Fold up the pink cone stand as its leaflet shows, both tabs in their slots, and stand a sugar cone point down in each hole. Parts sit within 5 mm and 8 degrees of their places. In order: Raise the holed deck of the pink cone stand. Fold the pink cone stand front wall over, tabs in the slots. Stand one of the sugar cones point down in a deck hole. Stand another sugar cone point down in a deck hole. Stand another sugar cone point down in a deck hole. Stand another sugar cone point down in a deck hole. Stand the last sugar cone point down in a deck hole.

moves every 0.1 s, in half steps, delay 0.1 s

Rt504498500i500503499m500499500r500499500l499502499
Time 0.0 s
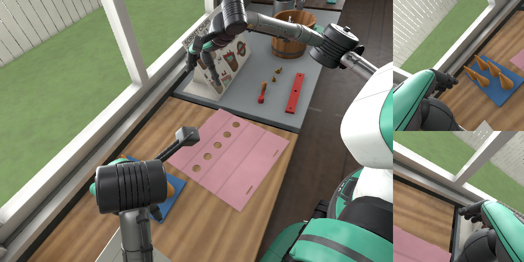C549 R494605400501600500429501570096t515488623i521606624m504606625r487607622l472604602e587593403 L460602303500600499572499430096t515512623i521394624m504394625r487393622l472396602e485605219

Rt517487495i501508497m500485501r500490501l497506496
Rt517487494i502507497m500483501r499483503l496504497
Rt517489494i503507497m500483501r499483502l497504497
Rt517495495i502507497m500487499r500484501l498504497
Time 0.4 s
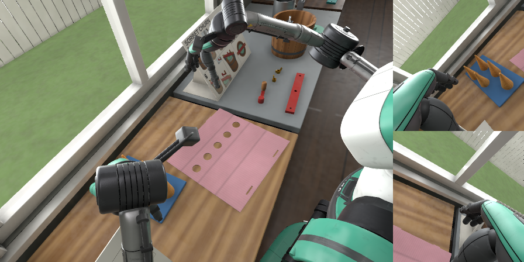C549 R494605400501600500429501570096t530478619i522611622m504592626r487595624l469607600e587593403 L460602303500600499571499430096t515512623i521394624m504394625r487393622l472396602e485605219

Rt515498496r501489499
Rt516499495i501506496r501492499
Rt516499494i501506496r500494498l498505496
Rt514500495i501506496
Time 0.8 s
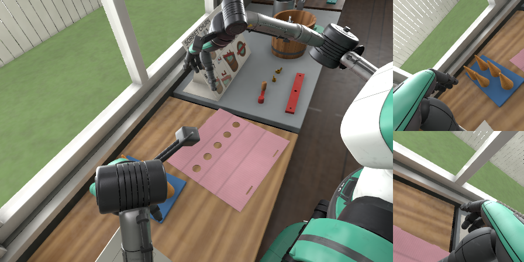C549 R494605400501600500429501570096t552474612i524617619m504582625r488580623l468610598e587593403 L460602303500600499571499430096t515512623i521394624m504394625r487393622l472396602e485605219

Rt512501495i500507496l498504496
Rt513501494l499504496
Rt514501493i500506496l499504496
Rt511502494i501506496
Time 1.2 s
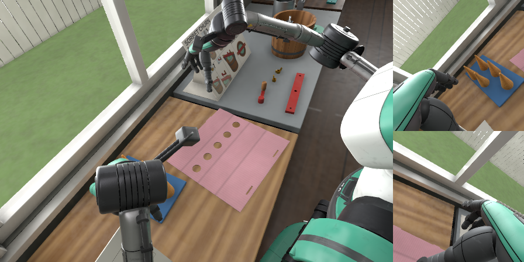C549 R494605400501600500429501570096t567476607i524623616m504582625r487577622l467612597e587593403 L460602303500600499571499430096t515512623i521394624m504394625r487393622l472396602e485605219

Rt513502491i501506496l499504496
Rt515502489l499504496 Lm500502500
Rt514503490i501506495 Li498500500m500519499r500511501l500502501
Rt511503492i501506495l498504496 Li496500500m500544485r500542494l502524507
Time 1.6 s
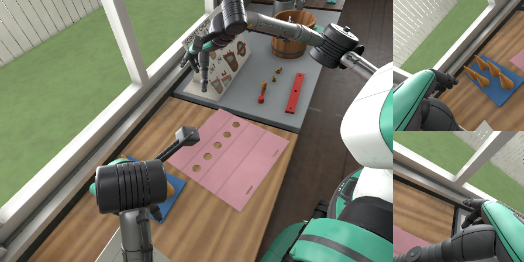C549 R494605400501600500429501570096t584480596i525628612m504582625r487577622l467614595e587593403 L460602303500600499571499430096t515512623i521394624m504395625r487393622l472396602e485605219

Rt512504489l498504496 Li495500500m501556462r502564467l506554496
Rt512504487i500506495 Li496500500m502543456r503553448l507562469
Rt511503487i500505495l499504496 Lm502520467r502525453l504540454
Rt509504489i500505495l499504496 Lm501505486r501504475l502514464
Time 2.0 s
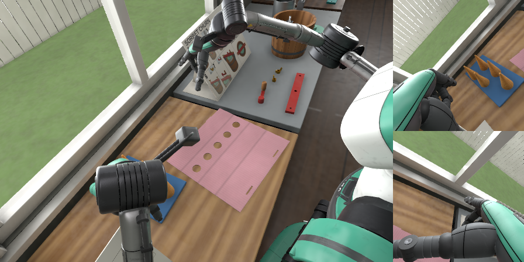C549 R494605400501600500429501570096t599485583i526634608m504582625r487577622l466616594e587593403 L460602303500600499572499430072t515512623i516395624m505454586r490460582l478457589e485605219

Rt507504492i501505495 Lm501501493
Rt507504491 Lm500500495r500500498
R501490499t507505488i501505495l500501499e507486499 L501492499r500500498l501500498
R503472497501500501500t508504485i500505494e514456495 L503474497501500501500l501500498e498490507
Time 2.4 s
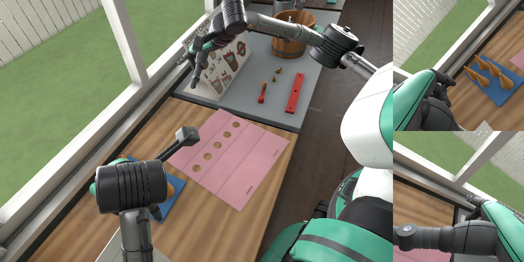C549 R494605400501600500428501570096t609492573i526637604m504582625r487577622l465618592e587593403 L460602303500600499572499430071t515512623i515395624m506457575r490460568l479462563e485605219

R504452496t507504485i500505494e519432488 L504456496e493484515
R503448497t505504489i500505494e517426483 L503450497l500500498e490480524
R501456499t505505486i501505494e515432483 L500454500e494474520
R497472503t504506487i501505494e513444488 L498470504e501472510
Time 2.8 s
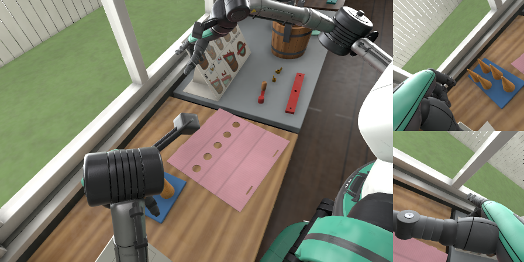C549 R495595399500600501429500570096t617498556i526640601m504582625r487577622l466618591e589581401 L460593302499600500572501430071t515512623i515395624m506457574r490460566l479462561e484602222

R497492503499500499500t504505488i501505494e507466493 L496490504499500499500l500499499e500488508
R498504504t503505490i501505494
Rt502505491i500503496
Rt501502492i500500499
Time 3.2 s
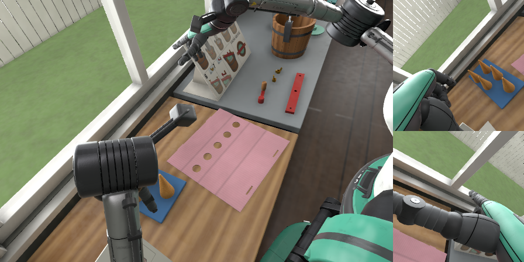C549 R494594400501600500429501570092t622506542i527646595m504582625r487577622l465618591e591574399 L460591303500600499571499430071t515512623i515395624m506457574r490460566l479461560e484599224

Ri500499501
Ri500498502
B497498492
B491495476
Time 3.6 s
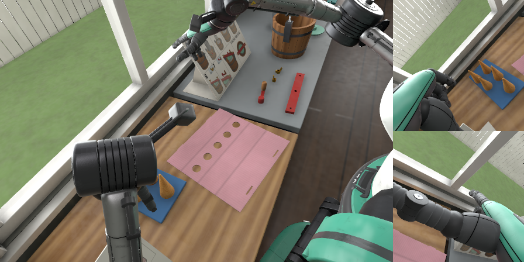C549 R494594400501600500429501570091t623507536i527644596m504582625r487577622l465618591e591574399 L460591303500600500571500430071t515512623i515395624m506457574r490460566l479461560e483599224

B483492457
L510496501499500501500 B478490444
R510494498 B475488435
B474487433
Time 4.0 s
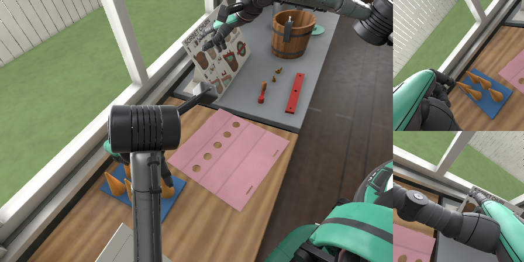C549 R517594410501600500438501579090t623507535i527644596m504582625r487577622l465618591e609574397 L470591318500600499562499422071t515512623i515395624m506457574r490460566l479461560e483599234

B475488438
B480490449
B487494465
L496500500 B494497483
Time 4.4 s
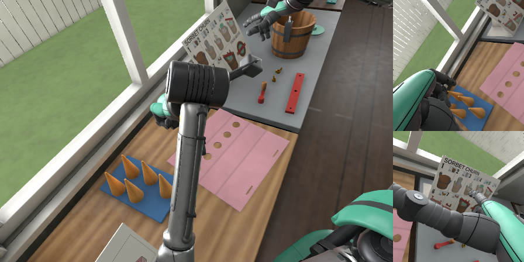C549 R547593417501600500452500588090t623507535i527644596m504582625r487577622l465618591e637574389 L487590334499600499548500413071t515512623i515395624m506457574r490460566l479461560e486599251

hold
hold
hold
hold
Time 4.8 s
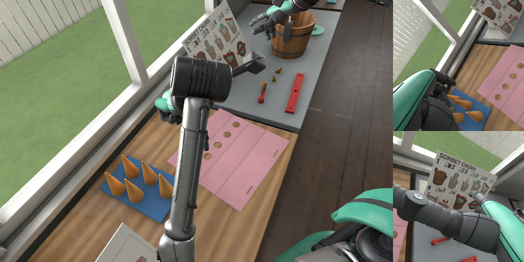C549 R549594418501600500453501588090t623507535i527644596m504582625r487577622l465618591e642574388 L487591336500600499547499412071t515512623i515395624m506457574r490460566l479461560e486599254

hold
hold
hold
hold
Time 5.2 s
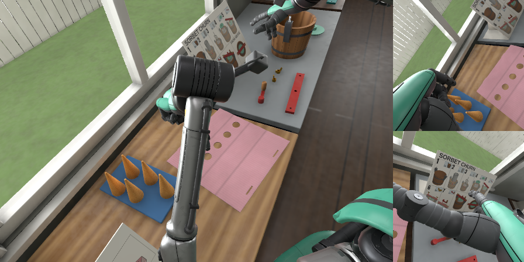C549 R550594418501600500453501588090t623507535i527644596m504582625r487577622l465618591e642574388 L488591336500600499547499412071t515512623i515395624m506457574r490460566l479461560e486599254

R500500500
R500502496496500503500
R496506491491498504500
R492510489488496505500
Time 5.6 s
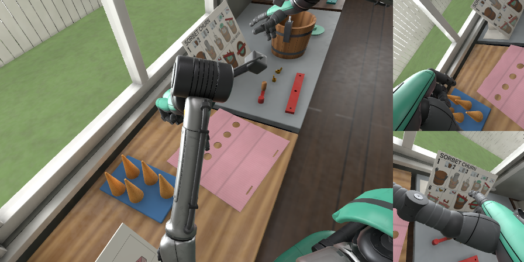C549 R549594417500600498453502588090t623507535i527644596m504582625r487577622l465618591e642574388 L488591336500600499547499412071t515512623i515395624m506457574r490460566l479461560e486599254

R488516484484496507500
R486518479481494510500e507510504
R484518475475494512500e503510504
R484518471470494513500e504516505
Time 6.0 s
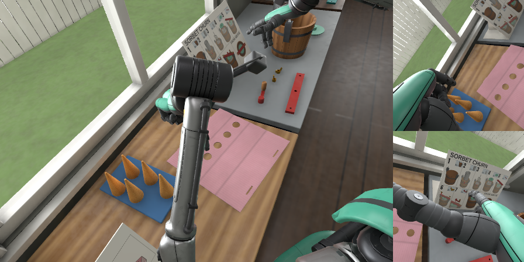C549 R546598412494598484449511585090t623507535i527644596m504582625r487577622l465618591e642576388 L488591336500600499547499412071t515512623i515395624m506457574r490460566l479461560e486599254

R480518466465494517500e503522506
R479514463462494520500e508524507
R478510461458494523500e508526507
R479506459454496525500e510530508
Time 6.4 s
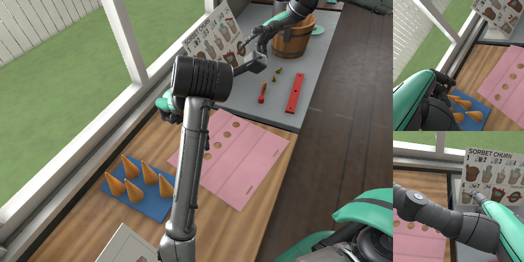C549 R541601404483589458443526578090t623507535i527644596m504582625r487577622l465618591e643581390 L488591336500600499547499412071t515512623i515395624m506457574r490460566l479461560e486599254

R477498458450498525500e511532506
R477490458446498527500e508534507
R478478461440500531500e511536506
R481466464434502532500e513536505
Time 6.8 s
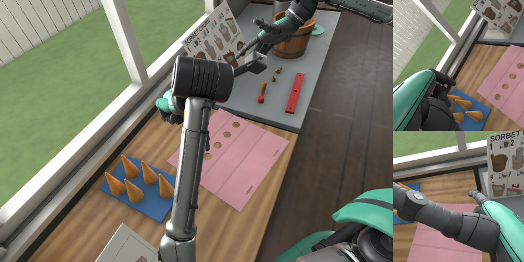C549 R536598394469563429436541565090t623507535i527644596m504582625r487577622l465619591e645588391 L488591336500600499547499412071t515512623i515395624m506457574r490460566l479461560e486600254

R482456467430506532500e510542503
R479444468421510532500e508548502
R478432470408512530500e504548500
R479422475398510524500e501552498
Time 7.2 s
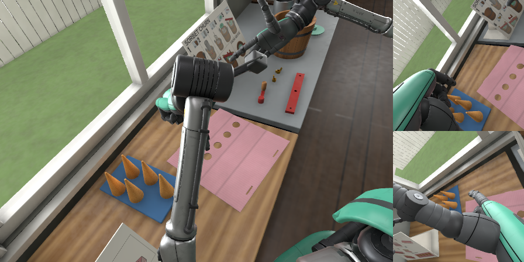C549 R532587387456518412429554546090t623507535i527644596m504582625r487577622l465619591e646594391 L488591336500600499547499412071t515512623i515395624m506457574r490460566l479461560e486599254

R482412483385508519500e496554495
R487410495372504512500e493560492
R493414512363498505500e492560489
R500428534354490500500e492564486
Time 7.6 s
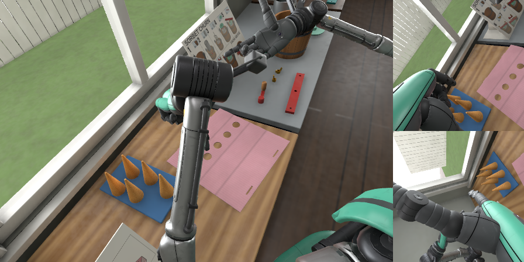C549 R528564387454436439424564490090t623507535i527644596m504582625r487577622l465619591e645608390 L488591336500600499547499412071t515512623i515395624m506457574r490460566l479461560e486599254

R503446557347482496500e494566483
R507470575344472494500e493568480
R507498583342462493500e493568476
R505530587341456495500e495570472
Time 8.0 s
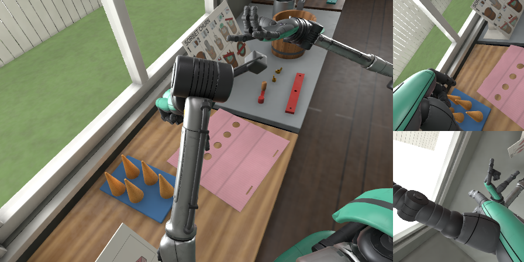C549 R529556404452414520435519426090t623507535i527644596m504582625r487577622l465619591e644620386 L488591336500600499547499412071t515512623i515395624m506457574r490460566l479461560e486599254

R501556581338448496500
R498580565336440499500
R497596546336434504500
R494608524339430507500
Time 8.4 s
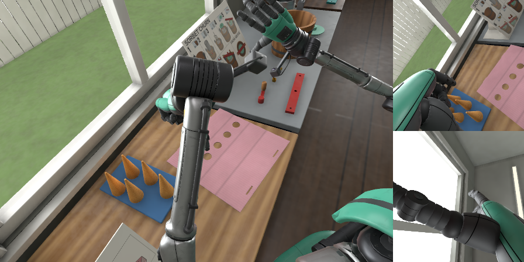C549 R528573421430473566466431436090t623507535i527644596m504582625r487577622l465619591e644634380 L488591336500600499547499412071t515512623i515395624m506457574r490460566l479461560e486599254

R496610500339428510500
R497604476341424515500
R504592455342422518500
R513574439345420520500e508554443
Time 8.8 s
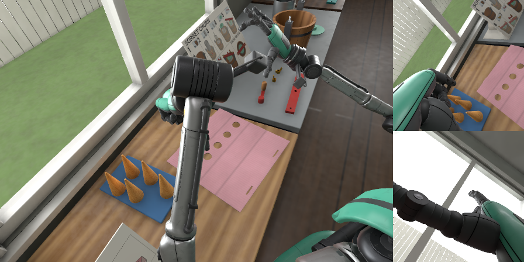C549 R527596416404520518486405528090t623507535i527644596m504582625r487577622l465619591e646646371 L488591336500600499547499412071t515512623i515395624m506457574r490460566l479461560e486599254

R523554428351420523500e509554439
R537532424356418526500e510550440
R550514425359416528500e515544440
R565498431366414529500e516540438
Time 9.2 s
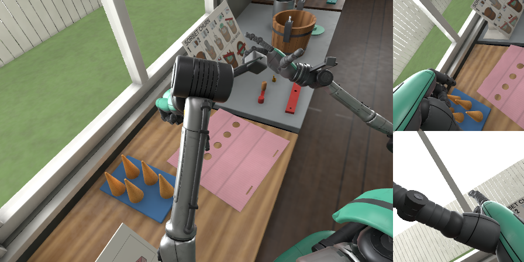C549 R532603400409494459465458584090t623507535i527644596m504582625r487577622l465619591e648654361 L488591336500600499547499412071t515512623i515395624m506457574r490460566l479461560e486599254

R578486440376414530500e518536439
R590484444398412528500e516532442
R584498443450426520500e515518460
R551524448519458511500e508502493
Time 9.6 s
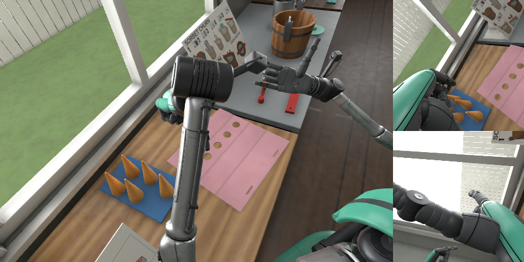C549 R550599387449436443421510560090t623507535i527644596m504582625r487577622l465619591e651661349 L488591336500600499547499412071t515512623i515395624m506457574r490460566l479461560e486599254

R515548460571490505500e502490522
R492560473591508504500e497484535
R489564483594512504500e498482538
R492564489588508505500e499482536
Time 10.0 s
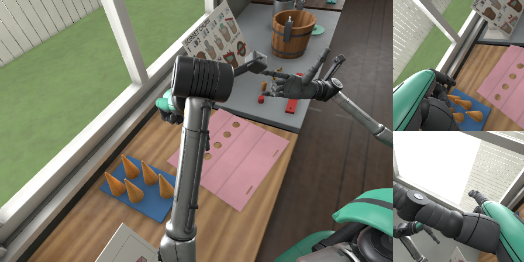C549 R554610379455467417417482552090t623507535i527644596m504582625r487577622l465619591e653661350 L488591336500600499547499412071t515512623i515395624m506457574r490460566l479461560e486599254

R496566495584504505500e500482534
R501564503580502508500e500482534
R505560507578498508500e502482530
R509558512572496510500e502482529
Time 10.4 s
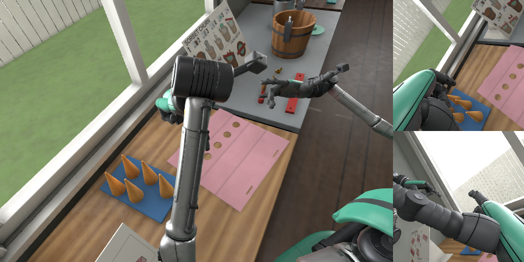C549 R553625378453515413420452536090t623507535i527644596m504582625r487577622l465619591e652657356 L488591336500600499547499412071t515512623i515395624m506457574r490460566l479461560e486599254

R512556516568494510500
R514552517561490509500
R517548519557488508500
R518544521554488509500
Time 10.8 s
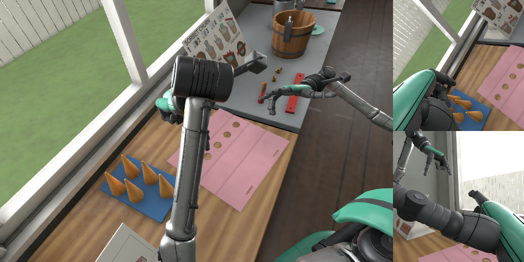C549 R556639382455553428423436501090t623507535i527644596m504582625r487577622l465619591e653653363 L488591336500600499547499412071t515512623i515395624m506457574r490460566l479461560e486599254

R517538523549488511500
R517534523545486509500
R518530521539486508500
R518526521536486506500
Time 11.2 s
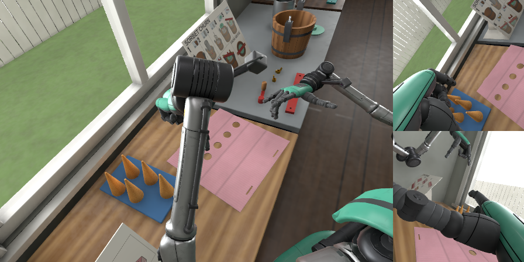C549 R559646386456569443428435476090t623507535i527644596m504582625r487577622l465619591e653651366 L488591336500600499547499412071t515512623i515395624m506457574r490460566l479461560e486599254

R517522519531488506500
R515518518528488506500
R514516517524490506500
R513512514520490504500
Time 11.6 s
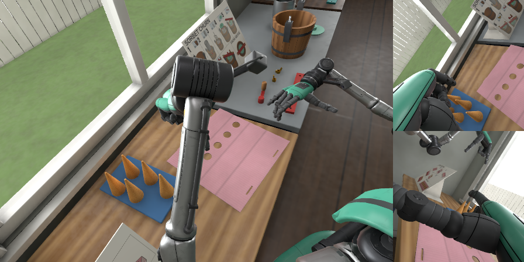C549 R563651391457578455434439456090t623507535i527644596m504582625r487577622l465619591e653648368 L488591336500600499547499412071t515512623i515395624m506457574r490460566l479461560e486599254

R510510510514492503500
R509508509512494502500
R506506506508496502500
R503502504506498501500
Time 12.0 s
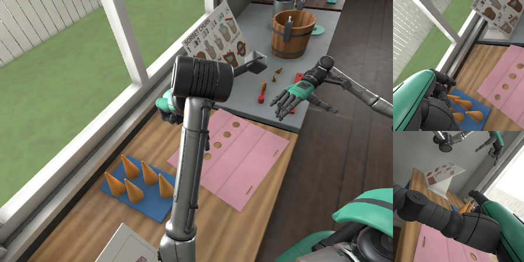C549 R565654393457582461438442446090t623507535i527644596m504582625r487577622l465619591e654647370 L488591336500600499547499412071t515512623i515395624m506457574r490460566l479461560e486599254

R502500501502498501500
hold
hold
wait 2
R500506500 L514526528500512500500t500496501i500509501
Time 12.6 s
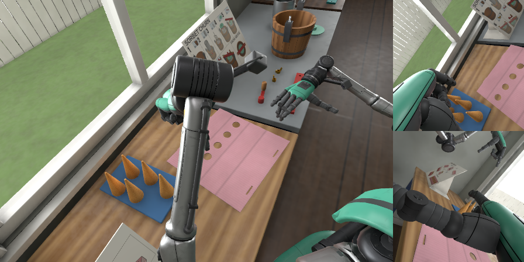C549 R565654394457582462439442445090t623507535i527644596m504582625r487577622l465619591e654647370 L488591336500600499547499412071t515512623i515395624m506457574r490460566l479461560e486599254

R500512500 L527554558500522500500t500490502i500515502
R500516500 L536572577500528500500t500489501i500516497
R499516502 L536570577500528500500t500488500i500513490
R500514500 L535570574500528500500t500490496i500512484
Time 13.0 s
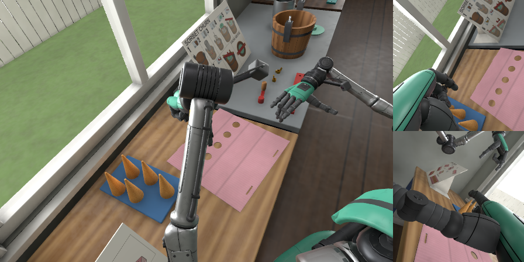C549 R565656394457582462439442445090t623507535i527644596m504582625r487577622l465619591e654647370 L493601347500600499533499406053t515502625i515412624m506457574r490460566l479461560e486606261

R501514498 L535570574502528501500t500490490i501510486
R501514498 L535570574503528499500t500488483i501509492
R500516500 L535568574503528499500t500490486i500503497
R500514500 L535568574500528500500t500490490i500503499
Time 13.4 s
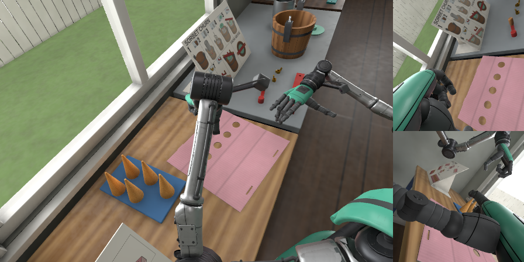C549 R565659393457582462439442445090t623507535i527644596m504582625r487577622l465619591e654648369 L499614360500600499516499401034t516490616i516424608m506457574r490460566l479461560e487612268

R500514500 L535570574500528500500t500496501i501506498m500500499r500500499l500500499
R500514500 L533570573502528501500t500500499i500502500m500500501r500499500l501500500
R500516500 L533570573503528499500t500498499i500501500m500500501
R500514500 L533570573503528499500t501490495i501506498m500500499r500500498l500500499
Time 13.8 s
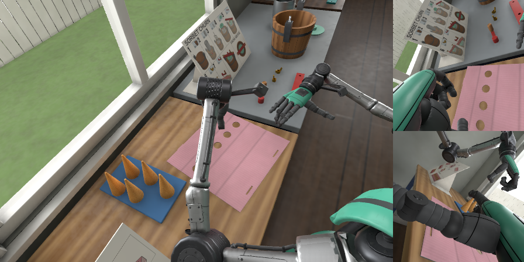C549 R565662394457582461439442445090t623507535i527644596m504582625r487577622l465619591e653648369 L506628375500600499496499400024t516482609i517429607m506457574r490460566l479461559e490619279

R500514500 L534568576503528499500t500501499i500499500m500499500r500501500l499500500
R502514501 L534568576502528501500t501500500i500499500m500500499l499500500
R502516501 L534568576502528501500i499495502m500500501r500500501l500500501
R500514500 L535570574502528501500l501500500
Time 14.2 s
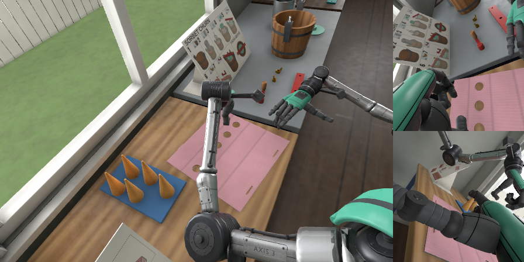C549 R565665394457582462439442445090t623507535i527644596m504582625r487577622l465619591e653649368 L513643390500600499476499403022t516479606i517429607m506456574r490460566l478461559e496625291

R501514498 L535570574503526499500
R501514498 L532568575503526499500
R500516500 L532568575502528501500
R500514500 L534568576502528501500
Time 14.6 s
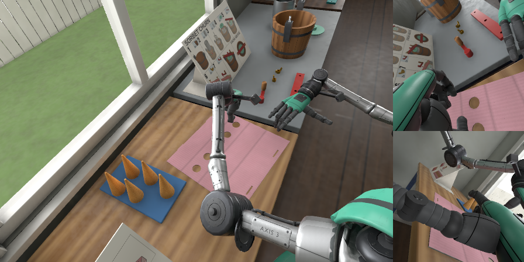C549 R565668393457582462439442445090t623507535i527644596m504582625r487577622l465619591e653649367 L520657405501600499458499409022t517479606i516427608m506456574r490460566l479461559e505628304

R500514500 L532564570502526501500
L521542546503516499500
hold
L497500501504500502500
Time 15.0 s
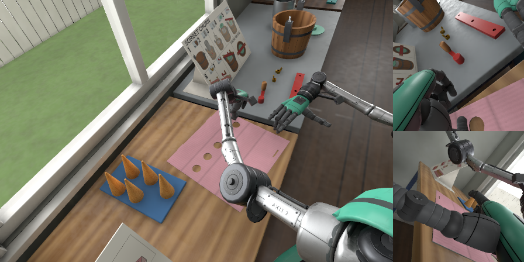C549 R565671394457582462439442445090t623507535i527644596m504582625r487577622l465619591e653650367 L527670419501600499442499418022t517479606i516427608m506456574r490460566l479461559e516626318

hold
R501500498
R500506500501502498500 L500504500501500498500
R497528501502504496500 L497530496505500496500
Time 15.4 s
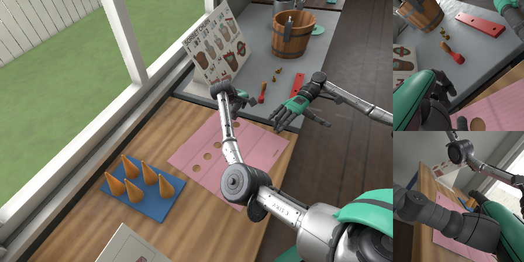C549 R565671393457582462439443445090t623507535i527644596m504582625r487577622l465619591e653650367 L527670419500600500442500418022t517479606i516427608m506456574r490460566l479461559e516626318

R496552500503506495500 L494558494508500493500
R496552498 L494558494
R498534499 L496540498
R500522500 L500526500
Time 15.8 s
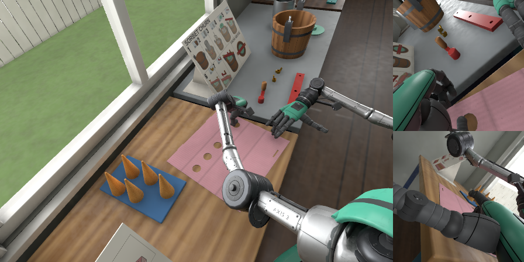C549 R564679394458583464436445447090t623507535i527644596m504582625r487577622l465619591e653651366 L526678418503600504443505418022t517479606i516427608m506456574r490460566l479461559e517630316

R502518501 L502522501
R501516498m500498501 L502512501
Rm500495501r501497500
R498514499m500493502r501495499 Lt500501500
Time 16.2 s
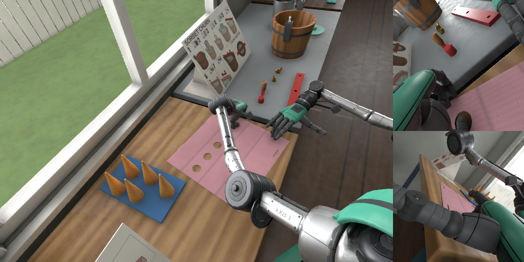C549 R564681394457583464437444447092t623507535i527644596m504584625r487579622l465619591e652651365 L526682418503600504442505418022t516479606i516427608m506456574r490460566l479461559e518631316

Rm500491502r502493499
Rm500491502r501492499
R499516497t501501499m500496501r501495499l499501499 Lt501498501i501503500
R499526497m500498500r500497500 L497512501497500501500t501496501i501505500
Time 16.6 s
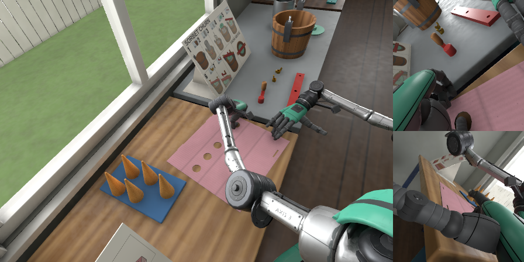C549 R564681394456582464437443447091t623507535i527644596m504583626r488576621l465619591e652651365 L526682418503600504442505418023t516480606i516427608m506456574r490460566l479461559e518631316

R499536497r499499500 L497514501494500503500i501505500
R499542497t500497499r498500501 Lt501495500i500505500
R497546496r498499501 L497512501497500501500i500501500
R496544495501500489500t500498500r499498501
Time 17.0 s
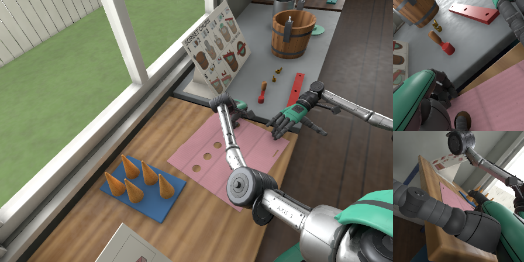C549 R565682394454581464439442447091t624510536i527644596m504588626r488580621l464619590e652651365 L526682418501600501442501418017t516477606i517432608m506456574r490460566l479461559e519630318

Rm500495500 Lt501497500
Rm500494501
Rm500494501 Lt501497500
Lt501497500
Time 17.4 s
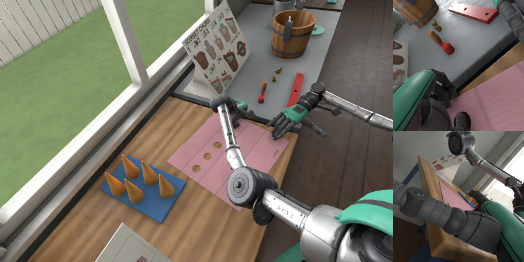C549 R565683395452580465439441447093t623509536i527644596m504590625r488583621l464619590e652651365 L526682418501600501442501418015t517474606i517431608m506456574r490460566l479461559e519630318

Lt501496500
Rm500496501r500496501
L497504501502500501500
L497498501503500504500
L497490501507500508500t500499500
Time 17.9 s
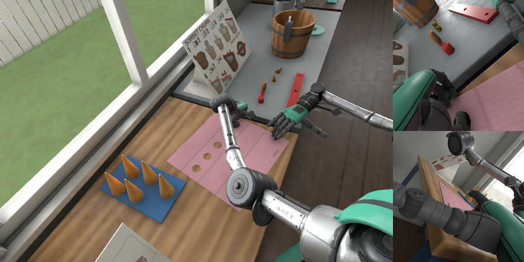C549 R565683395452580464439441447095t623508535i527644596m505592625r488584621l464619590e652652365 L526682418499600502442501418012t517471606i517431608m506456574r490460566l479461559e518631316

Rr499495501 L497482501509500512500t500500499i500503499m500500499e478502479
Rm500496501r499496500 L499474497514500517500t500497499i501506498m500500497r500500497l500500497
L500470496516500520500t500496498i501507497l501500497
L506466494521500523500t500500501i500501501m500500501r500500501l500500501
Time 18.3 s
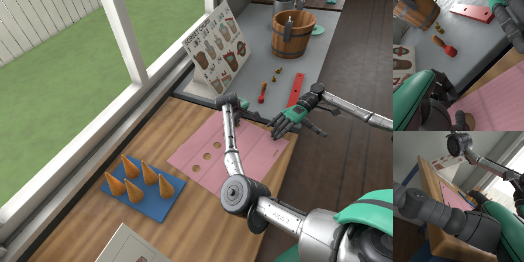C549 R565683395453581464439441447096t623508535i527644596m504594624r488586620l464619590e652652365 L526678418490599510442502419008t518470605i518435607m506456572r490460564l479461558e515631313

L508462493522500526500t500499501i500503501
L510462490523500529500t500499502i500503502
Rm500496501r500497501 L512464486523500529500t500497500
L515468485524500527500t500497500i501505500
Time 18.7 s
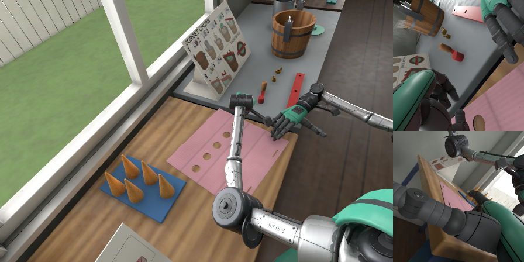C549 R565684395453581464439441447096t623508535i527644596m504595624r488587620l464619590e652652365 L528668416469591528441504419004t518467607i518439608m506457574r490460566l479461560e508634304

Rm500496501 L518468485524500527500t500497500i501505500
R495528493 L519472483521500528500i501505500
L518476485521500525500t500498500i500505500
Rm500496500r500496501 L511486492512500516500t500498500i500505500
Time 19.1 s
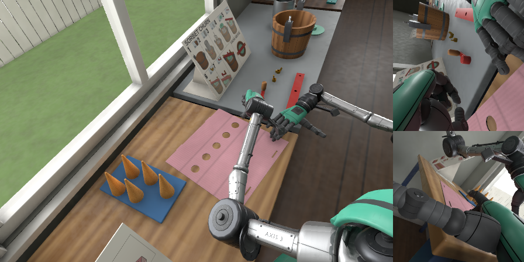C549 R565684394453581464439441447096t623508535i527644596m504598624r488591620l464619590e652652365 L531662413455580540440506420000t518464607i519444608m506457574r490460566l479461560e507636299

L501498498503500504500t500497500i500504500
Rm500496501 L488514509490500490500t500497500
Rm500495501 L476526519480500478500t500496500
Rr500494501 L474534522477500471500t500496500
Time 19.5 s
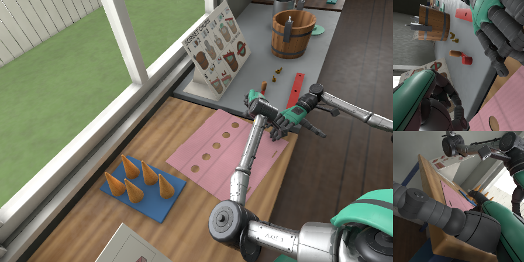C549 R565684395454581465438442447096t623508535i527644596m504599624r488592620l464619590e652652365 L531662413454580540440506420000t518462607i519448608m506457574r490460566l479461560e507636298

Rr500496501 L477534521478500470500t500500499i500502499
Rm500497501 L480536516477500471500t500498498i501504498m500500499r500500498l500500499
L482534515478500474500m500500497r500500497l501500497
Rm500496501 L485532510480500478500
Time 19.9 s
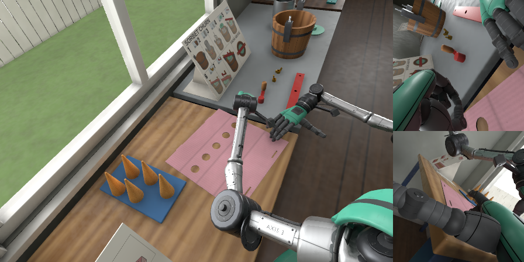C549 R565685394454581464438442447096t623508535i527644596m504601623r488594620l464619590e652652365 L528671417474594523442504419000t517460606i519449608m506457573r490460565l479461559e509633306

Rr500495501 L491524509487500482500m500500497r500500497l501500497
Rr500497501 L493516505492500489500m500500497r500499498l500499498
Rm500497501 L496508503r500499498
Ll500499499
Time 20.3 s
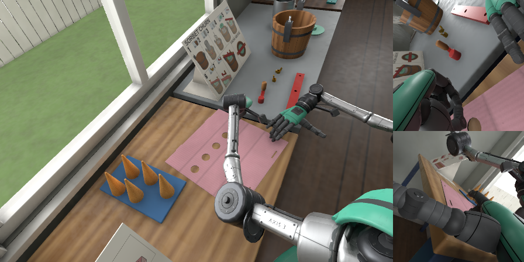C549 R565685395454581464438442447096t623508535i527644596m504602623r488595619l464619590e652652365 L527674417482597517442503419000t517460606i520449608m506456570r490460562l479460556e511632308

Lm500500499r500499499
Rm500494501r500494501 Li500502499
Rr500496501 Lt500498499
Rm500497500
Rm500496501 L496504503
Rm500496501r500496501
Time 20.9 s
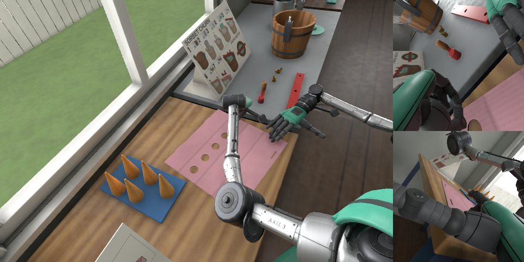C549 R564685394455582464438442447096t623508535i527644596m504604623r487597619l464619590e651652365 L527674417482597517442503419000t517460606i519449608m506456568r490459561l479460555e511632308

Lt500499499
Rr500495501 Li500501499
Rm500497500r500497501 Li501501499
Rm500497501 L497502501499500497500t500500499i500499499
L497504501494500494500t500507501i499490500m500500502r500500502l500500501
Rr500496501 L496506500493500492500t500514502i498481501m500500505r500502503l500502503
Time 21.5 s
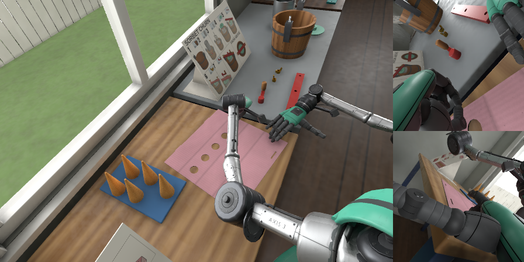C549 R565685394455582464438443447096t623508535i527644596m504605622r487599619l464619590e651652365 L527674418482597517442504419000t517461606i520449608m506456568r490459561l479460555e511632309

Rr500495501 L495504502491500491500t499517501i497480500m500500505r500502504
Rm500497500r500497501 L493506501491500491500t499513501m500501503l500501503
L493504501491502491500m500500502
Rm500497501 L494506499493502492500t500502499r500499501
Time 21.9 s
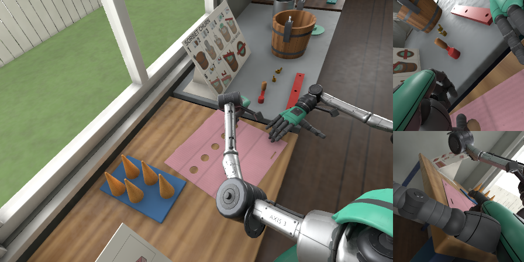C549 R565686394455582464437443447096t623508535i527644596m504606622r487600619l464619590e651652365 L526675417489599511442502419020t516478607i517428608m506457573r490461565l478461559e513631311

Rr500496501 L494506499491500491500
L493506501491500491500
Rm500497501r500496501 L493504501491500491500
L493506501493500492500
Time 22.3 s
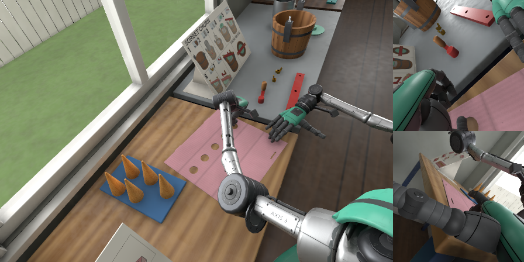C549 R564686394455582465437443447096t623508535i527644596m504607622r487600618l464619590e651652365 L525676417494600506442501419022t517479606i517427607m506457574r491460566l478461559e514630313

L493506501492500493500
L496508500492500493500
L497512501
Rm500498501r500497501 L497518501
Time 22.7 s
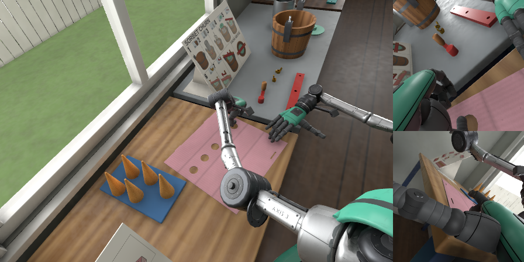C549 R565686394455582464437443447096t623508535i527644596m504607622r487601618l464619590e651652365 L524678417500600500442500419022t517479606i517427607m506457574r491460566l478461559e516628316

L497522501
L500522500
Rr500496501 L500524500
Rm500497501 L500518500
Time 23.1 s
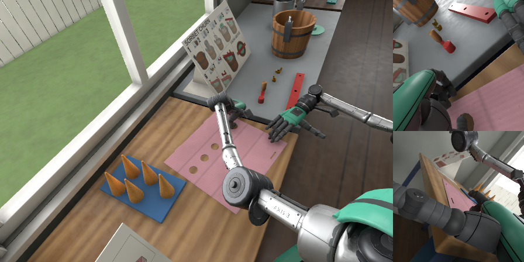C549 R564686394455582464437443447096t623507535i527644596m504608622r487601618l464619590e651652365 L524681417500600500442500419022t517479606i517427607m506457574r491460566l478461559e517629317

hold
L498510499i500500501
Rr501497501 Lt500500501
hold
Lt500495501i500504501
L495512497
Rm500498500 Lt501495500i501505500
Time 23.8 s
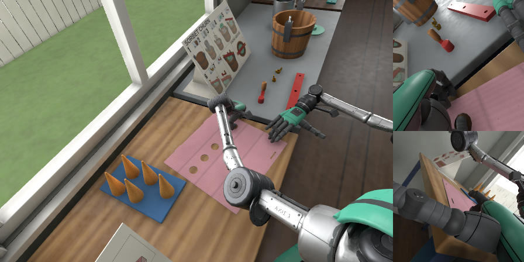C549 R565686394455582465437443447096t623507535i527644596m504608622r487601618l464619590e651652365 L524682417500600500442500419020t516478606i517429607m506457574r491460566l478461559e517629317

Li501505500
hold
Rm500498501r500496501 Li499499501
Rr500496501 Lt500497501i499499501
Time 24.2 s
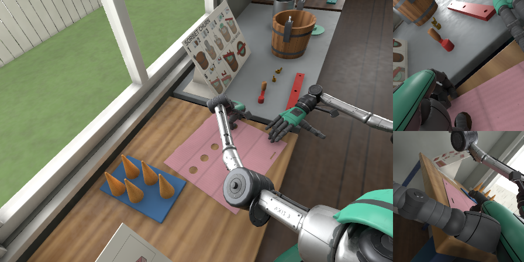C549 R564686394456582465437443447096t623507535i527644596m504608621r487602618l464619590e651652365 L524682417500600500442500419015t517475606i518433607m506457574r491460566l478461559e517629317

Lt500496501
Lt501496501
Rm501498501 Lt501496500
Lt501496500
L498510499500500500500
L498502499504500502500
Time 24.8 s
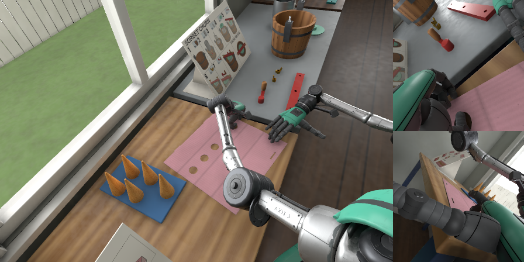C549 R564686394456582465437443447096t623507535i527644596m504609621r487602618l464619590e651652365 L524682416500600500442500419012t517472606i517432607m506457574r491460566l478461559e517629317

Rr500496501 L498496499504500505500
L498490499507500508500t500500499i500502499m500500499
L501482498509500512500t500497498i501505498m500500497r499500497l501499498
L504478497513500514500t500498499
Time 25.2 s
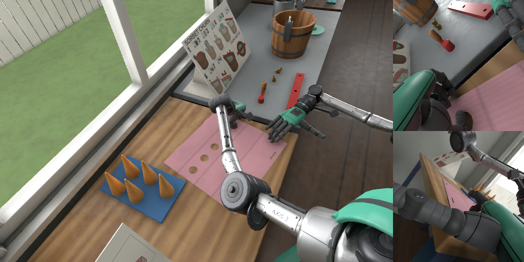C549 R564686394456582464437443447096t623507535i527644596m504609621r487602618l464619590e651652365 L524681416496600504441501419010t517470606i517433607m506457574r491460566l478461559e515631314

L502482496509500512500t500497499i500504499m500500497r500500497l501499497
L501492498t500501502i500500502m500500503r500500503l500501502e488498489
L500498500502500501500t500499502i500503502m500500503r500500503e493494496
Lt500498501
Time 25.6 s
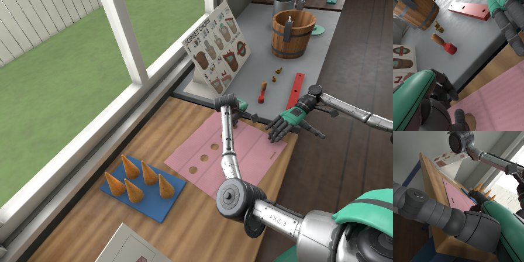C549 R564686394456582464437443447096t623507535i527644596m504609621r487602618l464619590e651652365 L524678416489599509441501419006t517468606i518436607m506457572r490460564l479461558e512632311

Rr500496501 Lt500496500i500505500
Li501505500
Lt500497500i501505500
Rm500498500 Li501505500
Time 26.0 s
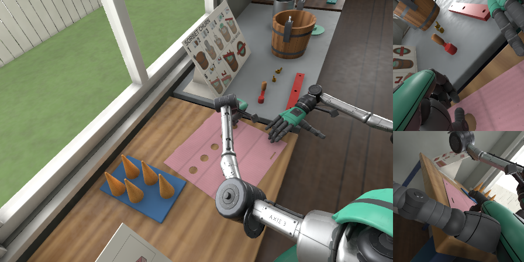C549 R564686394456582464437443447096t623507535i527644596m504609621r487603617l464619590e651651365 L524678416489599510441502419000t518465606i519442608m506457574r490460566l479461560e512631310

Lt500498500i500505500
Lt500498500i500505500
R497508496m500498501l501499502 Lt500502500i499495500
R497488496 L497500501496500498500t500508501i499488500
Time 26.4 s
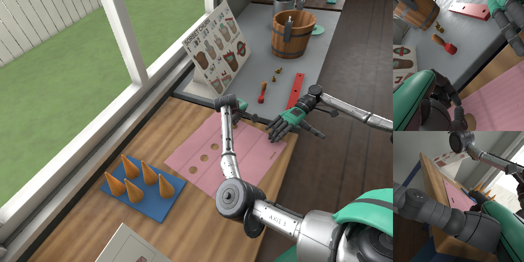C549 R564686394456582465437443447096t623507535i527644596m504609621r487603617l464619590e651651365 L524678416489599510441502419000t518463607i519447608m506457574r490460566l479461560e512631310

R498464495 L497500501494500494500t499514500i498483499
R496454495r500501500 L497500501493500492500t499511499i498486499
R492458493 L500498500493500492500t499509500
R490476490 L500498500493500492500t500505500
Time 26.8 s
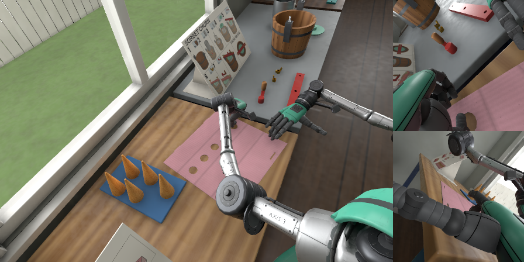C549 R564680393458584465436445446096t623507535i527644596m504607622r487600618l465618591e652651365 L524678416493600506442501419017t517475606i517430607m506457574r490460566l479461560e513630312

R489490487500502500500 L497500501495500493500
R491500491 L497502501493500492500
R496500495 L499500502493500492500
hold
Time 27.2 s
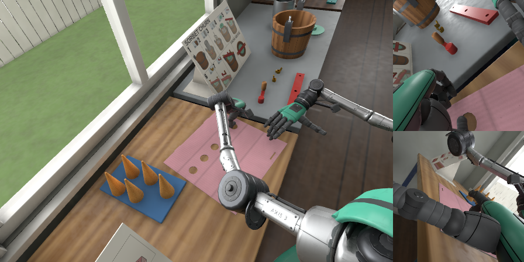C549 R562678391458584465435445447096t623507535i527644596m504607622r487602618l465618591e652652364 L524678416500600501442500419022t517479607i517428607m506457574r490460566l479461560e515628315

hold
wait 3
L501500498
R500500500 L501498498
hold
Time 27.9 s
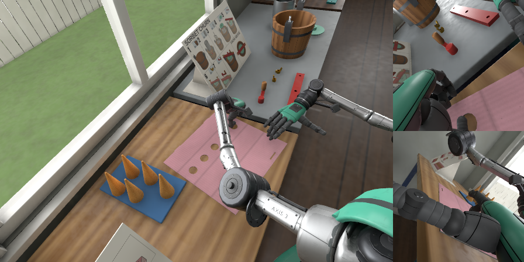C549 R562678391458584465435445447096t623507535i527644596m504607622r487602618l465618591e652652364 L524678416500600500442500419022t517479607i517428607m506457574r490460566l479461560e515628316

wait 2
Rm500489503r499490503
Rm500487502r499488503
Rm500487502r500487502
Rm500487501r501487501
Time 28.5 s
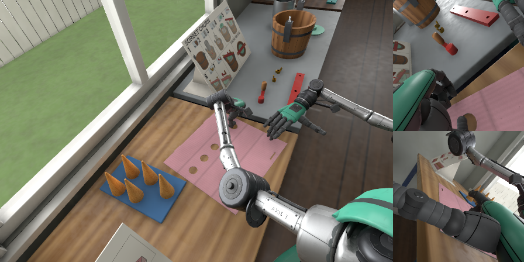C549 R562678391458584465435445447096t623507535i527644596m504597624r486592621l465618591e652652364 L524678416500600500442500419022t517479607i517428607m506457574r490460566l479461560e515628315

Rm500488501r501488501
Rm500489501r501490501
hold
hold
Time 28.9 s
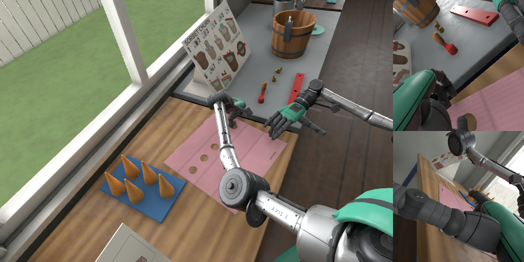C549 R562678391458584465435445447091t623507535i527644596m504583625r488579622l465618591e652652364 L524678416500600500442500419022t517479607i517428607m506457574r490460566l479461560e515628315

Rr500499500
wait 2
R500510500 L498500499
R500520500 L498502499
R500526500 L498506499
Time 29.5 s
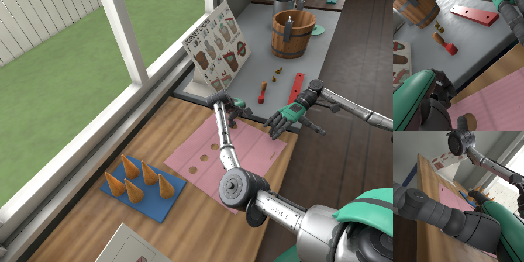C549 R562679391458584465435445447090t623507535i527644596m504581625r488577622l465618591e652652364 L524678416500600500442500419022t517479607i517428607m506457574r490460566l479461560e515628315

R500524500 L500510500
R501526498 L500516500
R499534497m499498501 L500520500
R497540496m499495502r499497500 L499522502
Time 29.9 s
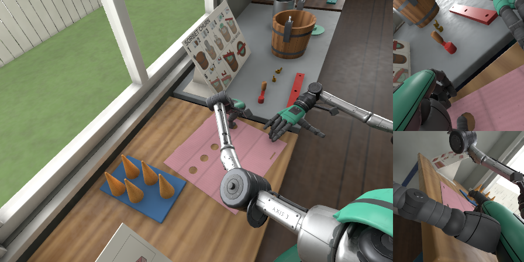C549 R562681392456583465436444447091t623507535i527644596m504584624r488579622l465618591e651652364 L524680416500600500442500419022t517479607i517428607m506457574r490460566l479461560e515628316

R497544496m499492502r499494500 L497520501
R496544495m498492503r499490500 L496514503
Rm499492503r500487499
Rm499492503
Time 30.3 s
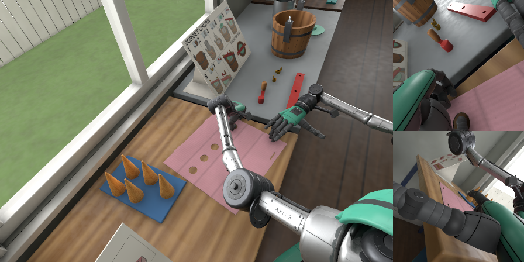C549 R562682392452580465439441447093t623507535i527644596m503588624r487582622l465618591e651652363 L524682416500600500442500419021t517479606i517428607m506457574r490460566l479461560e517629316

Rr501485498
Rr501485497 Lt500497500i500502500
Lt500495500i500504500
Rr500485497
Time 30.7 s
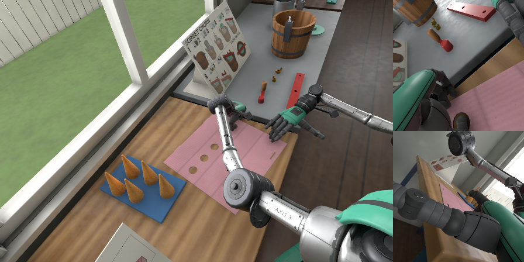C549 R562682392452580464440440447093t623507535i527644596m503588626r487581621l465618591e651652363 L524682416500600500442500419021t517479606i517429607m506457574r490460566l479461560e516629316

Rm499492502 Li500504501
Rm499492503r500486498 Li500500501
Rr500487499 Lt501498500
Rr500488500 L495510502t501497500
Rm500491502r500489500 Lt501497500
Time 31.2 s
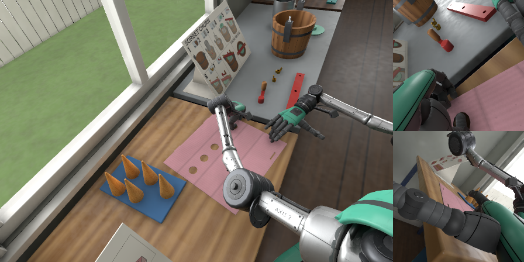C549 R562683392452580464440440447094t623507535i527644596m502590627r487580621l465618591e651652363 L524682416500600500442500419015t517474606i517431607m506457574r490460566l479461560e516629316

Rr500489501 Lt501497500
Rm499491502r500489501 Lt500497500
Rm499491502 Lt500497500
Rr500487499
Rm499492502r500486498 Lt500497499i501505499m500500499r500500499l500500499
Rr501484497 Lt501491496i502511496m500500497r500500497l501500497
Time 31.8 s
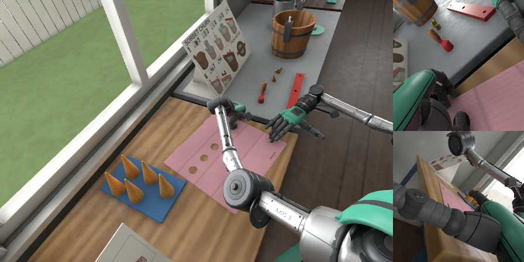C549 R562683392451580465440440447095t623507535i527644596m502591629r487581622l465618591e651652363 L524682416500600501442500419012t517471606i517431607m506457574r490460566l479461560e516629316

Lt502486494i503515493
Rm500491502 Lm500500497r500500497
Rm499491502r500485498 Li502515493m500500497r500500497l501499497
Rm499492502r500486498 Lt502486494m500500497
Lm500500497r500500497
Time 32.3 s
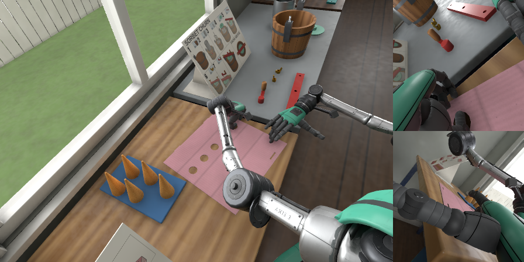C549 R562683392452580465440440447095t623507535i527644596m501593630r488581621l465618591e651652363 L524682416500600500441500419011t516471606i517432607m506457570r490460562l479461556e516629316

Rm500491502r499487499 L495508502m500500497r500499497l500500498
Rm500491502r499488500
Rr499489500 Lm500500497r500499497l500500498
Rm500491502r499489500
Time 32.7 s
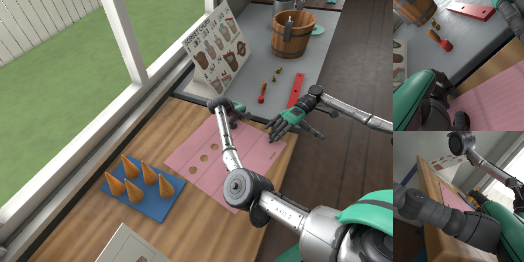C549 R562683392452580465440440447096t623507535i527644596m500594631r487582621l465618591e651652363 L524682416500600500441500419011t516471606i517432607m506456566r490459559l479460553e516629316

Rm500491502r500489500
Lm500499498r499499499l500499499
Rm499491502 L495506502
Rm499491502 L495504502
Rm499491502 L495502502502498501500t504486494m500499499r500498499l500499499
Rm499491502 L496498500503500504500
Rm499491502 L497494501504500505500
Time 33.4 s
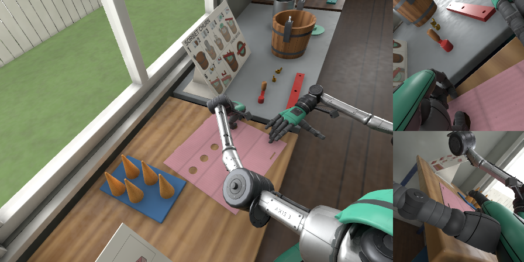C549 R562683392452580465440440447096t623507535i527644596m500595633r487583622l465618591e651652363 L524682416500600501441500419012t516471606i517432607m506455563r490458556l478459551e516629316

L499490502507498508500
Rm499491502 L499486502510498510500
L500478500513498514500
Rm499491502 L504472497517498519500
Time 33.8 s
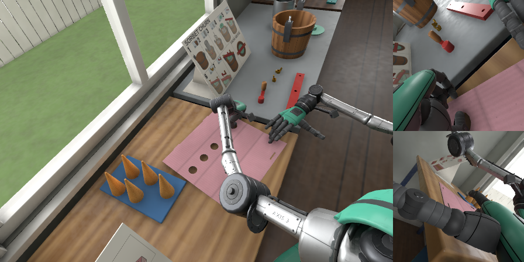C549 R562683392452580465440440447096t623507535i527644596m500596633r487583622l465618591e651652363 L524679416492599506441501419012t516471607i517432608m506455562r490457556l478458551e513631311

Rm499491502 L506466494520498522500
L509462491522500526500
Rm499491502r501487500 L513460489524500527500
L516460488524500527500
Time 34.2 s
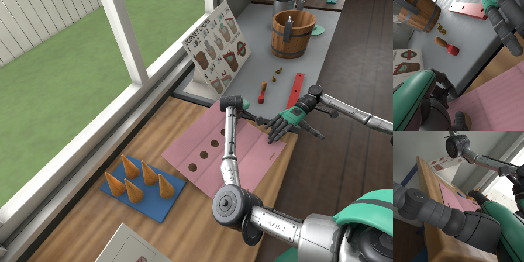C549 R562683392452580464440440447096t623507535i527644596m499598634r487584622l465618591e651652363 L524672415475595521441502419012t516471607i517433608m506455562r490457556l478458551e508633304

Rm499491502r500487500 L519462486524500527500
L522464485524500527500t505484491i503515493
Rm499491502 L523468483525498525500
L523474483521498523500
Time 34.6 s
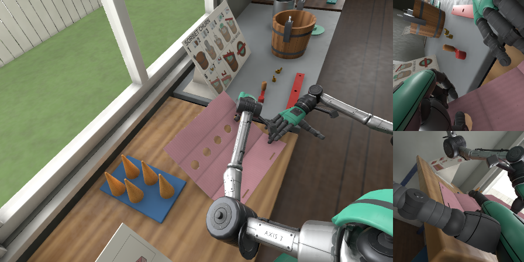C549 R562683392452580464440440447096t623507535i527644596m499599634r487584623l465618591e651652363 L527665412460585534440504420012t516471607i517433607m506455562r490457556l478458551e505634299

L516486488513500514500
Rm499491501 L505498498
L490516510491500488500
L480528519481498476500
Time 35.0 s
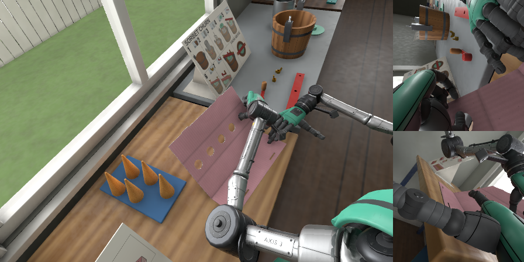C549 R562683392452580465440440447096t623507535i527644596m499599635r487585623l465618591e651652363 L530660410450576543439505421011t516471607i518434608m506455562r490457556l478458551e505635296

Rm499492502 L479536522475498470500
L480538521475500470500
L483538518476500469500
L486538517477500471500
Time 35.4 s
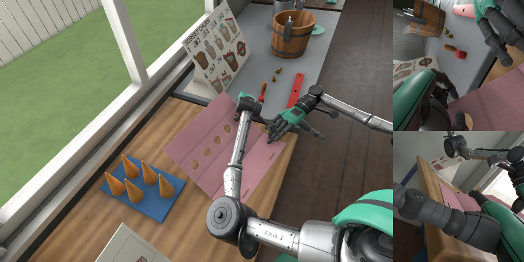C549 R562683392452580465440440447096t623507535i527644596m498600635r487584623l465618591e651652363 L526666413464588530440503420011t516471607i518434608m506455562r490457556l478458551e506633301

L491536513481500476500
L494530511486498481500
L497520505
Rm499492501 L500510504497500494500
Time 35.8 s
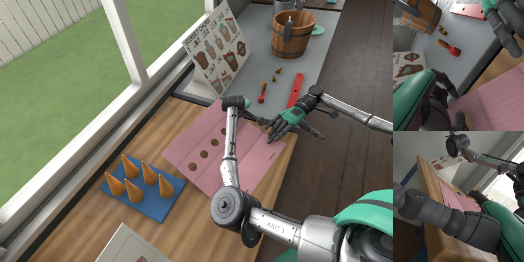C549 R562683392452580465440440447096t623507535i527644596m498600635r487584623l465618591e651652363 L524673415479596518441502419011t516471607i518434608m506455562r490457556l478458551e509632306

L501506503499500497500
Rm499491501
Rm499492501 Lt505487494i501511495
Lt501496499i500504499
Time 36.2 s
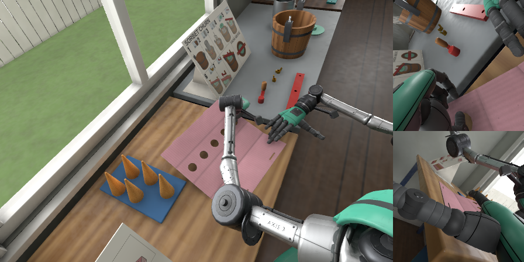C549 R562683392452580465440440447096t623507535i527644596m498600635r486584622l465618591e651652363 L524673415481597517441502420012t516471607i518434608m506455562r490457556l478458551e509631307

Lt500501500i500499500
Lt500502500
L501506503t500502500i500497500
Lt501503500i500496500
Lt501506501i500494500m500501502r500501501l500501501
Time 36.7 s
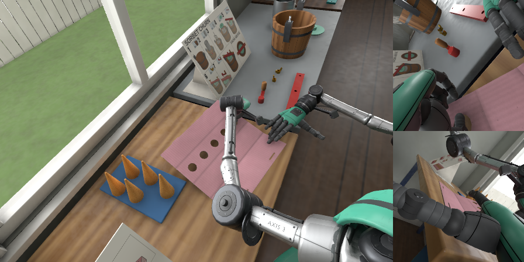C549 R562683392452580465440441447096t623507535i527644596m498601635r486585622l465618591e651653363 L525674415481597517441502419016t515474607i518431608m506455562r490457556l478458551e509632307

Lt501507500i499495500m500501505r500500503
Lm500501506r500501505l501502505
Lt501502499m500500506r500503505l501501504
Lm500500506r500502506
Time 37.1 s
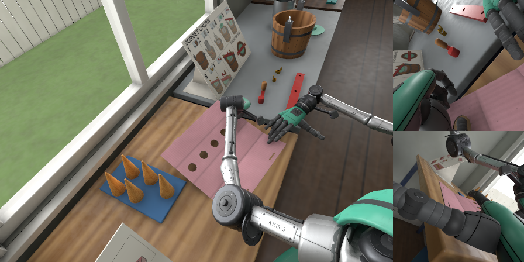C549 R562683392452580465440441447096t623507535i527644596m497601635r486585622l465618591e651653363 L525674415481597517441502419024t516480607i517427608m506456568r490458560l478460554e509632307

Lm500500505r500500503l500500505
L496502503m500501504r500499503
L497490501r500500502l501501503e491490500
L501474498
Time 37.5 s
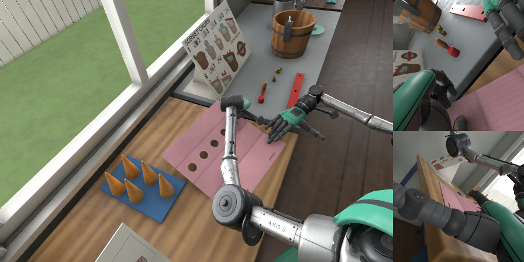C549 R562683392452580465440441447096t623507535i527644596m497601635r486585622l465618591e651653363 L525673415481597517441502419023t517480607i517426608m506456574r490459564l478461559e509632307

L504446493500496500500r500501501
L504428493500490500500
L485444503499478502500
L465476517497468501500
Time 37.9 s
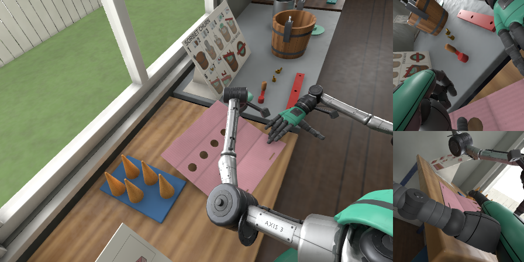C549 R562683392452580465440441447096t623507535i527644596m497601635r486585622l465618591e651653363 L525660414479596516447502415023t517480607i517426608m506457574r490460566l479461559e506627306

L455500523497462501500
L452502526499460502500
L450504525498460504500
L452504526498460504500
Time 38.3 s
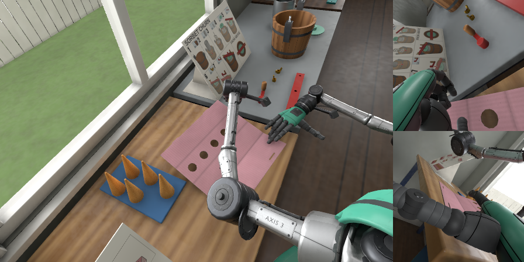C549 R562683392452580465440441447096t623507535i527644596m497600635r486585622l465618591e651653363 L517660417475596509469501405023t517480607i517426608m506457574r490460566l479461559e507626308

L452504526500460504500
L452504526501462503500
L450504525499462502500
L451504528498460504500
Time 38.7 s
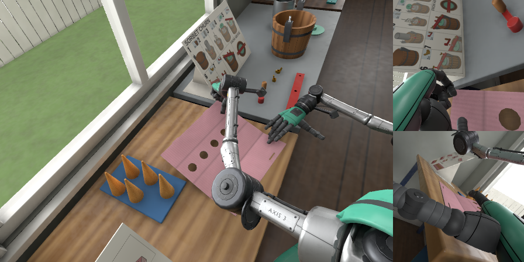C549 R562683392452580465440441447096t623507535i527644596m497600635r486585622l465618591e651653363 L507659422472596500500500400023t517480607i517426608m506457574r490460566l479461559e511623315

L452504526500460504500
L454504525500464504500
L468504517499476502500
hold
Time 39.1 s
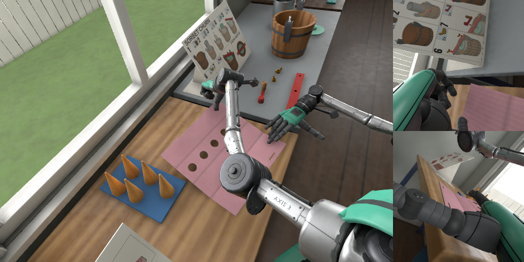C549 R562683392452580465440441447096t623507535i527644596m497601635r486585622l465618591e651653363 L499659425470595493523500403023t517480607i517426608m506457574r490460566l479461559e515620320

hold
hold
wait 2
L495506504
L492508507
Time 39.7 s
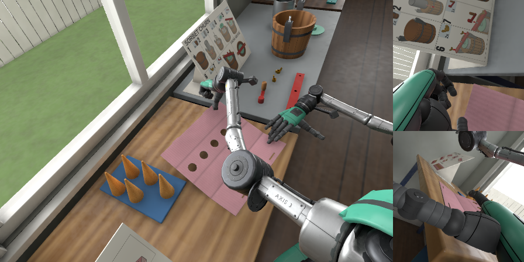C549 R562683392452580465440441447096t623507535i527644596m497601635r486585622l465618591e651653363 L498659426470595492525500403023t517480607i517426608m506457574r490460566l479461559e516619322

L492508507
hold
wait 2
Lt507496502i499495502m500500503r500500501
L495506504t530481503i500479508m499497520r500502509l500500502
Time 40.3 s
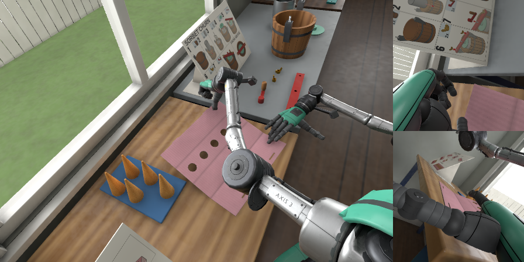C549 R562683392452580465440441447096t623507535i527644596m497601635r486585622l465618591e651653363 L498660426470595493524500403023t517480607i517426608m506457574r490460566l479461559e517619322

Lt547461494i503453504m497462549r498488538l498497521
Lt544444480i505440489m497409538r493443553l490472543
Lt519438468i508457486m499399510r493401527l481429533
Lt496450470i508479488r495411500l483423508
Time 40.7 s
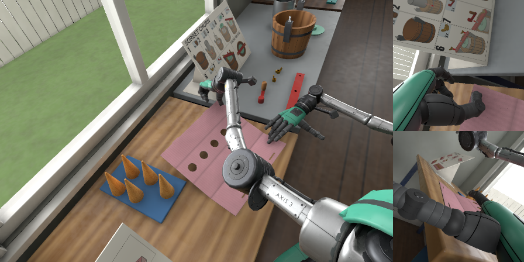C549 R562683392452580465440441447096t623507535i527644596m497601635r486585622l465618591e651653363 L498660426470595492524500403029t562447604i518382614m503424623r488450604l478459581e517619322

Lt493473480i506492492m501476486l486446487
Lt495489491i503500499m501495496l497480487
Lt499500500i499519510m500512507r500504502l499497497
Lt500503504i497543512m500535511r502525510l503511507
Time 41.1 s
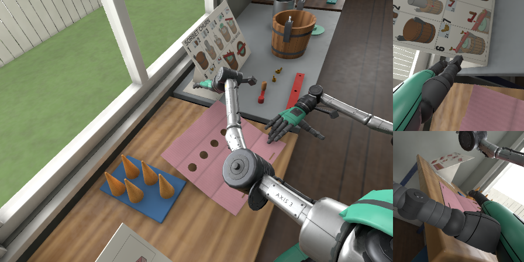C549 R562683392452580465440441447096t623507535i527644596m497601635r486585622l465618591e651653363 L498660426470595493524500403026t563399573i526361600m504354609r483361604l459382590e517619322

Lt501505506i497547505m500549507r503546508l506530509
Lt502504504i498537496m501547496r503550498l507537504
Li500519495m501527493r502536491l506535495
Lt501501501i500509497l503521493
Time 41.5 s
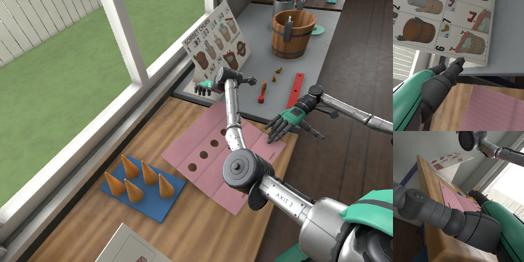C549 R562683392452580465440441447096t623507535i527644596m497601635r486585622l465618591e651653363 L498660426470595493524500403000t564403579i523410609m505402617r486405613l465410599e517619322

Li500505498m500505497r500505497
L496506503l501504498
L496526498t500500501
L497556494500498500500
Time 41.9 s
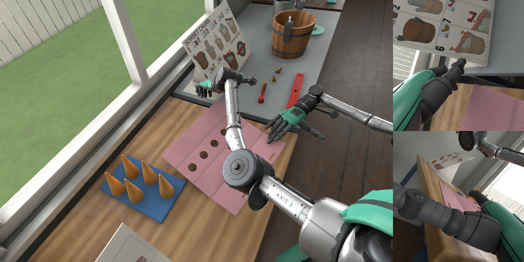C549 R562683392452580465440441447096t623507535i527644596m497601635r486585622l465618591e651653363 L498660426470595493524500403000t564404579i523420605m505416611r487422606l469431591e517620322

L501568485
L512560479
L522536473t501501500
L532518470e481520472
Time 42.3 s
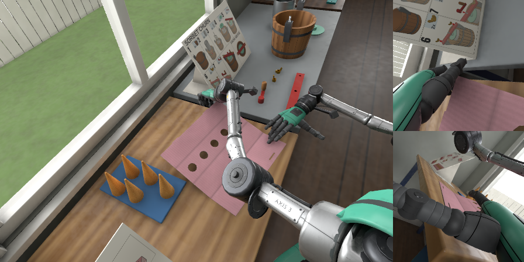C549 R562683392452580465440441447096t623507535i527644596m497601635r486585622l465618591e651653363 L500671422470595493525500403000t565404580i523420605m505416611r487422606l469431591e515626317

L532484470t500500499e477506476
L536452472
L543432467
Rr500487500 L547426464i501506500
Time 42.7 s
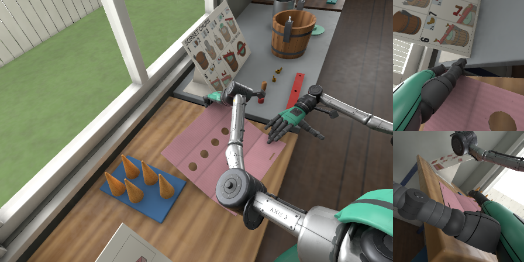C549 R562683392452580465440440447096t623507535i527644596m498601635r487585622l465618591e651652363 L505666417470595493527501404000t565404580i521415605m505416611r487422606l468431591e512627314

L550428459i502508500
L554434456i502508500
L558440452i502508500l500501501
L563448448i502507500
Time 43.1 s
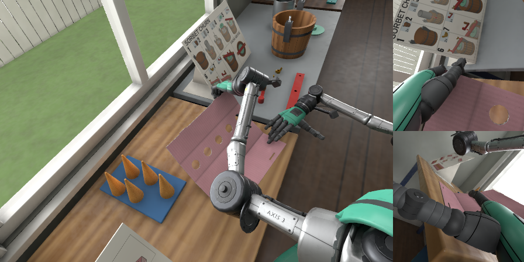C549 R562683392451580465440440447096t623507535i527644596m498601635r487585622l465618591e651652363 L514649410471595494527502404000t565404579i522417605m505416611r487422606l468431591e508624312

L567456445i502507500e494492499
L570464443
L572474439i502507499
L573482437493502501500
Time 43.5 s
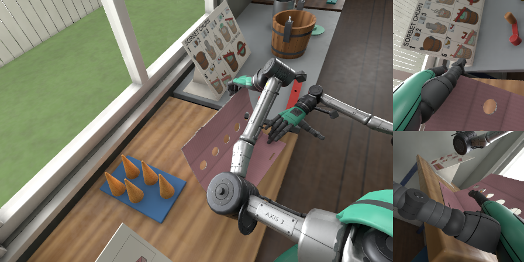C549 R562683392452580465440440447096t623507535i527644596m498601635r486585622l465618591e651653363 L528638399471595494526503404000t565404579i523421605m505416611r487422606l468432592e507623310

L571490441
L568498444i500501500
L564506446
L560514449i500499500e511508506
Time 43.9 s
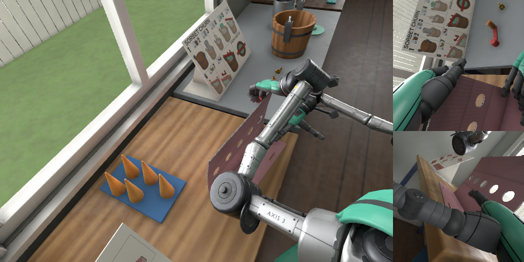C549 R562683392452580465440440447096t623507535i527644596m498601635r486585622l465618591e651653363 L543635386470595493526501403000t565404579i525424604m505416611r487422606l468432592e509626311

L555522455i500499500e500492504
Rl498500500 L547530460i500499500e491478504
Rl493500500 L542534466t498499500i499500500e491480504
Rm500491502 L536538472e497490505
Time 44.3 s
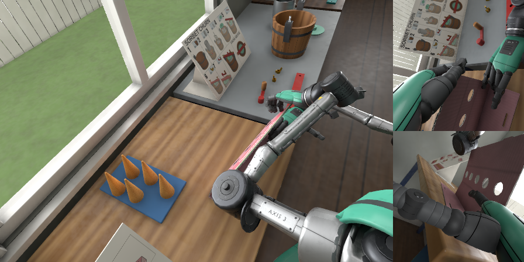C549 R562683392451580465440441447096t623507535i527644596m496602634r485586622l469617592e651653363 L554638376470595493526501403000t566405580i524420605m505416611r487422606l468432592e509625312

Rl492501500 L533542477t499500500e503500504
Rm501490502l492500500 L529546480e504508500
Rm501491502l492499501 L526550482i501503500e503506499
Rm501491502 L521552487e498500499
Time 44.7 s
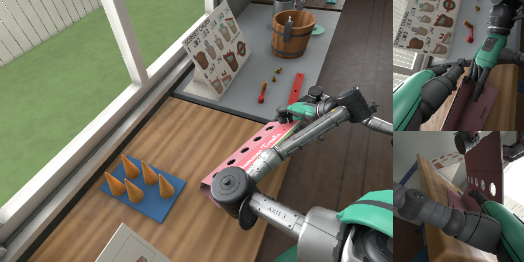C549 R561684392451580466440441446096t623507535i527644596m494603634r484587623l468619591e651653363 L561645370470595493526501404000t564404579i522419605m505416611r487422606l468432592e509624313

R499532497m500491502l491501498 L511540492e498494499
Rl491503496 L503520499i501502500
Rl491502496 L485486515e486468504
Rm501490502l491502496 L465456531e473430508
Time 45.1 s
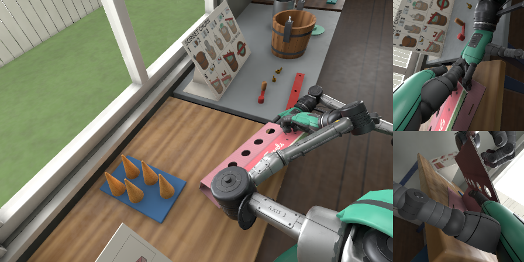C549 R562683392451581466440441446096t623507535i527644596m493603634r484587623l465619590e651653363 L565652367470595493526501403000t564404579i523420605m505416611r487422606l468432592e509624313

Rm500490502l491501497 L444440547i501501500e462402502
Rm500489502l496498502 L436444554e466416491
Rm500489502l499496504 L429454559i500499501e475448484
Rm500490502 L427464563e482472483
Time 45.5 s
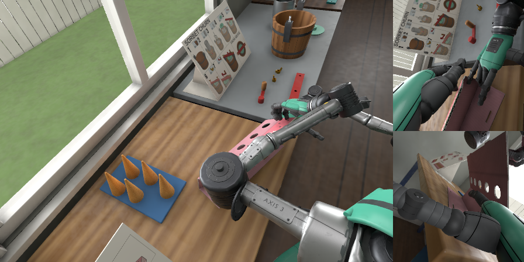C549 R562684392452581466439441447096t623507535i527644596m493604634r484588622l457620588e651653363 L556642375470595492526500403000t564404579i524421604m505416611r487422606l468432592e503608313

Rl500498502 L423474565501500498500e485484485
L422478567504498497500e487488486
Rm500491502 L424478568508496493500e489492487
L425476571513494489500i499500500e492500489
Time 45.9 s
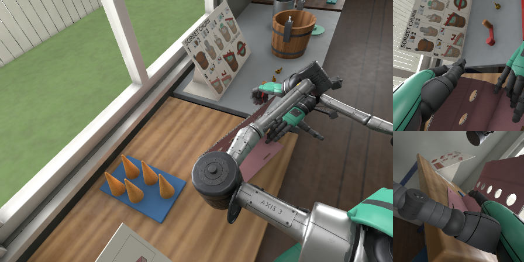C549 R561683392452581466439441447096t623507535i527644596m493604634r485588622l457617592e651653363 L539635389472596492526500404000t564404579i524420605m505416611r487422606l468432592e499603309

L425474571515492485500e497508494
L427476571516490484500
Rm500490502 L428476570519488483500
L428474570519488483500
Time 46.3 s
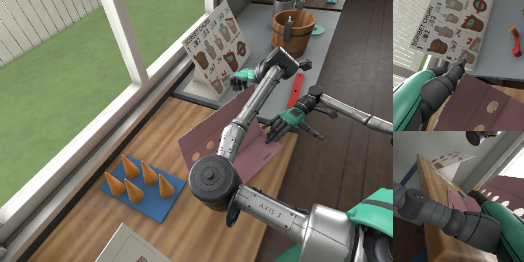C549 R561683392452581466439441447096t623507535i527644596m494604634r485588622l457617592e651653363 L527630401481598499532505405000t564404579i523420605m505416611r487422606l468432592e499604309

L427474571519490483500
L429474571519490483500
L448484553513492489500
L474494527507496495500
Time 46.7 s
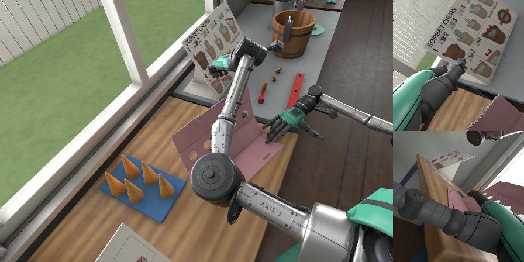C549 R561683392452581466439441447096t623507535i527644596m494604634r485588622l457617592e651653363 L513625415492599510540512409000t564404579i523420605m505416611r487422606l468432592e500603310

hold
hold
hold
hold
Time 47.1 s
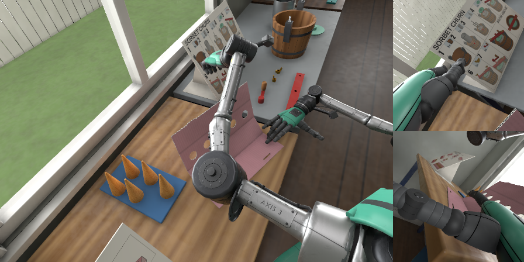C549 R561683392452581466439441447096t623507535i527644596m494604634r485588622l457617592e651653363 L510623418494599513542514410000t564404579i523420605m505416611r487422606l468432592e501603311

hold
L500504504
hold
L498502504
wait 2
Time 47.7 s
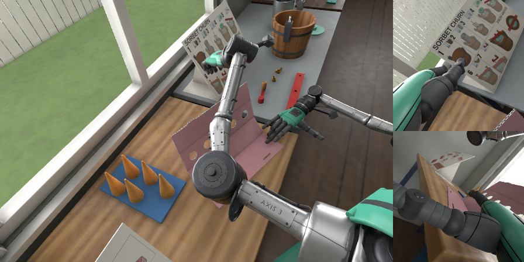C549 R561683392452581465439441447096t623507535i527644596m494604634r485588622l457617592e651653363 L511623418494599513542514410000t564404579i523420605m505416611r487422606l468432592e501603311

R500510496
R500488496
R496476495498502487500
R494474494498508492500m499495501r501491500
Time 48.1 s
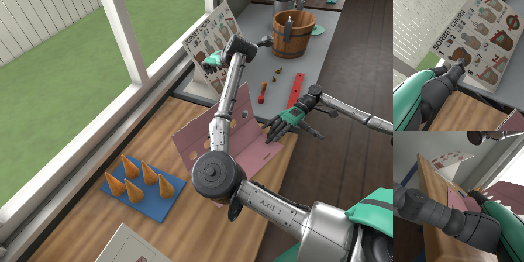C549 R561682391454582465438443447096t623507535i527644596m494599635r485582623l457617592e651653363 L510624418494599513542514410000t564404579i523420605m505416611r487422606l468432592e501604311

R490482490498514499500m499497500r501495500
R487492486499516502500
R491500491499512502500
R495502497m499499500
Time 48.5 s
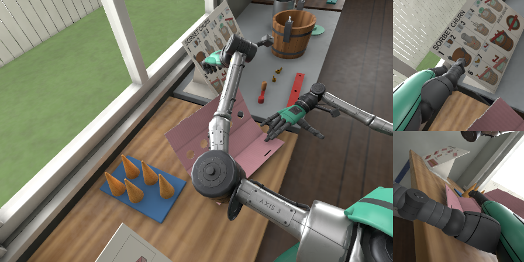C549 R559678390453582468432443453095t623507535i527644596m494592636r486572623l457617592e654655361 L510623419494599513542514410000t564404579i523420605m505416611r487422606l468432592e501603311

hold
hold
hold
hold
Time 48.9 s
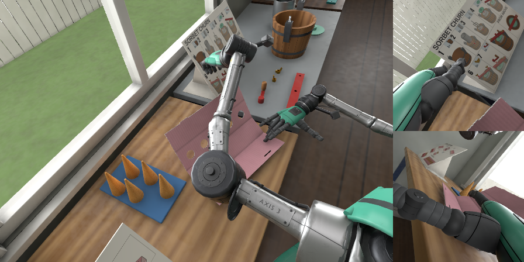C549 R559678390452582469432443455095t623507535i527644596m494592636r486571623l457617592e654655360 L510624419494599513542514410000t564404579i523420605m505416611r487422606l468432592e501603311

R501502498
hold
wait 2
Rm506507499r500497500
Rm507509498r500501500
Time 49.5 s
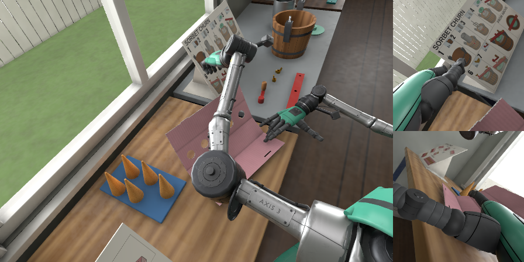C549 R559679389452582469432443455095t623507535i527644596m494592636r486571623l457617592e654655360 L510624419494599513542514410000t564404579i523420605m505416611r487422606l468432592e501603311

Rm508509498r500504500
Rm505508497r500509500
Rm503507497r500511499
Rm501504498r500509499
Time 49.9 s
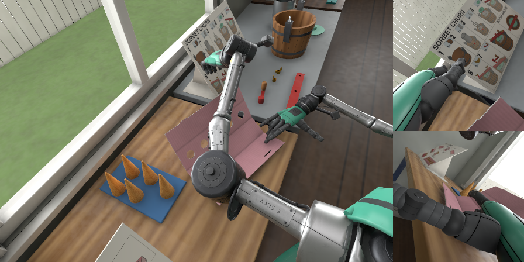C549 R559679389452582469432443455096t623507535i527644596m502601634r486575623l457617592e654655360 L510624419494599513542514410000t564404579i523420605m505416611r487422606l468432592e501603311

Rm500499499r500504499
Rm500496499r500496501
Rr500493501
Rm501495499r500493501
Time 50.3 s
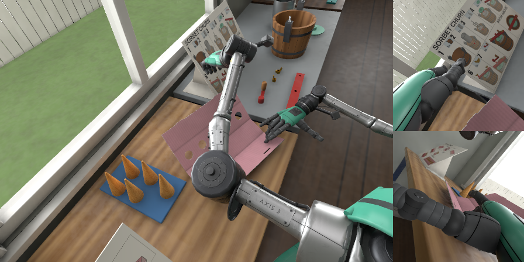C549 R559679389452582469432443455096t623507535i527644596m503603631r486581622l457617592e654655360 L510624419494599513542514410000t564404579i523420605m505416611r487422606l468432592e501603311

Rm501494499r500491500
Rm500493499r500490499
Rm500493499r501490499
Rm500493499r501494499
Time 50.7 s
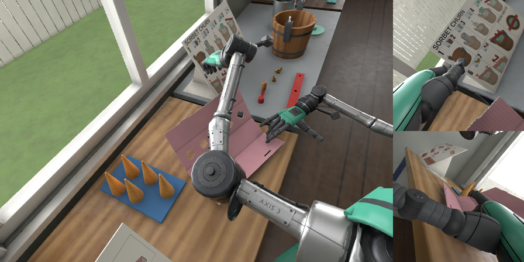C549 R559679389452582469432443455096t623507535i527644596m504595630r486571623l457617592e654655360 L510624419494599513542514410000t564404579i523420605m505416611r487422606l468432592e501603311

Rm500494498r501501500
Rm500494498r500509500
R503504499m500495498r500512501
R506514501m500495498r499513500
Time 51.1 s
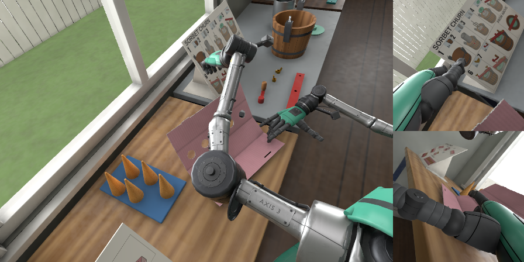C549 R559679389452582469432443455093t623507535i527644596m504588628r487571622l457617592e654655360 L510624419494599513542514410000t564404579i523420605m505416611r487422606l468432592e501603311

R508524502m500495497r499508500
R505528503m500494497r499499500
R502530501m500493497r500494500
R500536500m500488497r500493500
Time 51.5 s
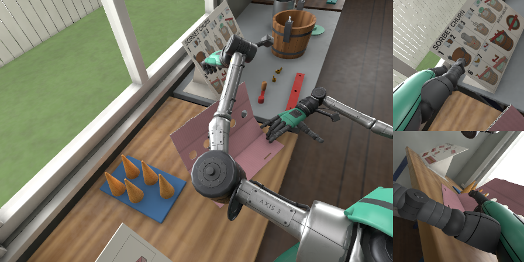C549 R560682390451581468432442455093t623507535i527644596m504587625r486582623l457617592e654656359 L510624418494599513542514410000t564404579i523420605m505416611r487422606l468432592e501603311

R501540498m500486498r501488500
R501540498m500487499
Rm501487500r501487500 L497504505
hold
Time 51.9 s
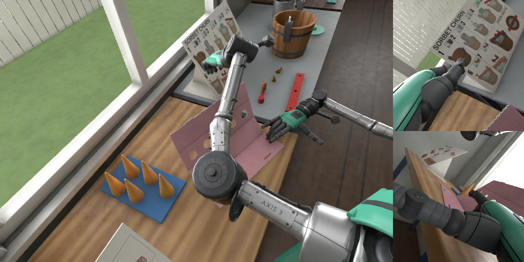C549 R560683390447579469435439455094t623507535i527644596m504589624r486584623l457617592e654656358 L511623418494599513542514410000t564404579i523420605m505416611r487422606l468432592e501603311

R499536497499500486500
hold
hold
Rl505501500
Rl507501500
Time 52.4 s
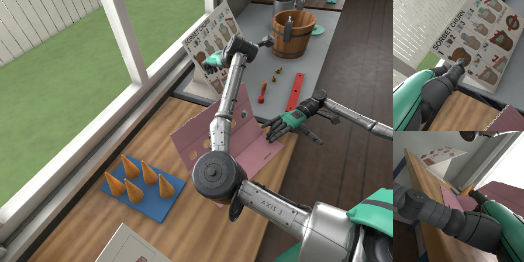C549 R560683390447579469435439455094t623507535i527644596m504589624r486584623l457617592e654656358 L511623418494599513542514410000t564404579i523420605m505416611r487422606l468432592e501604311

Rl507501500
hold
Rl502500500
hold
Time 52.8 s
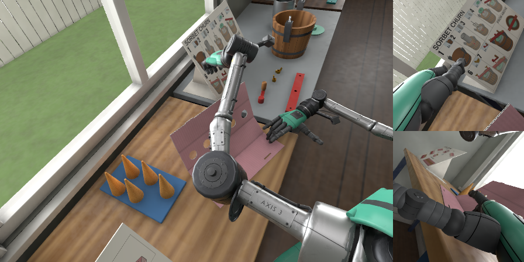C549 R560683390447579469435439455094t623507535i527644596m504589624r486584623l465618592e654656358 L511623418494599513542514410000t564404579i523420605m505416611r487422606l468432592e501603311

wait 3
Lt502502502i500499502m500499501
Lt512522515i500494511m500497504r500499502l500499500
Lt506553534i499484518m499491509r500492508l501495506
Lt479581542i499477515m499485511r501482514l502482513
Lt443588530i498484508m499485509r501479513l502467510
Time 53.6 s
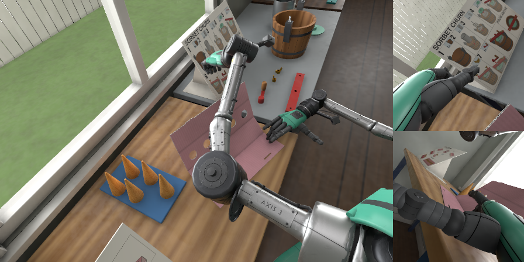C549 R560683390447579469435439455094t623507535i527644596m504589624r486584623l465618592e654656358 L511623418494599513542514410011t575436601i522408621m505410617r487417611l469428595e501603311

Lt450561513i499495502r501483508l503471504
Lt465532499i499498500m500494502l502483498
Lt488512497m500496502r500495500
Lt493504498m500497501r500497500
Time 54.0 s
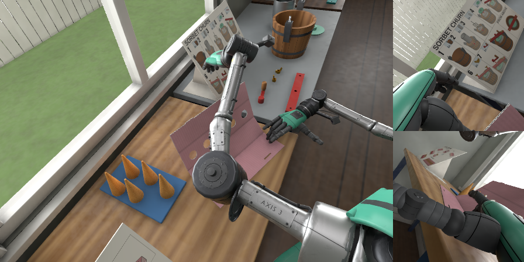C549 R560683390447579469435439455094t623507535i527644596m504589624r486584623l465618592e654656358 L511623418494599513542514410096t520509624i521396624m504396624r488396622l471396602e501603311

hold
L497508510500502500500t498492501i500508501m500504500r500504500l501502501
L499528527502512501500t499487501i500513501m500510500r500510500l501506503e504504505
L504546543504520502500t499482501i500515501m500512500r500511500l501508504
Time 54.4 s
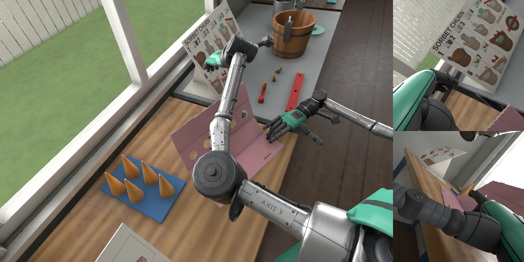C549 R560683390447579469435439455094t623507535i527644596m504589624r486584623l465618592e654656358 L511625420494599514539515409090t515506624i521402625m504398625r488399622l472398604e501604312

L510550535504522500500t500485501i500512500m500512500r500511500l500506503
L520542513504516500500t500489500i500512500m500512500r500512500l500505503
L531524481502508501500t500495500i500505500m500512500r500511500l500507503
L544508458t500496500i500505500m500505500r500504500l500508503
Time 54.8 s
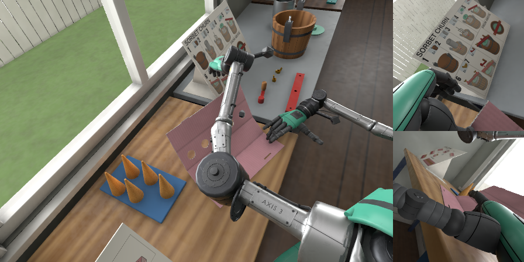C549 R560683390447579469435439455094t623507535i527644596m504589624r486584623l465618592e654656358 L515632423495599516528517406062t515491624i521415625m504412625r488411622l472405607e502607312

L549496445496500498500m500505500r500504500l500507502
L552490439t500492500i500505500m500501500r500503500l500506500
L554488439495500497500t500499500i500501500m500502500r500503500l500501500e483494477
L554490439494502499500t500492500i500504500m500503500l500502500
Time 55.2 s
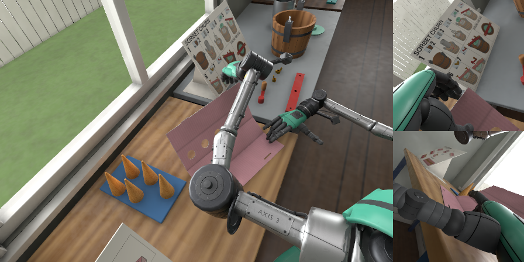C549 R560683390447579469435439455094t623507535i527644596m504589624r486584623l465618592e654656358 L527630410496599516528516405051t515485624i521420625m504417625r488417622l472415609e498609306

L554490439494500499500t500503500i500498500m500501500l500501500
L554494439494500499500t500503500
L554502439494500499500
L554512439492500498500
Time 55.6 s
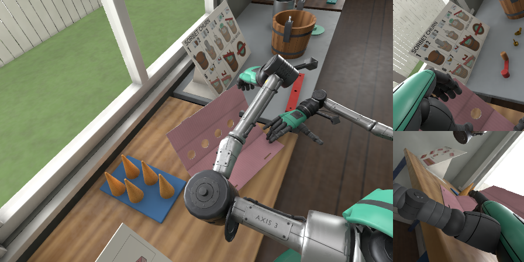C549 R560683390447579469435439455094t623507535i527644596m504589624r486584623l465618592e654656358 L537628398496599513528514405053t515487624i521419625m504419625r488417622l472416609e496608303

L552524439e496506491
L550534443495500497500e497508489
L548542446495500497500
L547550448
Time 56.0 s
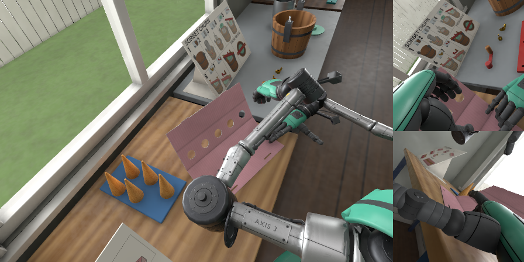C549 R560683390447579469435439455094t623507535i527644596m504589624r486584623l465618592e654656358 L548633385497599511528511405054t515488624i521418625m504418625r488417622l472416609e495610301

L542558452497500501500
L537562457502500501500
L528564465506500501500
L519568474511500504500
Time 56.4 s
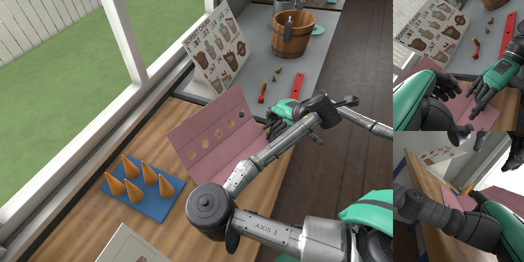C549 R560683390447579469435439455094t623507535i527644596m504589624r486584623l465618592e654656358 L558646374497599512528513405054t515488624i521418625m504418625r488417622l472416609e496617298

L510568485521500507500
L505562491529500509500e498530467
L497548496534500509500
L494534499535500510500
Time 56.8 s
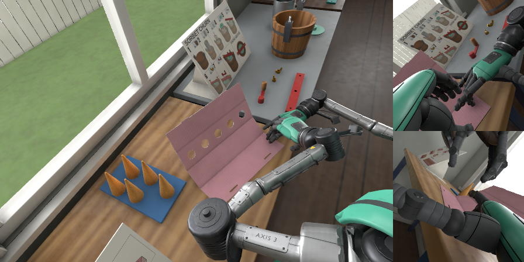C549 R560683390447579469435439455094t623507535i527644596m504589624r486584623l465618592e654656358 L559657372491595531527532409054t515488624i521418625m504418625r488417622l472416609e496624291

L492526502535500510500
L492522502536500509500
L489520503538500510500
L488520505537500511500e503518479
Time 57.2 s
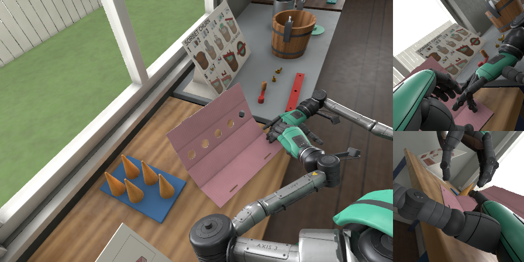C549 R560683390447579469435439455094t623507535i527644596m504589624r486584623l465618592e654656358 L558661372485583554523556420054t515488624i521418625m504418625r488417622l472416609e496629285

L487520507537500511500
L486520508535500510500
L484522509535500510500
L485518510534500509500
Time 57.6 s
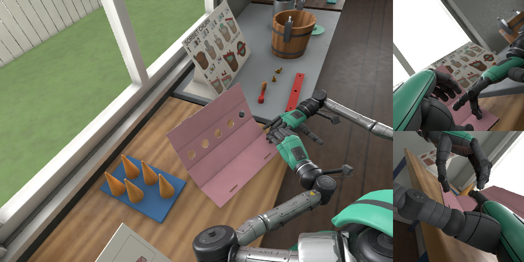C549 R560683390447579469435439455094t623507535i527644596m504589624r486584623l465618592e654656358 L556664374479565573518576437054t515488624i521418625m504418625r488417622l472416609e497633282

L489512508522500505500
hold
hold
hold
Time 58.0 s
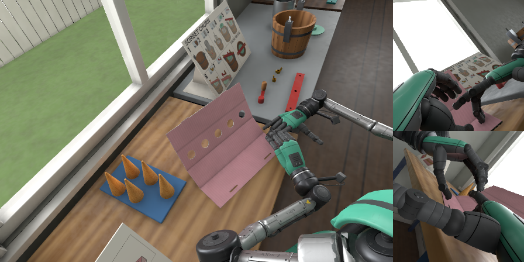C549 R560683390447579469435439455094t623507535i527644596m504589624r486584623l465618592e654656358 L555665374477557579516582445054t515488624i521418625m504418625r488417622l472416609e498634281

hold
hold
L496500503
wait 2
L497496505496500498500
L499470506484500496500e488480505
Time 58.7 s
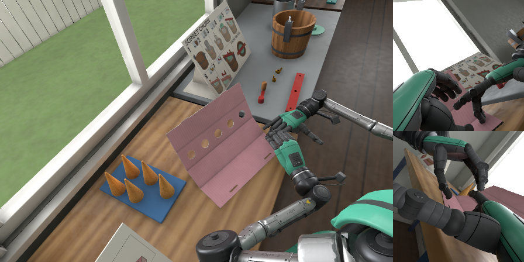C549 R560683390447579469435439455094t623507535i527644596m504589624r486584623l465618592e654656358 L555665374477557579516582445054t515488624i521418625m504418625r488417622l472416609e498634281

L501440507473500492500e481464510
L499424511466500491500e478454515
L494424515465500490500e480452521
L485428524463502489500e481448526
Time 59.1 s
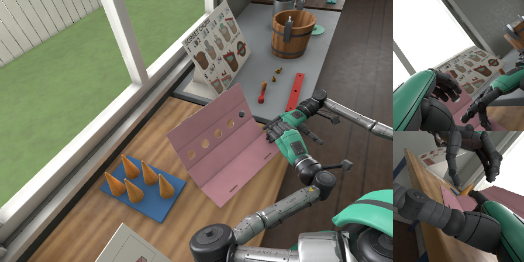C549 R560683390447579469435439455094t623507535i527644596m504589624r486584623l465618592e654656358 L555653375480572567520570431054t515488624i521418625m504418625r488417622l472416609e494626284

L477432533463502489500e484446530
L473432537463500489500e489444533
L471432541463500489500e494442536
L465434547463500489500
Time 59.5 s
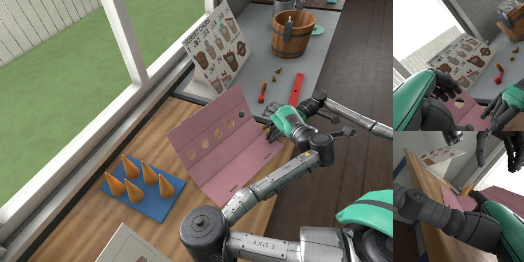C549 R560683390447579469435439455094t623507535i527644596m504589624r486584623l465618592e654656358 L551641380486586549524551418054t515488624i521418625m504418625r488417622l472416609e492617289

L458438557465500490500
L446448569471500491500
L439462578477502492500
L432476582483500493500
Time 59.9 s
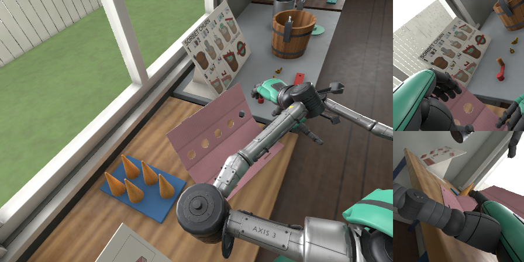C549 R560683390447579469435439455094t623507535i527644596m504589624r486584623l465618592e654656358 L543629390491596527527529408054t515488624i521418625m504418625r488417622l472416609e492607296

L430484582487500495500e514478533
L429490584490500497500e516480534
L429490584492500498500e520482538
L429496584495500497500e524484540
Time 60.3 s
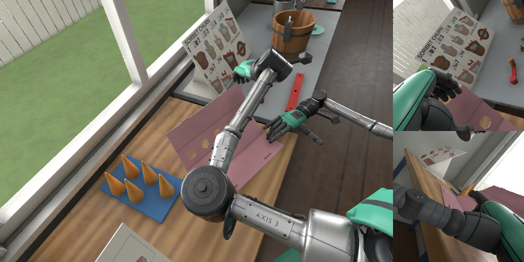C549 R560683390447579469435439455094t623507535i527644596m504589624r486584623l465618592e654656358 L529624408496599516527517405054t515488624i521418625m504418625r488417622l472416609e497602306

L427500583496498498500e529488543
L425506582e532490545
L429514580e537492545
L440532568504500502500
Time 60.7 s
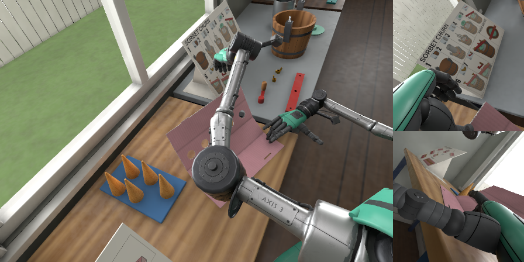C549 R560683390447579469435439455094t623507535i527644596m504589624r486584623l465618592e654656358 L517623422497599513527513405054t515488624i521418625m504418625r488417622l472416609e501600313

L456554551505500503500
L473576529505498503500
L487578511505498503500
L508556486
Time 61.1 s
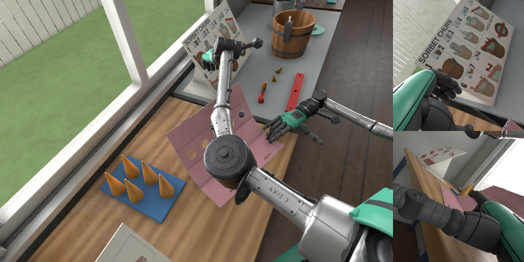C549 R560683390447579469435439455094t623507535i527644596m504589624r486584623l465618592e654656358 L508633432496599515527516405054t515488624i521418625m504418625r488417622l472416609e506604318

L527524467
L542500452
L549492445498500499500e470500463
L553486440496500498500
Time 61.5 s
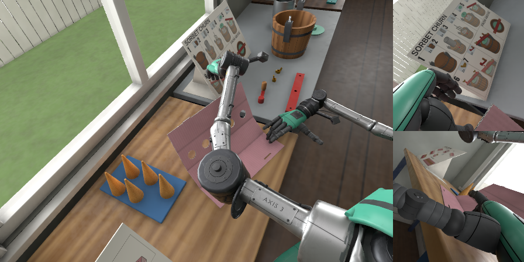C549 R560683390447579469435439455094t623507535i527644596m504589624r486584623l465618592e654656358 L514636424495598517527518405054t515488624i521418625m504418625r488417622l472416609e501606311

L555484437494500499500
L555482437494500499500t500501500
L555482437494500499500
L555482437495500497500
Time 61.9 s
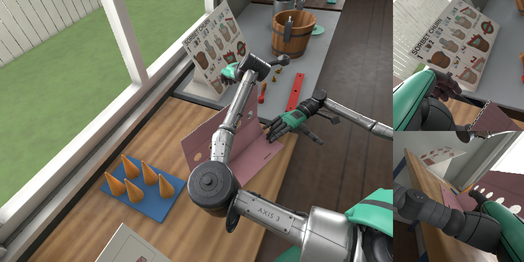C549 R560683390447579469435439455094t623507535i527644596m504589624r486584623l465618592e654656358 L524632412495599515527516405054t515488624i521418625m504418625r488417622l472416609e497606306

L555484437495500497500e488488484
L555492437494500499500
L555500437494502499500
L557514438492502498500
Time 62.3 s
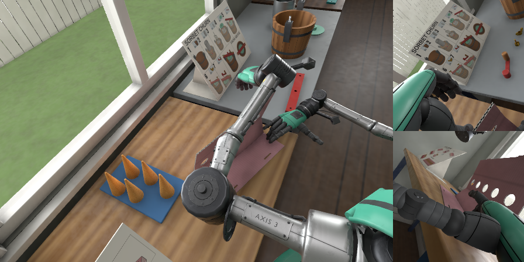C549 R560683390447579469435439455094t623507535i527644596m504589624r486584623l465618592e654656358 L536629399496599513528514405054t515488624i521418625m504418625r488417622l472416609e495605302

L554526439
L552538442494500499500t501502500
L549546445e499514493
L547554448
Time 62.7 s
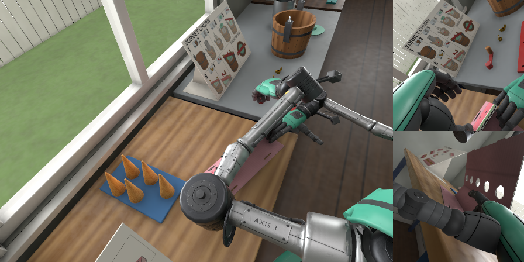C549 R560683390447579469435439455094t623507535i527644596m504589624r486584623l465618592e654656358 L549633384497599510527511404054t515487624i521418625m504418625r488417622l472416609e494608300

Rl498500500 L540562451500500500500
Rl494500500 L534568459504500500500t501503500
Rl492501498 L526570469510500503500t501504500
Rl491503496 L516572479518500505500
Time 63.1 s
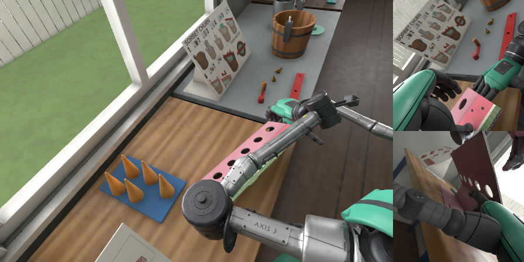C549 R560683390447579469435439455094t623507535i527644596m504589624r485584623l468617592e654656358 L557644375497599512527512405053t515486624i521418625m504418625r488417622l472416609e494612298

Rl491503496 L508570486526500507500
Rl491503497 L499558493532498508500t501505501e498532470
Rl491502497 L496542498535500510500
Rl491502496 L492532502537500511500
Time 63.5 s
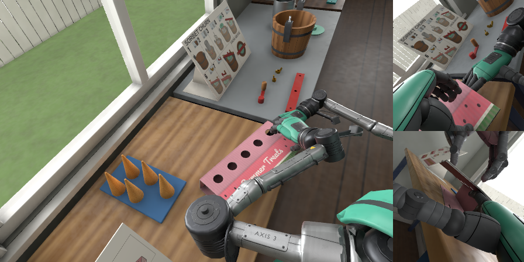C549 R560683390447579469435439454093t623507535i527643597m503589624r485584623l464618592e654656358 L560656372492596528527529408054t515488624i521418625m504418625r488417622l472416609e495620293

Ri501504496l491502496 L489530503537500511500
Ri503508491 L485530506539498512500
Ri506508490l493500499 L484530509539500512500
Ri507504494l495499501 L483530511539500512500e506522481
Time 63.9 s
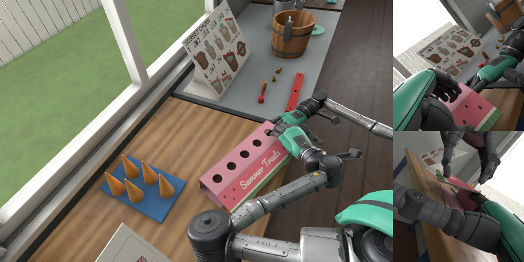C549 R560683390447579469435439455094t623507535i525642599m504590624r485585623l461619590e654656358 L559659372485584552524554419056t515489625i521418625m504418625r488417622l472416609e495625287

Ri508504494l499496505 L482530513540500510500t502501500e507520488
Rl502496504 L481528514540500510500
Ri505504494l504494506 L480528516537500511500
Ri502504494l505496504 L483520514525500509500t501499500
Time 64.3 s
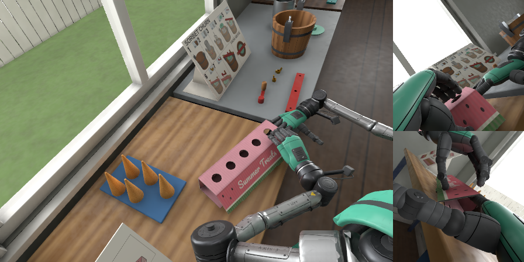C549 R560683390447579469435438455094t623507535i529643598m504590624r486585623l461617592e654656358 L557663373480567572519575436058t515491625i521418625m504418625r488417622l472416609e496629284

Ri499505494l505500501 Lt501498500
Ri496505494l502503497 Lt501497500
Ri495505493l499505496
Lt501497500
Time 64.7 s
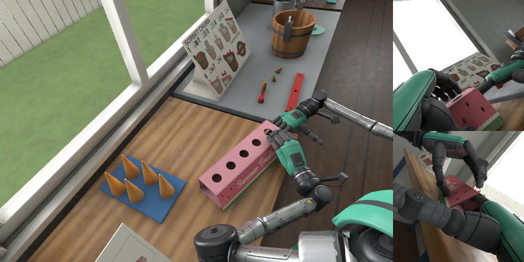C549 R560683390447579469435438455094t623507535i526644597m505590624r486585623l467614596e654656358 L556664373478558578516581444057t516490624i521418625m504418625r488417622l472416609e497631283

Ri501504494l498504496
Ri505504494l500501499 Lt500498500
Ri510504494 Lt499497500
Ri513503494 L489504512505498503500
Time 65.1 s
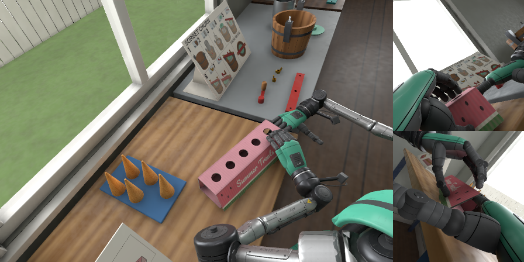C549 R560683390447579468435438456095t623507535i523645596m505590624r486585623l465618591e654656359 L556664373478558578516581444056t516489624i521418625m504418625r488417622l472416609e497631283

Ri513503494 L484502516510498503500
Ri511503494 L480502521513500505500
Ri507504494 L480504521513500505500
Ri501504494 L480508519513498505500t498492500
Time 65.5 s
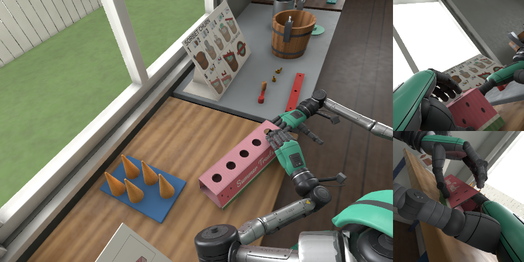C549 R560683390448579468435439456095t623507535i532645595m505590624r487585623l465618592e654656359 L554664375478553582515585449059t517493624i521418625m504418625r488417622l472416609e497632283

Ri496504493 L481510517511498504500t498491499
Ri491504493 L483512518509500505500t498492499
Ri489504493 L479512522507498504500t498492500
Ri492501498 L482510520505498503500
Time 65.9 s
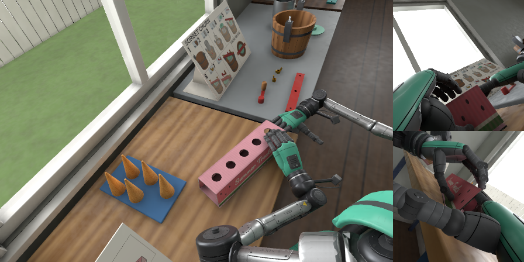C549 R560683390448579469434439456095t623507535i524645594m505590624r486585623l465618592e654656359 L553665376477548585514588454053t515486623i521418625m504418625r488417622l472416609e498633284

Ri499499501
Ri509497504 Lt498499500
Ri511496506 Li501501500
Ri511495506 Lt498499500
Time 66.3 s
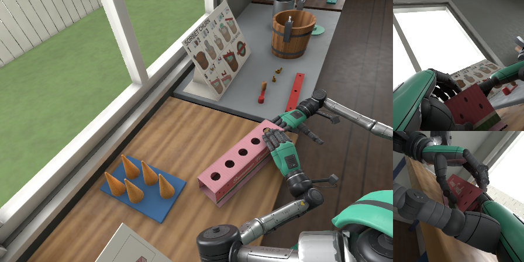C549 R560683390448579468434439456094t623507535i518643596m505590624r486585623l465618592e654656359 L552665377477547585514588455053t515486624i521417625m504418625r488417622l472416609e498633284

Ri511495505 Lt498498500i500501500
Ri511497503 Lt498499500
Ri512499501
Ri509502498
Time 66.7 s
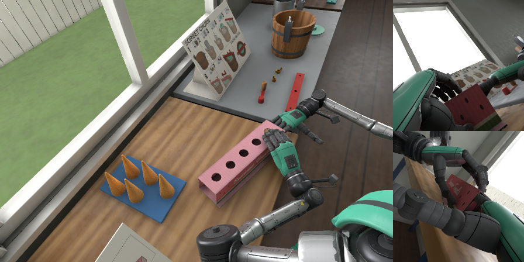C549 R560683390448579468434439456091t623507535i528639602m505589625r486584623l465618592e654656359 L552665377477547585514588455054t515487624i521418625m504418625r488417622l472416609e498633284

Ri505505494
Ri499506492l499500500
R502538496502500488500i494505494l497499500
R500536496498500483500i491505493l498500500 L489504512499500502500t497499501
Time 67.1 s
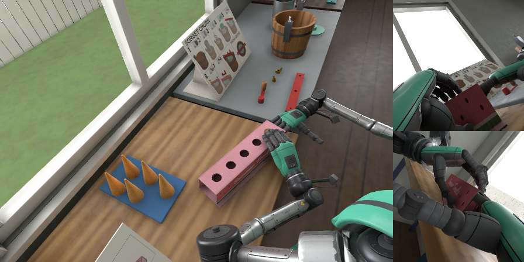C549 R560683390448579468434439456094t623507535i531645595m505588625r486584623l466618592e653656359 L552665377477547585514588455054t515487624i521419625m504418625r488417622l472416609e498633284

R499536497496498482500i491504493m500487499l500501500 L489502512496500503500
R499536497i496504493
Ri502504494 Lt497500500
Ri510504494l500501499
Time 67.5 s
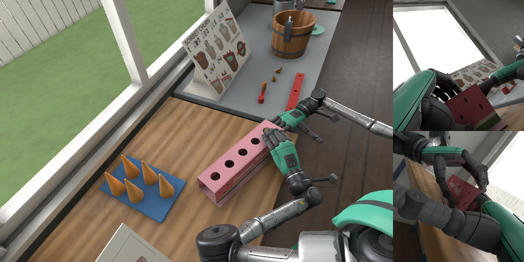C549 R560683390450579466433439457095t623507535i520647592m505589625r486584623l465618592e653655359 L552665377477549584513587453054t515488625i521418625m504418625r488417622l472416609e498633284

R500536496499500486500i513503494
Ri513503494 L490506510t497500499
Ri512501496l500501499 L490506510
Ri506493507l501498502
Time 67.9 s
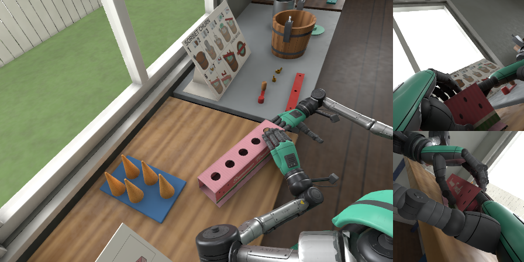C549 R560683390450579466433439457095t623507535i528647592m505589625r487585623l465618592e653655359 L552665377477548584513588454055t515488625i521417625m504418625r488417622l472416609e498633284

Ri500494508l505492507
Ri499496506l504493506
Ri500498503l504493506
Ri502497503l502492505
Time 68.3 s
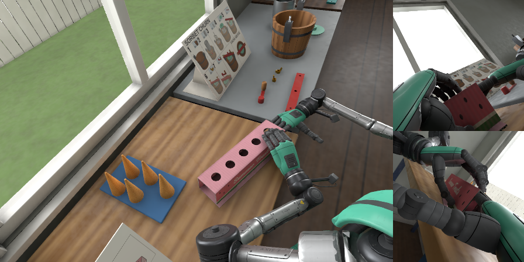C549 R560683390450579466433439457093t623507535i528642599m505589625r487585623l469611598e653656359 L552665377477548584513587453057t515490624i521418625m504418625r488417622l472416609e498633284

Ri502496504l502492505 Lt497496500
Ri502496504 Li501501500
Ri502496504l501496503 Lt497495500
Ri501496504l501497502
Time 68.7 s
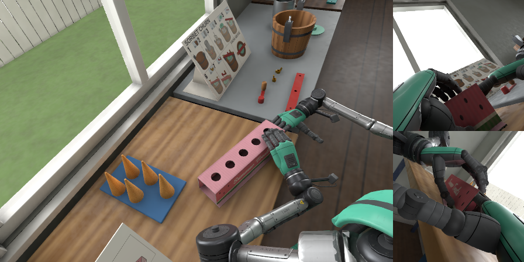C549 R560683390450579466433439457091t623507535i528638603m505589625r487585623l471603603e653655359 L552666377477548584513587453058t515491624i521418625m504418625r488417622l472416609e498633284

Ri501496504 Lt497494500i500501500
Ri501496504l501499501
Ri501495504 Lt496493499
Ri501495504
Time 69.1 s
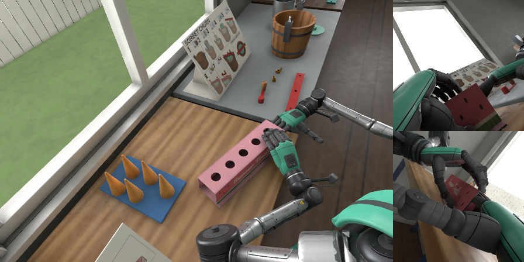C549 R560683390450579466433439457089t623507535i527634607m505589625r487585623l471600604e653655359 L552666377477549584513587453057t516491625i522418625m504418625r488417622l472416609e498633284

Ri501495504m500487500 Lt496493499
Ri502496503 L490504510502498501500t496492499i499501500
Ri501495504 L488508509504498502500
L487512511507498504500
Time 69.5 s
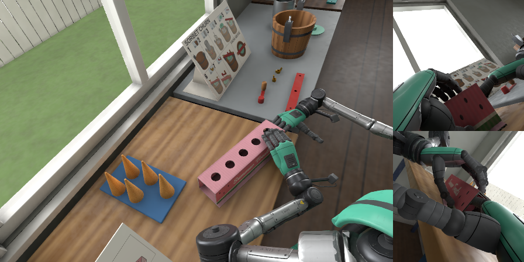C549 R560683390450579466433439457086t623507535i527629611m505588625r487584623l471598605e653655359 L552666377477548585514588454057t515490624i521418625m504418625r488417622l472416609e498633284

Ri502496503 L487512511509500505500t497492500
Ri502497502 L487510511503500504500
L489508512493498501500i500503500m500503499e497492505
L492506511483498498500i500504500e493488505
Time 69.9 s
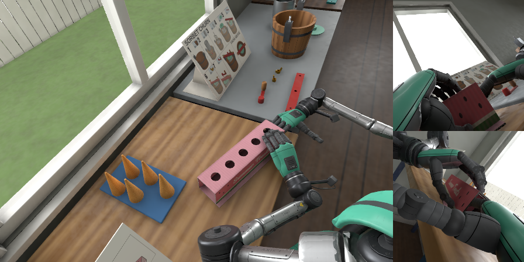C549 R560682390450579466433439457085t623507535i526627613m505588625r486584623l471598605e653655360 L552666377477545586513589457056t515487624i521416625m504416626r488417622l472416609e499634284

L494504511480498496500m500504499e492486502
L498502508476500494500t498496500i500505500m500505500
L501502507473500494500t499498500
L499504506480500496500t500501500i501506500m500505500r500501500
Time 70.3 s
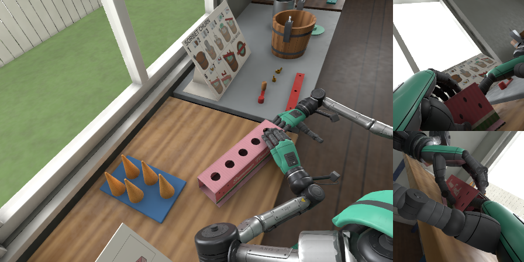C549 R560682390450579466433439457084t623507535i526626614m505588625r487584623l471598605e653655360 L552666377478558579517582445051t512483624i520416625m504416625r488417622l472416609e497630284

Lt502505500
Lm500505499
Lt502504500i501506500m500506499
hold
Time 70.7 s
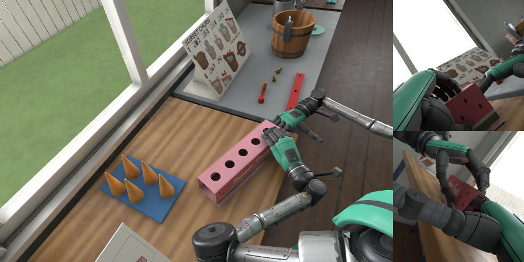C549 R560682390450579466433439457084t623507535i526626613m505588625r487584623l471598605e653655360 L553665377479562575518578441054t514486624i521417625m504417625r488417622l472416609e496630284

L493512508507500504500i501506500m501506500
L490514510517500507500i501506500
L490514510518500508500i501506500
L488512509515500506500
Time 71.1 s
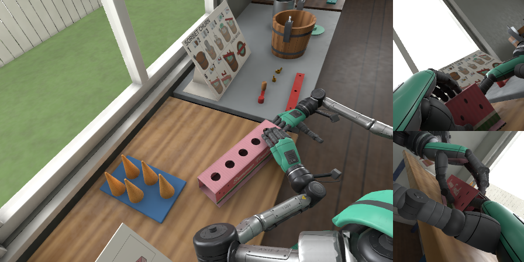C549 R560682390450579466433439457084t623507535i527626614m505588625r487584623l471598605e653655359 L552665377477555581516584448054t514488624i521419625m504419625r488418622l472416609e498632284

L488510509511500504500
L487510511511500506500
L486512513511500506500m500503499
L486514513511498506500i499503500
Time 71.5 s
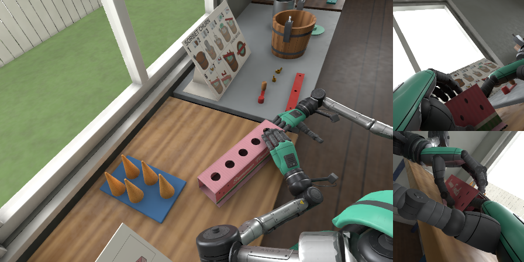C549 R560682390450579466433439457084t623507535i527626614m505588625r486584623l471598605e653655359 L552665377477548585514588454055t516490624i522420625m504420625r488418622l472416609e498633284

L485514515511498504500t498496500i499502500m500502499
L483514514511498504500m500501500
L485512515501498503500t497495501e500496509
L489508512491498500500i499502500
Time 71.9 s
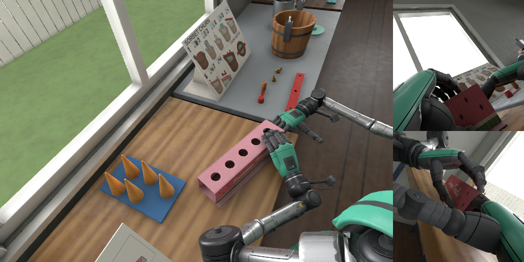C549 R560682390450579466433439458084t623507535i526625614m505588625r487584623l471598605e653655360 L552666377476541588512591460056t517491624i521420626m504420625r488418622l472416609e499635284

L492504511481498497500t496494500
L495504509475500495500i499502500m499501500
L499502506472500494500t499497500i500504500r500504500l500504500
L503500504470500493500t501495500i500506500m500503500r500507500l500507500
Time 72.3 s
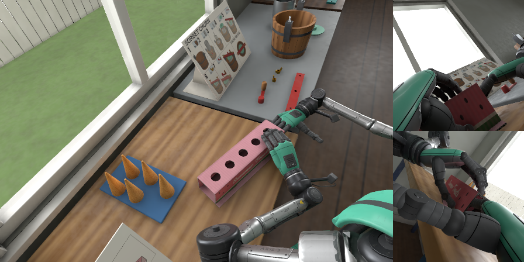C549 R560682390450579466433439457084t623507535i526624615m505588625r487584623l471598605e653655359 L552666377477551583514586452053t514487625i521419625m504418625r488418622l472416609e498632284

L503502504476500494500t502502500i501500500m501500500r500499500l500499500
hold
Lr500497499
L497508505497500501500t500502500m500501500
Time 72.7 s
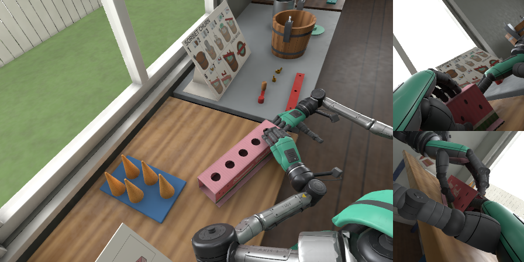C549 R560682390450579466433439457084t623507535i526624615m505588625r487584623l471598605e653655359 L553666377479562575518578440055t515487625i521416625m504417625r487417622l472416609e497630283

Li501503500m500502500
R500528496496500486500 L496506507
R500518496492500489500 Li501504500m500503500
R499508497489500494500 Li501505500m500504500
R500498500490500501500
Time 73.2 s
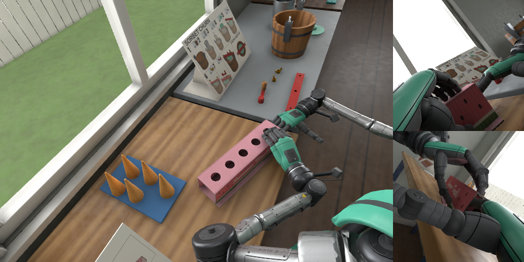C549 R560682390450578463433438459082t623507535i527624615m505586626r486582623l471598605e652655359 L553666377479563575518578440057t515488625i521416625m504417626r487417621l472416609e497630283

R505494507492500502500 Li501505500
R515492515495500502500i501500500m500495500r500493500 Li500505500
R532494529498500499500m500496500r500493499 Li500506500m499503499
R546494541502500496500r500496500
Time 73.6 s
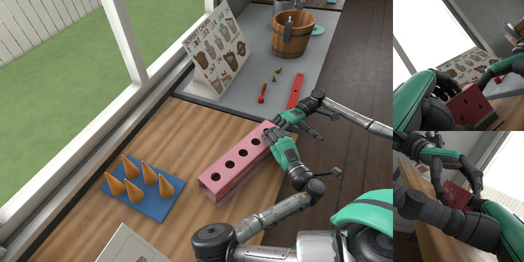C549 R561680391448575459435434463078t623507535i529624615m505576625r486573623l471598605e653655360 L553666377479562575518578440056t515488625i521417625m504417626r487417621l472416609e496630283

R559488551505502491500r500497500 Lm499504499
R559482551506506489500r500499500 L498508504
R543486535505506491500 Li500506500m500503500
hold
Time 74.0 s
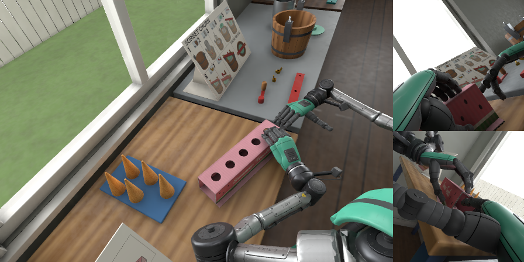C549 R571678400450578462431438462077t623507535i529624614m505574625r487569623l471598605e657652363 L553666377479562575518578440055t515488625i521417625m503418625r487417621l472416609e497630283

R502502501 Lm501503500
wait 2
Li501507501
hold
R501502503 Li501507500
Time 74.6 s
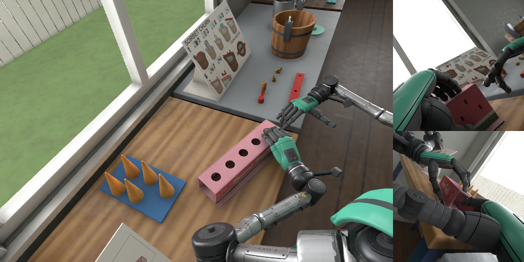C549 R574678402451579464430440462077t623507535i529624614m505574625r487569623l471598605e659652364 L553666377479562575518578440055t515488625i521417626m504418625r487417621l472416609e497630283

hold
Li500507499
R499500502
hold
R504480502502504496500e520498502 L498502504t500505500i500501500m500497500r500496501l500495500
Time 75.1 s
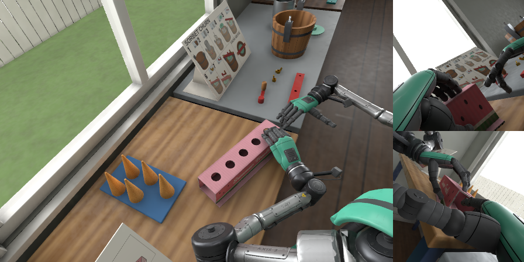C549 R574678402451579464430440462077t623507535i529624614m505574625r487569623l471598605e659652364 L553665377479562575518578440055t515488625i521418625m504418625r487417621l472416609e497630283

R510442503507516488500 L499488502t500511500i500494501m500490500r500490501l500490498
R519410503508526482500 L497466505491500500500t500516500i500487501m500483500r500486500l500488496e490478506
R525402505508532482500 L493440512478500495500t500518499i500479499m500480499r500483500l500487494e482460508
R527412508507532483500 L491426516466500491500t500515498i500483498m500484500r500489500l500490495e479446514
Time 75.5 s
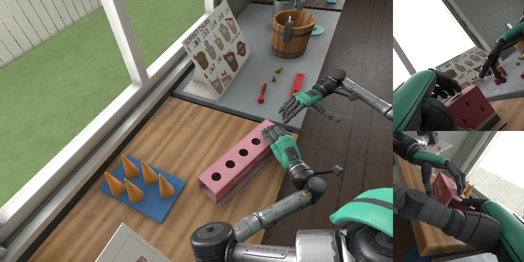C549 R576665404455585473420448470077t623507535i529624614m505574625r487569623l471598605e669651364 L552661378480566573518576437078t515501625i521409627m504406626r487406622l472406607e495626284

R529426514504534484500 L491420516462500490500i500489498r500492500l499491495e479442518
R529436518503536486500 L477420513464500491500t500503499r500495500e479436509
R531442519503536486500 L453426506466500491500e474432486
R529442518502536488500 L429432500471498491500e470430459
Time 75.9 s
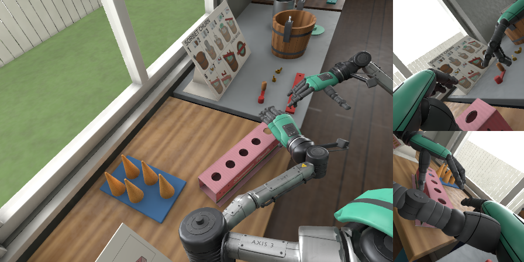C549 R582652406459590485411457486077t623507535i529624614m505574625r487569623l471598605e677648364 L550648380484581556522558422096t515512623i521394624m504393626r487395622l472399604e491617286

R530442516501536487500 L412440495475498491500e474434443
R529440518502536488500 L404444493479498493500
R531442519503536486500 L402446492481498494500
R531442519503536486500 L404446493482498492500
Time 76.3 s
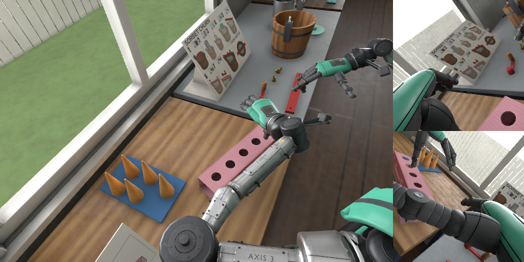C549 R588640411466594496406466509077t623507535i529624614m505574625r487569623l471598605e683643366 L533636379488591540526542413096t515512623i521395624m504393626r487393622l472399604e486604276

R531442519503538486500 L404446493482498492500
R531442519503538486500 L404448493481498494500
R529442518502536488500 L404448493481498494500
R525452516501530489500 L421458495482498495500
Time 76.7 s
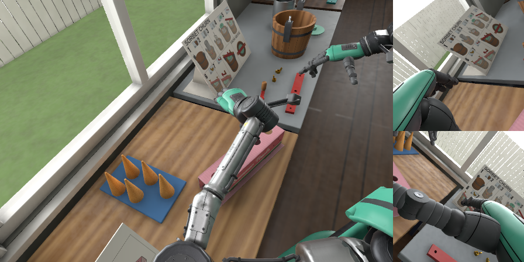C549 R595628415476597506409475533077t623507535i529624614m505574625r487569623l471598605e687636370 L514625377492596527529529409096t515512623i521395624m504393626r487393622l472399604e485597266

R513474509 L458476497
hold
hold
R500500500500500500500
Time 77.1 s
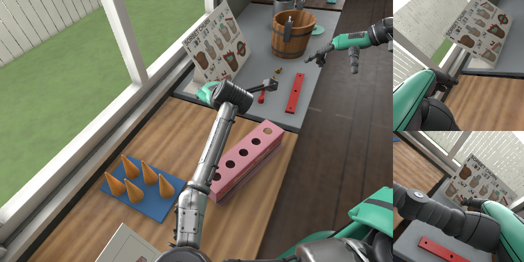C549 R598622417481598509413479545077t623507535i529624614m505574625r487569623l471598605e687632373 L503620376494598520530521407096t515512623i521395624m504393626r487393622l472399604e485595265

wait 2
L500500500
hold
L502498496
hold
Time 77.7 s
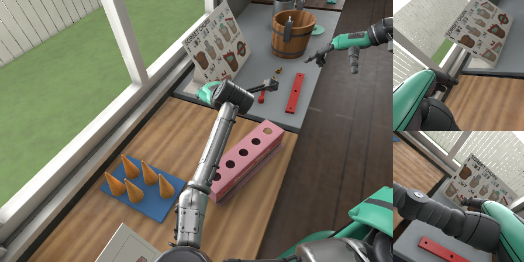C549 R598622417481598509413479545077t623507535i529624614m505574625r487569623l471598605e687632373 L503620376494598520530521407096t515512623i521395624m504393626r487393622l472399604e485595265

hold
hold
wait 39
Li501499500r500508501l500501500
Li502499500m501500500r501541494l502523506
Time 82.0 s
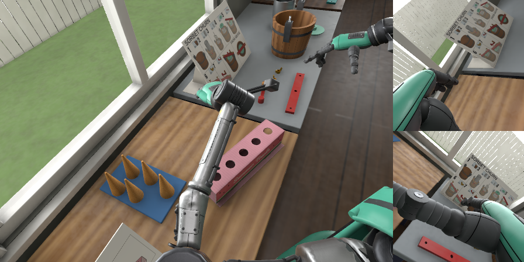C549 R598622417481598509413479545077t623507535i529624614m505574625r487569623l471598605e687632373 L503620376494598520530521407096t515512623i521395624m504393626r487394622l472398603e485595265

Lm502500500r502564468l506553495
Lr502555448l507561468
Lr501526454l504539452
Lr501505476
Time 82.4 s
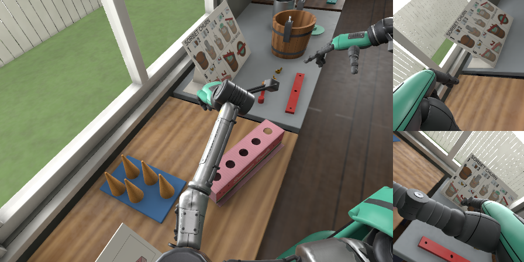C549 R598622417481598509413479545077t623507535i529624614m505574625r487569623l471598605e687632373 L503620376494598520530521407096t515512623i523395625m506393626r489460576l479462578e485595265

Ll500500485
Lr501500498l501500495
Rt500500501i499500500l501502499 Lr500500498l501500498
Rt494492521i499497502m500503500r500498499l501501500 Lr500500498
Rt476482550i497490506m501512501r501485491l501492503 Lr500500498l500500499
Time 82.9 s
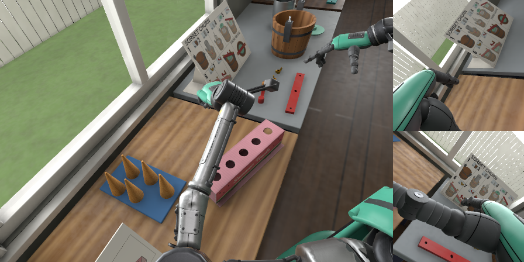C549 R598622417481598509413479545077t623507536i528624614m505574625r487569623l471599605e687632373 L503620376494598520530521407096t515512623i523395625m506393626r490460569l479461561e485595265

Rt449478569i496485509m501523502r503471469l503462502 Lr500500498l500500499
Rt421485565i496485508m501528500r503474455l506441481
Rt415497542m501521499r502488458l505450456
Rl509478456 Lr500500499
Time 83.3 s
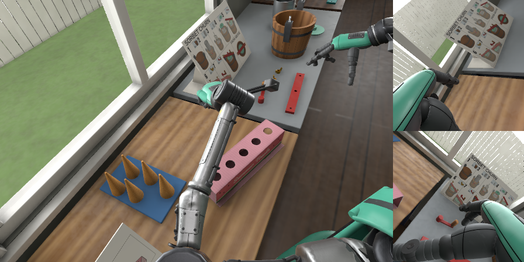C549 R598622417481598509413479545096t577484605i525611622m506595627r489541594l470561607e687632373 L503620376494598520530521407096t515512623i523395625m506393626r490460567l479461560e485595265

Rr500500491l505499475
Rt489502500r500500494l502500492
Rl501501495
Rt498500500r500500498l500501497 B499504508
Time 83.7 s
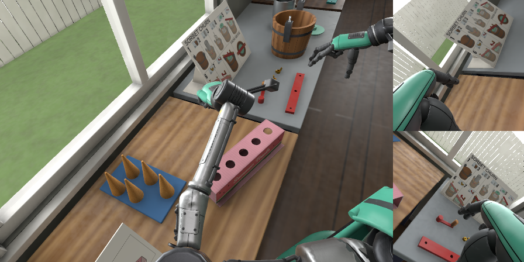C549 R598622417481598509413479545096t517488623i524606624m506606626r490540569l479538563e687632373 L503620376494598520530521407096t515512623i523395625m506393626r490460566l479461559e485595265

Rr500500499l500501498 B496511525
R497498496 B494519543
R493496491501500498500 B492523552
B493522549
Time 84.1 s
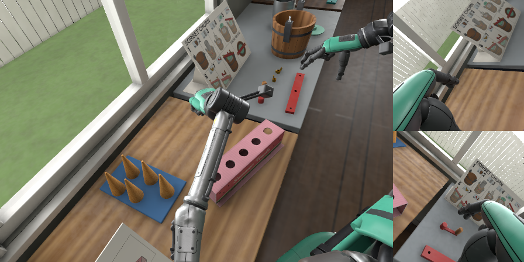C549 R587623414480598508411479539096t515487623i524606624m506606626r490540566l479539560e679632375 L496620367492598519536520409096t515512623i523395625m506393626r490460566l479461559e483595254

B495516536
B498507517
R508502509
hold
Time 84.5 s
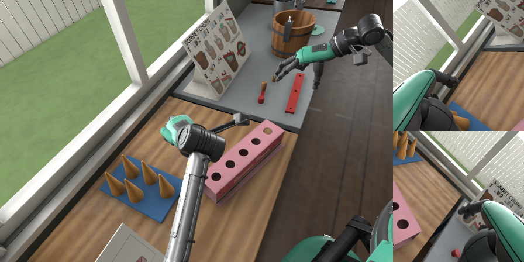C549 R568622404481598507407480530096t515487623i524606624m506606626r490540566l479539560e664632376 L481620347491598519545521413096t515512623i523395625m506393626r490460566l479461559e482595235

hold
hold
hold
hold
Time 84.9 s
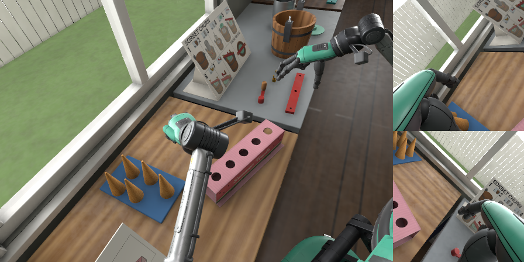C549 R568622405480598506407479530096t515487623i524606624m506606626r490540566l479539560e664632376 L482620348490598518545521413096t515512623i523395625m506393626r490460566l479461559e482595235

hold
hold
hold
hold
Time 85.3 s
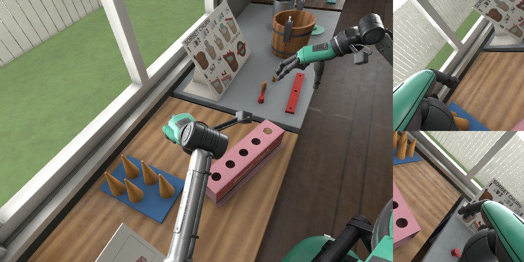C549 R569622405480598506407479530096t515487623i524606624m506606626r490540566l479539560e664632376 L482620349490598518545521413096t515512623i523395625m506393626r490460566l479461559e482595235

hold
hold
hold
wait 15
L470512484494488495500t500493502i501503501m500503500
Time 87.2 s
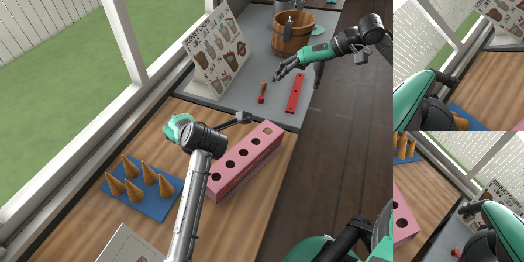C549 R569622405480598506407479530096t515487623i524606624m506606626r490540566l479539560e664632376 L482620348490598518545521413096t515512623i523395625m506393626r490460566l479461559e482595236

L439528467487474490500t500487502i501508501m500508500
L421544461484468488500t500484501i500512501m500512500
L426554462484468488500m500511500
L429564464483470489500t500491499i500504498m500511499
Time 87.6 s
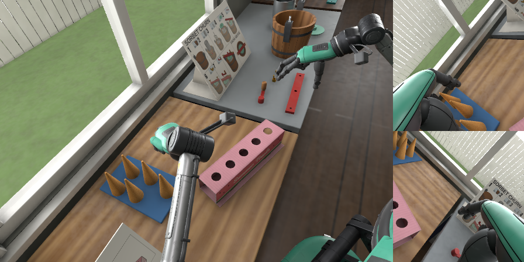C549 R569622405480598506407479530096t515487623i524606624m506606626r490540566l479539560e664632376 L472625343494599511558512419083t515500625i524404627m506401626r490460566l479461559e482596234

L435566466485472490500i500505499m500512500
L458544479489482494500t500494500i500509499m500511500
L485518490t500494500i500501500m500501500
Lt500494500i500499500m500498500r500499498l500500499
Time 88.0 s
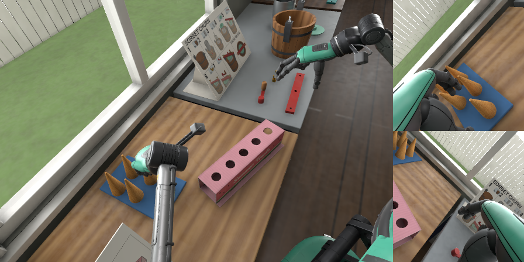C549 R568622405480598506407479530096t515487623i524606624m506606626r490540566l479539560e664632376 L460637336500600500572500431062t515491624i523412626m506415625r490460566l479461559e483598234

Lt500499500i500503500m500502500r500499500l500499500
L500498500t500499500i500504500m500503500r500500499
Lr500500499l500500499
Lt500501500i500502500m500502500r500500501l500501500
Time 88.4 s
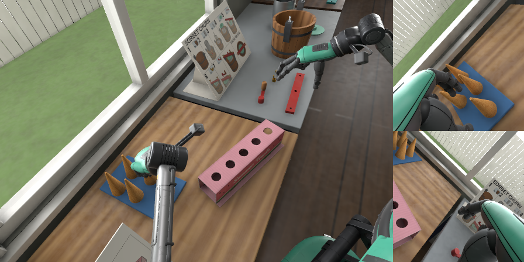C549 R569622405480598506407479530096t515487623i524606624m506606626r490540566l479539560e664632376 L460637336500600499572500431056t515487624i523416625m506416625r490459566l479460559e483598234

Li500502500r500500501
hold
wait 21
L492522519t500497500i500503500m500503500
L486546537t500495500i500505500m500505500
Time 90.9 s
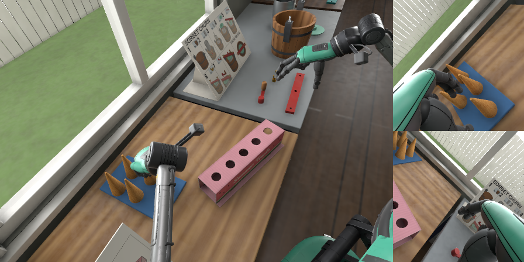C549 R569622405480598506407479530096t515487623i524606624m506606626r490540566l479539560e664632376 L460637336500600500572500431055t515488624i523418626m506418625r490460566l478461559e482598235

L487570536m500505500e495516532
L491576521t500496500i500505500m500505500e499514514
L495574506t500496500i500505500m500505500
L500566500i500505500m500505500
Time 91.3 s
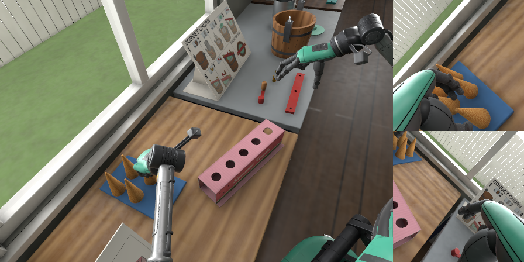C549 R568622405480598506407479530096t515487623i524606624m506606626r490540566l479539560e664632376 L458651342500600499572499431044t515483624i523424626m506425625r490460566l478461559e482602240

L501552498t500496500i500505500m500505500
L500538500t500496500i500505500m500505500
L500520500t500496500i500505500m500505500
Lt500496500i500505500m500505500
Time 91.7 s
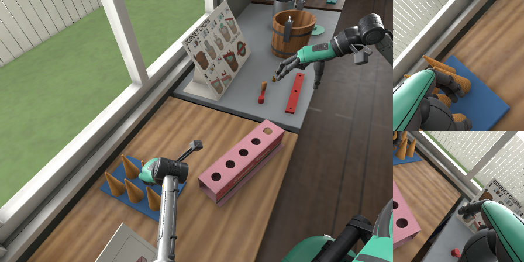C549 R569622405480598506407479530096t515487623i524606624m506606626r490540566l479539560e664632376 L458661342500600499572500431034t515479624i523429626m506430625r490460566l478461559e482604240

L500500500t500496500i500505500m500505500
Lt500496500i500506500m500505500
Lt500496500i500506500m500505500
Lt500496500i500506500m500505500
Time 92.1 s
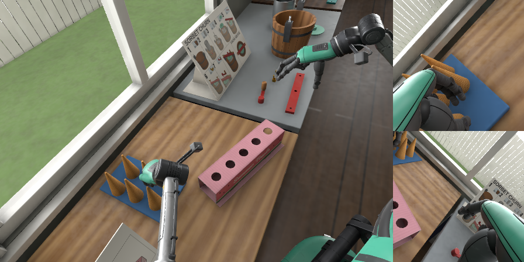C549 R569622405480598506407479530096t515487623i524606624m506606626r490540566l479539560e664632376 L457662342500600499572500431024t515475624i523435626m506436625r490460566l478461559e482604240

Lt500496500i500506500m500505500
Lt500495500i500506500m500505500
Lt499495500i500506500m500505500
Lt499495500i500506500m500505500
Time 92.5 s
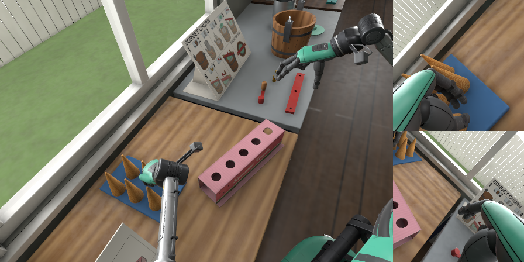C549 R569622405480598506407479530096t515487623i524606624m506606626r490540566l479539560e664632376 L457662342500600499572500431012t516470624i523443626m506442626r490460566l478461559e482604240

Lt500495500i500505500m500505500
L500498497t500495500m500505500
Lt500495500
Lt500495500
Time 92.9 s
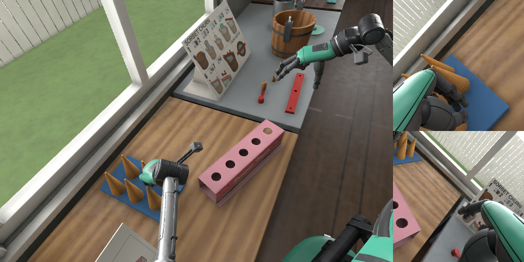C549 R569622405480598506407479530096t515487623i524606624m506606626r490540566l479539560e664632376 L457662342500600499572500431001t515464624i524448626m506448626r490460566l478461559e482604240

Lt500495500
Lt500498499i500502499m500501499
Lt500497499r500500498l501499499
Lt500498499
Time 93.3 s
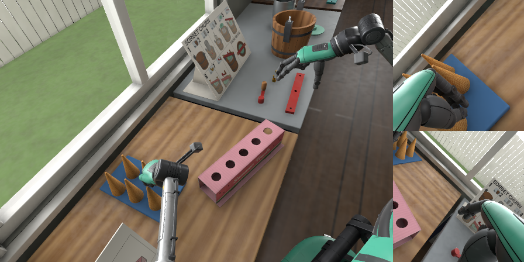C549 R569622405480598506407479530096t515487623i524606624m506606626r490540566l479539560e664632376 L457662342500600499572500431000t515460625i524449626m506450626r490460566l478461559e482604240

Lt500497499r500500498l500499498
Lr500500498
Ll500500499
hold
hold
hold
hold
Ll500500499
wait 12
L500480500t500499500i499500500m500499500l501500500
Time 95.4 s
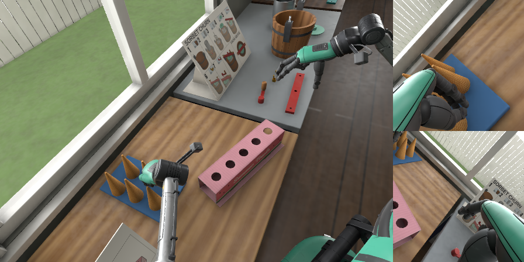C549 R569622405480598506407479530096t515487623i524606624m506606626r490540566l479539560e664632376 L457662342500600499572500431000t515459624i524450625m506450625r490460563l478460556e482604240

L500460500t500509501i501490501m501489501r500500501l501500501
L500438500t500522501i502478501m501479501r500500502l500500502
L501432498t500528500i501473500m500471500
L501434498500496500500i499482499r500500502l500500502
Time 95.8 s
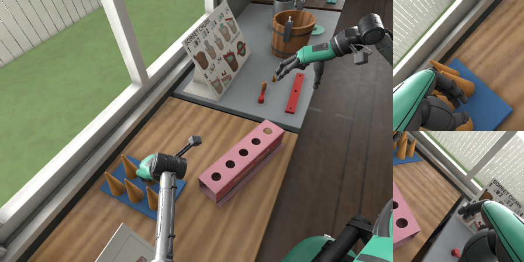C549 R569622405480598506407479530096t515487623i524606624m506606626r490540566l479539560e664632376 L457651342500600500572500431030t515477625i525431626m507431626r490460564l478460558e482602239

L501442498501492498500i498487499
L501448498500490500500r500500501
L498450496500490500500l500500501
L492460484500488500500i500498500m500499500
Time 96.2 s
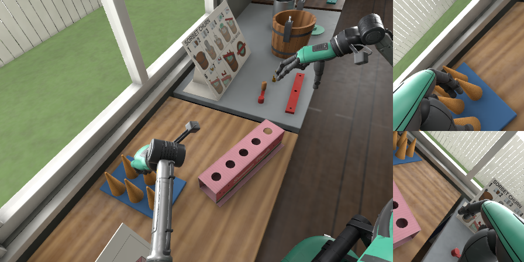C549 R569622405480598506407479530096t515487623i524606624m506606626r490540566l479539560e664632376 L457640341500600500576500436054t515488624i523419625m506419625r490460566l479461559e482599240

L485470470500484500500e501484486
L481486460498482499500
L476498456498482499500
L475504455500482500500
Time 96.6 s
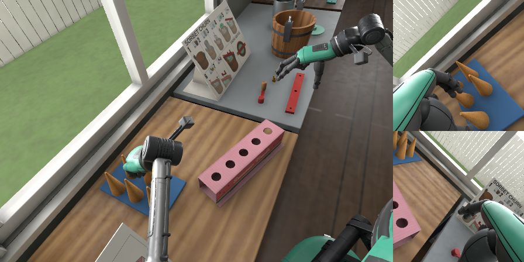C549 R569622405480598506407479530096t515487623i524606624m506606626r490540566l479539560e664632376 L454636335500600500583500444055t515489624i523418625m506418625r490460566l478461560e482597237

L478504457500482500500
L487502472
hold
hold
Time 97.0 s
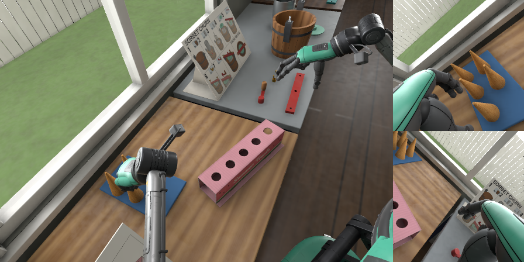C549 R569622405480598506407479530096t515487623i524606624m506606626r490540566l479539560e664632376 L450637328500600500588500452055t515489624i523418625m506418625r490460566l478461560e483597231

hold
hold
L501500498
hold
hold
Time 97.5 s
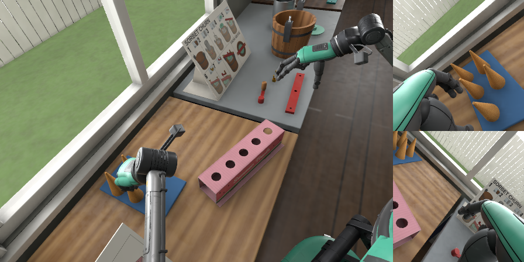C549 R569622405480598506407479530096t515487623i524606624m506606626r490540566l479539560e664632376 L451637328500600500588500452055t515489624i523418625m506418625r490460566l478461560e483597231

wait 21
L494522513t500495500i500504500m500505500
L487546526i500505500
L489570524t500495500m500505500
L493576512t500496500i500505500m500505500
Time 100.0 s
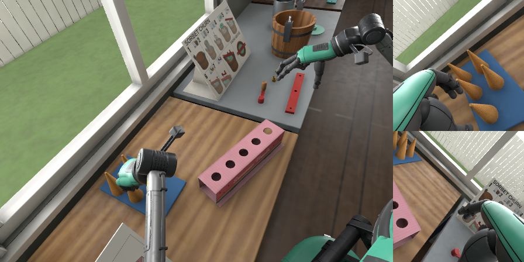C549 R569622405480598506407479530096t515487623i524606624m506606626r490540566l479539560e664632376 L449643331500600500588500452047t515485624i523422625m506422625r490460566l478461560e482599235

L498574503502498501500t500496500i500505500m500505500
L500566500t500496500i500505500m500505500
L500552500t500496500i500505500m500505500
L500538500t500496500i500505500m500505500e500502503
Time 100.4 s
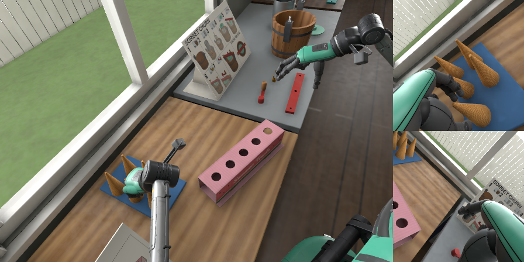C549 R569622405480598506407479530096t515487623i524606624m506606626r490540566l479539560e664632376 L449656332500600500588500452039t515481624i523427625m506427625r490460566l478461560e483602235

L500520500t500496500i500505500m500505500
Lt500496500i500505500m500505500
Lt500496500i500505500m500505500
Lt500495500i500505500m500505500
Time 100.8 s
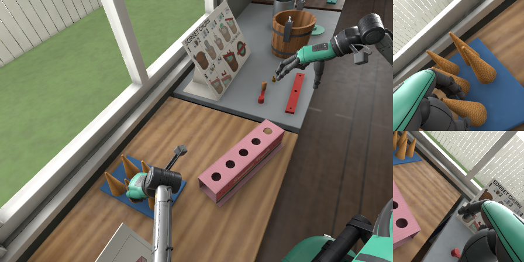C549 R569622405480598506407479530096t515487623i524606624m506606626r490540566l479539560e664632376 L449662332500600500588500452028t515477624i523433625m506433625r490460566l478461560e483603236

Lt500495500i500505500m500505500
Lt499500500i500506500m500505500
Lt500497499i500501499m500502499
Lt500496499i500501499r500500499l501500499
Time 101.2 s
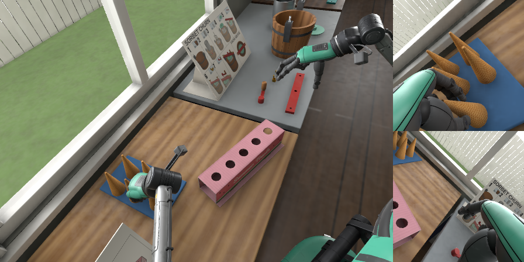C549 R569622405480598506407479530096t515487623i524606624m506606626r490540566l479539560e664632376 L449661332500600500588500452021t515474625i524438626m506438626r490460566l478461560e483603236

Lr500500498l501500498
Lr500500497
Ll500500498
hold
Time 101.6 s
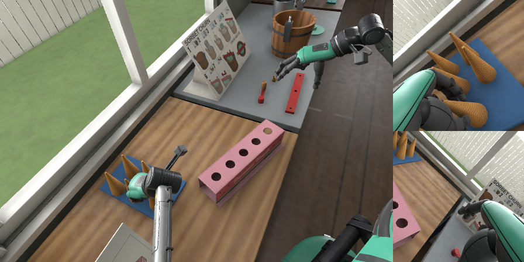C549 R569622405480598506407479530096t515487623i524606624m506606626r490540566l479539560e664632376 L449662332500600500588500452021t515474625i524438625m506437625r490460563l479460557e483603236

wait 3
R493500502487502507500t500508502i500494502m500498500 L500484500
R488502503473506515500t500514502i500488502m500493500 L500466500
R482504504468508518500t500516502i500485501m500489500 L500438500
R482504504468508518500t500511500m500489499 L504416501501502498500
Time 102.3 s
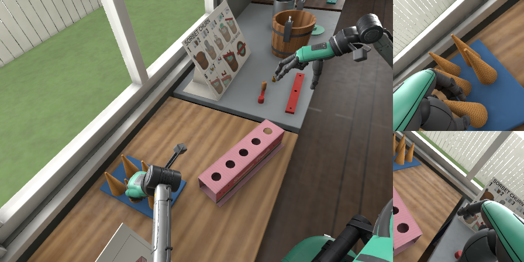C549 R567623405474597495409477535087t515497625i524597626m506602626r490540566l479539560e662634375 L448657332500600500588500452021t515474625i524437625m506437625r490460563l479460557e483601235

R482502504468508518500t500503500i500499499m500489500 L512402507509504492500
R483504502468508518500t500502500i500498500m500495500 L523400513519506482500
R483504502468508518500t500502500i500499500m500499500 L531408519526506477500
R482504504470508519500t500505500r500500499l500500499 L535420523527508475500
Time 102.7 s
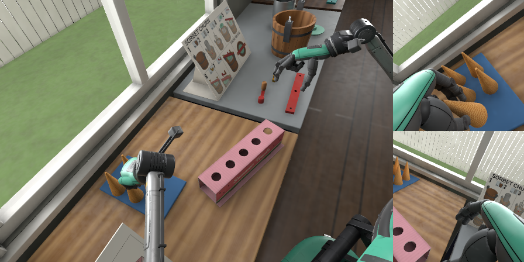C549 R562623405462589476414475545072t515504625i524591625m506590625r490540566l479539560e659639373 L452638335508599509587498450021t515474625i524437625m506437625r490460563l479460557e483598233

R482504504468506518500t499500500i500499500m500498500r500501500l500500499 L539444528527508475500
R482504504468506518500t500501500i500499500r500500499 L544466532529508477500
R479504501468508518500t500498500r500500501l500500501 L548486536530508475500
R478506498468508518500l500500501 L550494537530508475500
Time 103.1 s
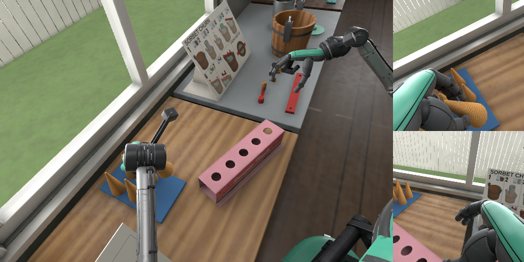C549 R559623405451578461419476553068t515506625i523590626m506590625r490540566l479539559e656642371 L459628340523594525584494445021t515474625i524437625m506437625r490460563l479460557e483597231

R475506496468508518500 L550500537528508474500e502502491
R472506493468508518500 L550500537530508475500
R469508491468508518500 L550500537530508475500
R466506488470508519500 L550500537529508477500
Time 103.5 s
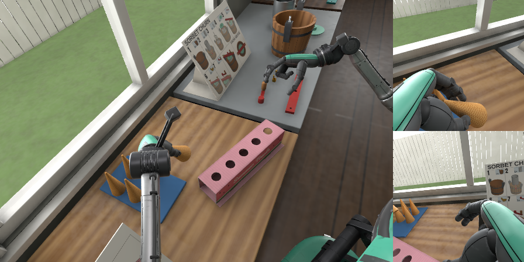C549 R553624404440560448425480563069t515505625i523589625m506589625r490540566l478539560e652648367 L470627349540582541579492439021t515474625i524437625m506437625r490460563l479460557e484598230

R463506486468508521500 L550500537529508477500
R460506483467508520500 L552500538530508475500
R458506482468508518500 L552500538528508474500
R458508482468508518500 L552502538528508474500
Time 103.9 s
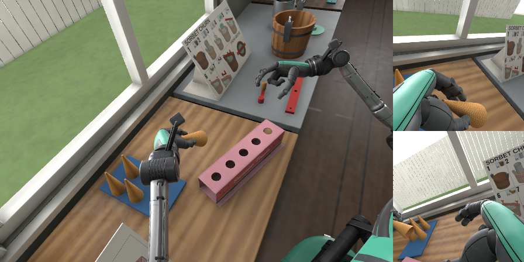C549 R544625400429536439432486572069t515505625i523589625m506589625r490540566l478539560e646655359 L483626358557562554573492432021t515474625i524437625m506437625r490460563l479460557e484602231

R458508482468508518500 L550502540530508475500
R456508481468508518500 L550502540530508475500
R456506481468508518500 L552502538529508477500
R460506483469506516500e474516465 L553502539529508477500
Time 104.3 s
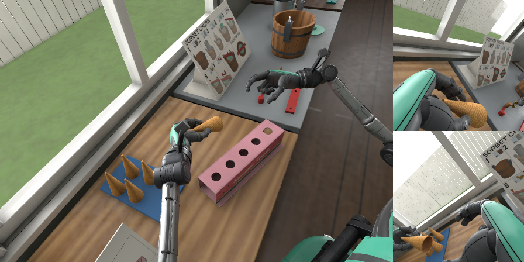C549 R536625397423515438437494577069t515505625i523589625m506589625r490540566l478539560e641658353 L493626365568542560568493427021t515474625i524437625m506437625r490460563l479460557e483606234

R476504489481504511500e488508480 L555502541529508477500
R491500495493502505500e498502493 L553502542528506474500
L553504542528506474500t501496499r500499499
L549502538527506475500
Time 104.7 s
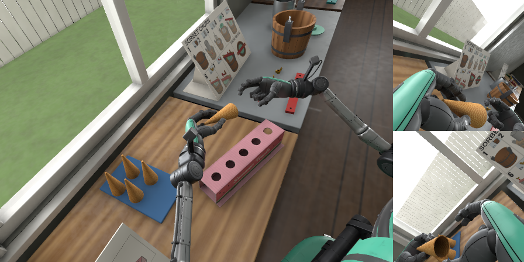C549 R531625395421500439439500579069t515505625i523589625m506589625r490540566l478539560e638661349 L504625374577517562563497423021t515474625i524437625m506437625r490460563l479460557e485618241

L530502524517504485500
L511500509
L503498500503500500500
hold
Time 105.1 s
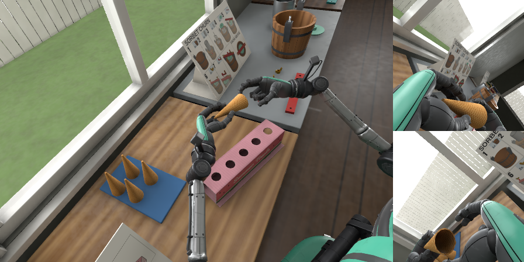C549 R531625395421500439439500579069t515505625i523589625m506589625r490540566l478539560e638660349 L510625379579501561561500421021t516473624i524437625m506437625r490459562l479461557e491633247

hold
R500500500
hold
R498500499
R497498498
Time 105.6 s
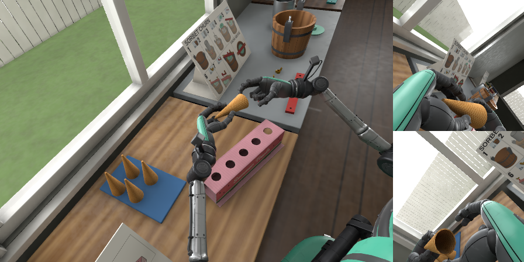C549 R531625395421500439439500579069t515505625i523589625m506589625r490540566l478539560e638661349 L511625379579500561561500421021t516473624i524437625m506437625r490459562l479461557e492633247

hold
hold
hold
R481496482496500505500t500504500i500496500m500495500e495502493
R462494467493500509500e495502496
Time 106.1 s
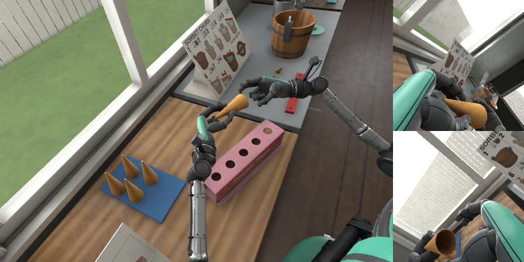C549 R530625394421500439439500579069t515505625i523589625m506589625r490540566l478539560e638660349 L511625379579500561561500421021t516473624i524437625m506437625r490459562l479461557e492633247

R456494463494500508500i500496500m500495500e492502497
R464496472t500503500i500495500m500495500 L498500499
R480496484t500503500m500495500
R492498494t500504500i500495500m500495500
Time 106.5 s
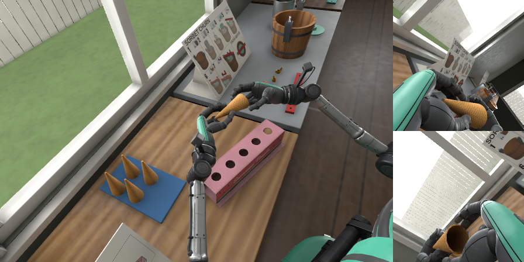C549 R523624388421495439439500579060t515509625i523584625m506583625r490540566l478539560e636661348 L511625379579500561561500421021t516473624i524437625m506437625r490459562l479461557e492633247

Rt500504500i500495500m500495500
R501500498t500504500i500495500m500495500
Rt500504500i500495500m500495500
Rt500504500i500495500m500495500
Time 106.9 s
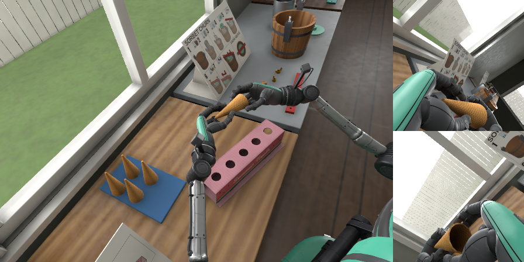C549 R522624387421495439439500579048t515514625i523577626m506576625r490540566l478539560e635661348 L511625379579500561561500421021t516473624i524437625m506437625r490459562l479461557e492633247

Rt500504500i500495500m500495500
Rt500504500i500495500m500500499
Rt500505500i500495500m500502500 Lt499497500
Rt500501500i500499500m500498500
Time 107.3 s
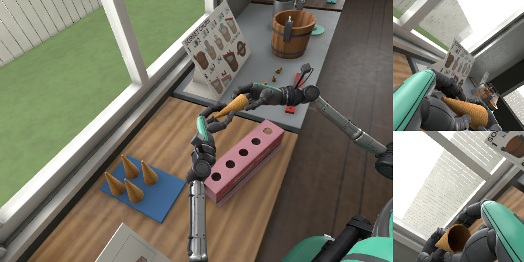C549 R522624387421495439439500579040t515517625i523572626m506572626r490540566l478539560e635661348 L511625379579500561561500421021t516473624i524437625m506437625r490459562l479461557e492633247

Rt500503499i500498499m500496500r500500498l501500499 Lt499498500
Rr500500497l501500498 Lt500499500i500501500m500501500
Rm500498499 Lt501500500i500499500m500499500
Rr500501498l500500498 Lt501501500i500498500m500498500
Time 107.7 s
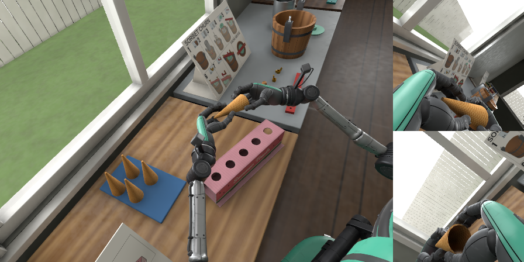C549 R522624387421495439439500579039t515518624i524572625m506572626r490540564l479539559e635661348 L511625379579500561561500421021t516474625i524438625m506437626r490459562l479461557e492633247

Lt500502500i500497500m500497500
Lt500503499i500497500m500497500
Lt500506499i500492500m500493500r500500501
Lt500510500i500488500m500488500r500500502l500500502
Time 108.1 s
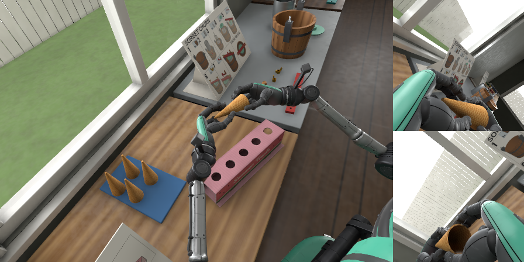C549 R522624387421495439439500579039t515517624i524572625m506572625r490541563l479539557e635661348 L511625379579500561561500421026t516476625i524435625m506434626r490459562l479461557e492633247

Lt499513500i500485500m500485500
Lt499508500r500500502
Lr500500502l500500501
hold
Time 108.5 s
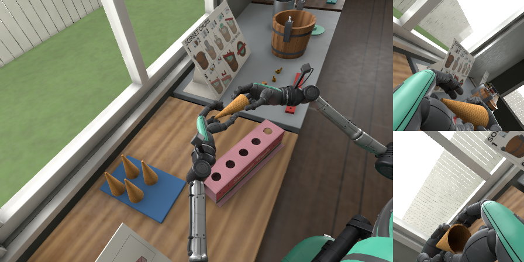C549 R522624387421495439439500579039t515517624i524572625m506572625r490541563l479539557e635661348 L511625379579500561561500421052t515488624i524420625m506420626r490459564l479461559e492633247

Lr500501501
hold
R502500501
R508500506 L491498493
R516500512 L480498484
R528500519 L465500473
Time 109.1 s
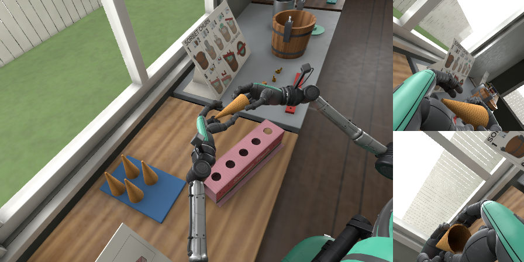C549 R523624388421495439439500579039t515517624i524572625m506572625r490541563l479539557e636661348 L509625378579500561561500421055t515488624i524418625m506418626r490460566l478461559e492633245

R531500522501500498500 L453498466499500502500
R513498503509500489500 L445498469491500511500e483466474
R492496478517498478500 L440494479481498521500e468436482
R479492465522498472500t501503500m500499500r500500499l500501499 L437490486476496527500e466426488
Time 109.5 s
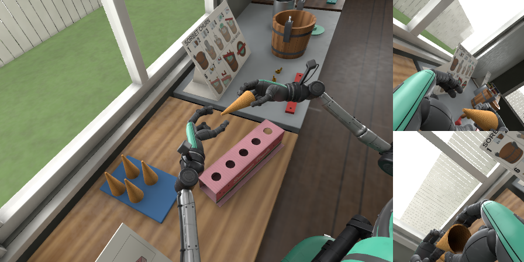C549 R526624390421501439439500579039t515517624i524572625m506572625r490541563l479539557e639659351 L500625372579507561561500421055t515488624i524418625m506418626r490460566l478461559e489627240

R477492464524500470500 L437492486475496529500e472432493
R477494461525500469500 L439494487475498529500e478442498
R477494461526500470500 L439492487476498527500e483450502
R476492463525498471500 L437492489476496527500
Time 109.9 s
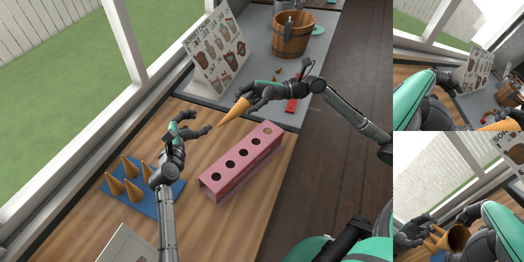C549 R522624382424528441438500579039t516517624i524572625m506572625r490541562l478540556e638655358 L487625370574532559563498422055t515488624i524418625m506418626r490460566l478461559e485615240

R476492463524498470500 L439494487475496529500
R474492462524500470500 L440494489475496529500
R475492460524500470500 L440496489475496529500
R475494460524500470500 L442498490475496529500
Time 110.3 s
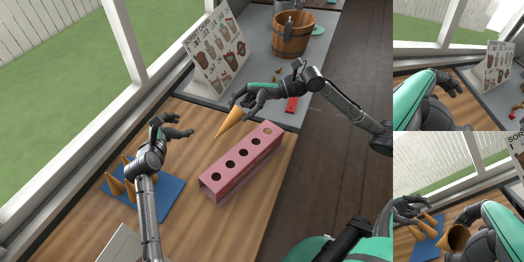C549 R518624376432549446438499578039t516517624i524572625m506572625r490541562l478540556e633651363 L475625367566552554565497424055t515488624i524418625m506418626r490460566l478461559e483610241

R474494462525498469500 L442502490475498529500
R474494462525498469500 L442506490475498529500
R474494462525500471500 L442508490476496527500
R474494459525500471500 L442508490476496527500
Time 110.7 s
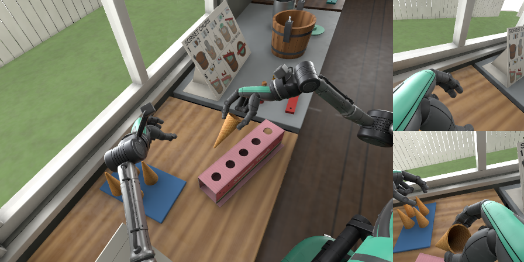C549 R513624368445571456437499577039t516517624i524572625m506572625r490541562l478540556e623643368 L462626365552573544567497426055t515488624i524418625m506418626r490460566l478461559e482606246

R474494459524498470500e441440520 L442512490475496529500
R474492459524498470500e445426525 L442514490475496529500
R474494462524500470500e444420522 L443518491475496529500
R473496461524500470500e441418510 L442516493475498529500
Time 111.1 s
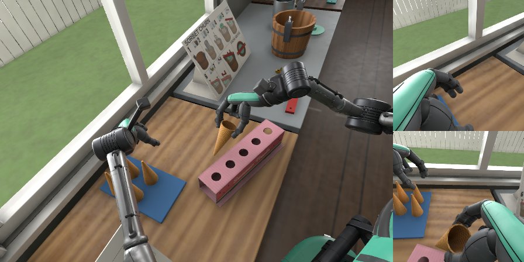C549 R507624359464589471436499577039t516517624i524572625m506572625r490541562l478540556e608628373 L448630362534589529570497428055t515488624i524418625m506418626r490460566l478461559e481602254

R474498459524498470500e439418500 L442518493475498529500
R471504456524498470500e439420490 L442516490475496529500
R470516454524498470500e439426480 L443520491475496529500
R469528452525500471500e439428470 L442518493475496529500
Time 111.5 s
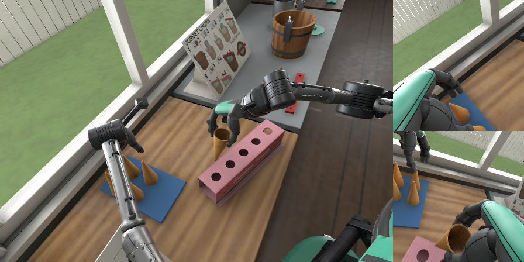C549 R503624353482597485435500576039t516517624i524572625m506572625r490541562l478540556e599615373 L437634359517597515571498429055t515488624i524418625m506418626r490460566l478461559e482600259

R470538454524500473500e444436461 L445518492476496527500
R481528470515500481500e464460472 L467512494486498517500
hold
L500502500499500502500
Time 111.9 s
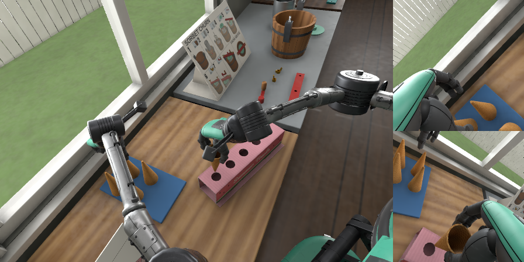C549 R498631344501600500435500576039t516517624i524572625m506572625r490541562l478540556e588603366 L426637357501600500572500431055t515488624i524418625m506418626r490460566l478461559e482599266

L502498501499500502500
hold
R498502499 L499504502t500497500i500503500m500503500
R496512499494500495500e498494499 L493524515t500494500i500505500m500505500
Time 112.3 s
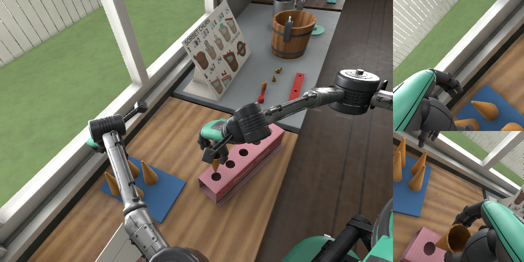C549 R498631345500600500435500576039t516517624i524572625m506572625r490541562l478540556e588603366 L426637357500600500572500431055t515488624i524418625m506418626r490460566l478461559e483599266

R493524499487500490500e497486498 L491546528i500505500m500505500
R496538502e499486502 L492568527t500496500i500505500m500506499
R499550502e505492507 L495576516t500496500i500505500m500506500
R501556498e507496508 L498574506i500505500m500505500
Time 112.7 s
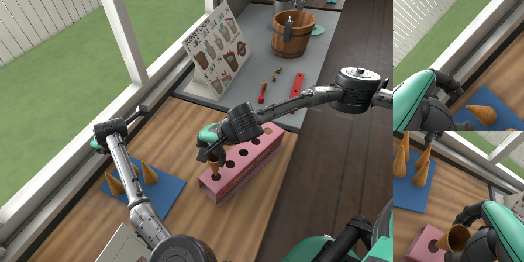C549 R497637344505600495435507576039t516517624i524572625m506572625r490541562l478540556e588601366 L424647362500600499572499431043t515483624i524424625m506424625r490460566l478461559e485603272

R501550498e505496507 L500564500t500497500i500505500m500505500
R501544498e503504502 L501552498t500497500i500505500m500505500
R502538501e502512501 L500538500t500496500i500505500m500505500
R500530500e501512498 L499518502i500505500m500505500
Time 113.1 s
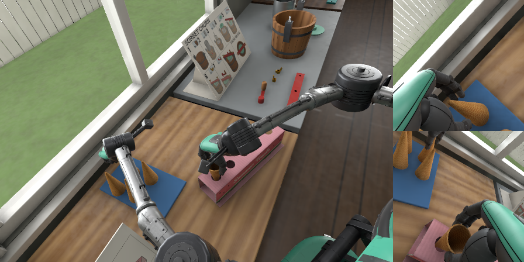C549 R497647344505600495435507576039t516517624i524572625m506572625r490541562l478540556e588601367 L424660362500600500572500431033t515479624i524431625m506431625r490460566l478461559e486607273

R500522500 Lt500496500i500505500m500505500
R500514500 Lt500496500i500505500m500505500
R501510498 Lt500496500i500505500m500505500
Lt500496500i500505500m500505500
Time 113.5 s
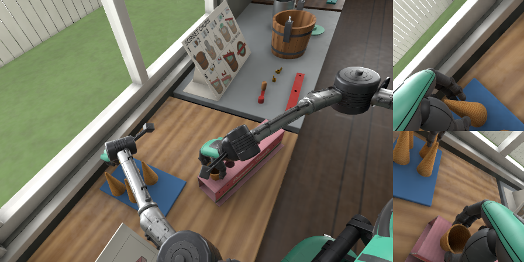C549 R497651344505600494435507576039t516518624i524572625m506572625r490541562l478540556e589603367 L424662362500600500572500431023t515475624i524437625m506437626r490460566l478461559e486607273

Lt500501500i500505500m500501500
Lt500497499i499501499m500502499
Lr500499499l501500499
Rt500502500 L501498498t500494499i499501499m500503499r500499498l501500498
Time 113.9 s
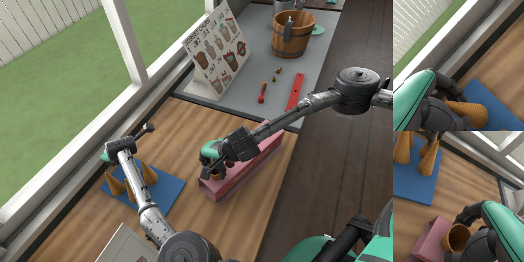C549 R497652344505600494435507576039t516518624i524572625m506572625r490541562l478540556e589603367 L424662362500600500572500431021t515475624i524440626m506438626r490460566l478461559e486607273

Rt500501500i500499500 L501484498i500502500
Rt500499500i500501500m500501500 L500466500t500496500m500502499r499500498
R500494500t500499500i500502500m500502500 L500438500
R502484501t500498500i500503500m500503500 L504416501501500498500
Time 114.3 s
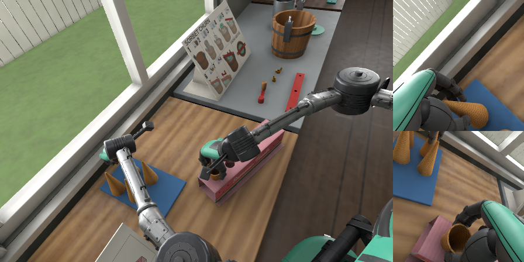C549 R497652344505600494435507576039t516517624i524572625m506572625r490541562l478540556e589603367 L424659362500600500572500431020t515474624i524439626m506439626r490459564l479461557e485606273

R502460501t500497500i500503500m500503500e498476503 L517402501509500489500
R503442502499500502500t500494500i500507500m500507500r500500501l500500501e504464508 L533402503518502481500e489468476
R516448518491502511500t500490500i500511500m500512500r500500502e532478533 L542408502521504476500
R533464539483502522500t500489500i500512500m500513500l500499502e567502560 L548416504523504475500
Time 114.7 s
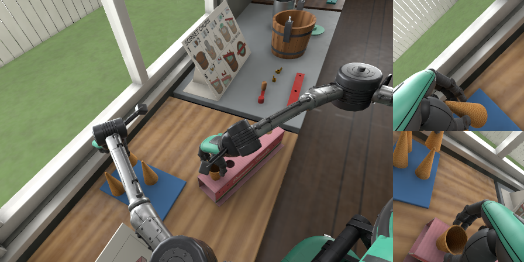C549 R497645345504600494435507576047t516514624i524576625m506576625r490541562l478540556e589599367 L427641363506600506572499431020t515474625i524439626m506439625r490460563l479461557e484600269

R545478553478502528500t500493500i500509500r500500502l501499502 L557442509524504473500
R545478556476502530500m500504500 L564466512525504471500
R543478552476502530500r500500502l501500501 L570484512526504470500
R542478551478502528500r500499501l500500501 L571494510526504470500
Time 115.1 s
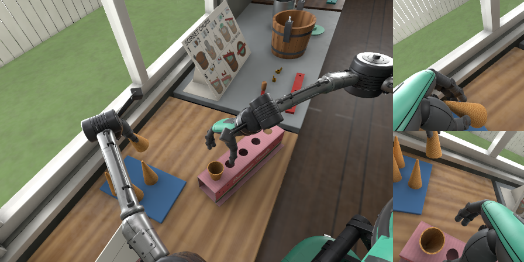C549 R504639353486597481435506576069t515504625i524588625m506589625r490541565l479539559e604602380 L439628365524595522570498429020t515474625i524439626m506439625r490460563l479461557e482599263

R542478551478502528500 L572498509526504470500
R542480551478502528500 L574500510524502470500
R543480552476502530500e598522518 L573502511524502470500
R542480551478502531500 L574502513525504471500
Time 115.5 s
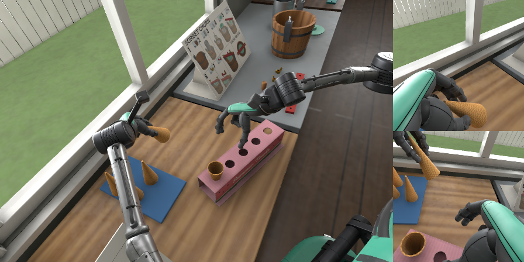C549 R512634363467588467436505576069t515504624i524589625m506589625r490540566l479539560e624608387 L454627368542583537568497427020t515474625i524439626m506439625r490460563l479461557e482605255

R540482549478502531500 L573502511526504470500e503522467
R537486547478502528500 L573502511526504470500
R534488544478502528500 L571500513525504471500
R531490542476502530500 L573502514525504471500
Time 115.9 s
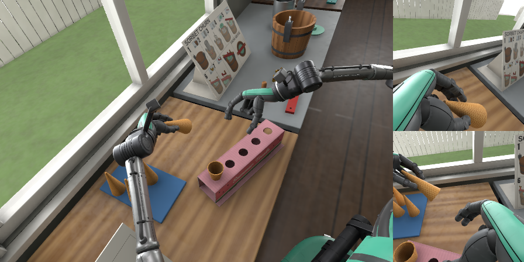C549 R519630373449573455436503577069t515504624i524589625m506589625r490540566l479539560e643612388 L470626371558565549566497425020t515474625i524439626m506439625r490460563l479461557e482609249

R527492539476502530500 L574502513525502471500
R523494536476502530500 L574504513525502471500
R520496533479502530500 L574502513525504471500
R518500532479502530500 L576502514525504471500
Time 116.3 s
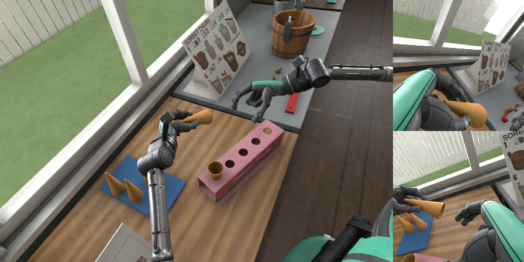C549 R524627381435553445437502577069t516504624i524589625m506589625r490540566l479539560e656616386 L485626374570543558564497424020t515474625i524439626m506439625r490460563l479461557e484616245

R516500531478502531500 L574502515525504471500
R515502530476502530500 L574504515527504473500
R515502530476502530500 L577504515525504471500
R514500531476502530500 L571504513524502473500
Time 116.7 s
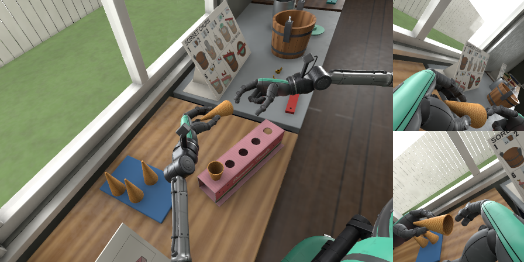C549 R527626387425529440438501578069t516504624i524589625m506589625r490540566l479539560e662620383 L501625377577517561562499421020t515474625i524439626m506439625r490460563l479461557e488626245

R513500528478502531500 L547500509516502482500
R512500527479502530500
R509502517487502520500
R503500505
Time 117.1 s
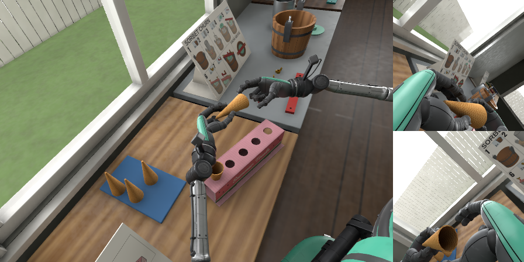C549 R530625394421502439439500579069t516504624i524589625m506589625r490540566l479539560e662636374 L511625379579500561561500421020t515474625i524439626m506439625r490460563l479461557e493636247

hold
hold
hold
L500500500
R489498491498498503500t499505500i500494500m500495500
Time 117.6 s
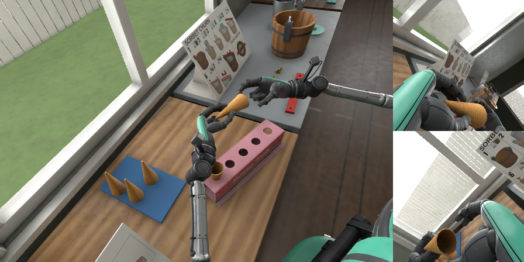C549 R530625394420500439439500580069t516504624i524589625m506589625r490540566l479539560e662637374 L511625379579500561561500421020t515474625i524439626m506439625r490460563l479461557e493636247

R467498477494498508500
R455498467493498509500i500494500m500495500
R456498468t500504500i500495500m500495500e469502506
R470496476t500504500i500495500m500495500e483490512
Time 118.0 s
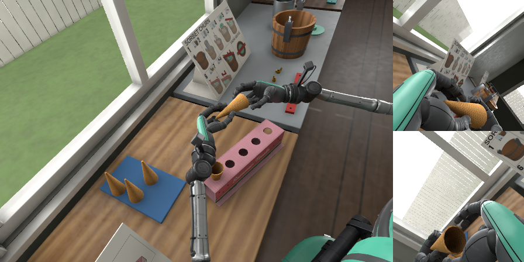C549 R524625390421494438438500579059t515509624i524583625m506584625r490540566l479539560e657640373 L511625379579500561561500421020t515474625i524439626m506439625r490460563l479461557e493636247

Rt500504500i500495500m500495500
R498500496t500504500i500495500m500495500
Rt500504500i500495500m500495500
Rt500504500i500495500m500495500
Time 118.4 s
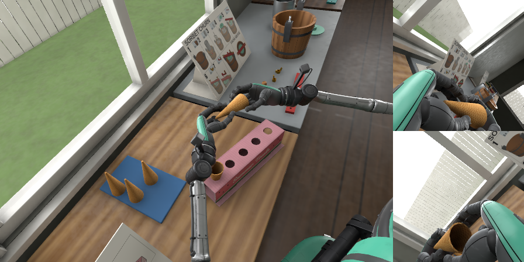C549 R521624387421494439438500579049t515513624i524576625m506578625r490540566l479539560e654639374 L511625379579500561561500421020t515474625i524439626m506439625r490460563l479461557e493636247

Rt500504500i500495500m500495500
Rt500504500i500495500m500495500
Rt500505500i500495500m500495500
Rt500505500i499500500m500495500
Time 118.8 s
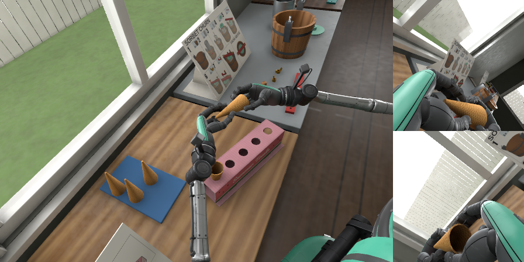C549 R521625388421494439438500579039t515517625i524571625m506572626r490540566l479539560e654639374 L511625379579500561561500421020t515474625i524439626m506439625r490460563l479461557e493636247

Rt500503499i499499499m500499499l500500499
Rr500501498l500500498
Ri500498500 Lt500498500i500501500m500501500
Ri500499500r500501498l501501498 Lt500501500i500501500m500501500
Li500499500m500499500
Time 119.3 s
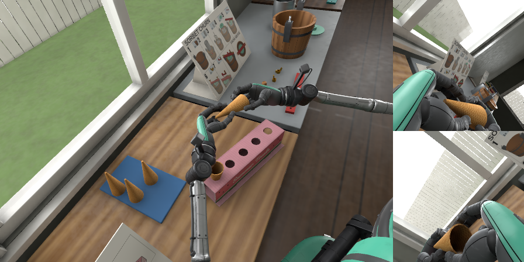C549 R521625388421494439438500579038t515518624i524571625m506572625r490541564l478539558e654639374 L511625379579500561561500421021t515475625i524439626m506439625r490460563l479461557e493636247

Lt500502500i500498500m500498500
Lt500502500i500497500m500497500
Lt500503500i500496500m500496500
Lt500507500i500489500m500490500r500500501l500500501
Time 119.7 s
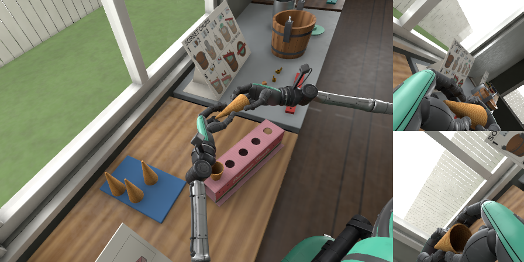C549 R521625388421494439438500579038t515518624i524571625m506572625r490541563l479540557e654639374 L511625379579500561561500421024t515476625i524437626m506437625r490460563l479461557e493636247

Lt500511500i500485500m500486500r500500502l500500502
Lt500512500i500484500m500485500
Lt500506500r500500502
hold
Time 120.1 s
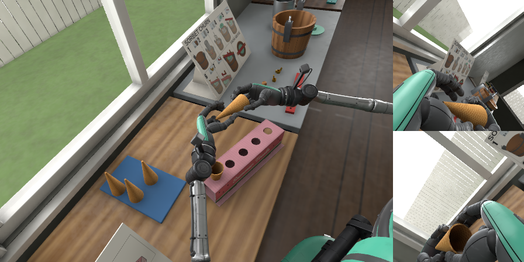C549 R521625388421494439438500579038t515518624i524571625m506572625r490541563l479540557e654639374 L511625379579500561561500421048t515486625i524423626m506423626r490460565l479461559e493636247

hold
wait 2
R505498504 L495500496e497494495
R511500509 L486500489
R520502516 L472498478
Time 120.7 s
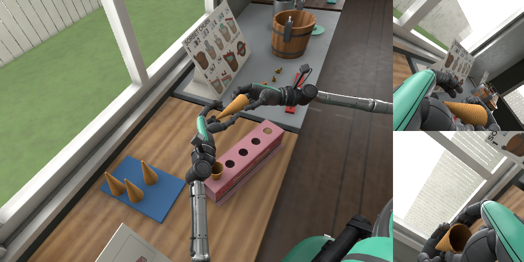C549 R522624388421494439438500579038t515518624i524571625m506572625r490541563l479540557e655639374 L510625379579500561561500421055t515488625i524418626m506418626r490460566l479461559e493635246

R531502522 L459500468
R526496515505500494500 L452498464495500506500
R506494492514500483500 L451496472486498514500
R490488474521500473500 L452490477479498524500
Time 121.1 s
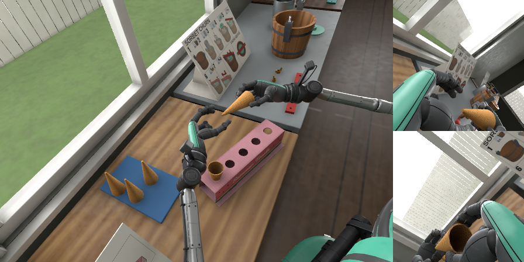C549 R526625391421495439439500579038t515518624i524571625m506572625r490541563l479540557e658639373 L503626373579502561561500421055t515488625i524418626m506418626r490460566l479461559e493635242

R488490470524500470500e510376561 L452492480476498527500
R490488474524500470500 L452492480475496529500
R488490473524498470500 L454494481475496529500
R488486473524500470500e482456516 L454492481475496529500
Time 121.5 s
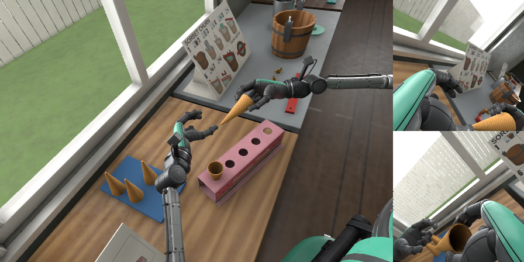C549 R524624386423520439438500578038t515518624i524571625m506572625r490541563l479540557e660617385 L493625369576525560562498422055t515488625i524418626m506418626r490460566l479461559e487622238

R485490470524500470500 L454494481475498529500
R485486470525500471500 L454494481475498529500
R484488469525500471500 L454496481476496527500
R485488468524500470500 L455498483476496527500
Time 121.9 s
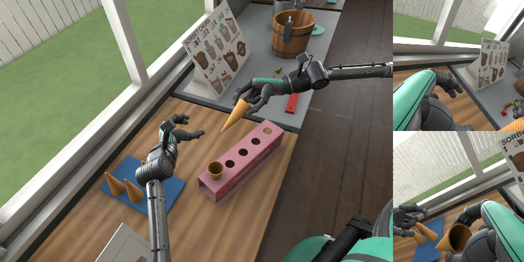C549 R522623380430545444437499578038t515518624i524571625m506572625r490541563l479540557e656610387 L483625365567550555564497423055t515488625i524418626m506418626r490460566l479461559e484613238

R483488466524500470500 L455500483475496529500
R483488466524498470500 L455504483473498527500e493474512
R483488466524498470500 L455506483475498529500
R483490466524498470500 L454508484475496529500
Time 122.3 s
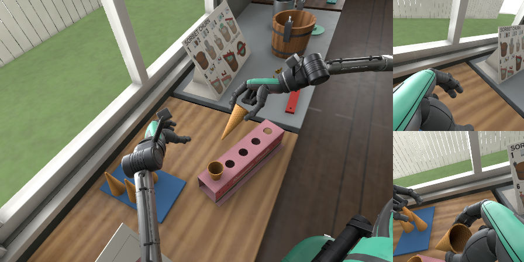C549 R519621374442567453437499578038t515518624i524571625m506572625r490541563l479540557e646605390 L473626361554570546567497426055t515488625i524418626m506418626r490460566l479461559e483608239

R483490466526498470500 L457510484475496529500
R482488468525500471500e431452497 L457512484476496527500
R483490466525500471500e431448491 L457516484476498527500
R483490466524500470500 L456518485475498529500
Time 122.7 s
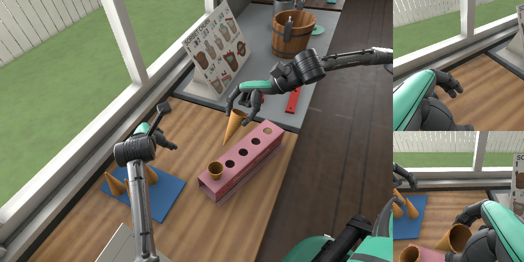C549 R516620368458584466436499577038t515518624i524571625m506572625r490541563l479540557e633597390 L463629357538586533569497428055t515488625i524418626m506418626r490460566l479461559e482605242

R483490466524498470500 L457518484475496529500
R483492466524498470500 L457518484475496529500
R483492466524498470500 L457518484475496529500
R482498465525500471500 L456518485475498529500
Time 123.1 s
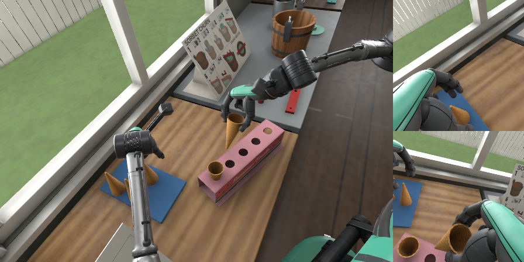C549 R513619361479596483435500576038t515518624i524571625m506572625r490541563l479540557e615586385 L452633353517597515571499430055t515488625i524418626m506418626r490460566l479461559e481603247

R482508465525500471500 L456520485475498529500
R484534472521500476500 L466514488480498522500
R491570483514500483500e460510479 L485506493
R497574490e479520491
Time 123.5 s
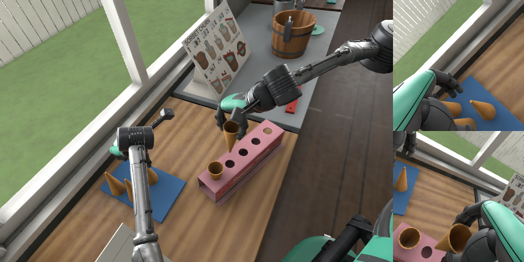C549 R510621355496600497435500576038t515518624i524571625m506572625r490541563l479540557e604582379 L444637350501600501572500431055t515488625i524418626m506418626r490460566l479461559e481603250

R500542497e496510499
Re500502500
hold
hold
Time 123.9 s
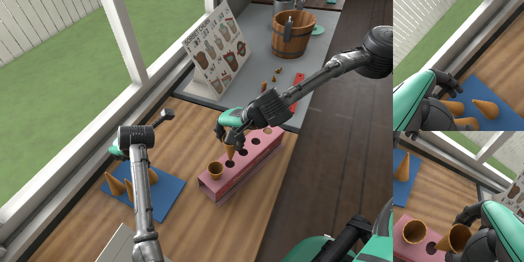C549 R510631354500600500435500576038t515518624i524571625m506572625r490541563l479540557e602584378 L443637349500600500572500431055t515488625i524418626m506418626r490460566l479461559e481603250

hold
L499500502
L500502500
hold
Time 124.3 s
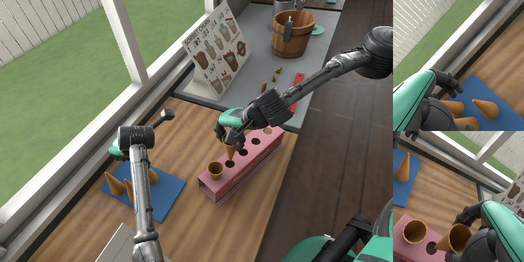C549 R510631354500600500435500576038t515518624i524571625m506572625r490541563l479540557e602584378 L443637349500600500572500431055t515488625i524418626m506418626r490460566l479461559e481603250

hold
L500500500
hold
R500502500 L499504504t500497500i500502500m500503500
R496510502498500499500 L495522519t500494500i500504500m500505500
R493524502497500498500 L492544532i500505500m500505500
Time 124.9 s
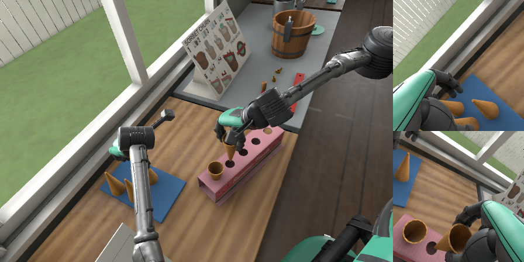C549 R510631354499600500435500576038t515518624i524571625m506572625r490541563l479540557e602585378 L443638350500600500572500431054t515488625i524418626m506419626r490460566l479461559e481603251

R495540503497500498500 L494566531t500495500i500505500m500505500
R498554503 L494576518t500495500i500506500m500505500
R500558500 L498574506i500506500m500505500e503518502
R501552498 L500566500t500495500i500507500m500505500
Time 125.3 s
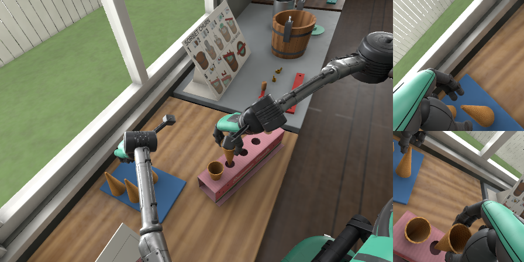C549 R509639355501600498435502576038t515518624i524571625m506572625r490541563l479540557e601588378 L442650355500600500572499431041t515482625i524424626m506425626r490460566l479461559e482607256

R501546498 L501550498t500494500i500507500m500505500
R500538500 L500538500500498500500t500494500i500507500m500505500
R500530500 L499520502t500494500i500507500m500505500
R500522500e498504499 L500508500t500493500i500507500m500505500
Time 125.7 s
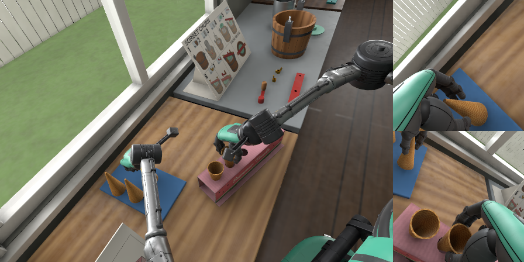C549 R509649355501600498435502576038t515518624i524571625m506572625r490541563l479540557e601593378 L442661355500600500572500431028t515475625i524433626m506432626r490460566l479461559e483610256

R501514498 Lt500494500i500507500m500505500
R501508498 Lt500497499i500503499m500501499
Lt500495498i499503499m500502499r500500499l500500499
Lm500501499r500500498
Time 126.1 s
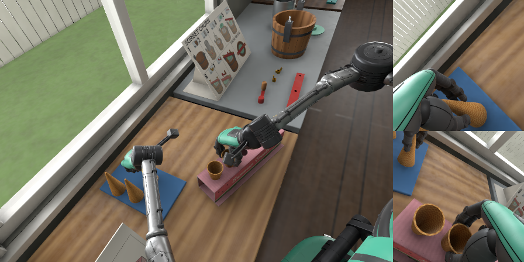C549 R509652355501600498435502576038t515518624i524571625m506572625r490541563l479540557e601594378 L442662355500600500573500431021t515473626i525438626m506435626r490460566l479461559e483611256

Lr500500497l500500498
hold
hold
hold
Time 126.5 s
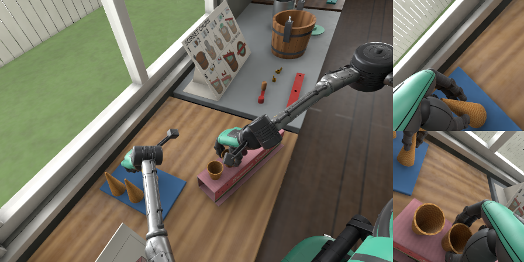C549 R509652355501600498435502576038t515518624i524571625m506572625r490541563l479540557e601594378 L442662355500600500573500431021t515472625i524437626m506435625r490460563l478461557e483611256

hold
L500496500
hold
hold
L501500498
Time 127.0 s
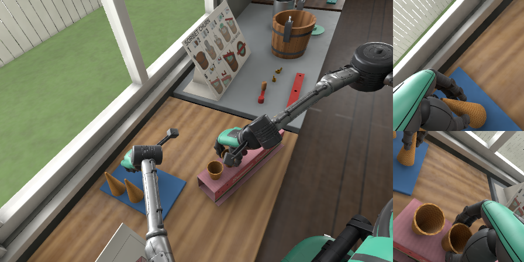C549 R509652355501600498435502576038t515518624i524571625m506572625r490541563l479540557e601594378 L442662355500600500573500431021t515472625i524437626m506435625r490460563l478461557e483611256

hold
Rt500501500 L500492500
Rt500501500i500500501m500499500 L500478500
R500496500t500499500i500501500m500501500 L500452500
R500490500t500498500i500502500m500502500 L501426498
R500474500t500497500i500503499m500503500 L509406502505502497500
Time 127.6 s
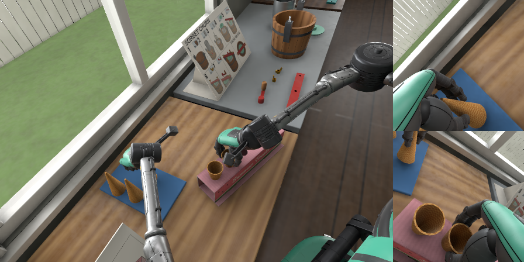C549 R509652355501600498435502576039t515518624i524572626m506572625r490541563l479540557e601594378 L441657355500600500573500431021t515472625i524437626m506435625r490460563l478461557e483609256

R501450498t500497500i500504500m500504500 L520400503514502486500
R508440509495500506500t500492500i500510500m500510500r500500501l500500501 L531404506520504478500
R522452527485502519500t500488500i500514500m500514500r500500502l500500502 L537412508523504475500e496478486
R534470544478502528500i500512500e590508548 L541430512524504473500
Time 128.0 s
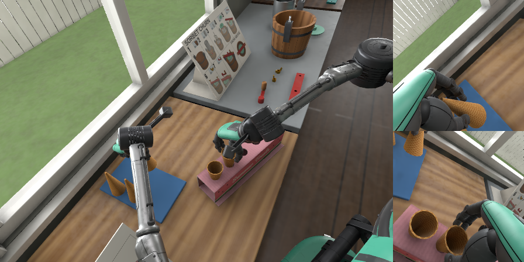C549 R509644355499600497435502576048t514514624i524577625m506577625r490541564l479540557e602591379 L445638356508599508572500430021t515472625i524437626m506435625r490460563l478461557e482605254

R539476551475502531500t500495500r500499501 L548454517525502471500
R537474550475500531500r500499501l500499501 L553476516524504470500
R535476546475500531500 L554492515525504471500
R534476544474502530500 L554498515525504471500
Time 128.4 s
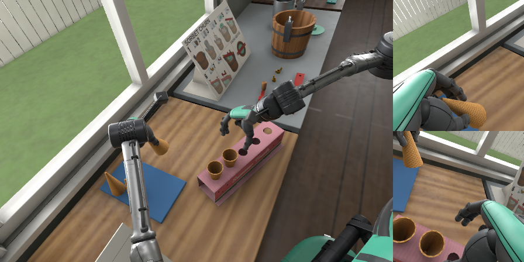C549 R515638364479596481435501576069t514505624i524588625m506588625r490540566l479540559e621594387 L455628360527593524570498429021t515472625i524437626m506435625r490460563l478461557e481604251

R535476546474502530500 L556500516525502471500
R534476547475502531500 L556498519525502471500
R534478547474502533500 L556500519525504471500
R532480543474502533500e582516493 L556500519525504471500
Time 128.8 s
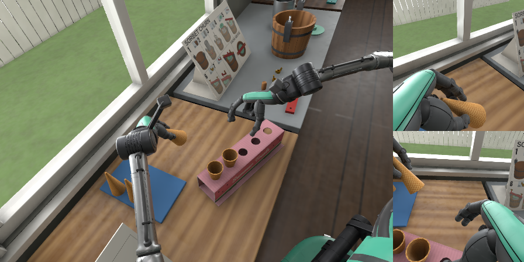C549 R522632374456582464436500577069t514505624i524589625m506588625r490540566l479539559e645601390 L469627364547578541568497427021t515472625i524437626m506435625r490460563l478461557e482609245

R529484541475500531500 L558502517525504471500
R524486537475500531500 L558502517525502471500
R520492536475502531500 L556502519525502471500
R517494534475502531500 L556502519525504471500
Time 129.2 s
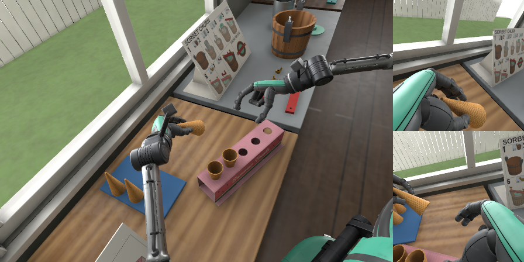C549 R527628382440563451437500578069t514505624i524589625m506588625r490540566l479539559e658605388 L481626369562559552566497425021t515472625i524437626m506435625r490460563l478461557e484614243

R512496530475500531500 L558502520525504471500e508526496
R510498526474500533500 L558502520525502471500
R507500523472502532500 L558502520525502471500
R507500523475502531500 L558504520525504471500
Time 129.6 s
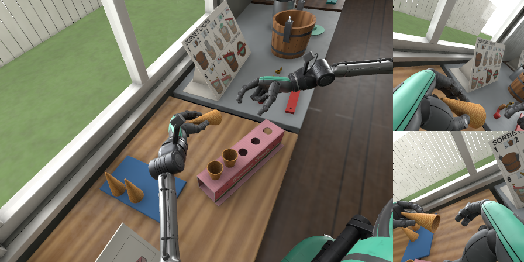C549 R529626387429542443437500578069t514505624i524589625m506589625r490540566l479539559e663607386 L492626373572539558564497423021t515472625i524437626m506435625r490460563l478461557e485618242

R505500522475502531500 L561504520527504473500
R504502524475500531500 L561504520527504473500
R505502522474500533500 L560502521525502471500
R506500518479502527500 L546502516520502478500
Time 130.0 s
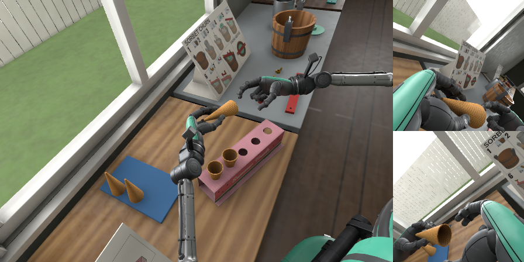C549 R530626392422512439439500579069t514505624i524589625m506589625r490540566l479539559e664627379 L506625377579510561561500421021t515472625i524437626m506435625r490460563l478461557e492633246

L524500509
R500496500
hold
R498500499
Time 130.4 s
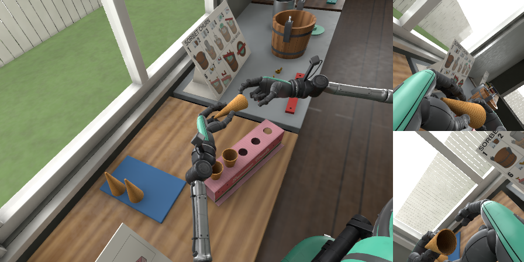C549 R531625395420500440440500580069t514505624i524589625m506589625r490540566l479539559e663632376 L511625379579500561561500421021t515472625i524437626m506435625r490460563l478461557e495637247

R487500490498500503500t501507500i500494500m500495500
R467498477494500511500
R456498465494500511500m500495500
R456498465495500506500t500505500i500495500m500495500
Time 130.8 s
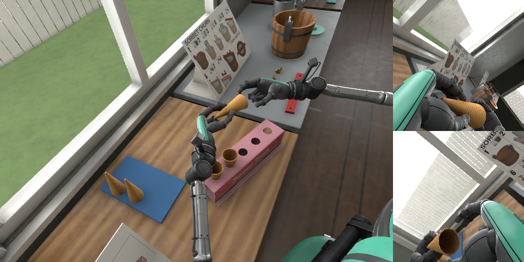C549 R526625391421495439439500580058t515510624i524583625m506584625r490540566l479539559e658637375 L511625379579500561561500421021t515472625i524437626m506435625r490460563l478461557e495637247

R470496476t500505500i500495500m500495500
R486498489i500495500m500495500
Rt500504500i500495500m500495500
Rt500503500i500495500m500495500
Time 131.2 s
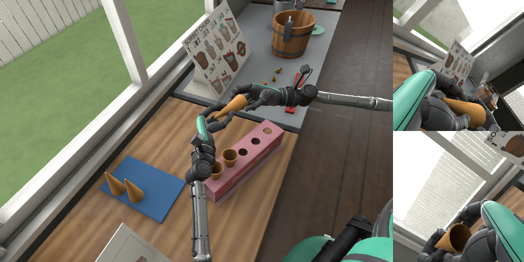C549 R521625387421493440439500580048t515515624i524578625m506579625r490540566l479539559e655637376 L511625379579500561561500421021t515472625i524437626m506435625r490460563l478461557e495637247

Rt500504500i500495500m500495500
Ri500495500m500495500
Rt500503500i500495500m500495500
Rt500501500i500499500m500499500
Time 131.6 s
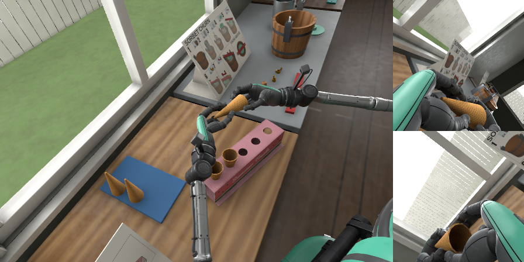C549 R521625387421493440440500580040t515518624i524573625m506574625r490540566l479539559e655637376 L511625379579500561561500421021t515472625i524437626m506435625r490460563l478461557e495637247

Rt500502500r500500499l500500499
Rr500501498l500501498
Rt500504500i500498500m500499500
Rr500501498l500501498 Lt501498500i500502500
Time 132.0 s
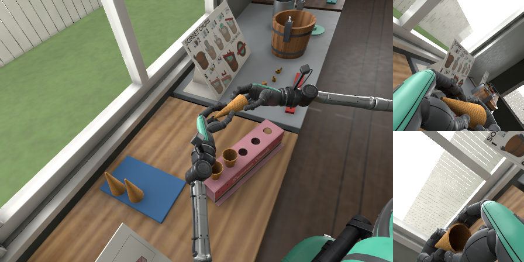C549 R521625387421493440440500580040t515519624i524573626m506574625r490541564l478540558e655637376 L511625379579500561561500421021t515472625i524437626m506435625r490460563l478461557e495637247

Rm500498500 Lt500501500i500501500m500501500
Rm500498499r500500498 Li500499500m500499500
Lt500501500i500498500m500498500
Lt500502500i500497500m500497500
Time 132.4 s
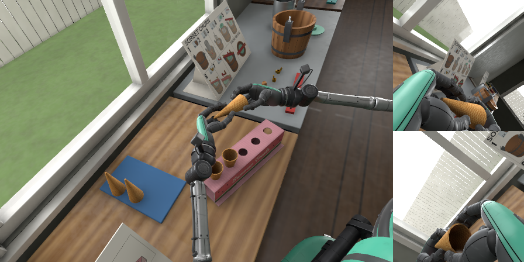C549 R521625387421493440439500580039t515519624i524573626m506573625r490541563l478540557e655637376 L511625379579500561561500421023t515474625i524437626m506434626r490460563l478461557e495637247

Lt500503500i500496500m500496500
Lt500508500i500489499m500492500r500500501l500500501
Lt500512500i500486499m500487500r500500502
Lt500512500i500486500m500488500l500500502
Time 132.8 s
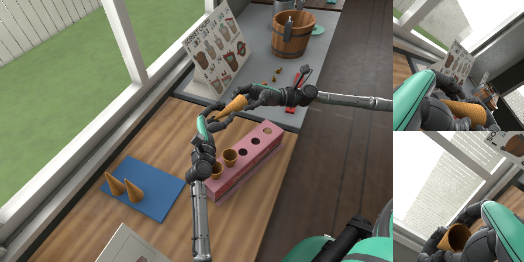C549 R521625387421493440439500580039t515519625i524573626m506573625r490541562l478540557e655637376 L511625379579500561561500421035t515479625i524429626m506428626r490460563l478461557e495637247

Li500491500r500500502
Ll501500501
hold
hold
hold
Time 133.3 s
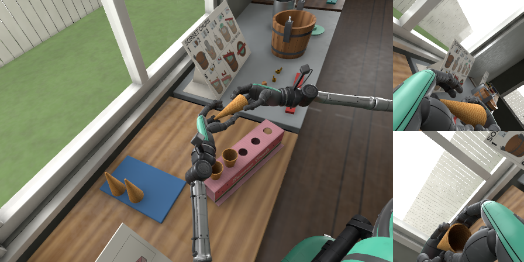C549 R521625387421493440440500580039t515519625i524573626m506573625r490541562l478540557e655637376 L511625379579500561561500421056t515489625i524418626m506418626r490460566l479461559e495637247

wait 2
Re498508496
R503500502e500514490 L497500495
R511500509e504516488 L489500489
R522500515e511512486 L475498480
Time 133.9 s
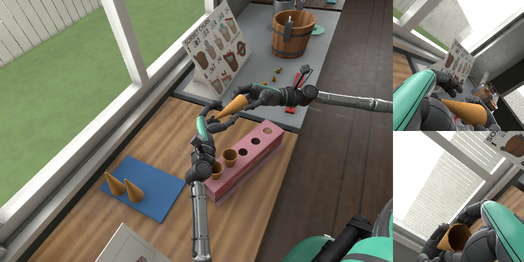C549 R522625388421493440439500580039t515519625i524573626m506573625r490541562l478540557e655638375 L510625379579500561561500421056t515489625i524418626m506418626r490460566l479461559e495638247

R531502522e518512486 L461500469
R528498517505500494500e524488501 L450498463495498503500
R513496500514500483500e527442534 L450498466482492506500
R498488483520500475500e525394558 L452490470473486512500
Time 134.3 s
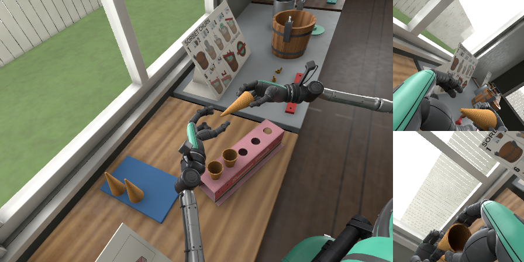C549 R527625391420500440440500580039t515519625i524573626m506573625r490541562l478540557e660635375 L501625372578505563563497422056t515489625i524418626m506418626r490460566l479461559e493633240

R497488478524500470500e519374560 L452494470468484515500
R500488480524500470500e510388546 L450494470469484516500
R501488483524500470500e502422527 L450494470469484516500
R496490482524498470500e490456515 L451494472468484515500
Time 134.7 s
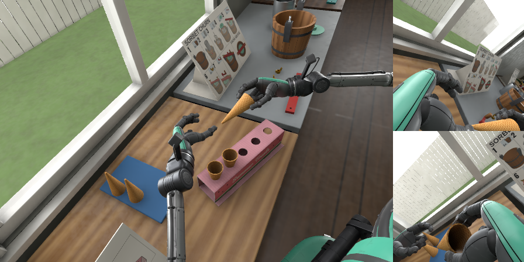C549 R526624387423522441439499579039t515519625i524573626m506573625r490541562l478540557e662617384 L491625367570525567571490430056t515489625i524418626m506418626r490460566l479461559e487618234

R495488481524500470500 L451492472468484515500
R493488477524500470500 L453496473468484515500
R493486477524500470500 L454494474468484515500
R493486477524498470500 L453496476468484515500
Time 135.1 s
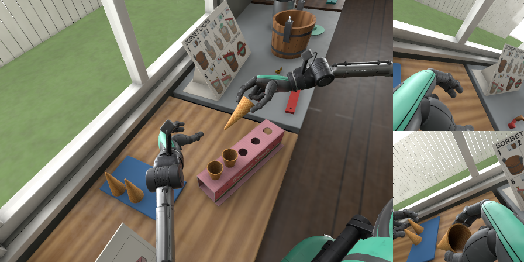C549 R525622382431550447438499579039t515519625i524573626m506573625r490541562l478540557e658609387 L480625360557549566581483443056t515489625i524418626m506418626r490460566l479461559e485608231

R493488477524498470500 L453498476468484515500
R493490477524498470500 L453500476468484515500
R493490477524500470500 L453502476468484515500e493482515
R494488475524500470500 L453506476468484515500
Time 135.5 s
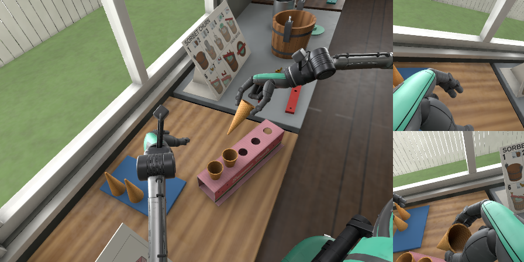C549 R525621379443569455437499578039t515519625i524573626m506573625r490541562l478540557e653605389 L470625356545567559587480456056t515489625i524418626m506418626r490460566l479461559e484606232

R493488474524498470500 L453508476468484515500
R493490474524498470500e445458505 L453510476468484515500
R491490475524498470500 L455512477469486516500
R491490475524498470500 L453514476469486516500
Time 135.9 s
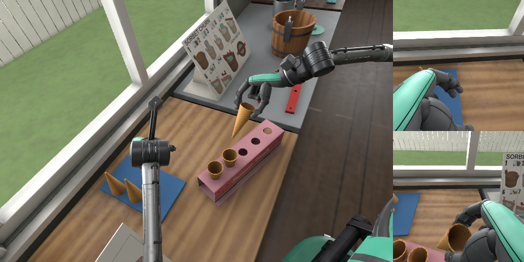C549 R524620374459585468437499577039t515519625i524573626m506573625r490541562l478540557e642599390 L460628350531583547594481471056t515489625i524418626m506418626r490460566l479461559e482604237

R491492475524498470500 L453516476468484515500
R491492475524500470500 L453516478468484515500
R493490474525500471500 L453518478468484515500
R493496474525500471500 L453518478468484515500
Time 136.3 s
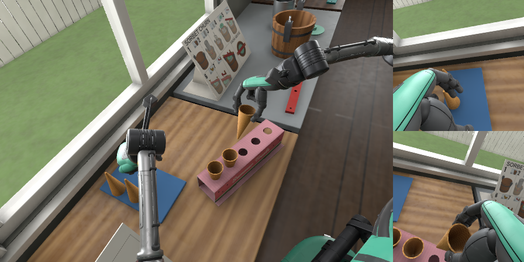C549 R523619370479596483436500577039t515519625i524573626m506573625r490541562l478540557e630591389 L450632345517594530598487484056t515489625i524418626m506418626r490460566l479461559e482603243

R491506475524498470500 L453518478468484515500
R492532478521498473500e445476479 L453516478468484515500
R494566485514500483500 L453518478468484515500
R498574493507500491500 L461514482473486515500
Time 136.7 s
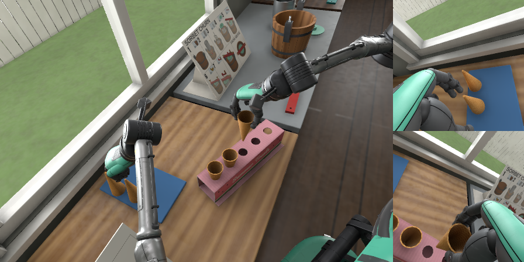C549 R522623365497600498435500576039t515519625i524573626m506573625r490541562l478540557e618584385 L439635339505599509600495498056t515489625i524418626m506418626r490460566l479461559e481602251

R501548498 L481508492
hold
L501500498
hold
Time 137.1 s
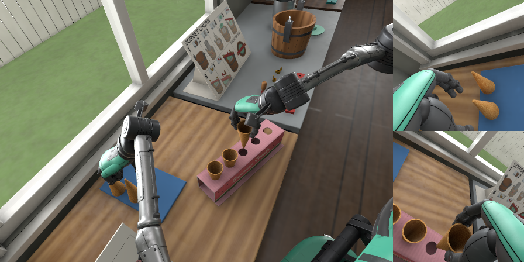C549 R522631365500600500435500576039t515519625i524573626m506573625r490541562l478540557e615587385 L435637337500600500600500503056t515489625i524418626m506418626r490460566l479461559e481602255

hold
R498510503492500501500 L484522510t500497500i500502500m500503500
R496524505484500500500 L472546519t500494500i500505500m500505500
R496540505 L474568517m500505500
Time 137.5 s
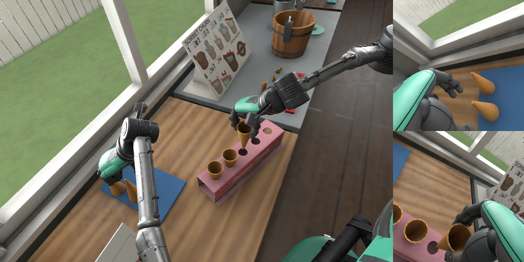C549 R521633365500600495435504576039t515519625i524573626m506573625r490541562l478540557e616589385 L433641339500600500600500503051t515487625i524419626m506420626r490460566l479461559e482603257

R499548502 L486576512i500505500m500506500e504520508
R500552500 L495576503t500496500i500506500m500506500e503520502
R501550498 L500566500t500496500i500506500m500506500e503518500
R501546498 L501552498t500496500i500506500m500506500
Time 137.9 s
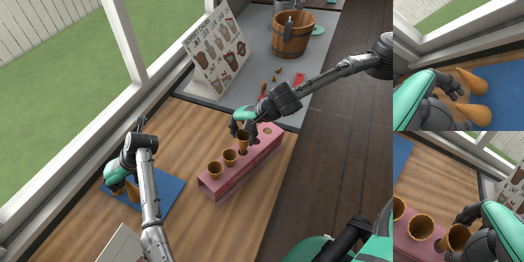C549 R521642365500600493435505576039t515519625i524573626m506573625r490541562l478540557e616593386 L431655340500600500600500502041t515482625i524426626m506427626r490460566l479461559e482607259

R501540498 L500538500t500495500i500506500m500506500
R500530500 L500520500t500495500i500506500m500506500
R500522500e500504500 Lt500494500i500506500m500506500
R500512500 Lt500494500i500507500m500506500
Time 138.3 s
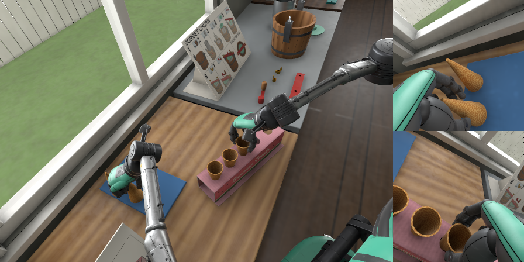C549 R521650365500600493435505576039t515519625i524573626m506573625r490541562l478540557e616597386 L431662340500600500600500502026t515476625i524434626m506435626r490460566l479461559e483609259

R500508500 Lt500494500i500507500m500506500
Lt500496499i500507499m500503499
Lt500496499i499502499
Lt501495499r500500499l500500499
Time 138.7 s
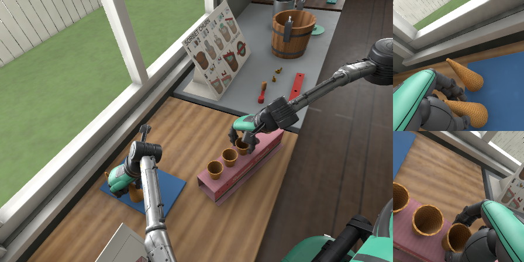C549 R521651365500600493435505576039t515519625i524572626m506573625r490541562l478540557e616597386 L431661340500600500600500502020t515474625i525439626m506438626r490460566l479461559e483609259

Lr500499498l500500498
Rt501502499m500499500 L500496500t501495499
Rt500501500i500499500m500499500 L500484500r500499498
Rt500499500i500501500m500501500 L500468500
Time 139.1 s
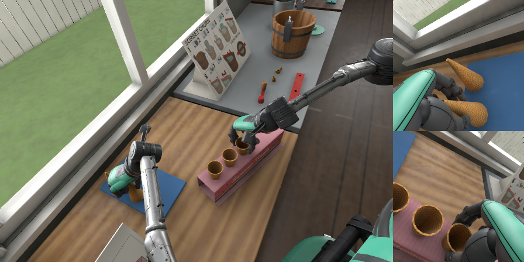C549 R521651365500600493435505576039t515519624i524572626m506573625r490541562l478540557e616597386 L431661340500600500600500502021t515473625i524437626m506437626r490459564l478461557e483609259

R501494498t500499500i500502500m500502500 L500440500
R501484498t500498500i500503500m500503500 L504414501501502498500
R500460500t500497500i500503500m500503500 L516400505512506494500
R503442502499500502500t500494500i500507500m500505500r500500501 L531400509523512490500
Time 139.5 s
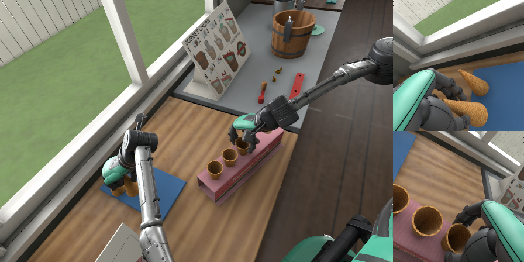C549 R521648365500600493435505576044t515516624i524575626m506576625r490541562l478540557e616596386 L432645341502600503600498501021t515473625i524437626m506437626r490459563l478461557e482605257

R510446513490500513500t500490500i500511500m500510500r500500502l500500501 L539408513530516485500e494476462
R519464528481502524500t500489500i500512500m500511500l500500502 L543420516531516484500e497480462
R526476538476502530500t500493500m500509500r500500502l501499502 L550444521531516484500
R526476541475502531500l500500501 L554466525532516485500
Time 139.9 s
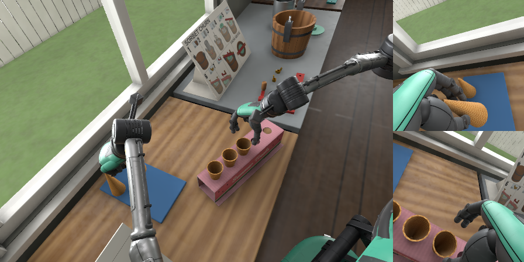C549 R524639370486598483435504576067t515506624i524588626m506587625r490541564l478540558e627596389 L441629345513596523599489489021t515473625i524437626m506437626r490459563l478461557e481601250

R526476538475502531500t500499500r500500502l500500501e587518510 L559484526532516485500
R524478537475502531500l500500501e586516504 L560494524532516485500
R523478536475502531500 L561500525531516484500
R524478537475502531500 L560500527532516485500
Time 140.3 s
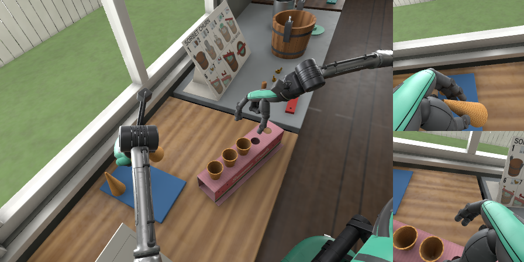C549 R527635376468589469435503576069t515505624i524589626m506589625r491541566l478540559e641599390 L452627350524588540596484477021t515473625i524437626m506437626r490459563l478461557e481603245

R524480537476502530500 L562500528532516485500
R523482536476502530500 L560500527534516483500
R518482532477502533500 L560500527534516483500
R515486530477502533500 L559500529532516485500t499496499i500503499r500500499l501500499
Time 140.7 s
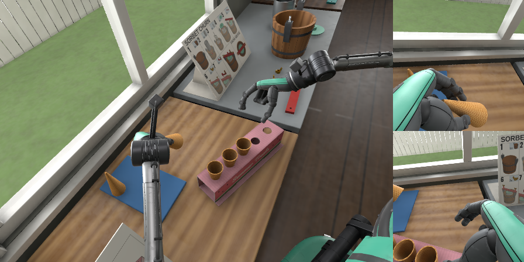C549 R531630383450574456436502577069t515505624i524589626m506589625r491541566l478539560e655603389 L465627356539574555590481462021t515473625i524437626m506437626r490459563l478461557e482606239

R512488527475502531500 L559500529532516485500
R509492525475502531500 L559502529531516484500
R504496521475502531500 L561502530531516484500e505514491
R501498518475502531500 L560502530532516485500e504516498
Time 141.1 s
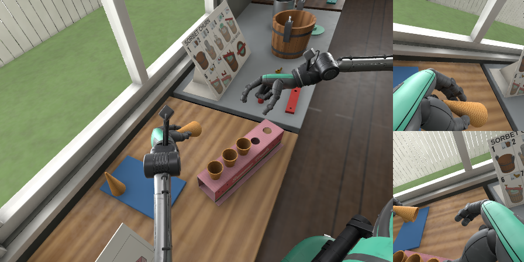C549 R533627388435553446437501577069t515505624i524589626m506589625r491541566l478539560e664607386 L478626363553556564583481448020t514473625i524438625m506437626r490459562l479461556e484609235

R498498516475502531500 L561502530532516485500e504522501
R496500515475502531500 L561504530532516485500e505530509
R493500515478502531500 L562502531532518485500e506534515
R493500515478502531500 L562502531532518485500t502495499
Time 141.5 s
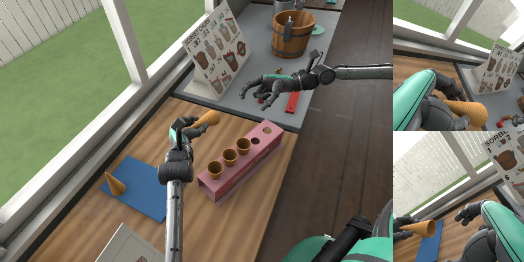C549 R532626391425527440438501578069t515505624i524589626m506589625r491541566l478539560e666613384 L491626369565535567575486435020t514473625i524438625m506437626r490459562l479461556e485613236

R493500512475502531500 L562502531532516485500
R496500512476502530500 L561502533532514485500
R498500509485502522500 L562502534532516485500
L558502530530514485500
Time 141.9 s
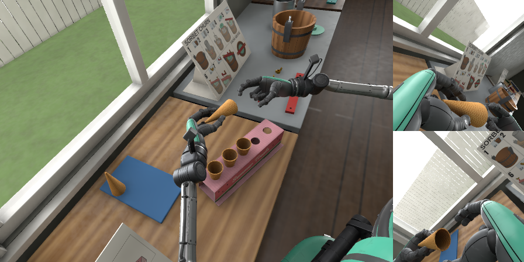C549 R530625394421501439439500579069t515505624i524589626m506589625r491541566l478539560e663633376 L506625377577509564564496423020t515473625i524438625m506437625r490459562l479461556e489629244

L536502518520510490500
L513500506
hold
hold
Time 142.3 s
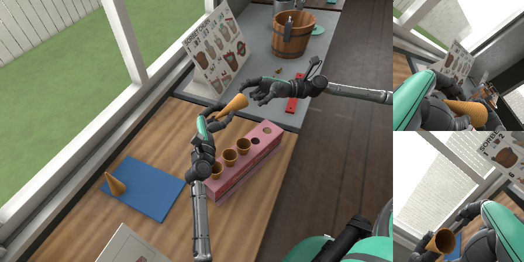C549 R530625394421500439439500579069t515505624i524589626m506589625r491541566l478539560e662634376 L511625379580500561561500420020t515473625i524438625m506437625r490459562l479461556e495638248

hold
hold
R480496484498498503500t500505500i500497500m500495500
R459492471496498505500
R452492464i500497500m500495500
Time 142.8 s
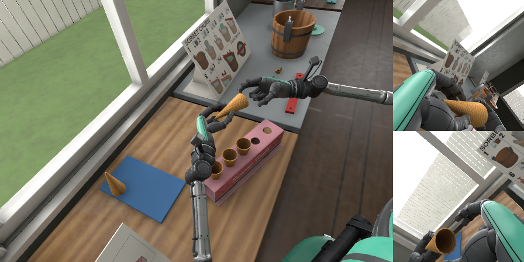C549 R529625394421499439439500579068t515505624i524588626m506588625r491541566l478539560e661634376 L511625379580500561561500420020t515473625i524438625m506437625r490459562l479461556e495638247

R463494473499500502500t500504500i500496500m500495500
R481496482t500504500m500495500
R495498493t500504500i500497500m500495500
Rt500504500i500496500m500495500
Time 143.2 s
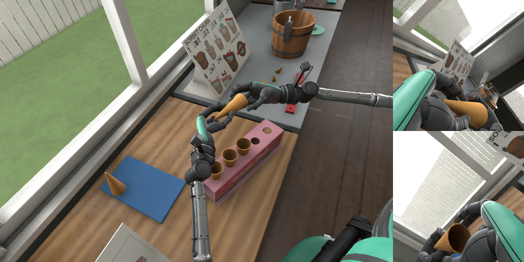C549 R521624388421497438438500579056t515511624i524583626m506581625r491541566l478539560e656634377 L510625379580500561561500420020t515473625i524438625m506437625r490459562l479461556e495638247

R500500500t500504500i500496500m500495500
Rt500504500i500495500m500495500
Rt500504500i500494500m500495500
Rt500504500i500494500m500495500
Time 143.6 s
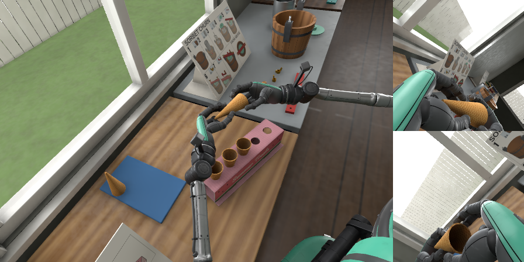C549 R521624388421497438438500579047t515516624i524579626m506575625r491541566l478539560e656634377 L511625379580500561561500420020t515473625i524438625m506437625r490459562l479461556e495638247

Rt500504500i500494500m500501500
Rt500504500i500493500m500501500
Rt500499500i500493500
Rt500502499i499497499m500498499 Lt500497500i500501500
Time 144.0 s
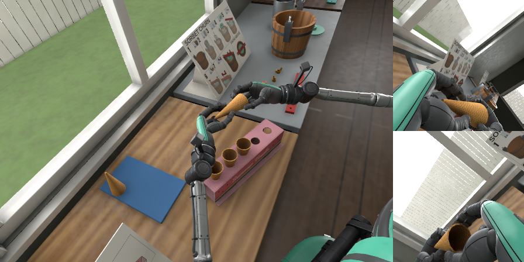C549 R521624388421497438438500579040t515519625i524572626m506575625r491541566l478539560e656634377 L511625379580500561561500420020t515473625i524438625m506437625r490459562l479461556e495638247

Rt500503499r500500498l500500499 Lt500499500m500501500
Rm500498500l500500498 Lt500501500i500499500m500499500
Ri500499500r500500497 Lt500501500i500499500m500498500
Rl501500498 Lt500502500i500498500m500497500
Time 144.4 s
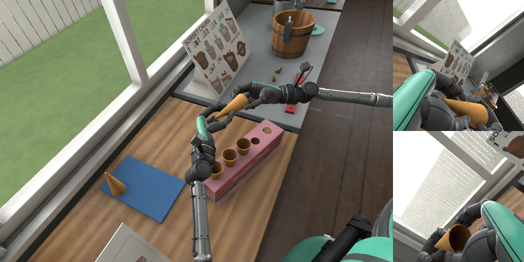C549 R521624388421497438438500579039t515519624i524571625m506574625r491541565l478539559e656634377 L511625379580500561561500420021t515474625i524437626m506437626r490459562l479461556e495638247

Lt500502500i500497500m500497500
Lt500505500i500493500m500493500r500500501l500500501
Lt500509500i500488500m500489500r500500502l500500502
Lt500513500i500484500m500485500
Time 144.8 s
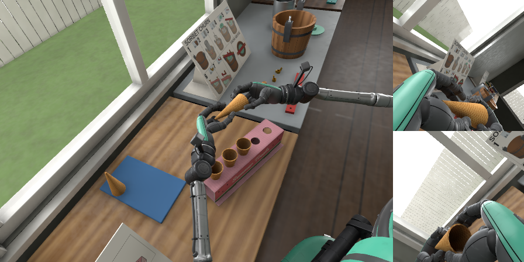C549 R521624388421497438438500579039t515519624i524572626m506574625r491541563l479539557e656634377 L511625379580500561561500420028t515477625i524434626m506433626r490459562l479461556e495638247

Lt500509500i499488500r500500502l500500502
hold
hold
Lr500501501
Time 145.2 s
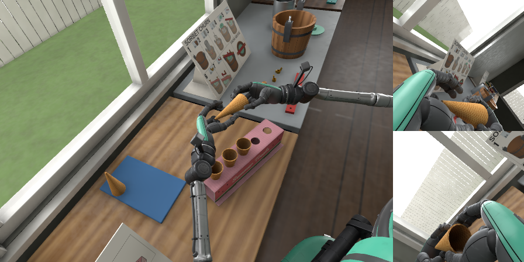C549 R521624388421497438438500579039t515519624i524572626m506574625r491541563l479539557e656634377 L511625379580500561561500420055t515488625i523418626m506418626r490460566l479461559e495638247

hold
R502500501
R508500506 L492500494
R516500512 L480500484
R528500519e519500495 L464498472
R533498523501500498500 L454498464497498500500
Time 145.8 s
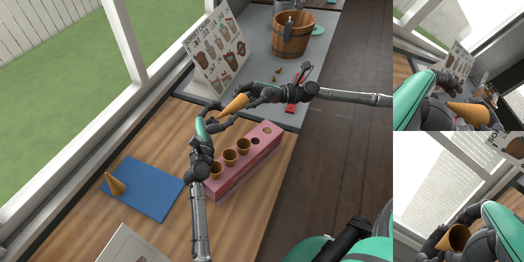C549 R523624389421497438438500579039t515519624i524572626m506574625r491541563l479539557e658635377 L508625377580500561561500420055t515488625i523418626m506418626r490460566l479461559e495639245

R525494510510498487500 L445496467488494506500
R512490494519498476500 L443494473476488511500
R506488487525500469500 L439492477470486515500
R507490488525500469500e513378538 L437494476469484514500
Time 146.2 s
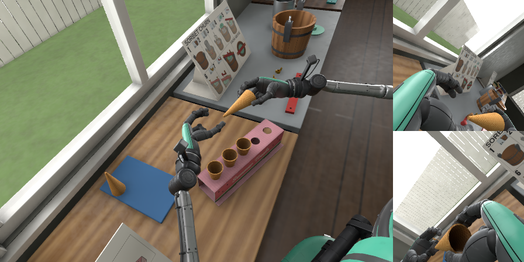C549 R528623390422510438438500578039t515519624i524572626m506574625r491541563l479539557e663619383 L497625371576512564565495424055t515488625i523418626m506418626r490460566l479461559e489627238

R509488489525500469500e509398525 L437494476468484515500
R507488488526500467500 L439492477469484516500
R506488487526500467500 L440494479468484515500
R504486485525500469500 L440494479468484515500
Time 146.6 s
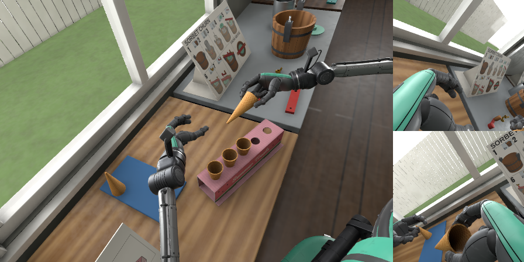C549 R529622388427534441437500578039t515519624i524572626m506574625r491541563l479539557e664605386 L485625367567531567573487433055t515488625i523418626m506418626r490460566l479461559e486616235

R502488484525500469500 L439494477468482515500
R502486484528500468500 L438496479469484516500e492470507
R502488484528500468500 L439498480468484515500
R504488482525500469500 L441498481468484515500
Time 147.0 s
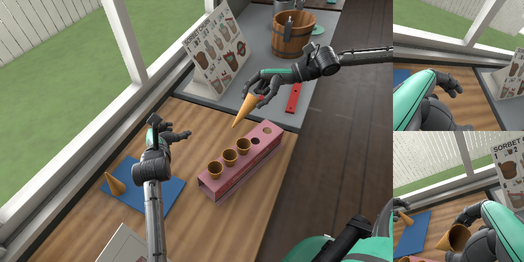C549 R530621385437560450437499578039t515519624i524572626m506574625r491541563l479539557e661598388 L472625362555552565582482445055t515488625i523418626m506418626r490460566l479461559e484610235

R504490482525498469500 L444502481468484515500
R502490481525498469500 L442504483468484515500
R501490483525498469500e459464506 L442506483468484515500
R501490483525500469500e453460504 L441508481468484515500
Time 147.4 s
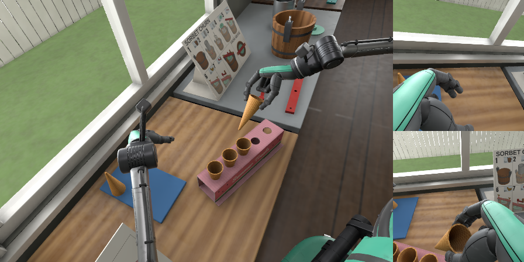C549 R531620382453580462437499577039t515519624i524572626m506574625r491541563l479539557e655592389 L459626358542571557589480460055t515488625i523418626m506418626r490460566l479461559e482607240

R502490481526500467500e450458502 L441512481466484517500
R500490480526498467500e447458499 L440514483468484518500
R500490480525498469500 L441514484469484516500
R501494483525500469500 L441518484468484515500
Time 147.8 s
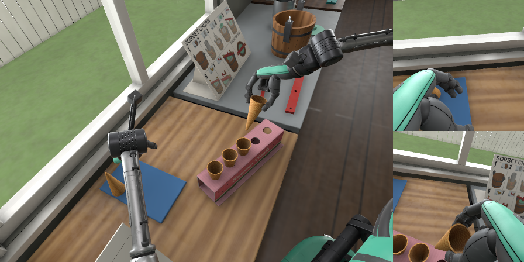C549 R532618379472594478436499577039t515519624i524572626m506574625r491541563l479539557e645584390 L446629354527586542595483474055t515488625i523418626m506418626r490460566l479461559e482604247

R501500483526500470500 L441518484468484515500
R501516483524498470500 L441518484468484515500
R501552486519498476500 L441516484468484515500
R502580491511500486500e473510499 L441518484468486515500
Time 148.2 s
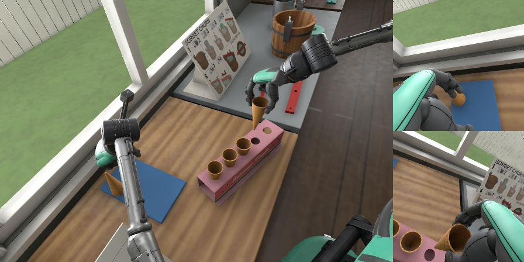C549 R534620376496600496435500576039t515519624i524572626m506574625r491541563l479539557e632578388 L432633349513597522599489490055t515488625i523418626m506418626r490460566l479461559e482602259

R501566496505500494500e486516502 L441520487469486516500
Re494508501 L446518488469486516500
L465510493480490512500
hold
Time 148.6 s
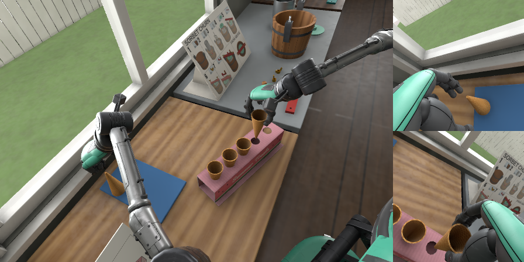C549 R534631376500600500435500576039t515519624i524572626m506574625r491541563l479539557e630580388 L421637345503600503600497501055t515488625i523418626m506418626r490460566l479461559e483600268

L498502499
hold
R500502500 L497504500t500498500i500503500m500503500
R498512503497500498500 L484524508t500496500i500505500m500505500
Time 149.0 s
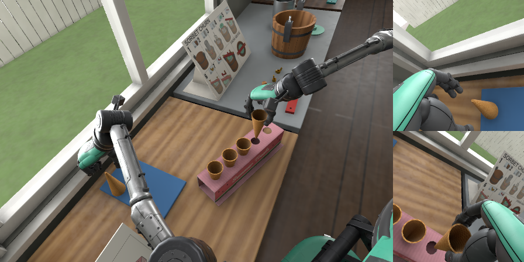C549 R534631375500600500435500576039t515519624i524572626m506574625r491541563l479539557e631580388 L419637345500600500600500502055t515488625i523418626m506418626r490460566l479461559e484599270

R495524506495500496500 L472546513m500505500
R496538505 L473568512t500496500i500505500m500506500
R499548502 L484576508t500496500i500505500m500506500
R500554500 L493574502t500496500i500505500m500506500
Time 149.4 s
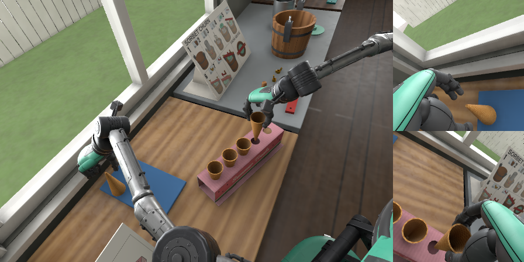C549 R533635376502600498435503576039t515519624i524572626m506574625r491541563l479539557e630582388 L414645346500600500600500502046t515485625i523423626m506424626r490460566l479461559e486602275

R500552497e496518502 L499564502t500495500i500506500m500506500
R501546498 L500552500t500494500i500506500m500506500
R500538500 L500538500t500494500i500506500m500506500
R500530500 L501522498t500494500i500506500m500506500
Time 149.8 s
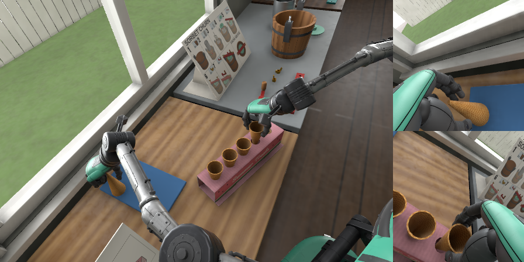C549 R533647376502600498435503576039t515519624i524572626m506574625r491541563l479539557e629587389 L414660347500600500600500502031t515478625i523431626m506432626r490460566l479461559e487608277

R501522498 Lt500493500i500506500m500506500
R501514498 Lt500493500i500506500m500506500
R500508500 Lt500498499i500506499m500501499
R500504500 Lt500495498i500502499m500502498r500500499
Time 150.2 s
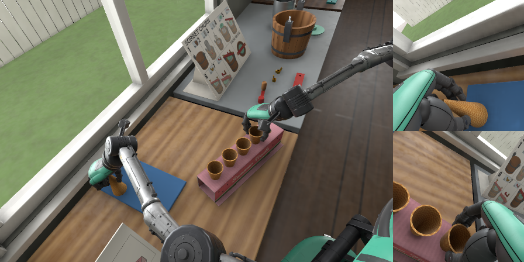C549 R533651376502600498435503576039t515519624i524572626m506574625r491541563l479539557e628589389 L414661347500600500600500502021t515474626i524437626m506437626r490460566l479461559e487608276

Lr500499498l500500499
Ll500500498
Lm500502500r500499498
Rt501502500 L500496500
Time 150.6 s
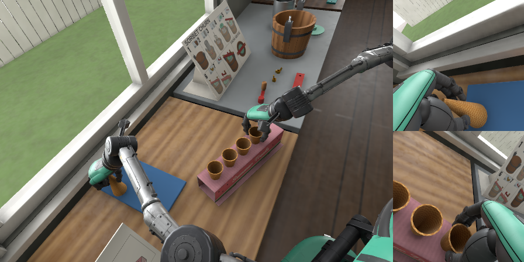C549 R533652376502600498435503576038t515519624i524571626m506573625r491541563l479539557e628589389 L414662347500600500600500502021t515473624i524437625m506437625r490459564l478461558e487608276

Rt500501500i500499500m500499500 L500484500
R500498500t500499500i500501500m500501500 L500466500
R500494500t500498500i500502500m500502500 L500438500e492470497
R500484500t500498500i500503500m500503500 L504414501501500498500e491458493
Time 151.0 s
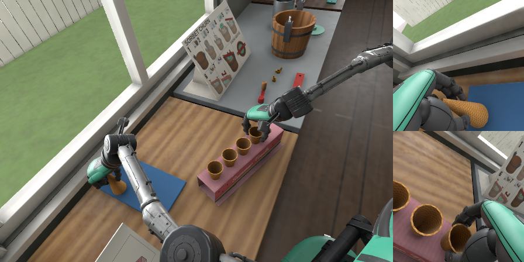C549 R533652376502600498435503576039t515518624i524571626m506574626r491541563l479539557e628589389 L414659347500600500600500502021t515473624i524436626m506437626r490459563l478461557e487607276

R501460498t500497500i500503500m500503500 L519402502512506494500
R502442501498500503500t500494500i500507500m500506500e513474500 L536402506523512487500
R505444509490500513500t500489500i500513500m500510500r500500502l500500502 L545408507530516485500
R511462521481502524500t500488501i500513500m500511500 L551418512532516485500
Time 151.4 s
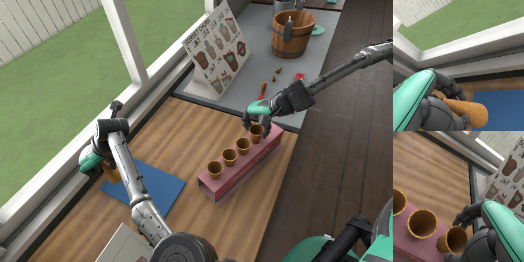C549 R533645376501600497435503576047t515515624i524576626m506578626r491541563l479539557e629586389 L417641348504600508600496498021t515473624i524436626m506437626r490459563l478461557e484601270

R516476528476502530500t500493500 L559442516532516485500
R516478531474502533500r499500502l500500501 L568464520531516484500
R515478530474502533500 L574484520531518484500
R513476528475500531500 L575496521534518483500
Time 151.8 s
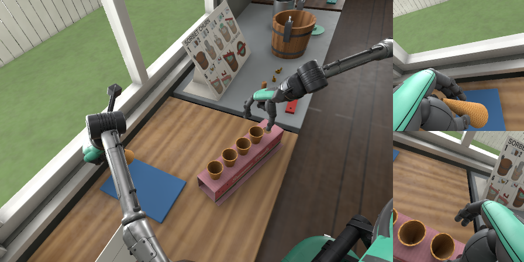C549 R535637382479596481436502577068t515505624i524588626m506588626r490541565l479539559e647590390 L431628353517594530598487484021t515473624i524436626m506437626r490459563l478461557e481602257

R513476526475500531500 L575500521534516483500
R513478528475502531500 L575500521532516482500
R513480528475502531500e557514489 L577500522532516482500e503516457
R512480527474502533500e551512487 L575500524534516483500
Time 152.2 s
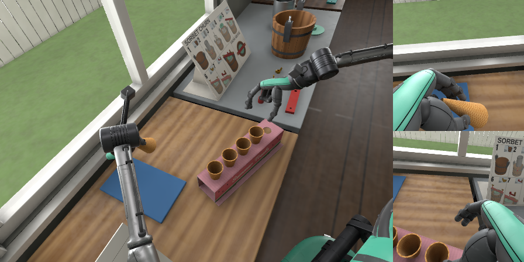C549 R537633386462586467436501577068t515505624i524588626m506588626r490541566l479539559e657594389 L445627357530584545594482471021t515473624i524436626m506437626r490459563l478461557e482605250

R510482523474502533500 L574502523532518485500
R505486519475502531500 L574502523532518485500
R501490518475502531500 L575502524534516483500
R498492516475502531500 L575502524534516483500
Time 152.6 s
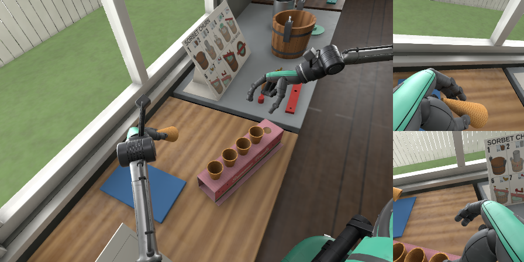C549 R538628390442566452437501578068t515505624i524588626m506589626r490541566l479539559e667598386 L463626363546566560587481455021t515473624i524436626m506437626r490459563l478461557e483610241

R493494512474500533500 L575502524534516483500
R489498507475500531500 L574500523532516485500
R488500506475502531500 L574502525531516484500
R485500506477502533500 L574502525531518484500e507526501
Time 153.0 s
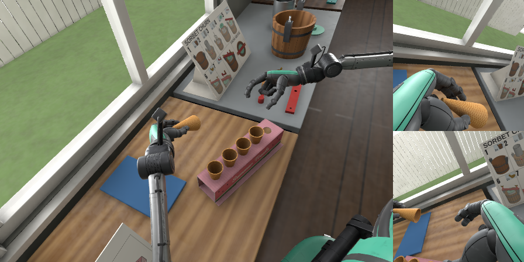C549 R536627392431545444437500578068t515505624i524588626m506589626r490541566l479539559e668602385 L477626368557548566580483443021t515473624i524436626m506437626r490459563l478461557e484614239

R483500505476502534500 L576504527532518485500
R483502505474502533500 L576502527532516485500
R485500503474502533500 L576502527534516483500
R485500503476500530500 L576502527532516485500
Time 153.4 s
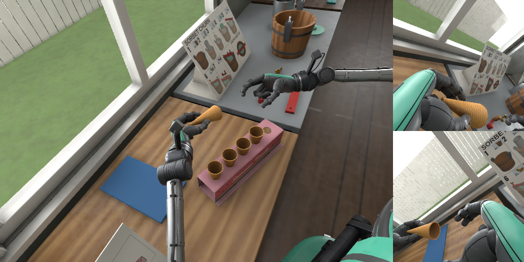C549 R532626394422518440439500579068t515505624i524588626m506589626r490541566l479539559e667617383 L493626373569526567571489431021t515473624i524436626m506437626r490459563l478461557e486620240

R490500503484500520500 L576504527532516485500
L570502524530514485500
L544502515519510489500
L519500505508504496500
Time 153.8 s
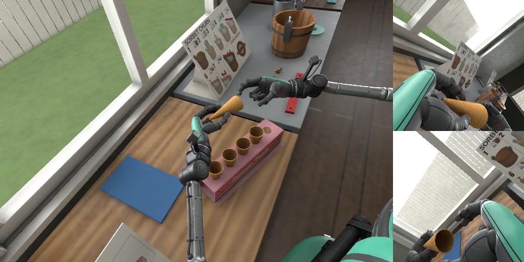C549 R530625395421500439439500579068t515505624i524588626m506589626r490541566l479539559e663631377 L508625378578504562562498422021t515473624i524436626m506437626r490459563l478461557e493636246

hold
hold
R479496481498502503500t500504500i500499499m500497499
R460494466495504506500t500506500i500497499m500495499
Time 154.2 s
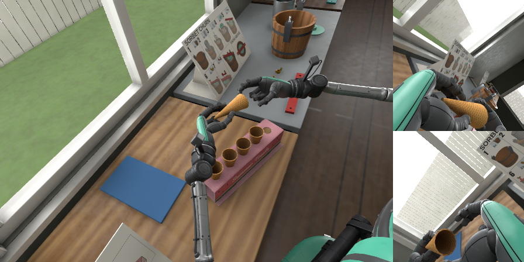C549 R530625394421500439439500579068t515505624i524588626m506588626r490541566l479539559e662631377 L511625379579500561561500421021t515473624i524436626m506437626r490459563l478461557e496639248

R454494461t500506500i500496500m500495500
R462496470t500506500i500494500m500495500
R478496483t500505500i500494500m500495500
Rt500504500i500495500m500495500
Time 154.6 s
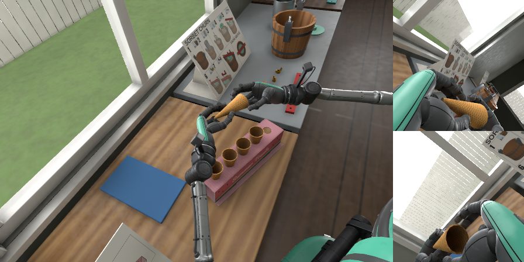C549 R522624388420496440440500580058t515511624i524584625m506583625r490541566l479539559e658632378 L511625379579500561561500421021t515473624i524436626m506437626r490459563l478461557e496639248

Rt500504500i500495500m500495500
R503500500t500504500i500495500m500495500
Ri500495500m500495500
Rt500504500i500495500m500496500
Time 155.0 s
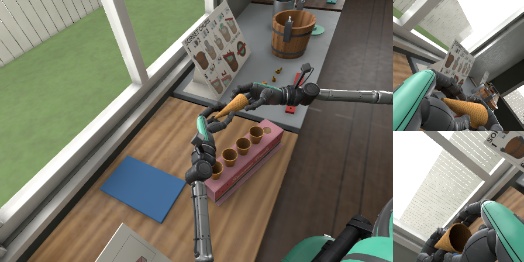C549 R522624387420496440440500580045t515517624i524577625m506576625r490541566l479539559e657631379 L511625379579500561561500421021t515473624i524436626m506437626r490459563l478461557e496639248

Ri500495500m500496500
Rt500504500i500495500m500496500
Rt500501500i499500500m500499500
Rt500502500r500500498l500500499
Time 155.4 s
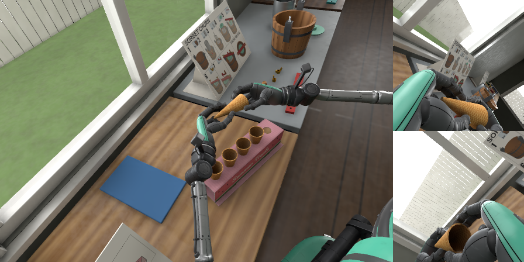C549 R522624387420496440440500580039t515518624i524573625m506573625r490541566l479539559e657631379 L511625379579500561561500421021t515473624i524437625m506437626r490459563l478461557e496639248

Rl500500498 Lt500497500r500500499
Rt500503500i500498500m500499500r500500497 Lt500499500i500501500m500501500
Lt500501500i500499500m500499500r500500501
Rm500498500l501500499 Lt500501500i500498500m500498500r500500501
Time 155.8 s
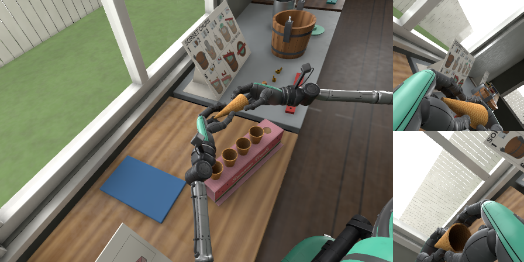C549 R522624387420496440440500580040t515519624i523574625m506574625r490540564l478539558e657631379 L511625379579500561561500421021t515474625i524437625m506437626r490459563l478461557e496639248

Lt500502500i500497500m500497500
Lt500503500i500497500m500497500
Lt500506500i500493500m500493500
Lt500510500i500489500m500488500r500500501l500500501
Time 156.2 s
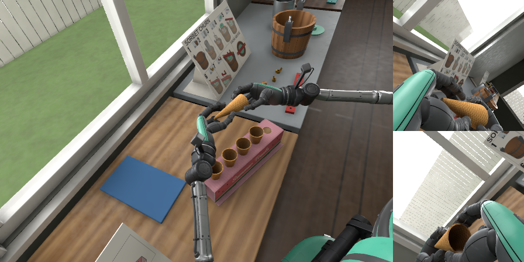C549 R522624387420496440440500580039t515519625i524573626m506573626r490540563l479539557e657631379 L511625379579500561561500421028t515476625i524433626m506434626r490459564l478461557e496639248

Lt500513500i500486500m500485500r500500502l500500502
Lt500508500
Lm500495499r500501501
Lr500501501l501500501
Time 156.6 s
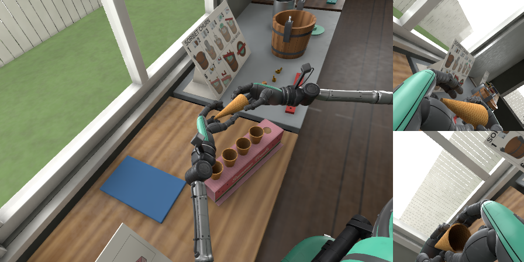C549 R522624387420496440440500580039t515519625i524573626m506573626r490540563l479539557e657631379 L511625379579500561561500421054t515488625i524419626m506419626r490459565l478461559e496639248

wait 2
R502498501 L498498499
R508500506 L491498493
R516500512 L481500485
R528502519 L465500473
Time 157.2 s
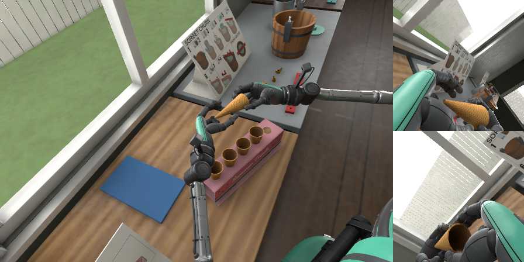C549 R523624388420496440440500580039t515519625i524573626m506573626r490540563l479539557e658631378 L509625378579500561561500421054t515488625i524419626m506419625r490460566l479461560e496639246

R534500522 L456496463499500502500
R529494512510498490500 L462482457493500509500
R520490500520498478500 L478468457487500520500e461430456
R515486497524500470500 L484460459482500526500
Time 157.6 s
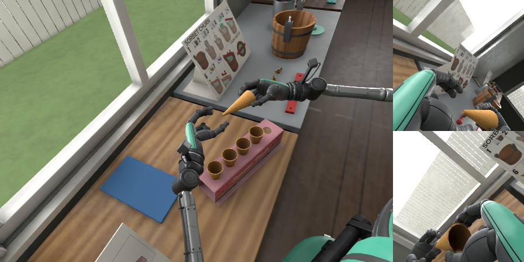C549 R528624391420502440440500580039t515519625i524573626m506573626r490540563l479539557e662630378 L502623371579506561561500421054t515488625i524419626m506419625r490460566l479461560e495638242

R517490498522500469500 L488464460480500525500
R516490500522500472500e510380523 L488466463481502524500
R516490500522498472500e506402512 L488466463481502524500
R515488497522498472500e503424505 L487464462480500525500
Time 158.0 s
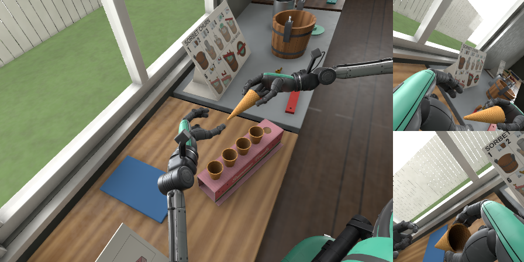C549 R531623390424531442439499579039t515519625i524573626m506573626r490540563l479539557e666600386 L499616362576530558561500421054t515488625i524419626m506419625r490460566l479461560e487618232

R515488497525500469500e504446501 L488462460479500527500
R514486496525500469500e501462498 L488458460481500528500
R512486494526500467500 L488458457481502528500
R512488491526498467500 L490468464483500522500
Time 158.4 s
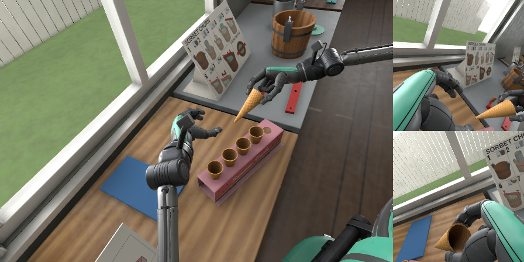C549 R535621390434555449439499579039t515519625i524573626m506573626r490540563l479539557e667591386 L495609353568552552561501421054t515488625i524419626m506419625r490460566l479461560e486608227

R513490493526498467500 L495484481490500513500
R512488494525498469500
R511488493525498469500
R512490491525498469500
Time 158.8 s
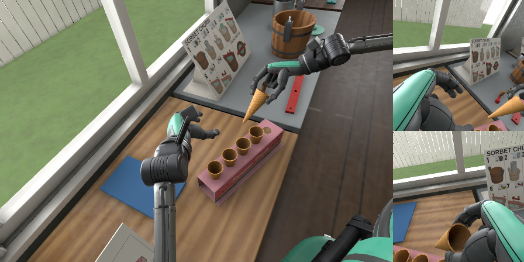C549 R538620389449577461437498578039t515519625i524573626m506573626r490540563l479539557e664585386 L495607351565558550561500421054t515488625i524419626m506419625r490460566l479461560e486606226

R513490490525498469500e475462503
R512490491526498467500
R512490491526500467500
R512492491526500467500
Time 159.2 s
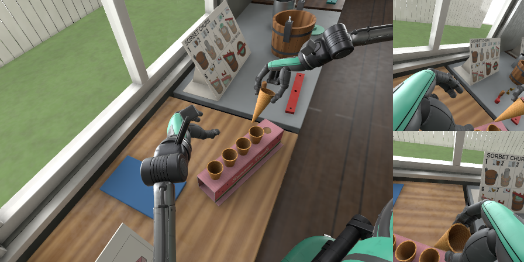C549 R541619388469592476436499577039t515519625i524573626m506573626r490540563l479539557e658578387 L495607351565558550561500421054t515488625i524419626m506419625r490460566l479461560e486606226

R512492491525498469500
R512494491525498469500
R512502491525498469500e459462493
R509528492522500472500
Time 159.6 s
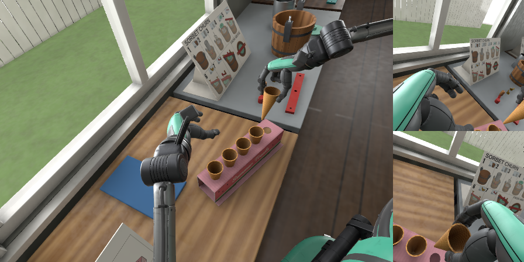C549 R545618387490599493435499576039t515519625i524573626m506573626r490540563l479539557e651571386 L495607351565558550561500421054t515488625i524419626m506419625r490460566l479461560e486606226

R505568494516500480500
R502578497509500489500
R503550500
hold
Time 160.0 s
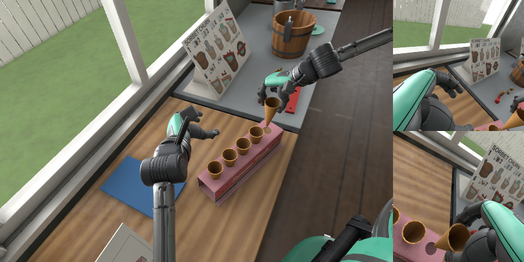C549 R546631387500600500435500576039t515519625i524573626m506573626r490540563l479539557e646573387 L494607351565558550561500421054t515488625i524419626m506419625r490460566l479461560e486607226

R501498498
hold
hold
R498510503495500496500
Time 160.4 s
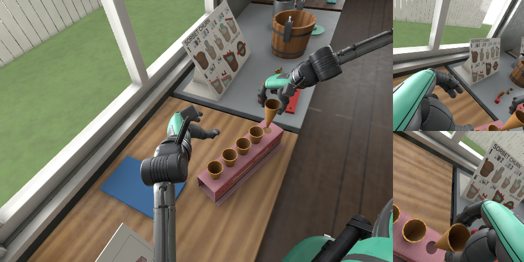C549 R546631386500600500435499576039t515519625i524573626m506573626r490540563l479539557e646573387 L495607351565558550561500421054t515488625i524419626m506419625r490460566l479461560e486607226

R495522506493500492500
R496538505
R497548500e489512504
R501554498e493516505
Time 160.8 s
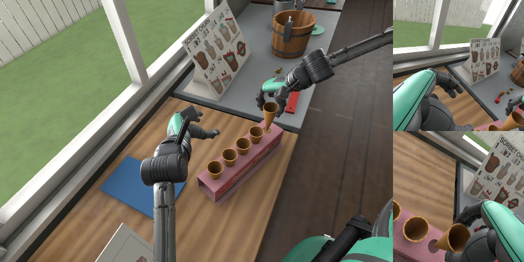C549 R545638387503600497435504576039t515519625i524573626m506573626r490540563l479539557e643575388 L495607351565558550561500421054t515488625i524419626m506419625r490460566l479461560e486607226

R501552498e493516505
R500546500e495514503
R500538500
R500528500
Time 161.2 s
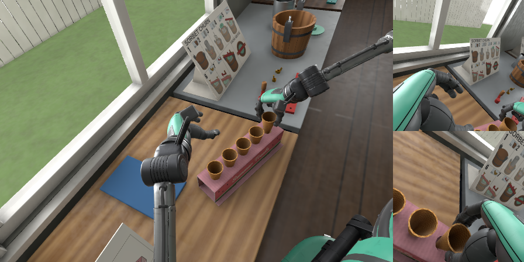C549 R545647387503600497435504576039t515519625i524573626m506573626r490540563l479539557e642578388 L495607351565558550561500421054t515488625i524419626m506419625r490460566l479461560e486606226

R501524498
R500514500
R500508500
hold
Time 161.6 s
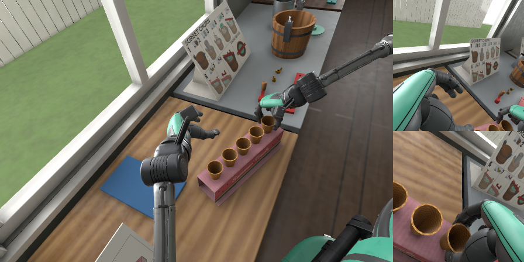C549 R545651387503600497435504576039t515519625i524573626m506573626r490540563l479539557e641579389 L495607351565558550561500421054t515488625i524419626m506419625r490460566l479461560e486606226

hold
R500500500
hold
Ri500499500
Rt500501500m500499500
Rt500499500i500501500m500501500
Rt500498500i500502500m500502500
Rt500498500i500503500m500503500
Rt500497500i500503500m500503500
Rt500494500i500507500m500507500r500500501l500500501
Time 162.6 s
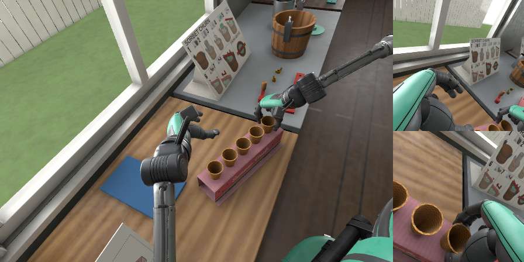C549 R545651387503600497435504576043t515517625i524575626m506575626r490540563l479539557e641580389 L495607351565558550561500421054t515488625i524419626m506419625r490460566l479461560e486606226

Rt500489500i500511500m500511500r500500502l500500502
Rt500490500i500512500m500512500
Rr500500502
Rl500500501
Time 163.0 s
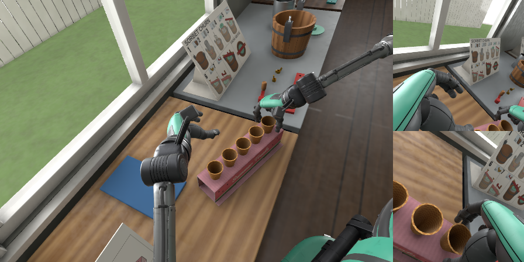C549 R545651387503600497435504576065t515507625i524587626m506587626r490540565l479539559e641580389 L495607351565558550561500421054t515488625i524419626m506419625r490460566l479461560e486606226

hold
R500498500
R500494500
R500484500
R501462498
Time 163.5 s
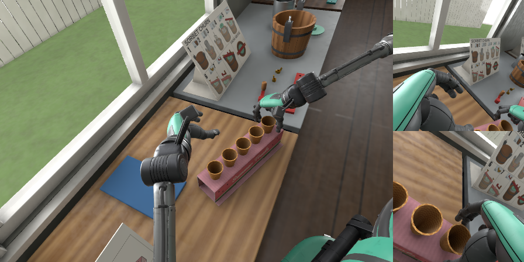C549 R545650387503600497435504576069t515505625i524589626m506589626r490540566l478539559e641579389 L495607351565558550561500421054t515488625i524419626m506419625r490460566l479461560e486606226

R501438498
R504418498e513464490
R512412497
R537424488
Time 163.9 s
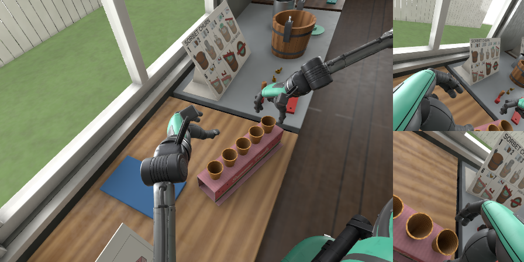C549 R546635387503600498435504576069t515505625i524589626m506589626r490540566l478539559e645573387 L495607351565557550561500421054t515488625i524419626m506419625r490460566l479461560e486607226

R563442478
R578456472
R584458472
R584460472498500499500
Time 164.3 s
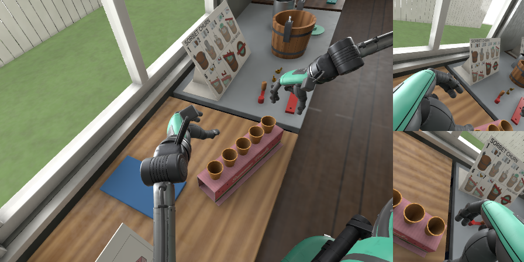C549 R558626383502600498435503576069t515505625i524589626m506589626r490540566l478539559e655572386 L495607351565557550561500421054t515488625i524419626m506419625r490460566l479461560e486607226

R577464474e577504477
R549478483
R519490492
hold
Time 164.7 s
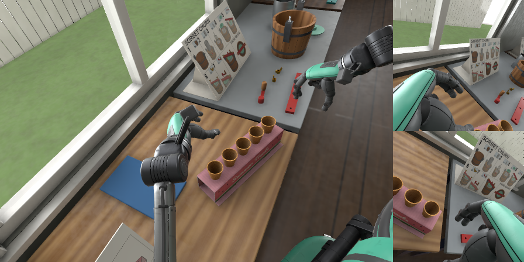C549 R571619378502600498435503576069t515505625i524589626m506589626r490540566l478539559e669573382 L495607351565558550561501421054t515488625i524419626m506419625r490460566l479461560e486606226

hold
R500502500
hold
hold
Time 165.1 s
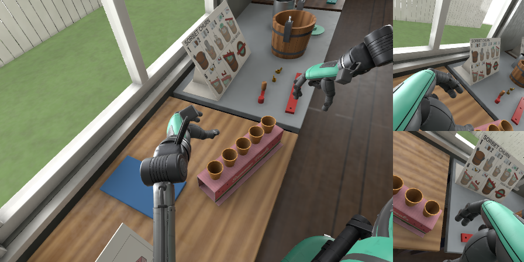C549 R571620378503600497435504576069t515505625i524589626m506589626r490540566l478539559e669573382 L495607351565558550561500421054t515488625i524419626m506419625r490460566l479461560e486606226

hold
hold
hold
hold
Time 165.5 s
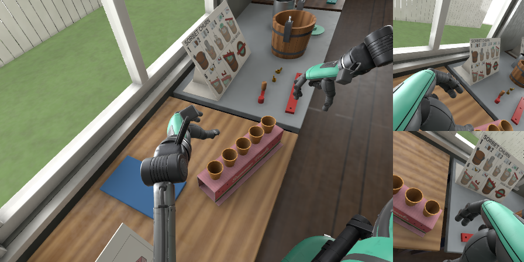C549 R571620378503600497435504576069t515505625i524589626m506589626r490540566l478539559e669573382 L495607351565558550561500421054t515488625i524419626m506419625r490460566l479461560e486606226

hold
hold
hold
hold
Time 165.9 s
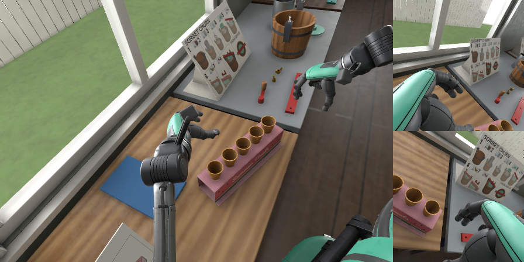C549 R571620378503600497435504576069t515505625i524589626m506589626r490540566l478539559e669573382 L495607351565558550561500421054t515488625i524419626m506419625r490460566l479461560e486606226

done
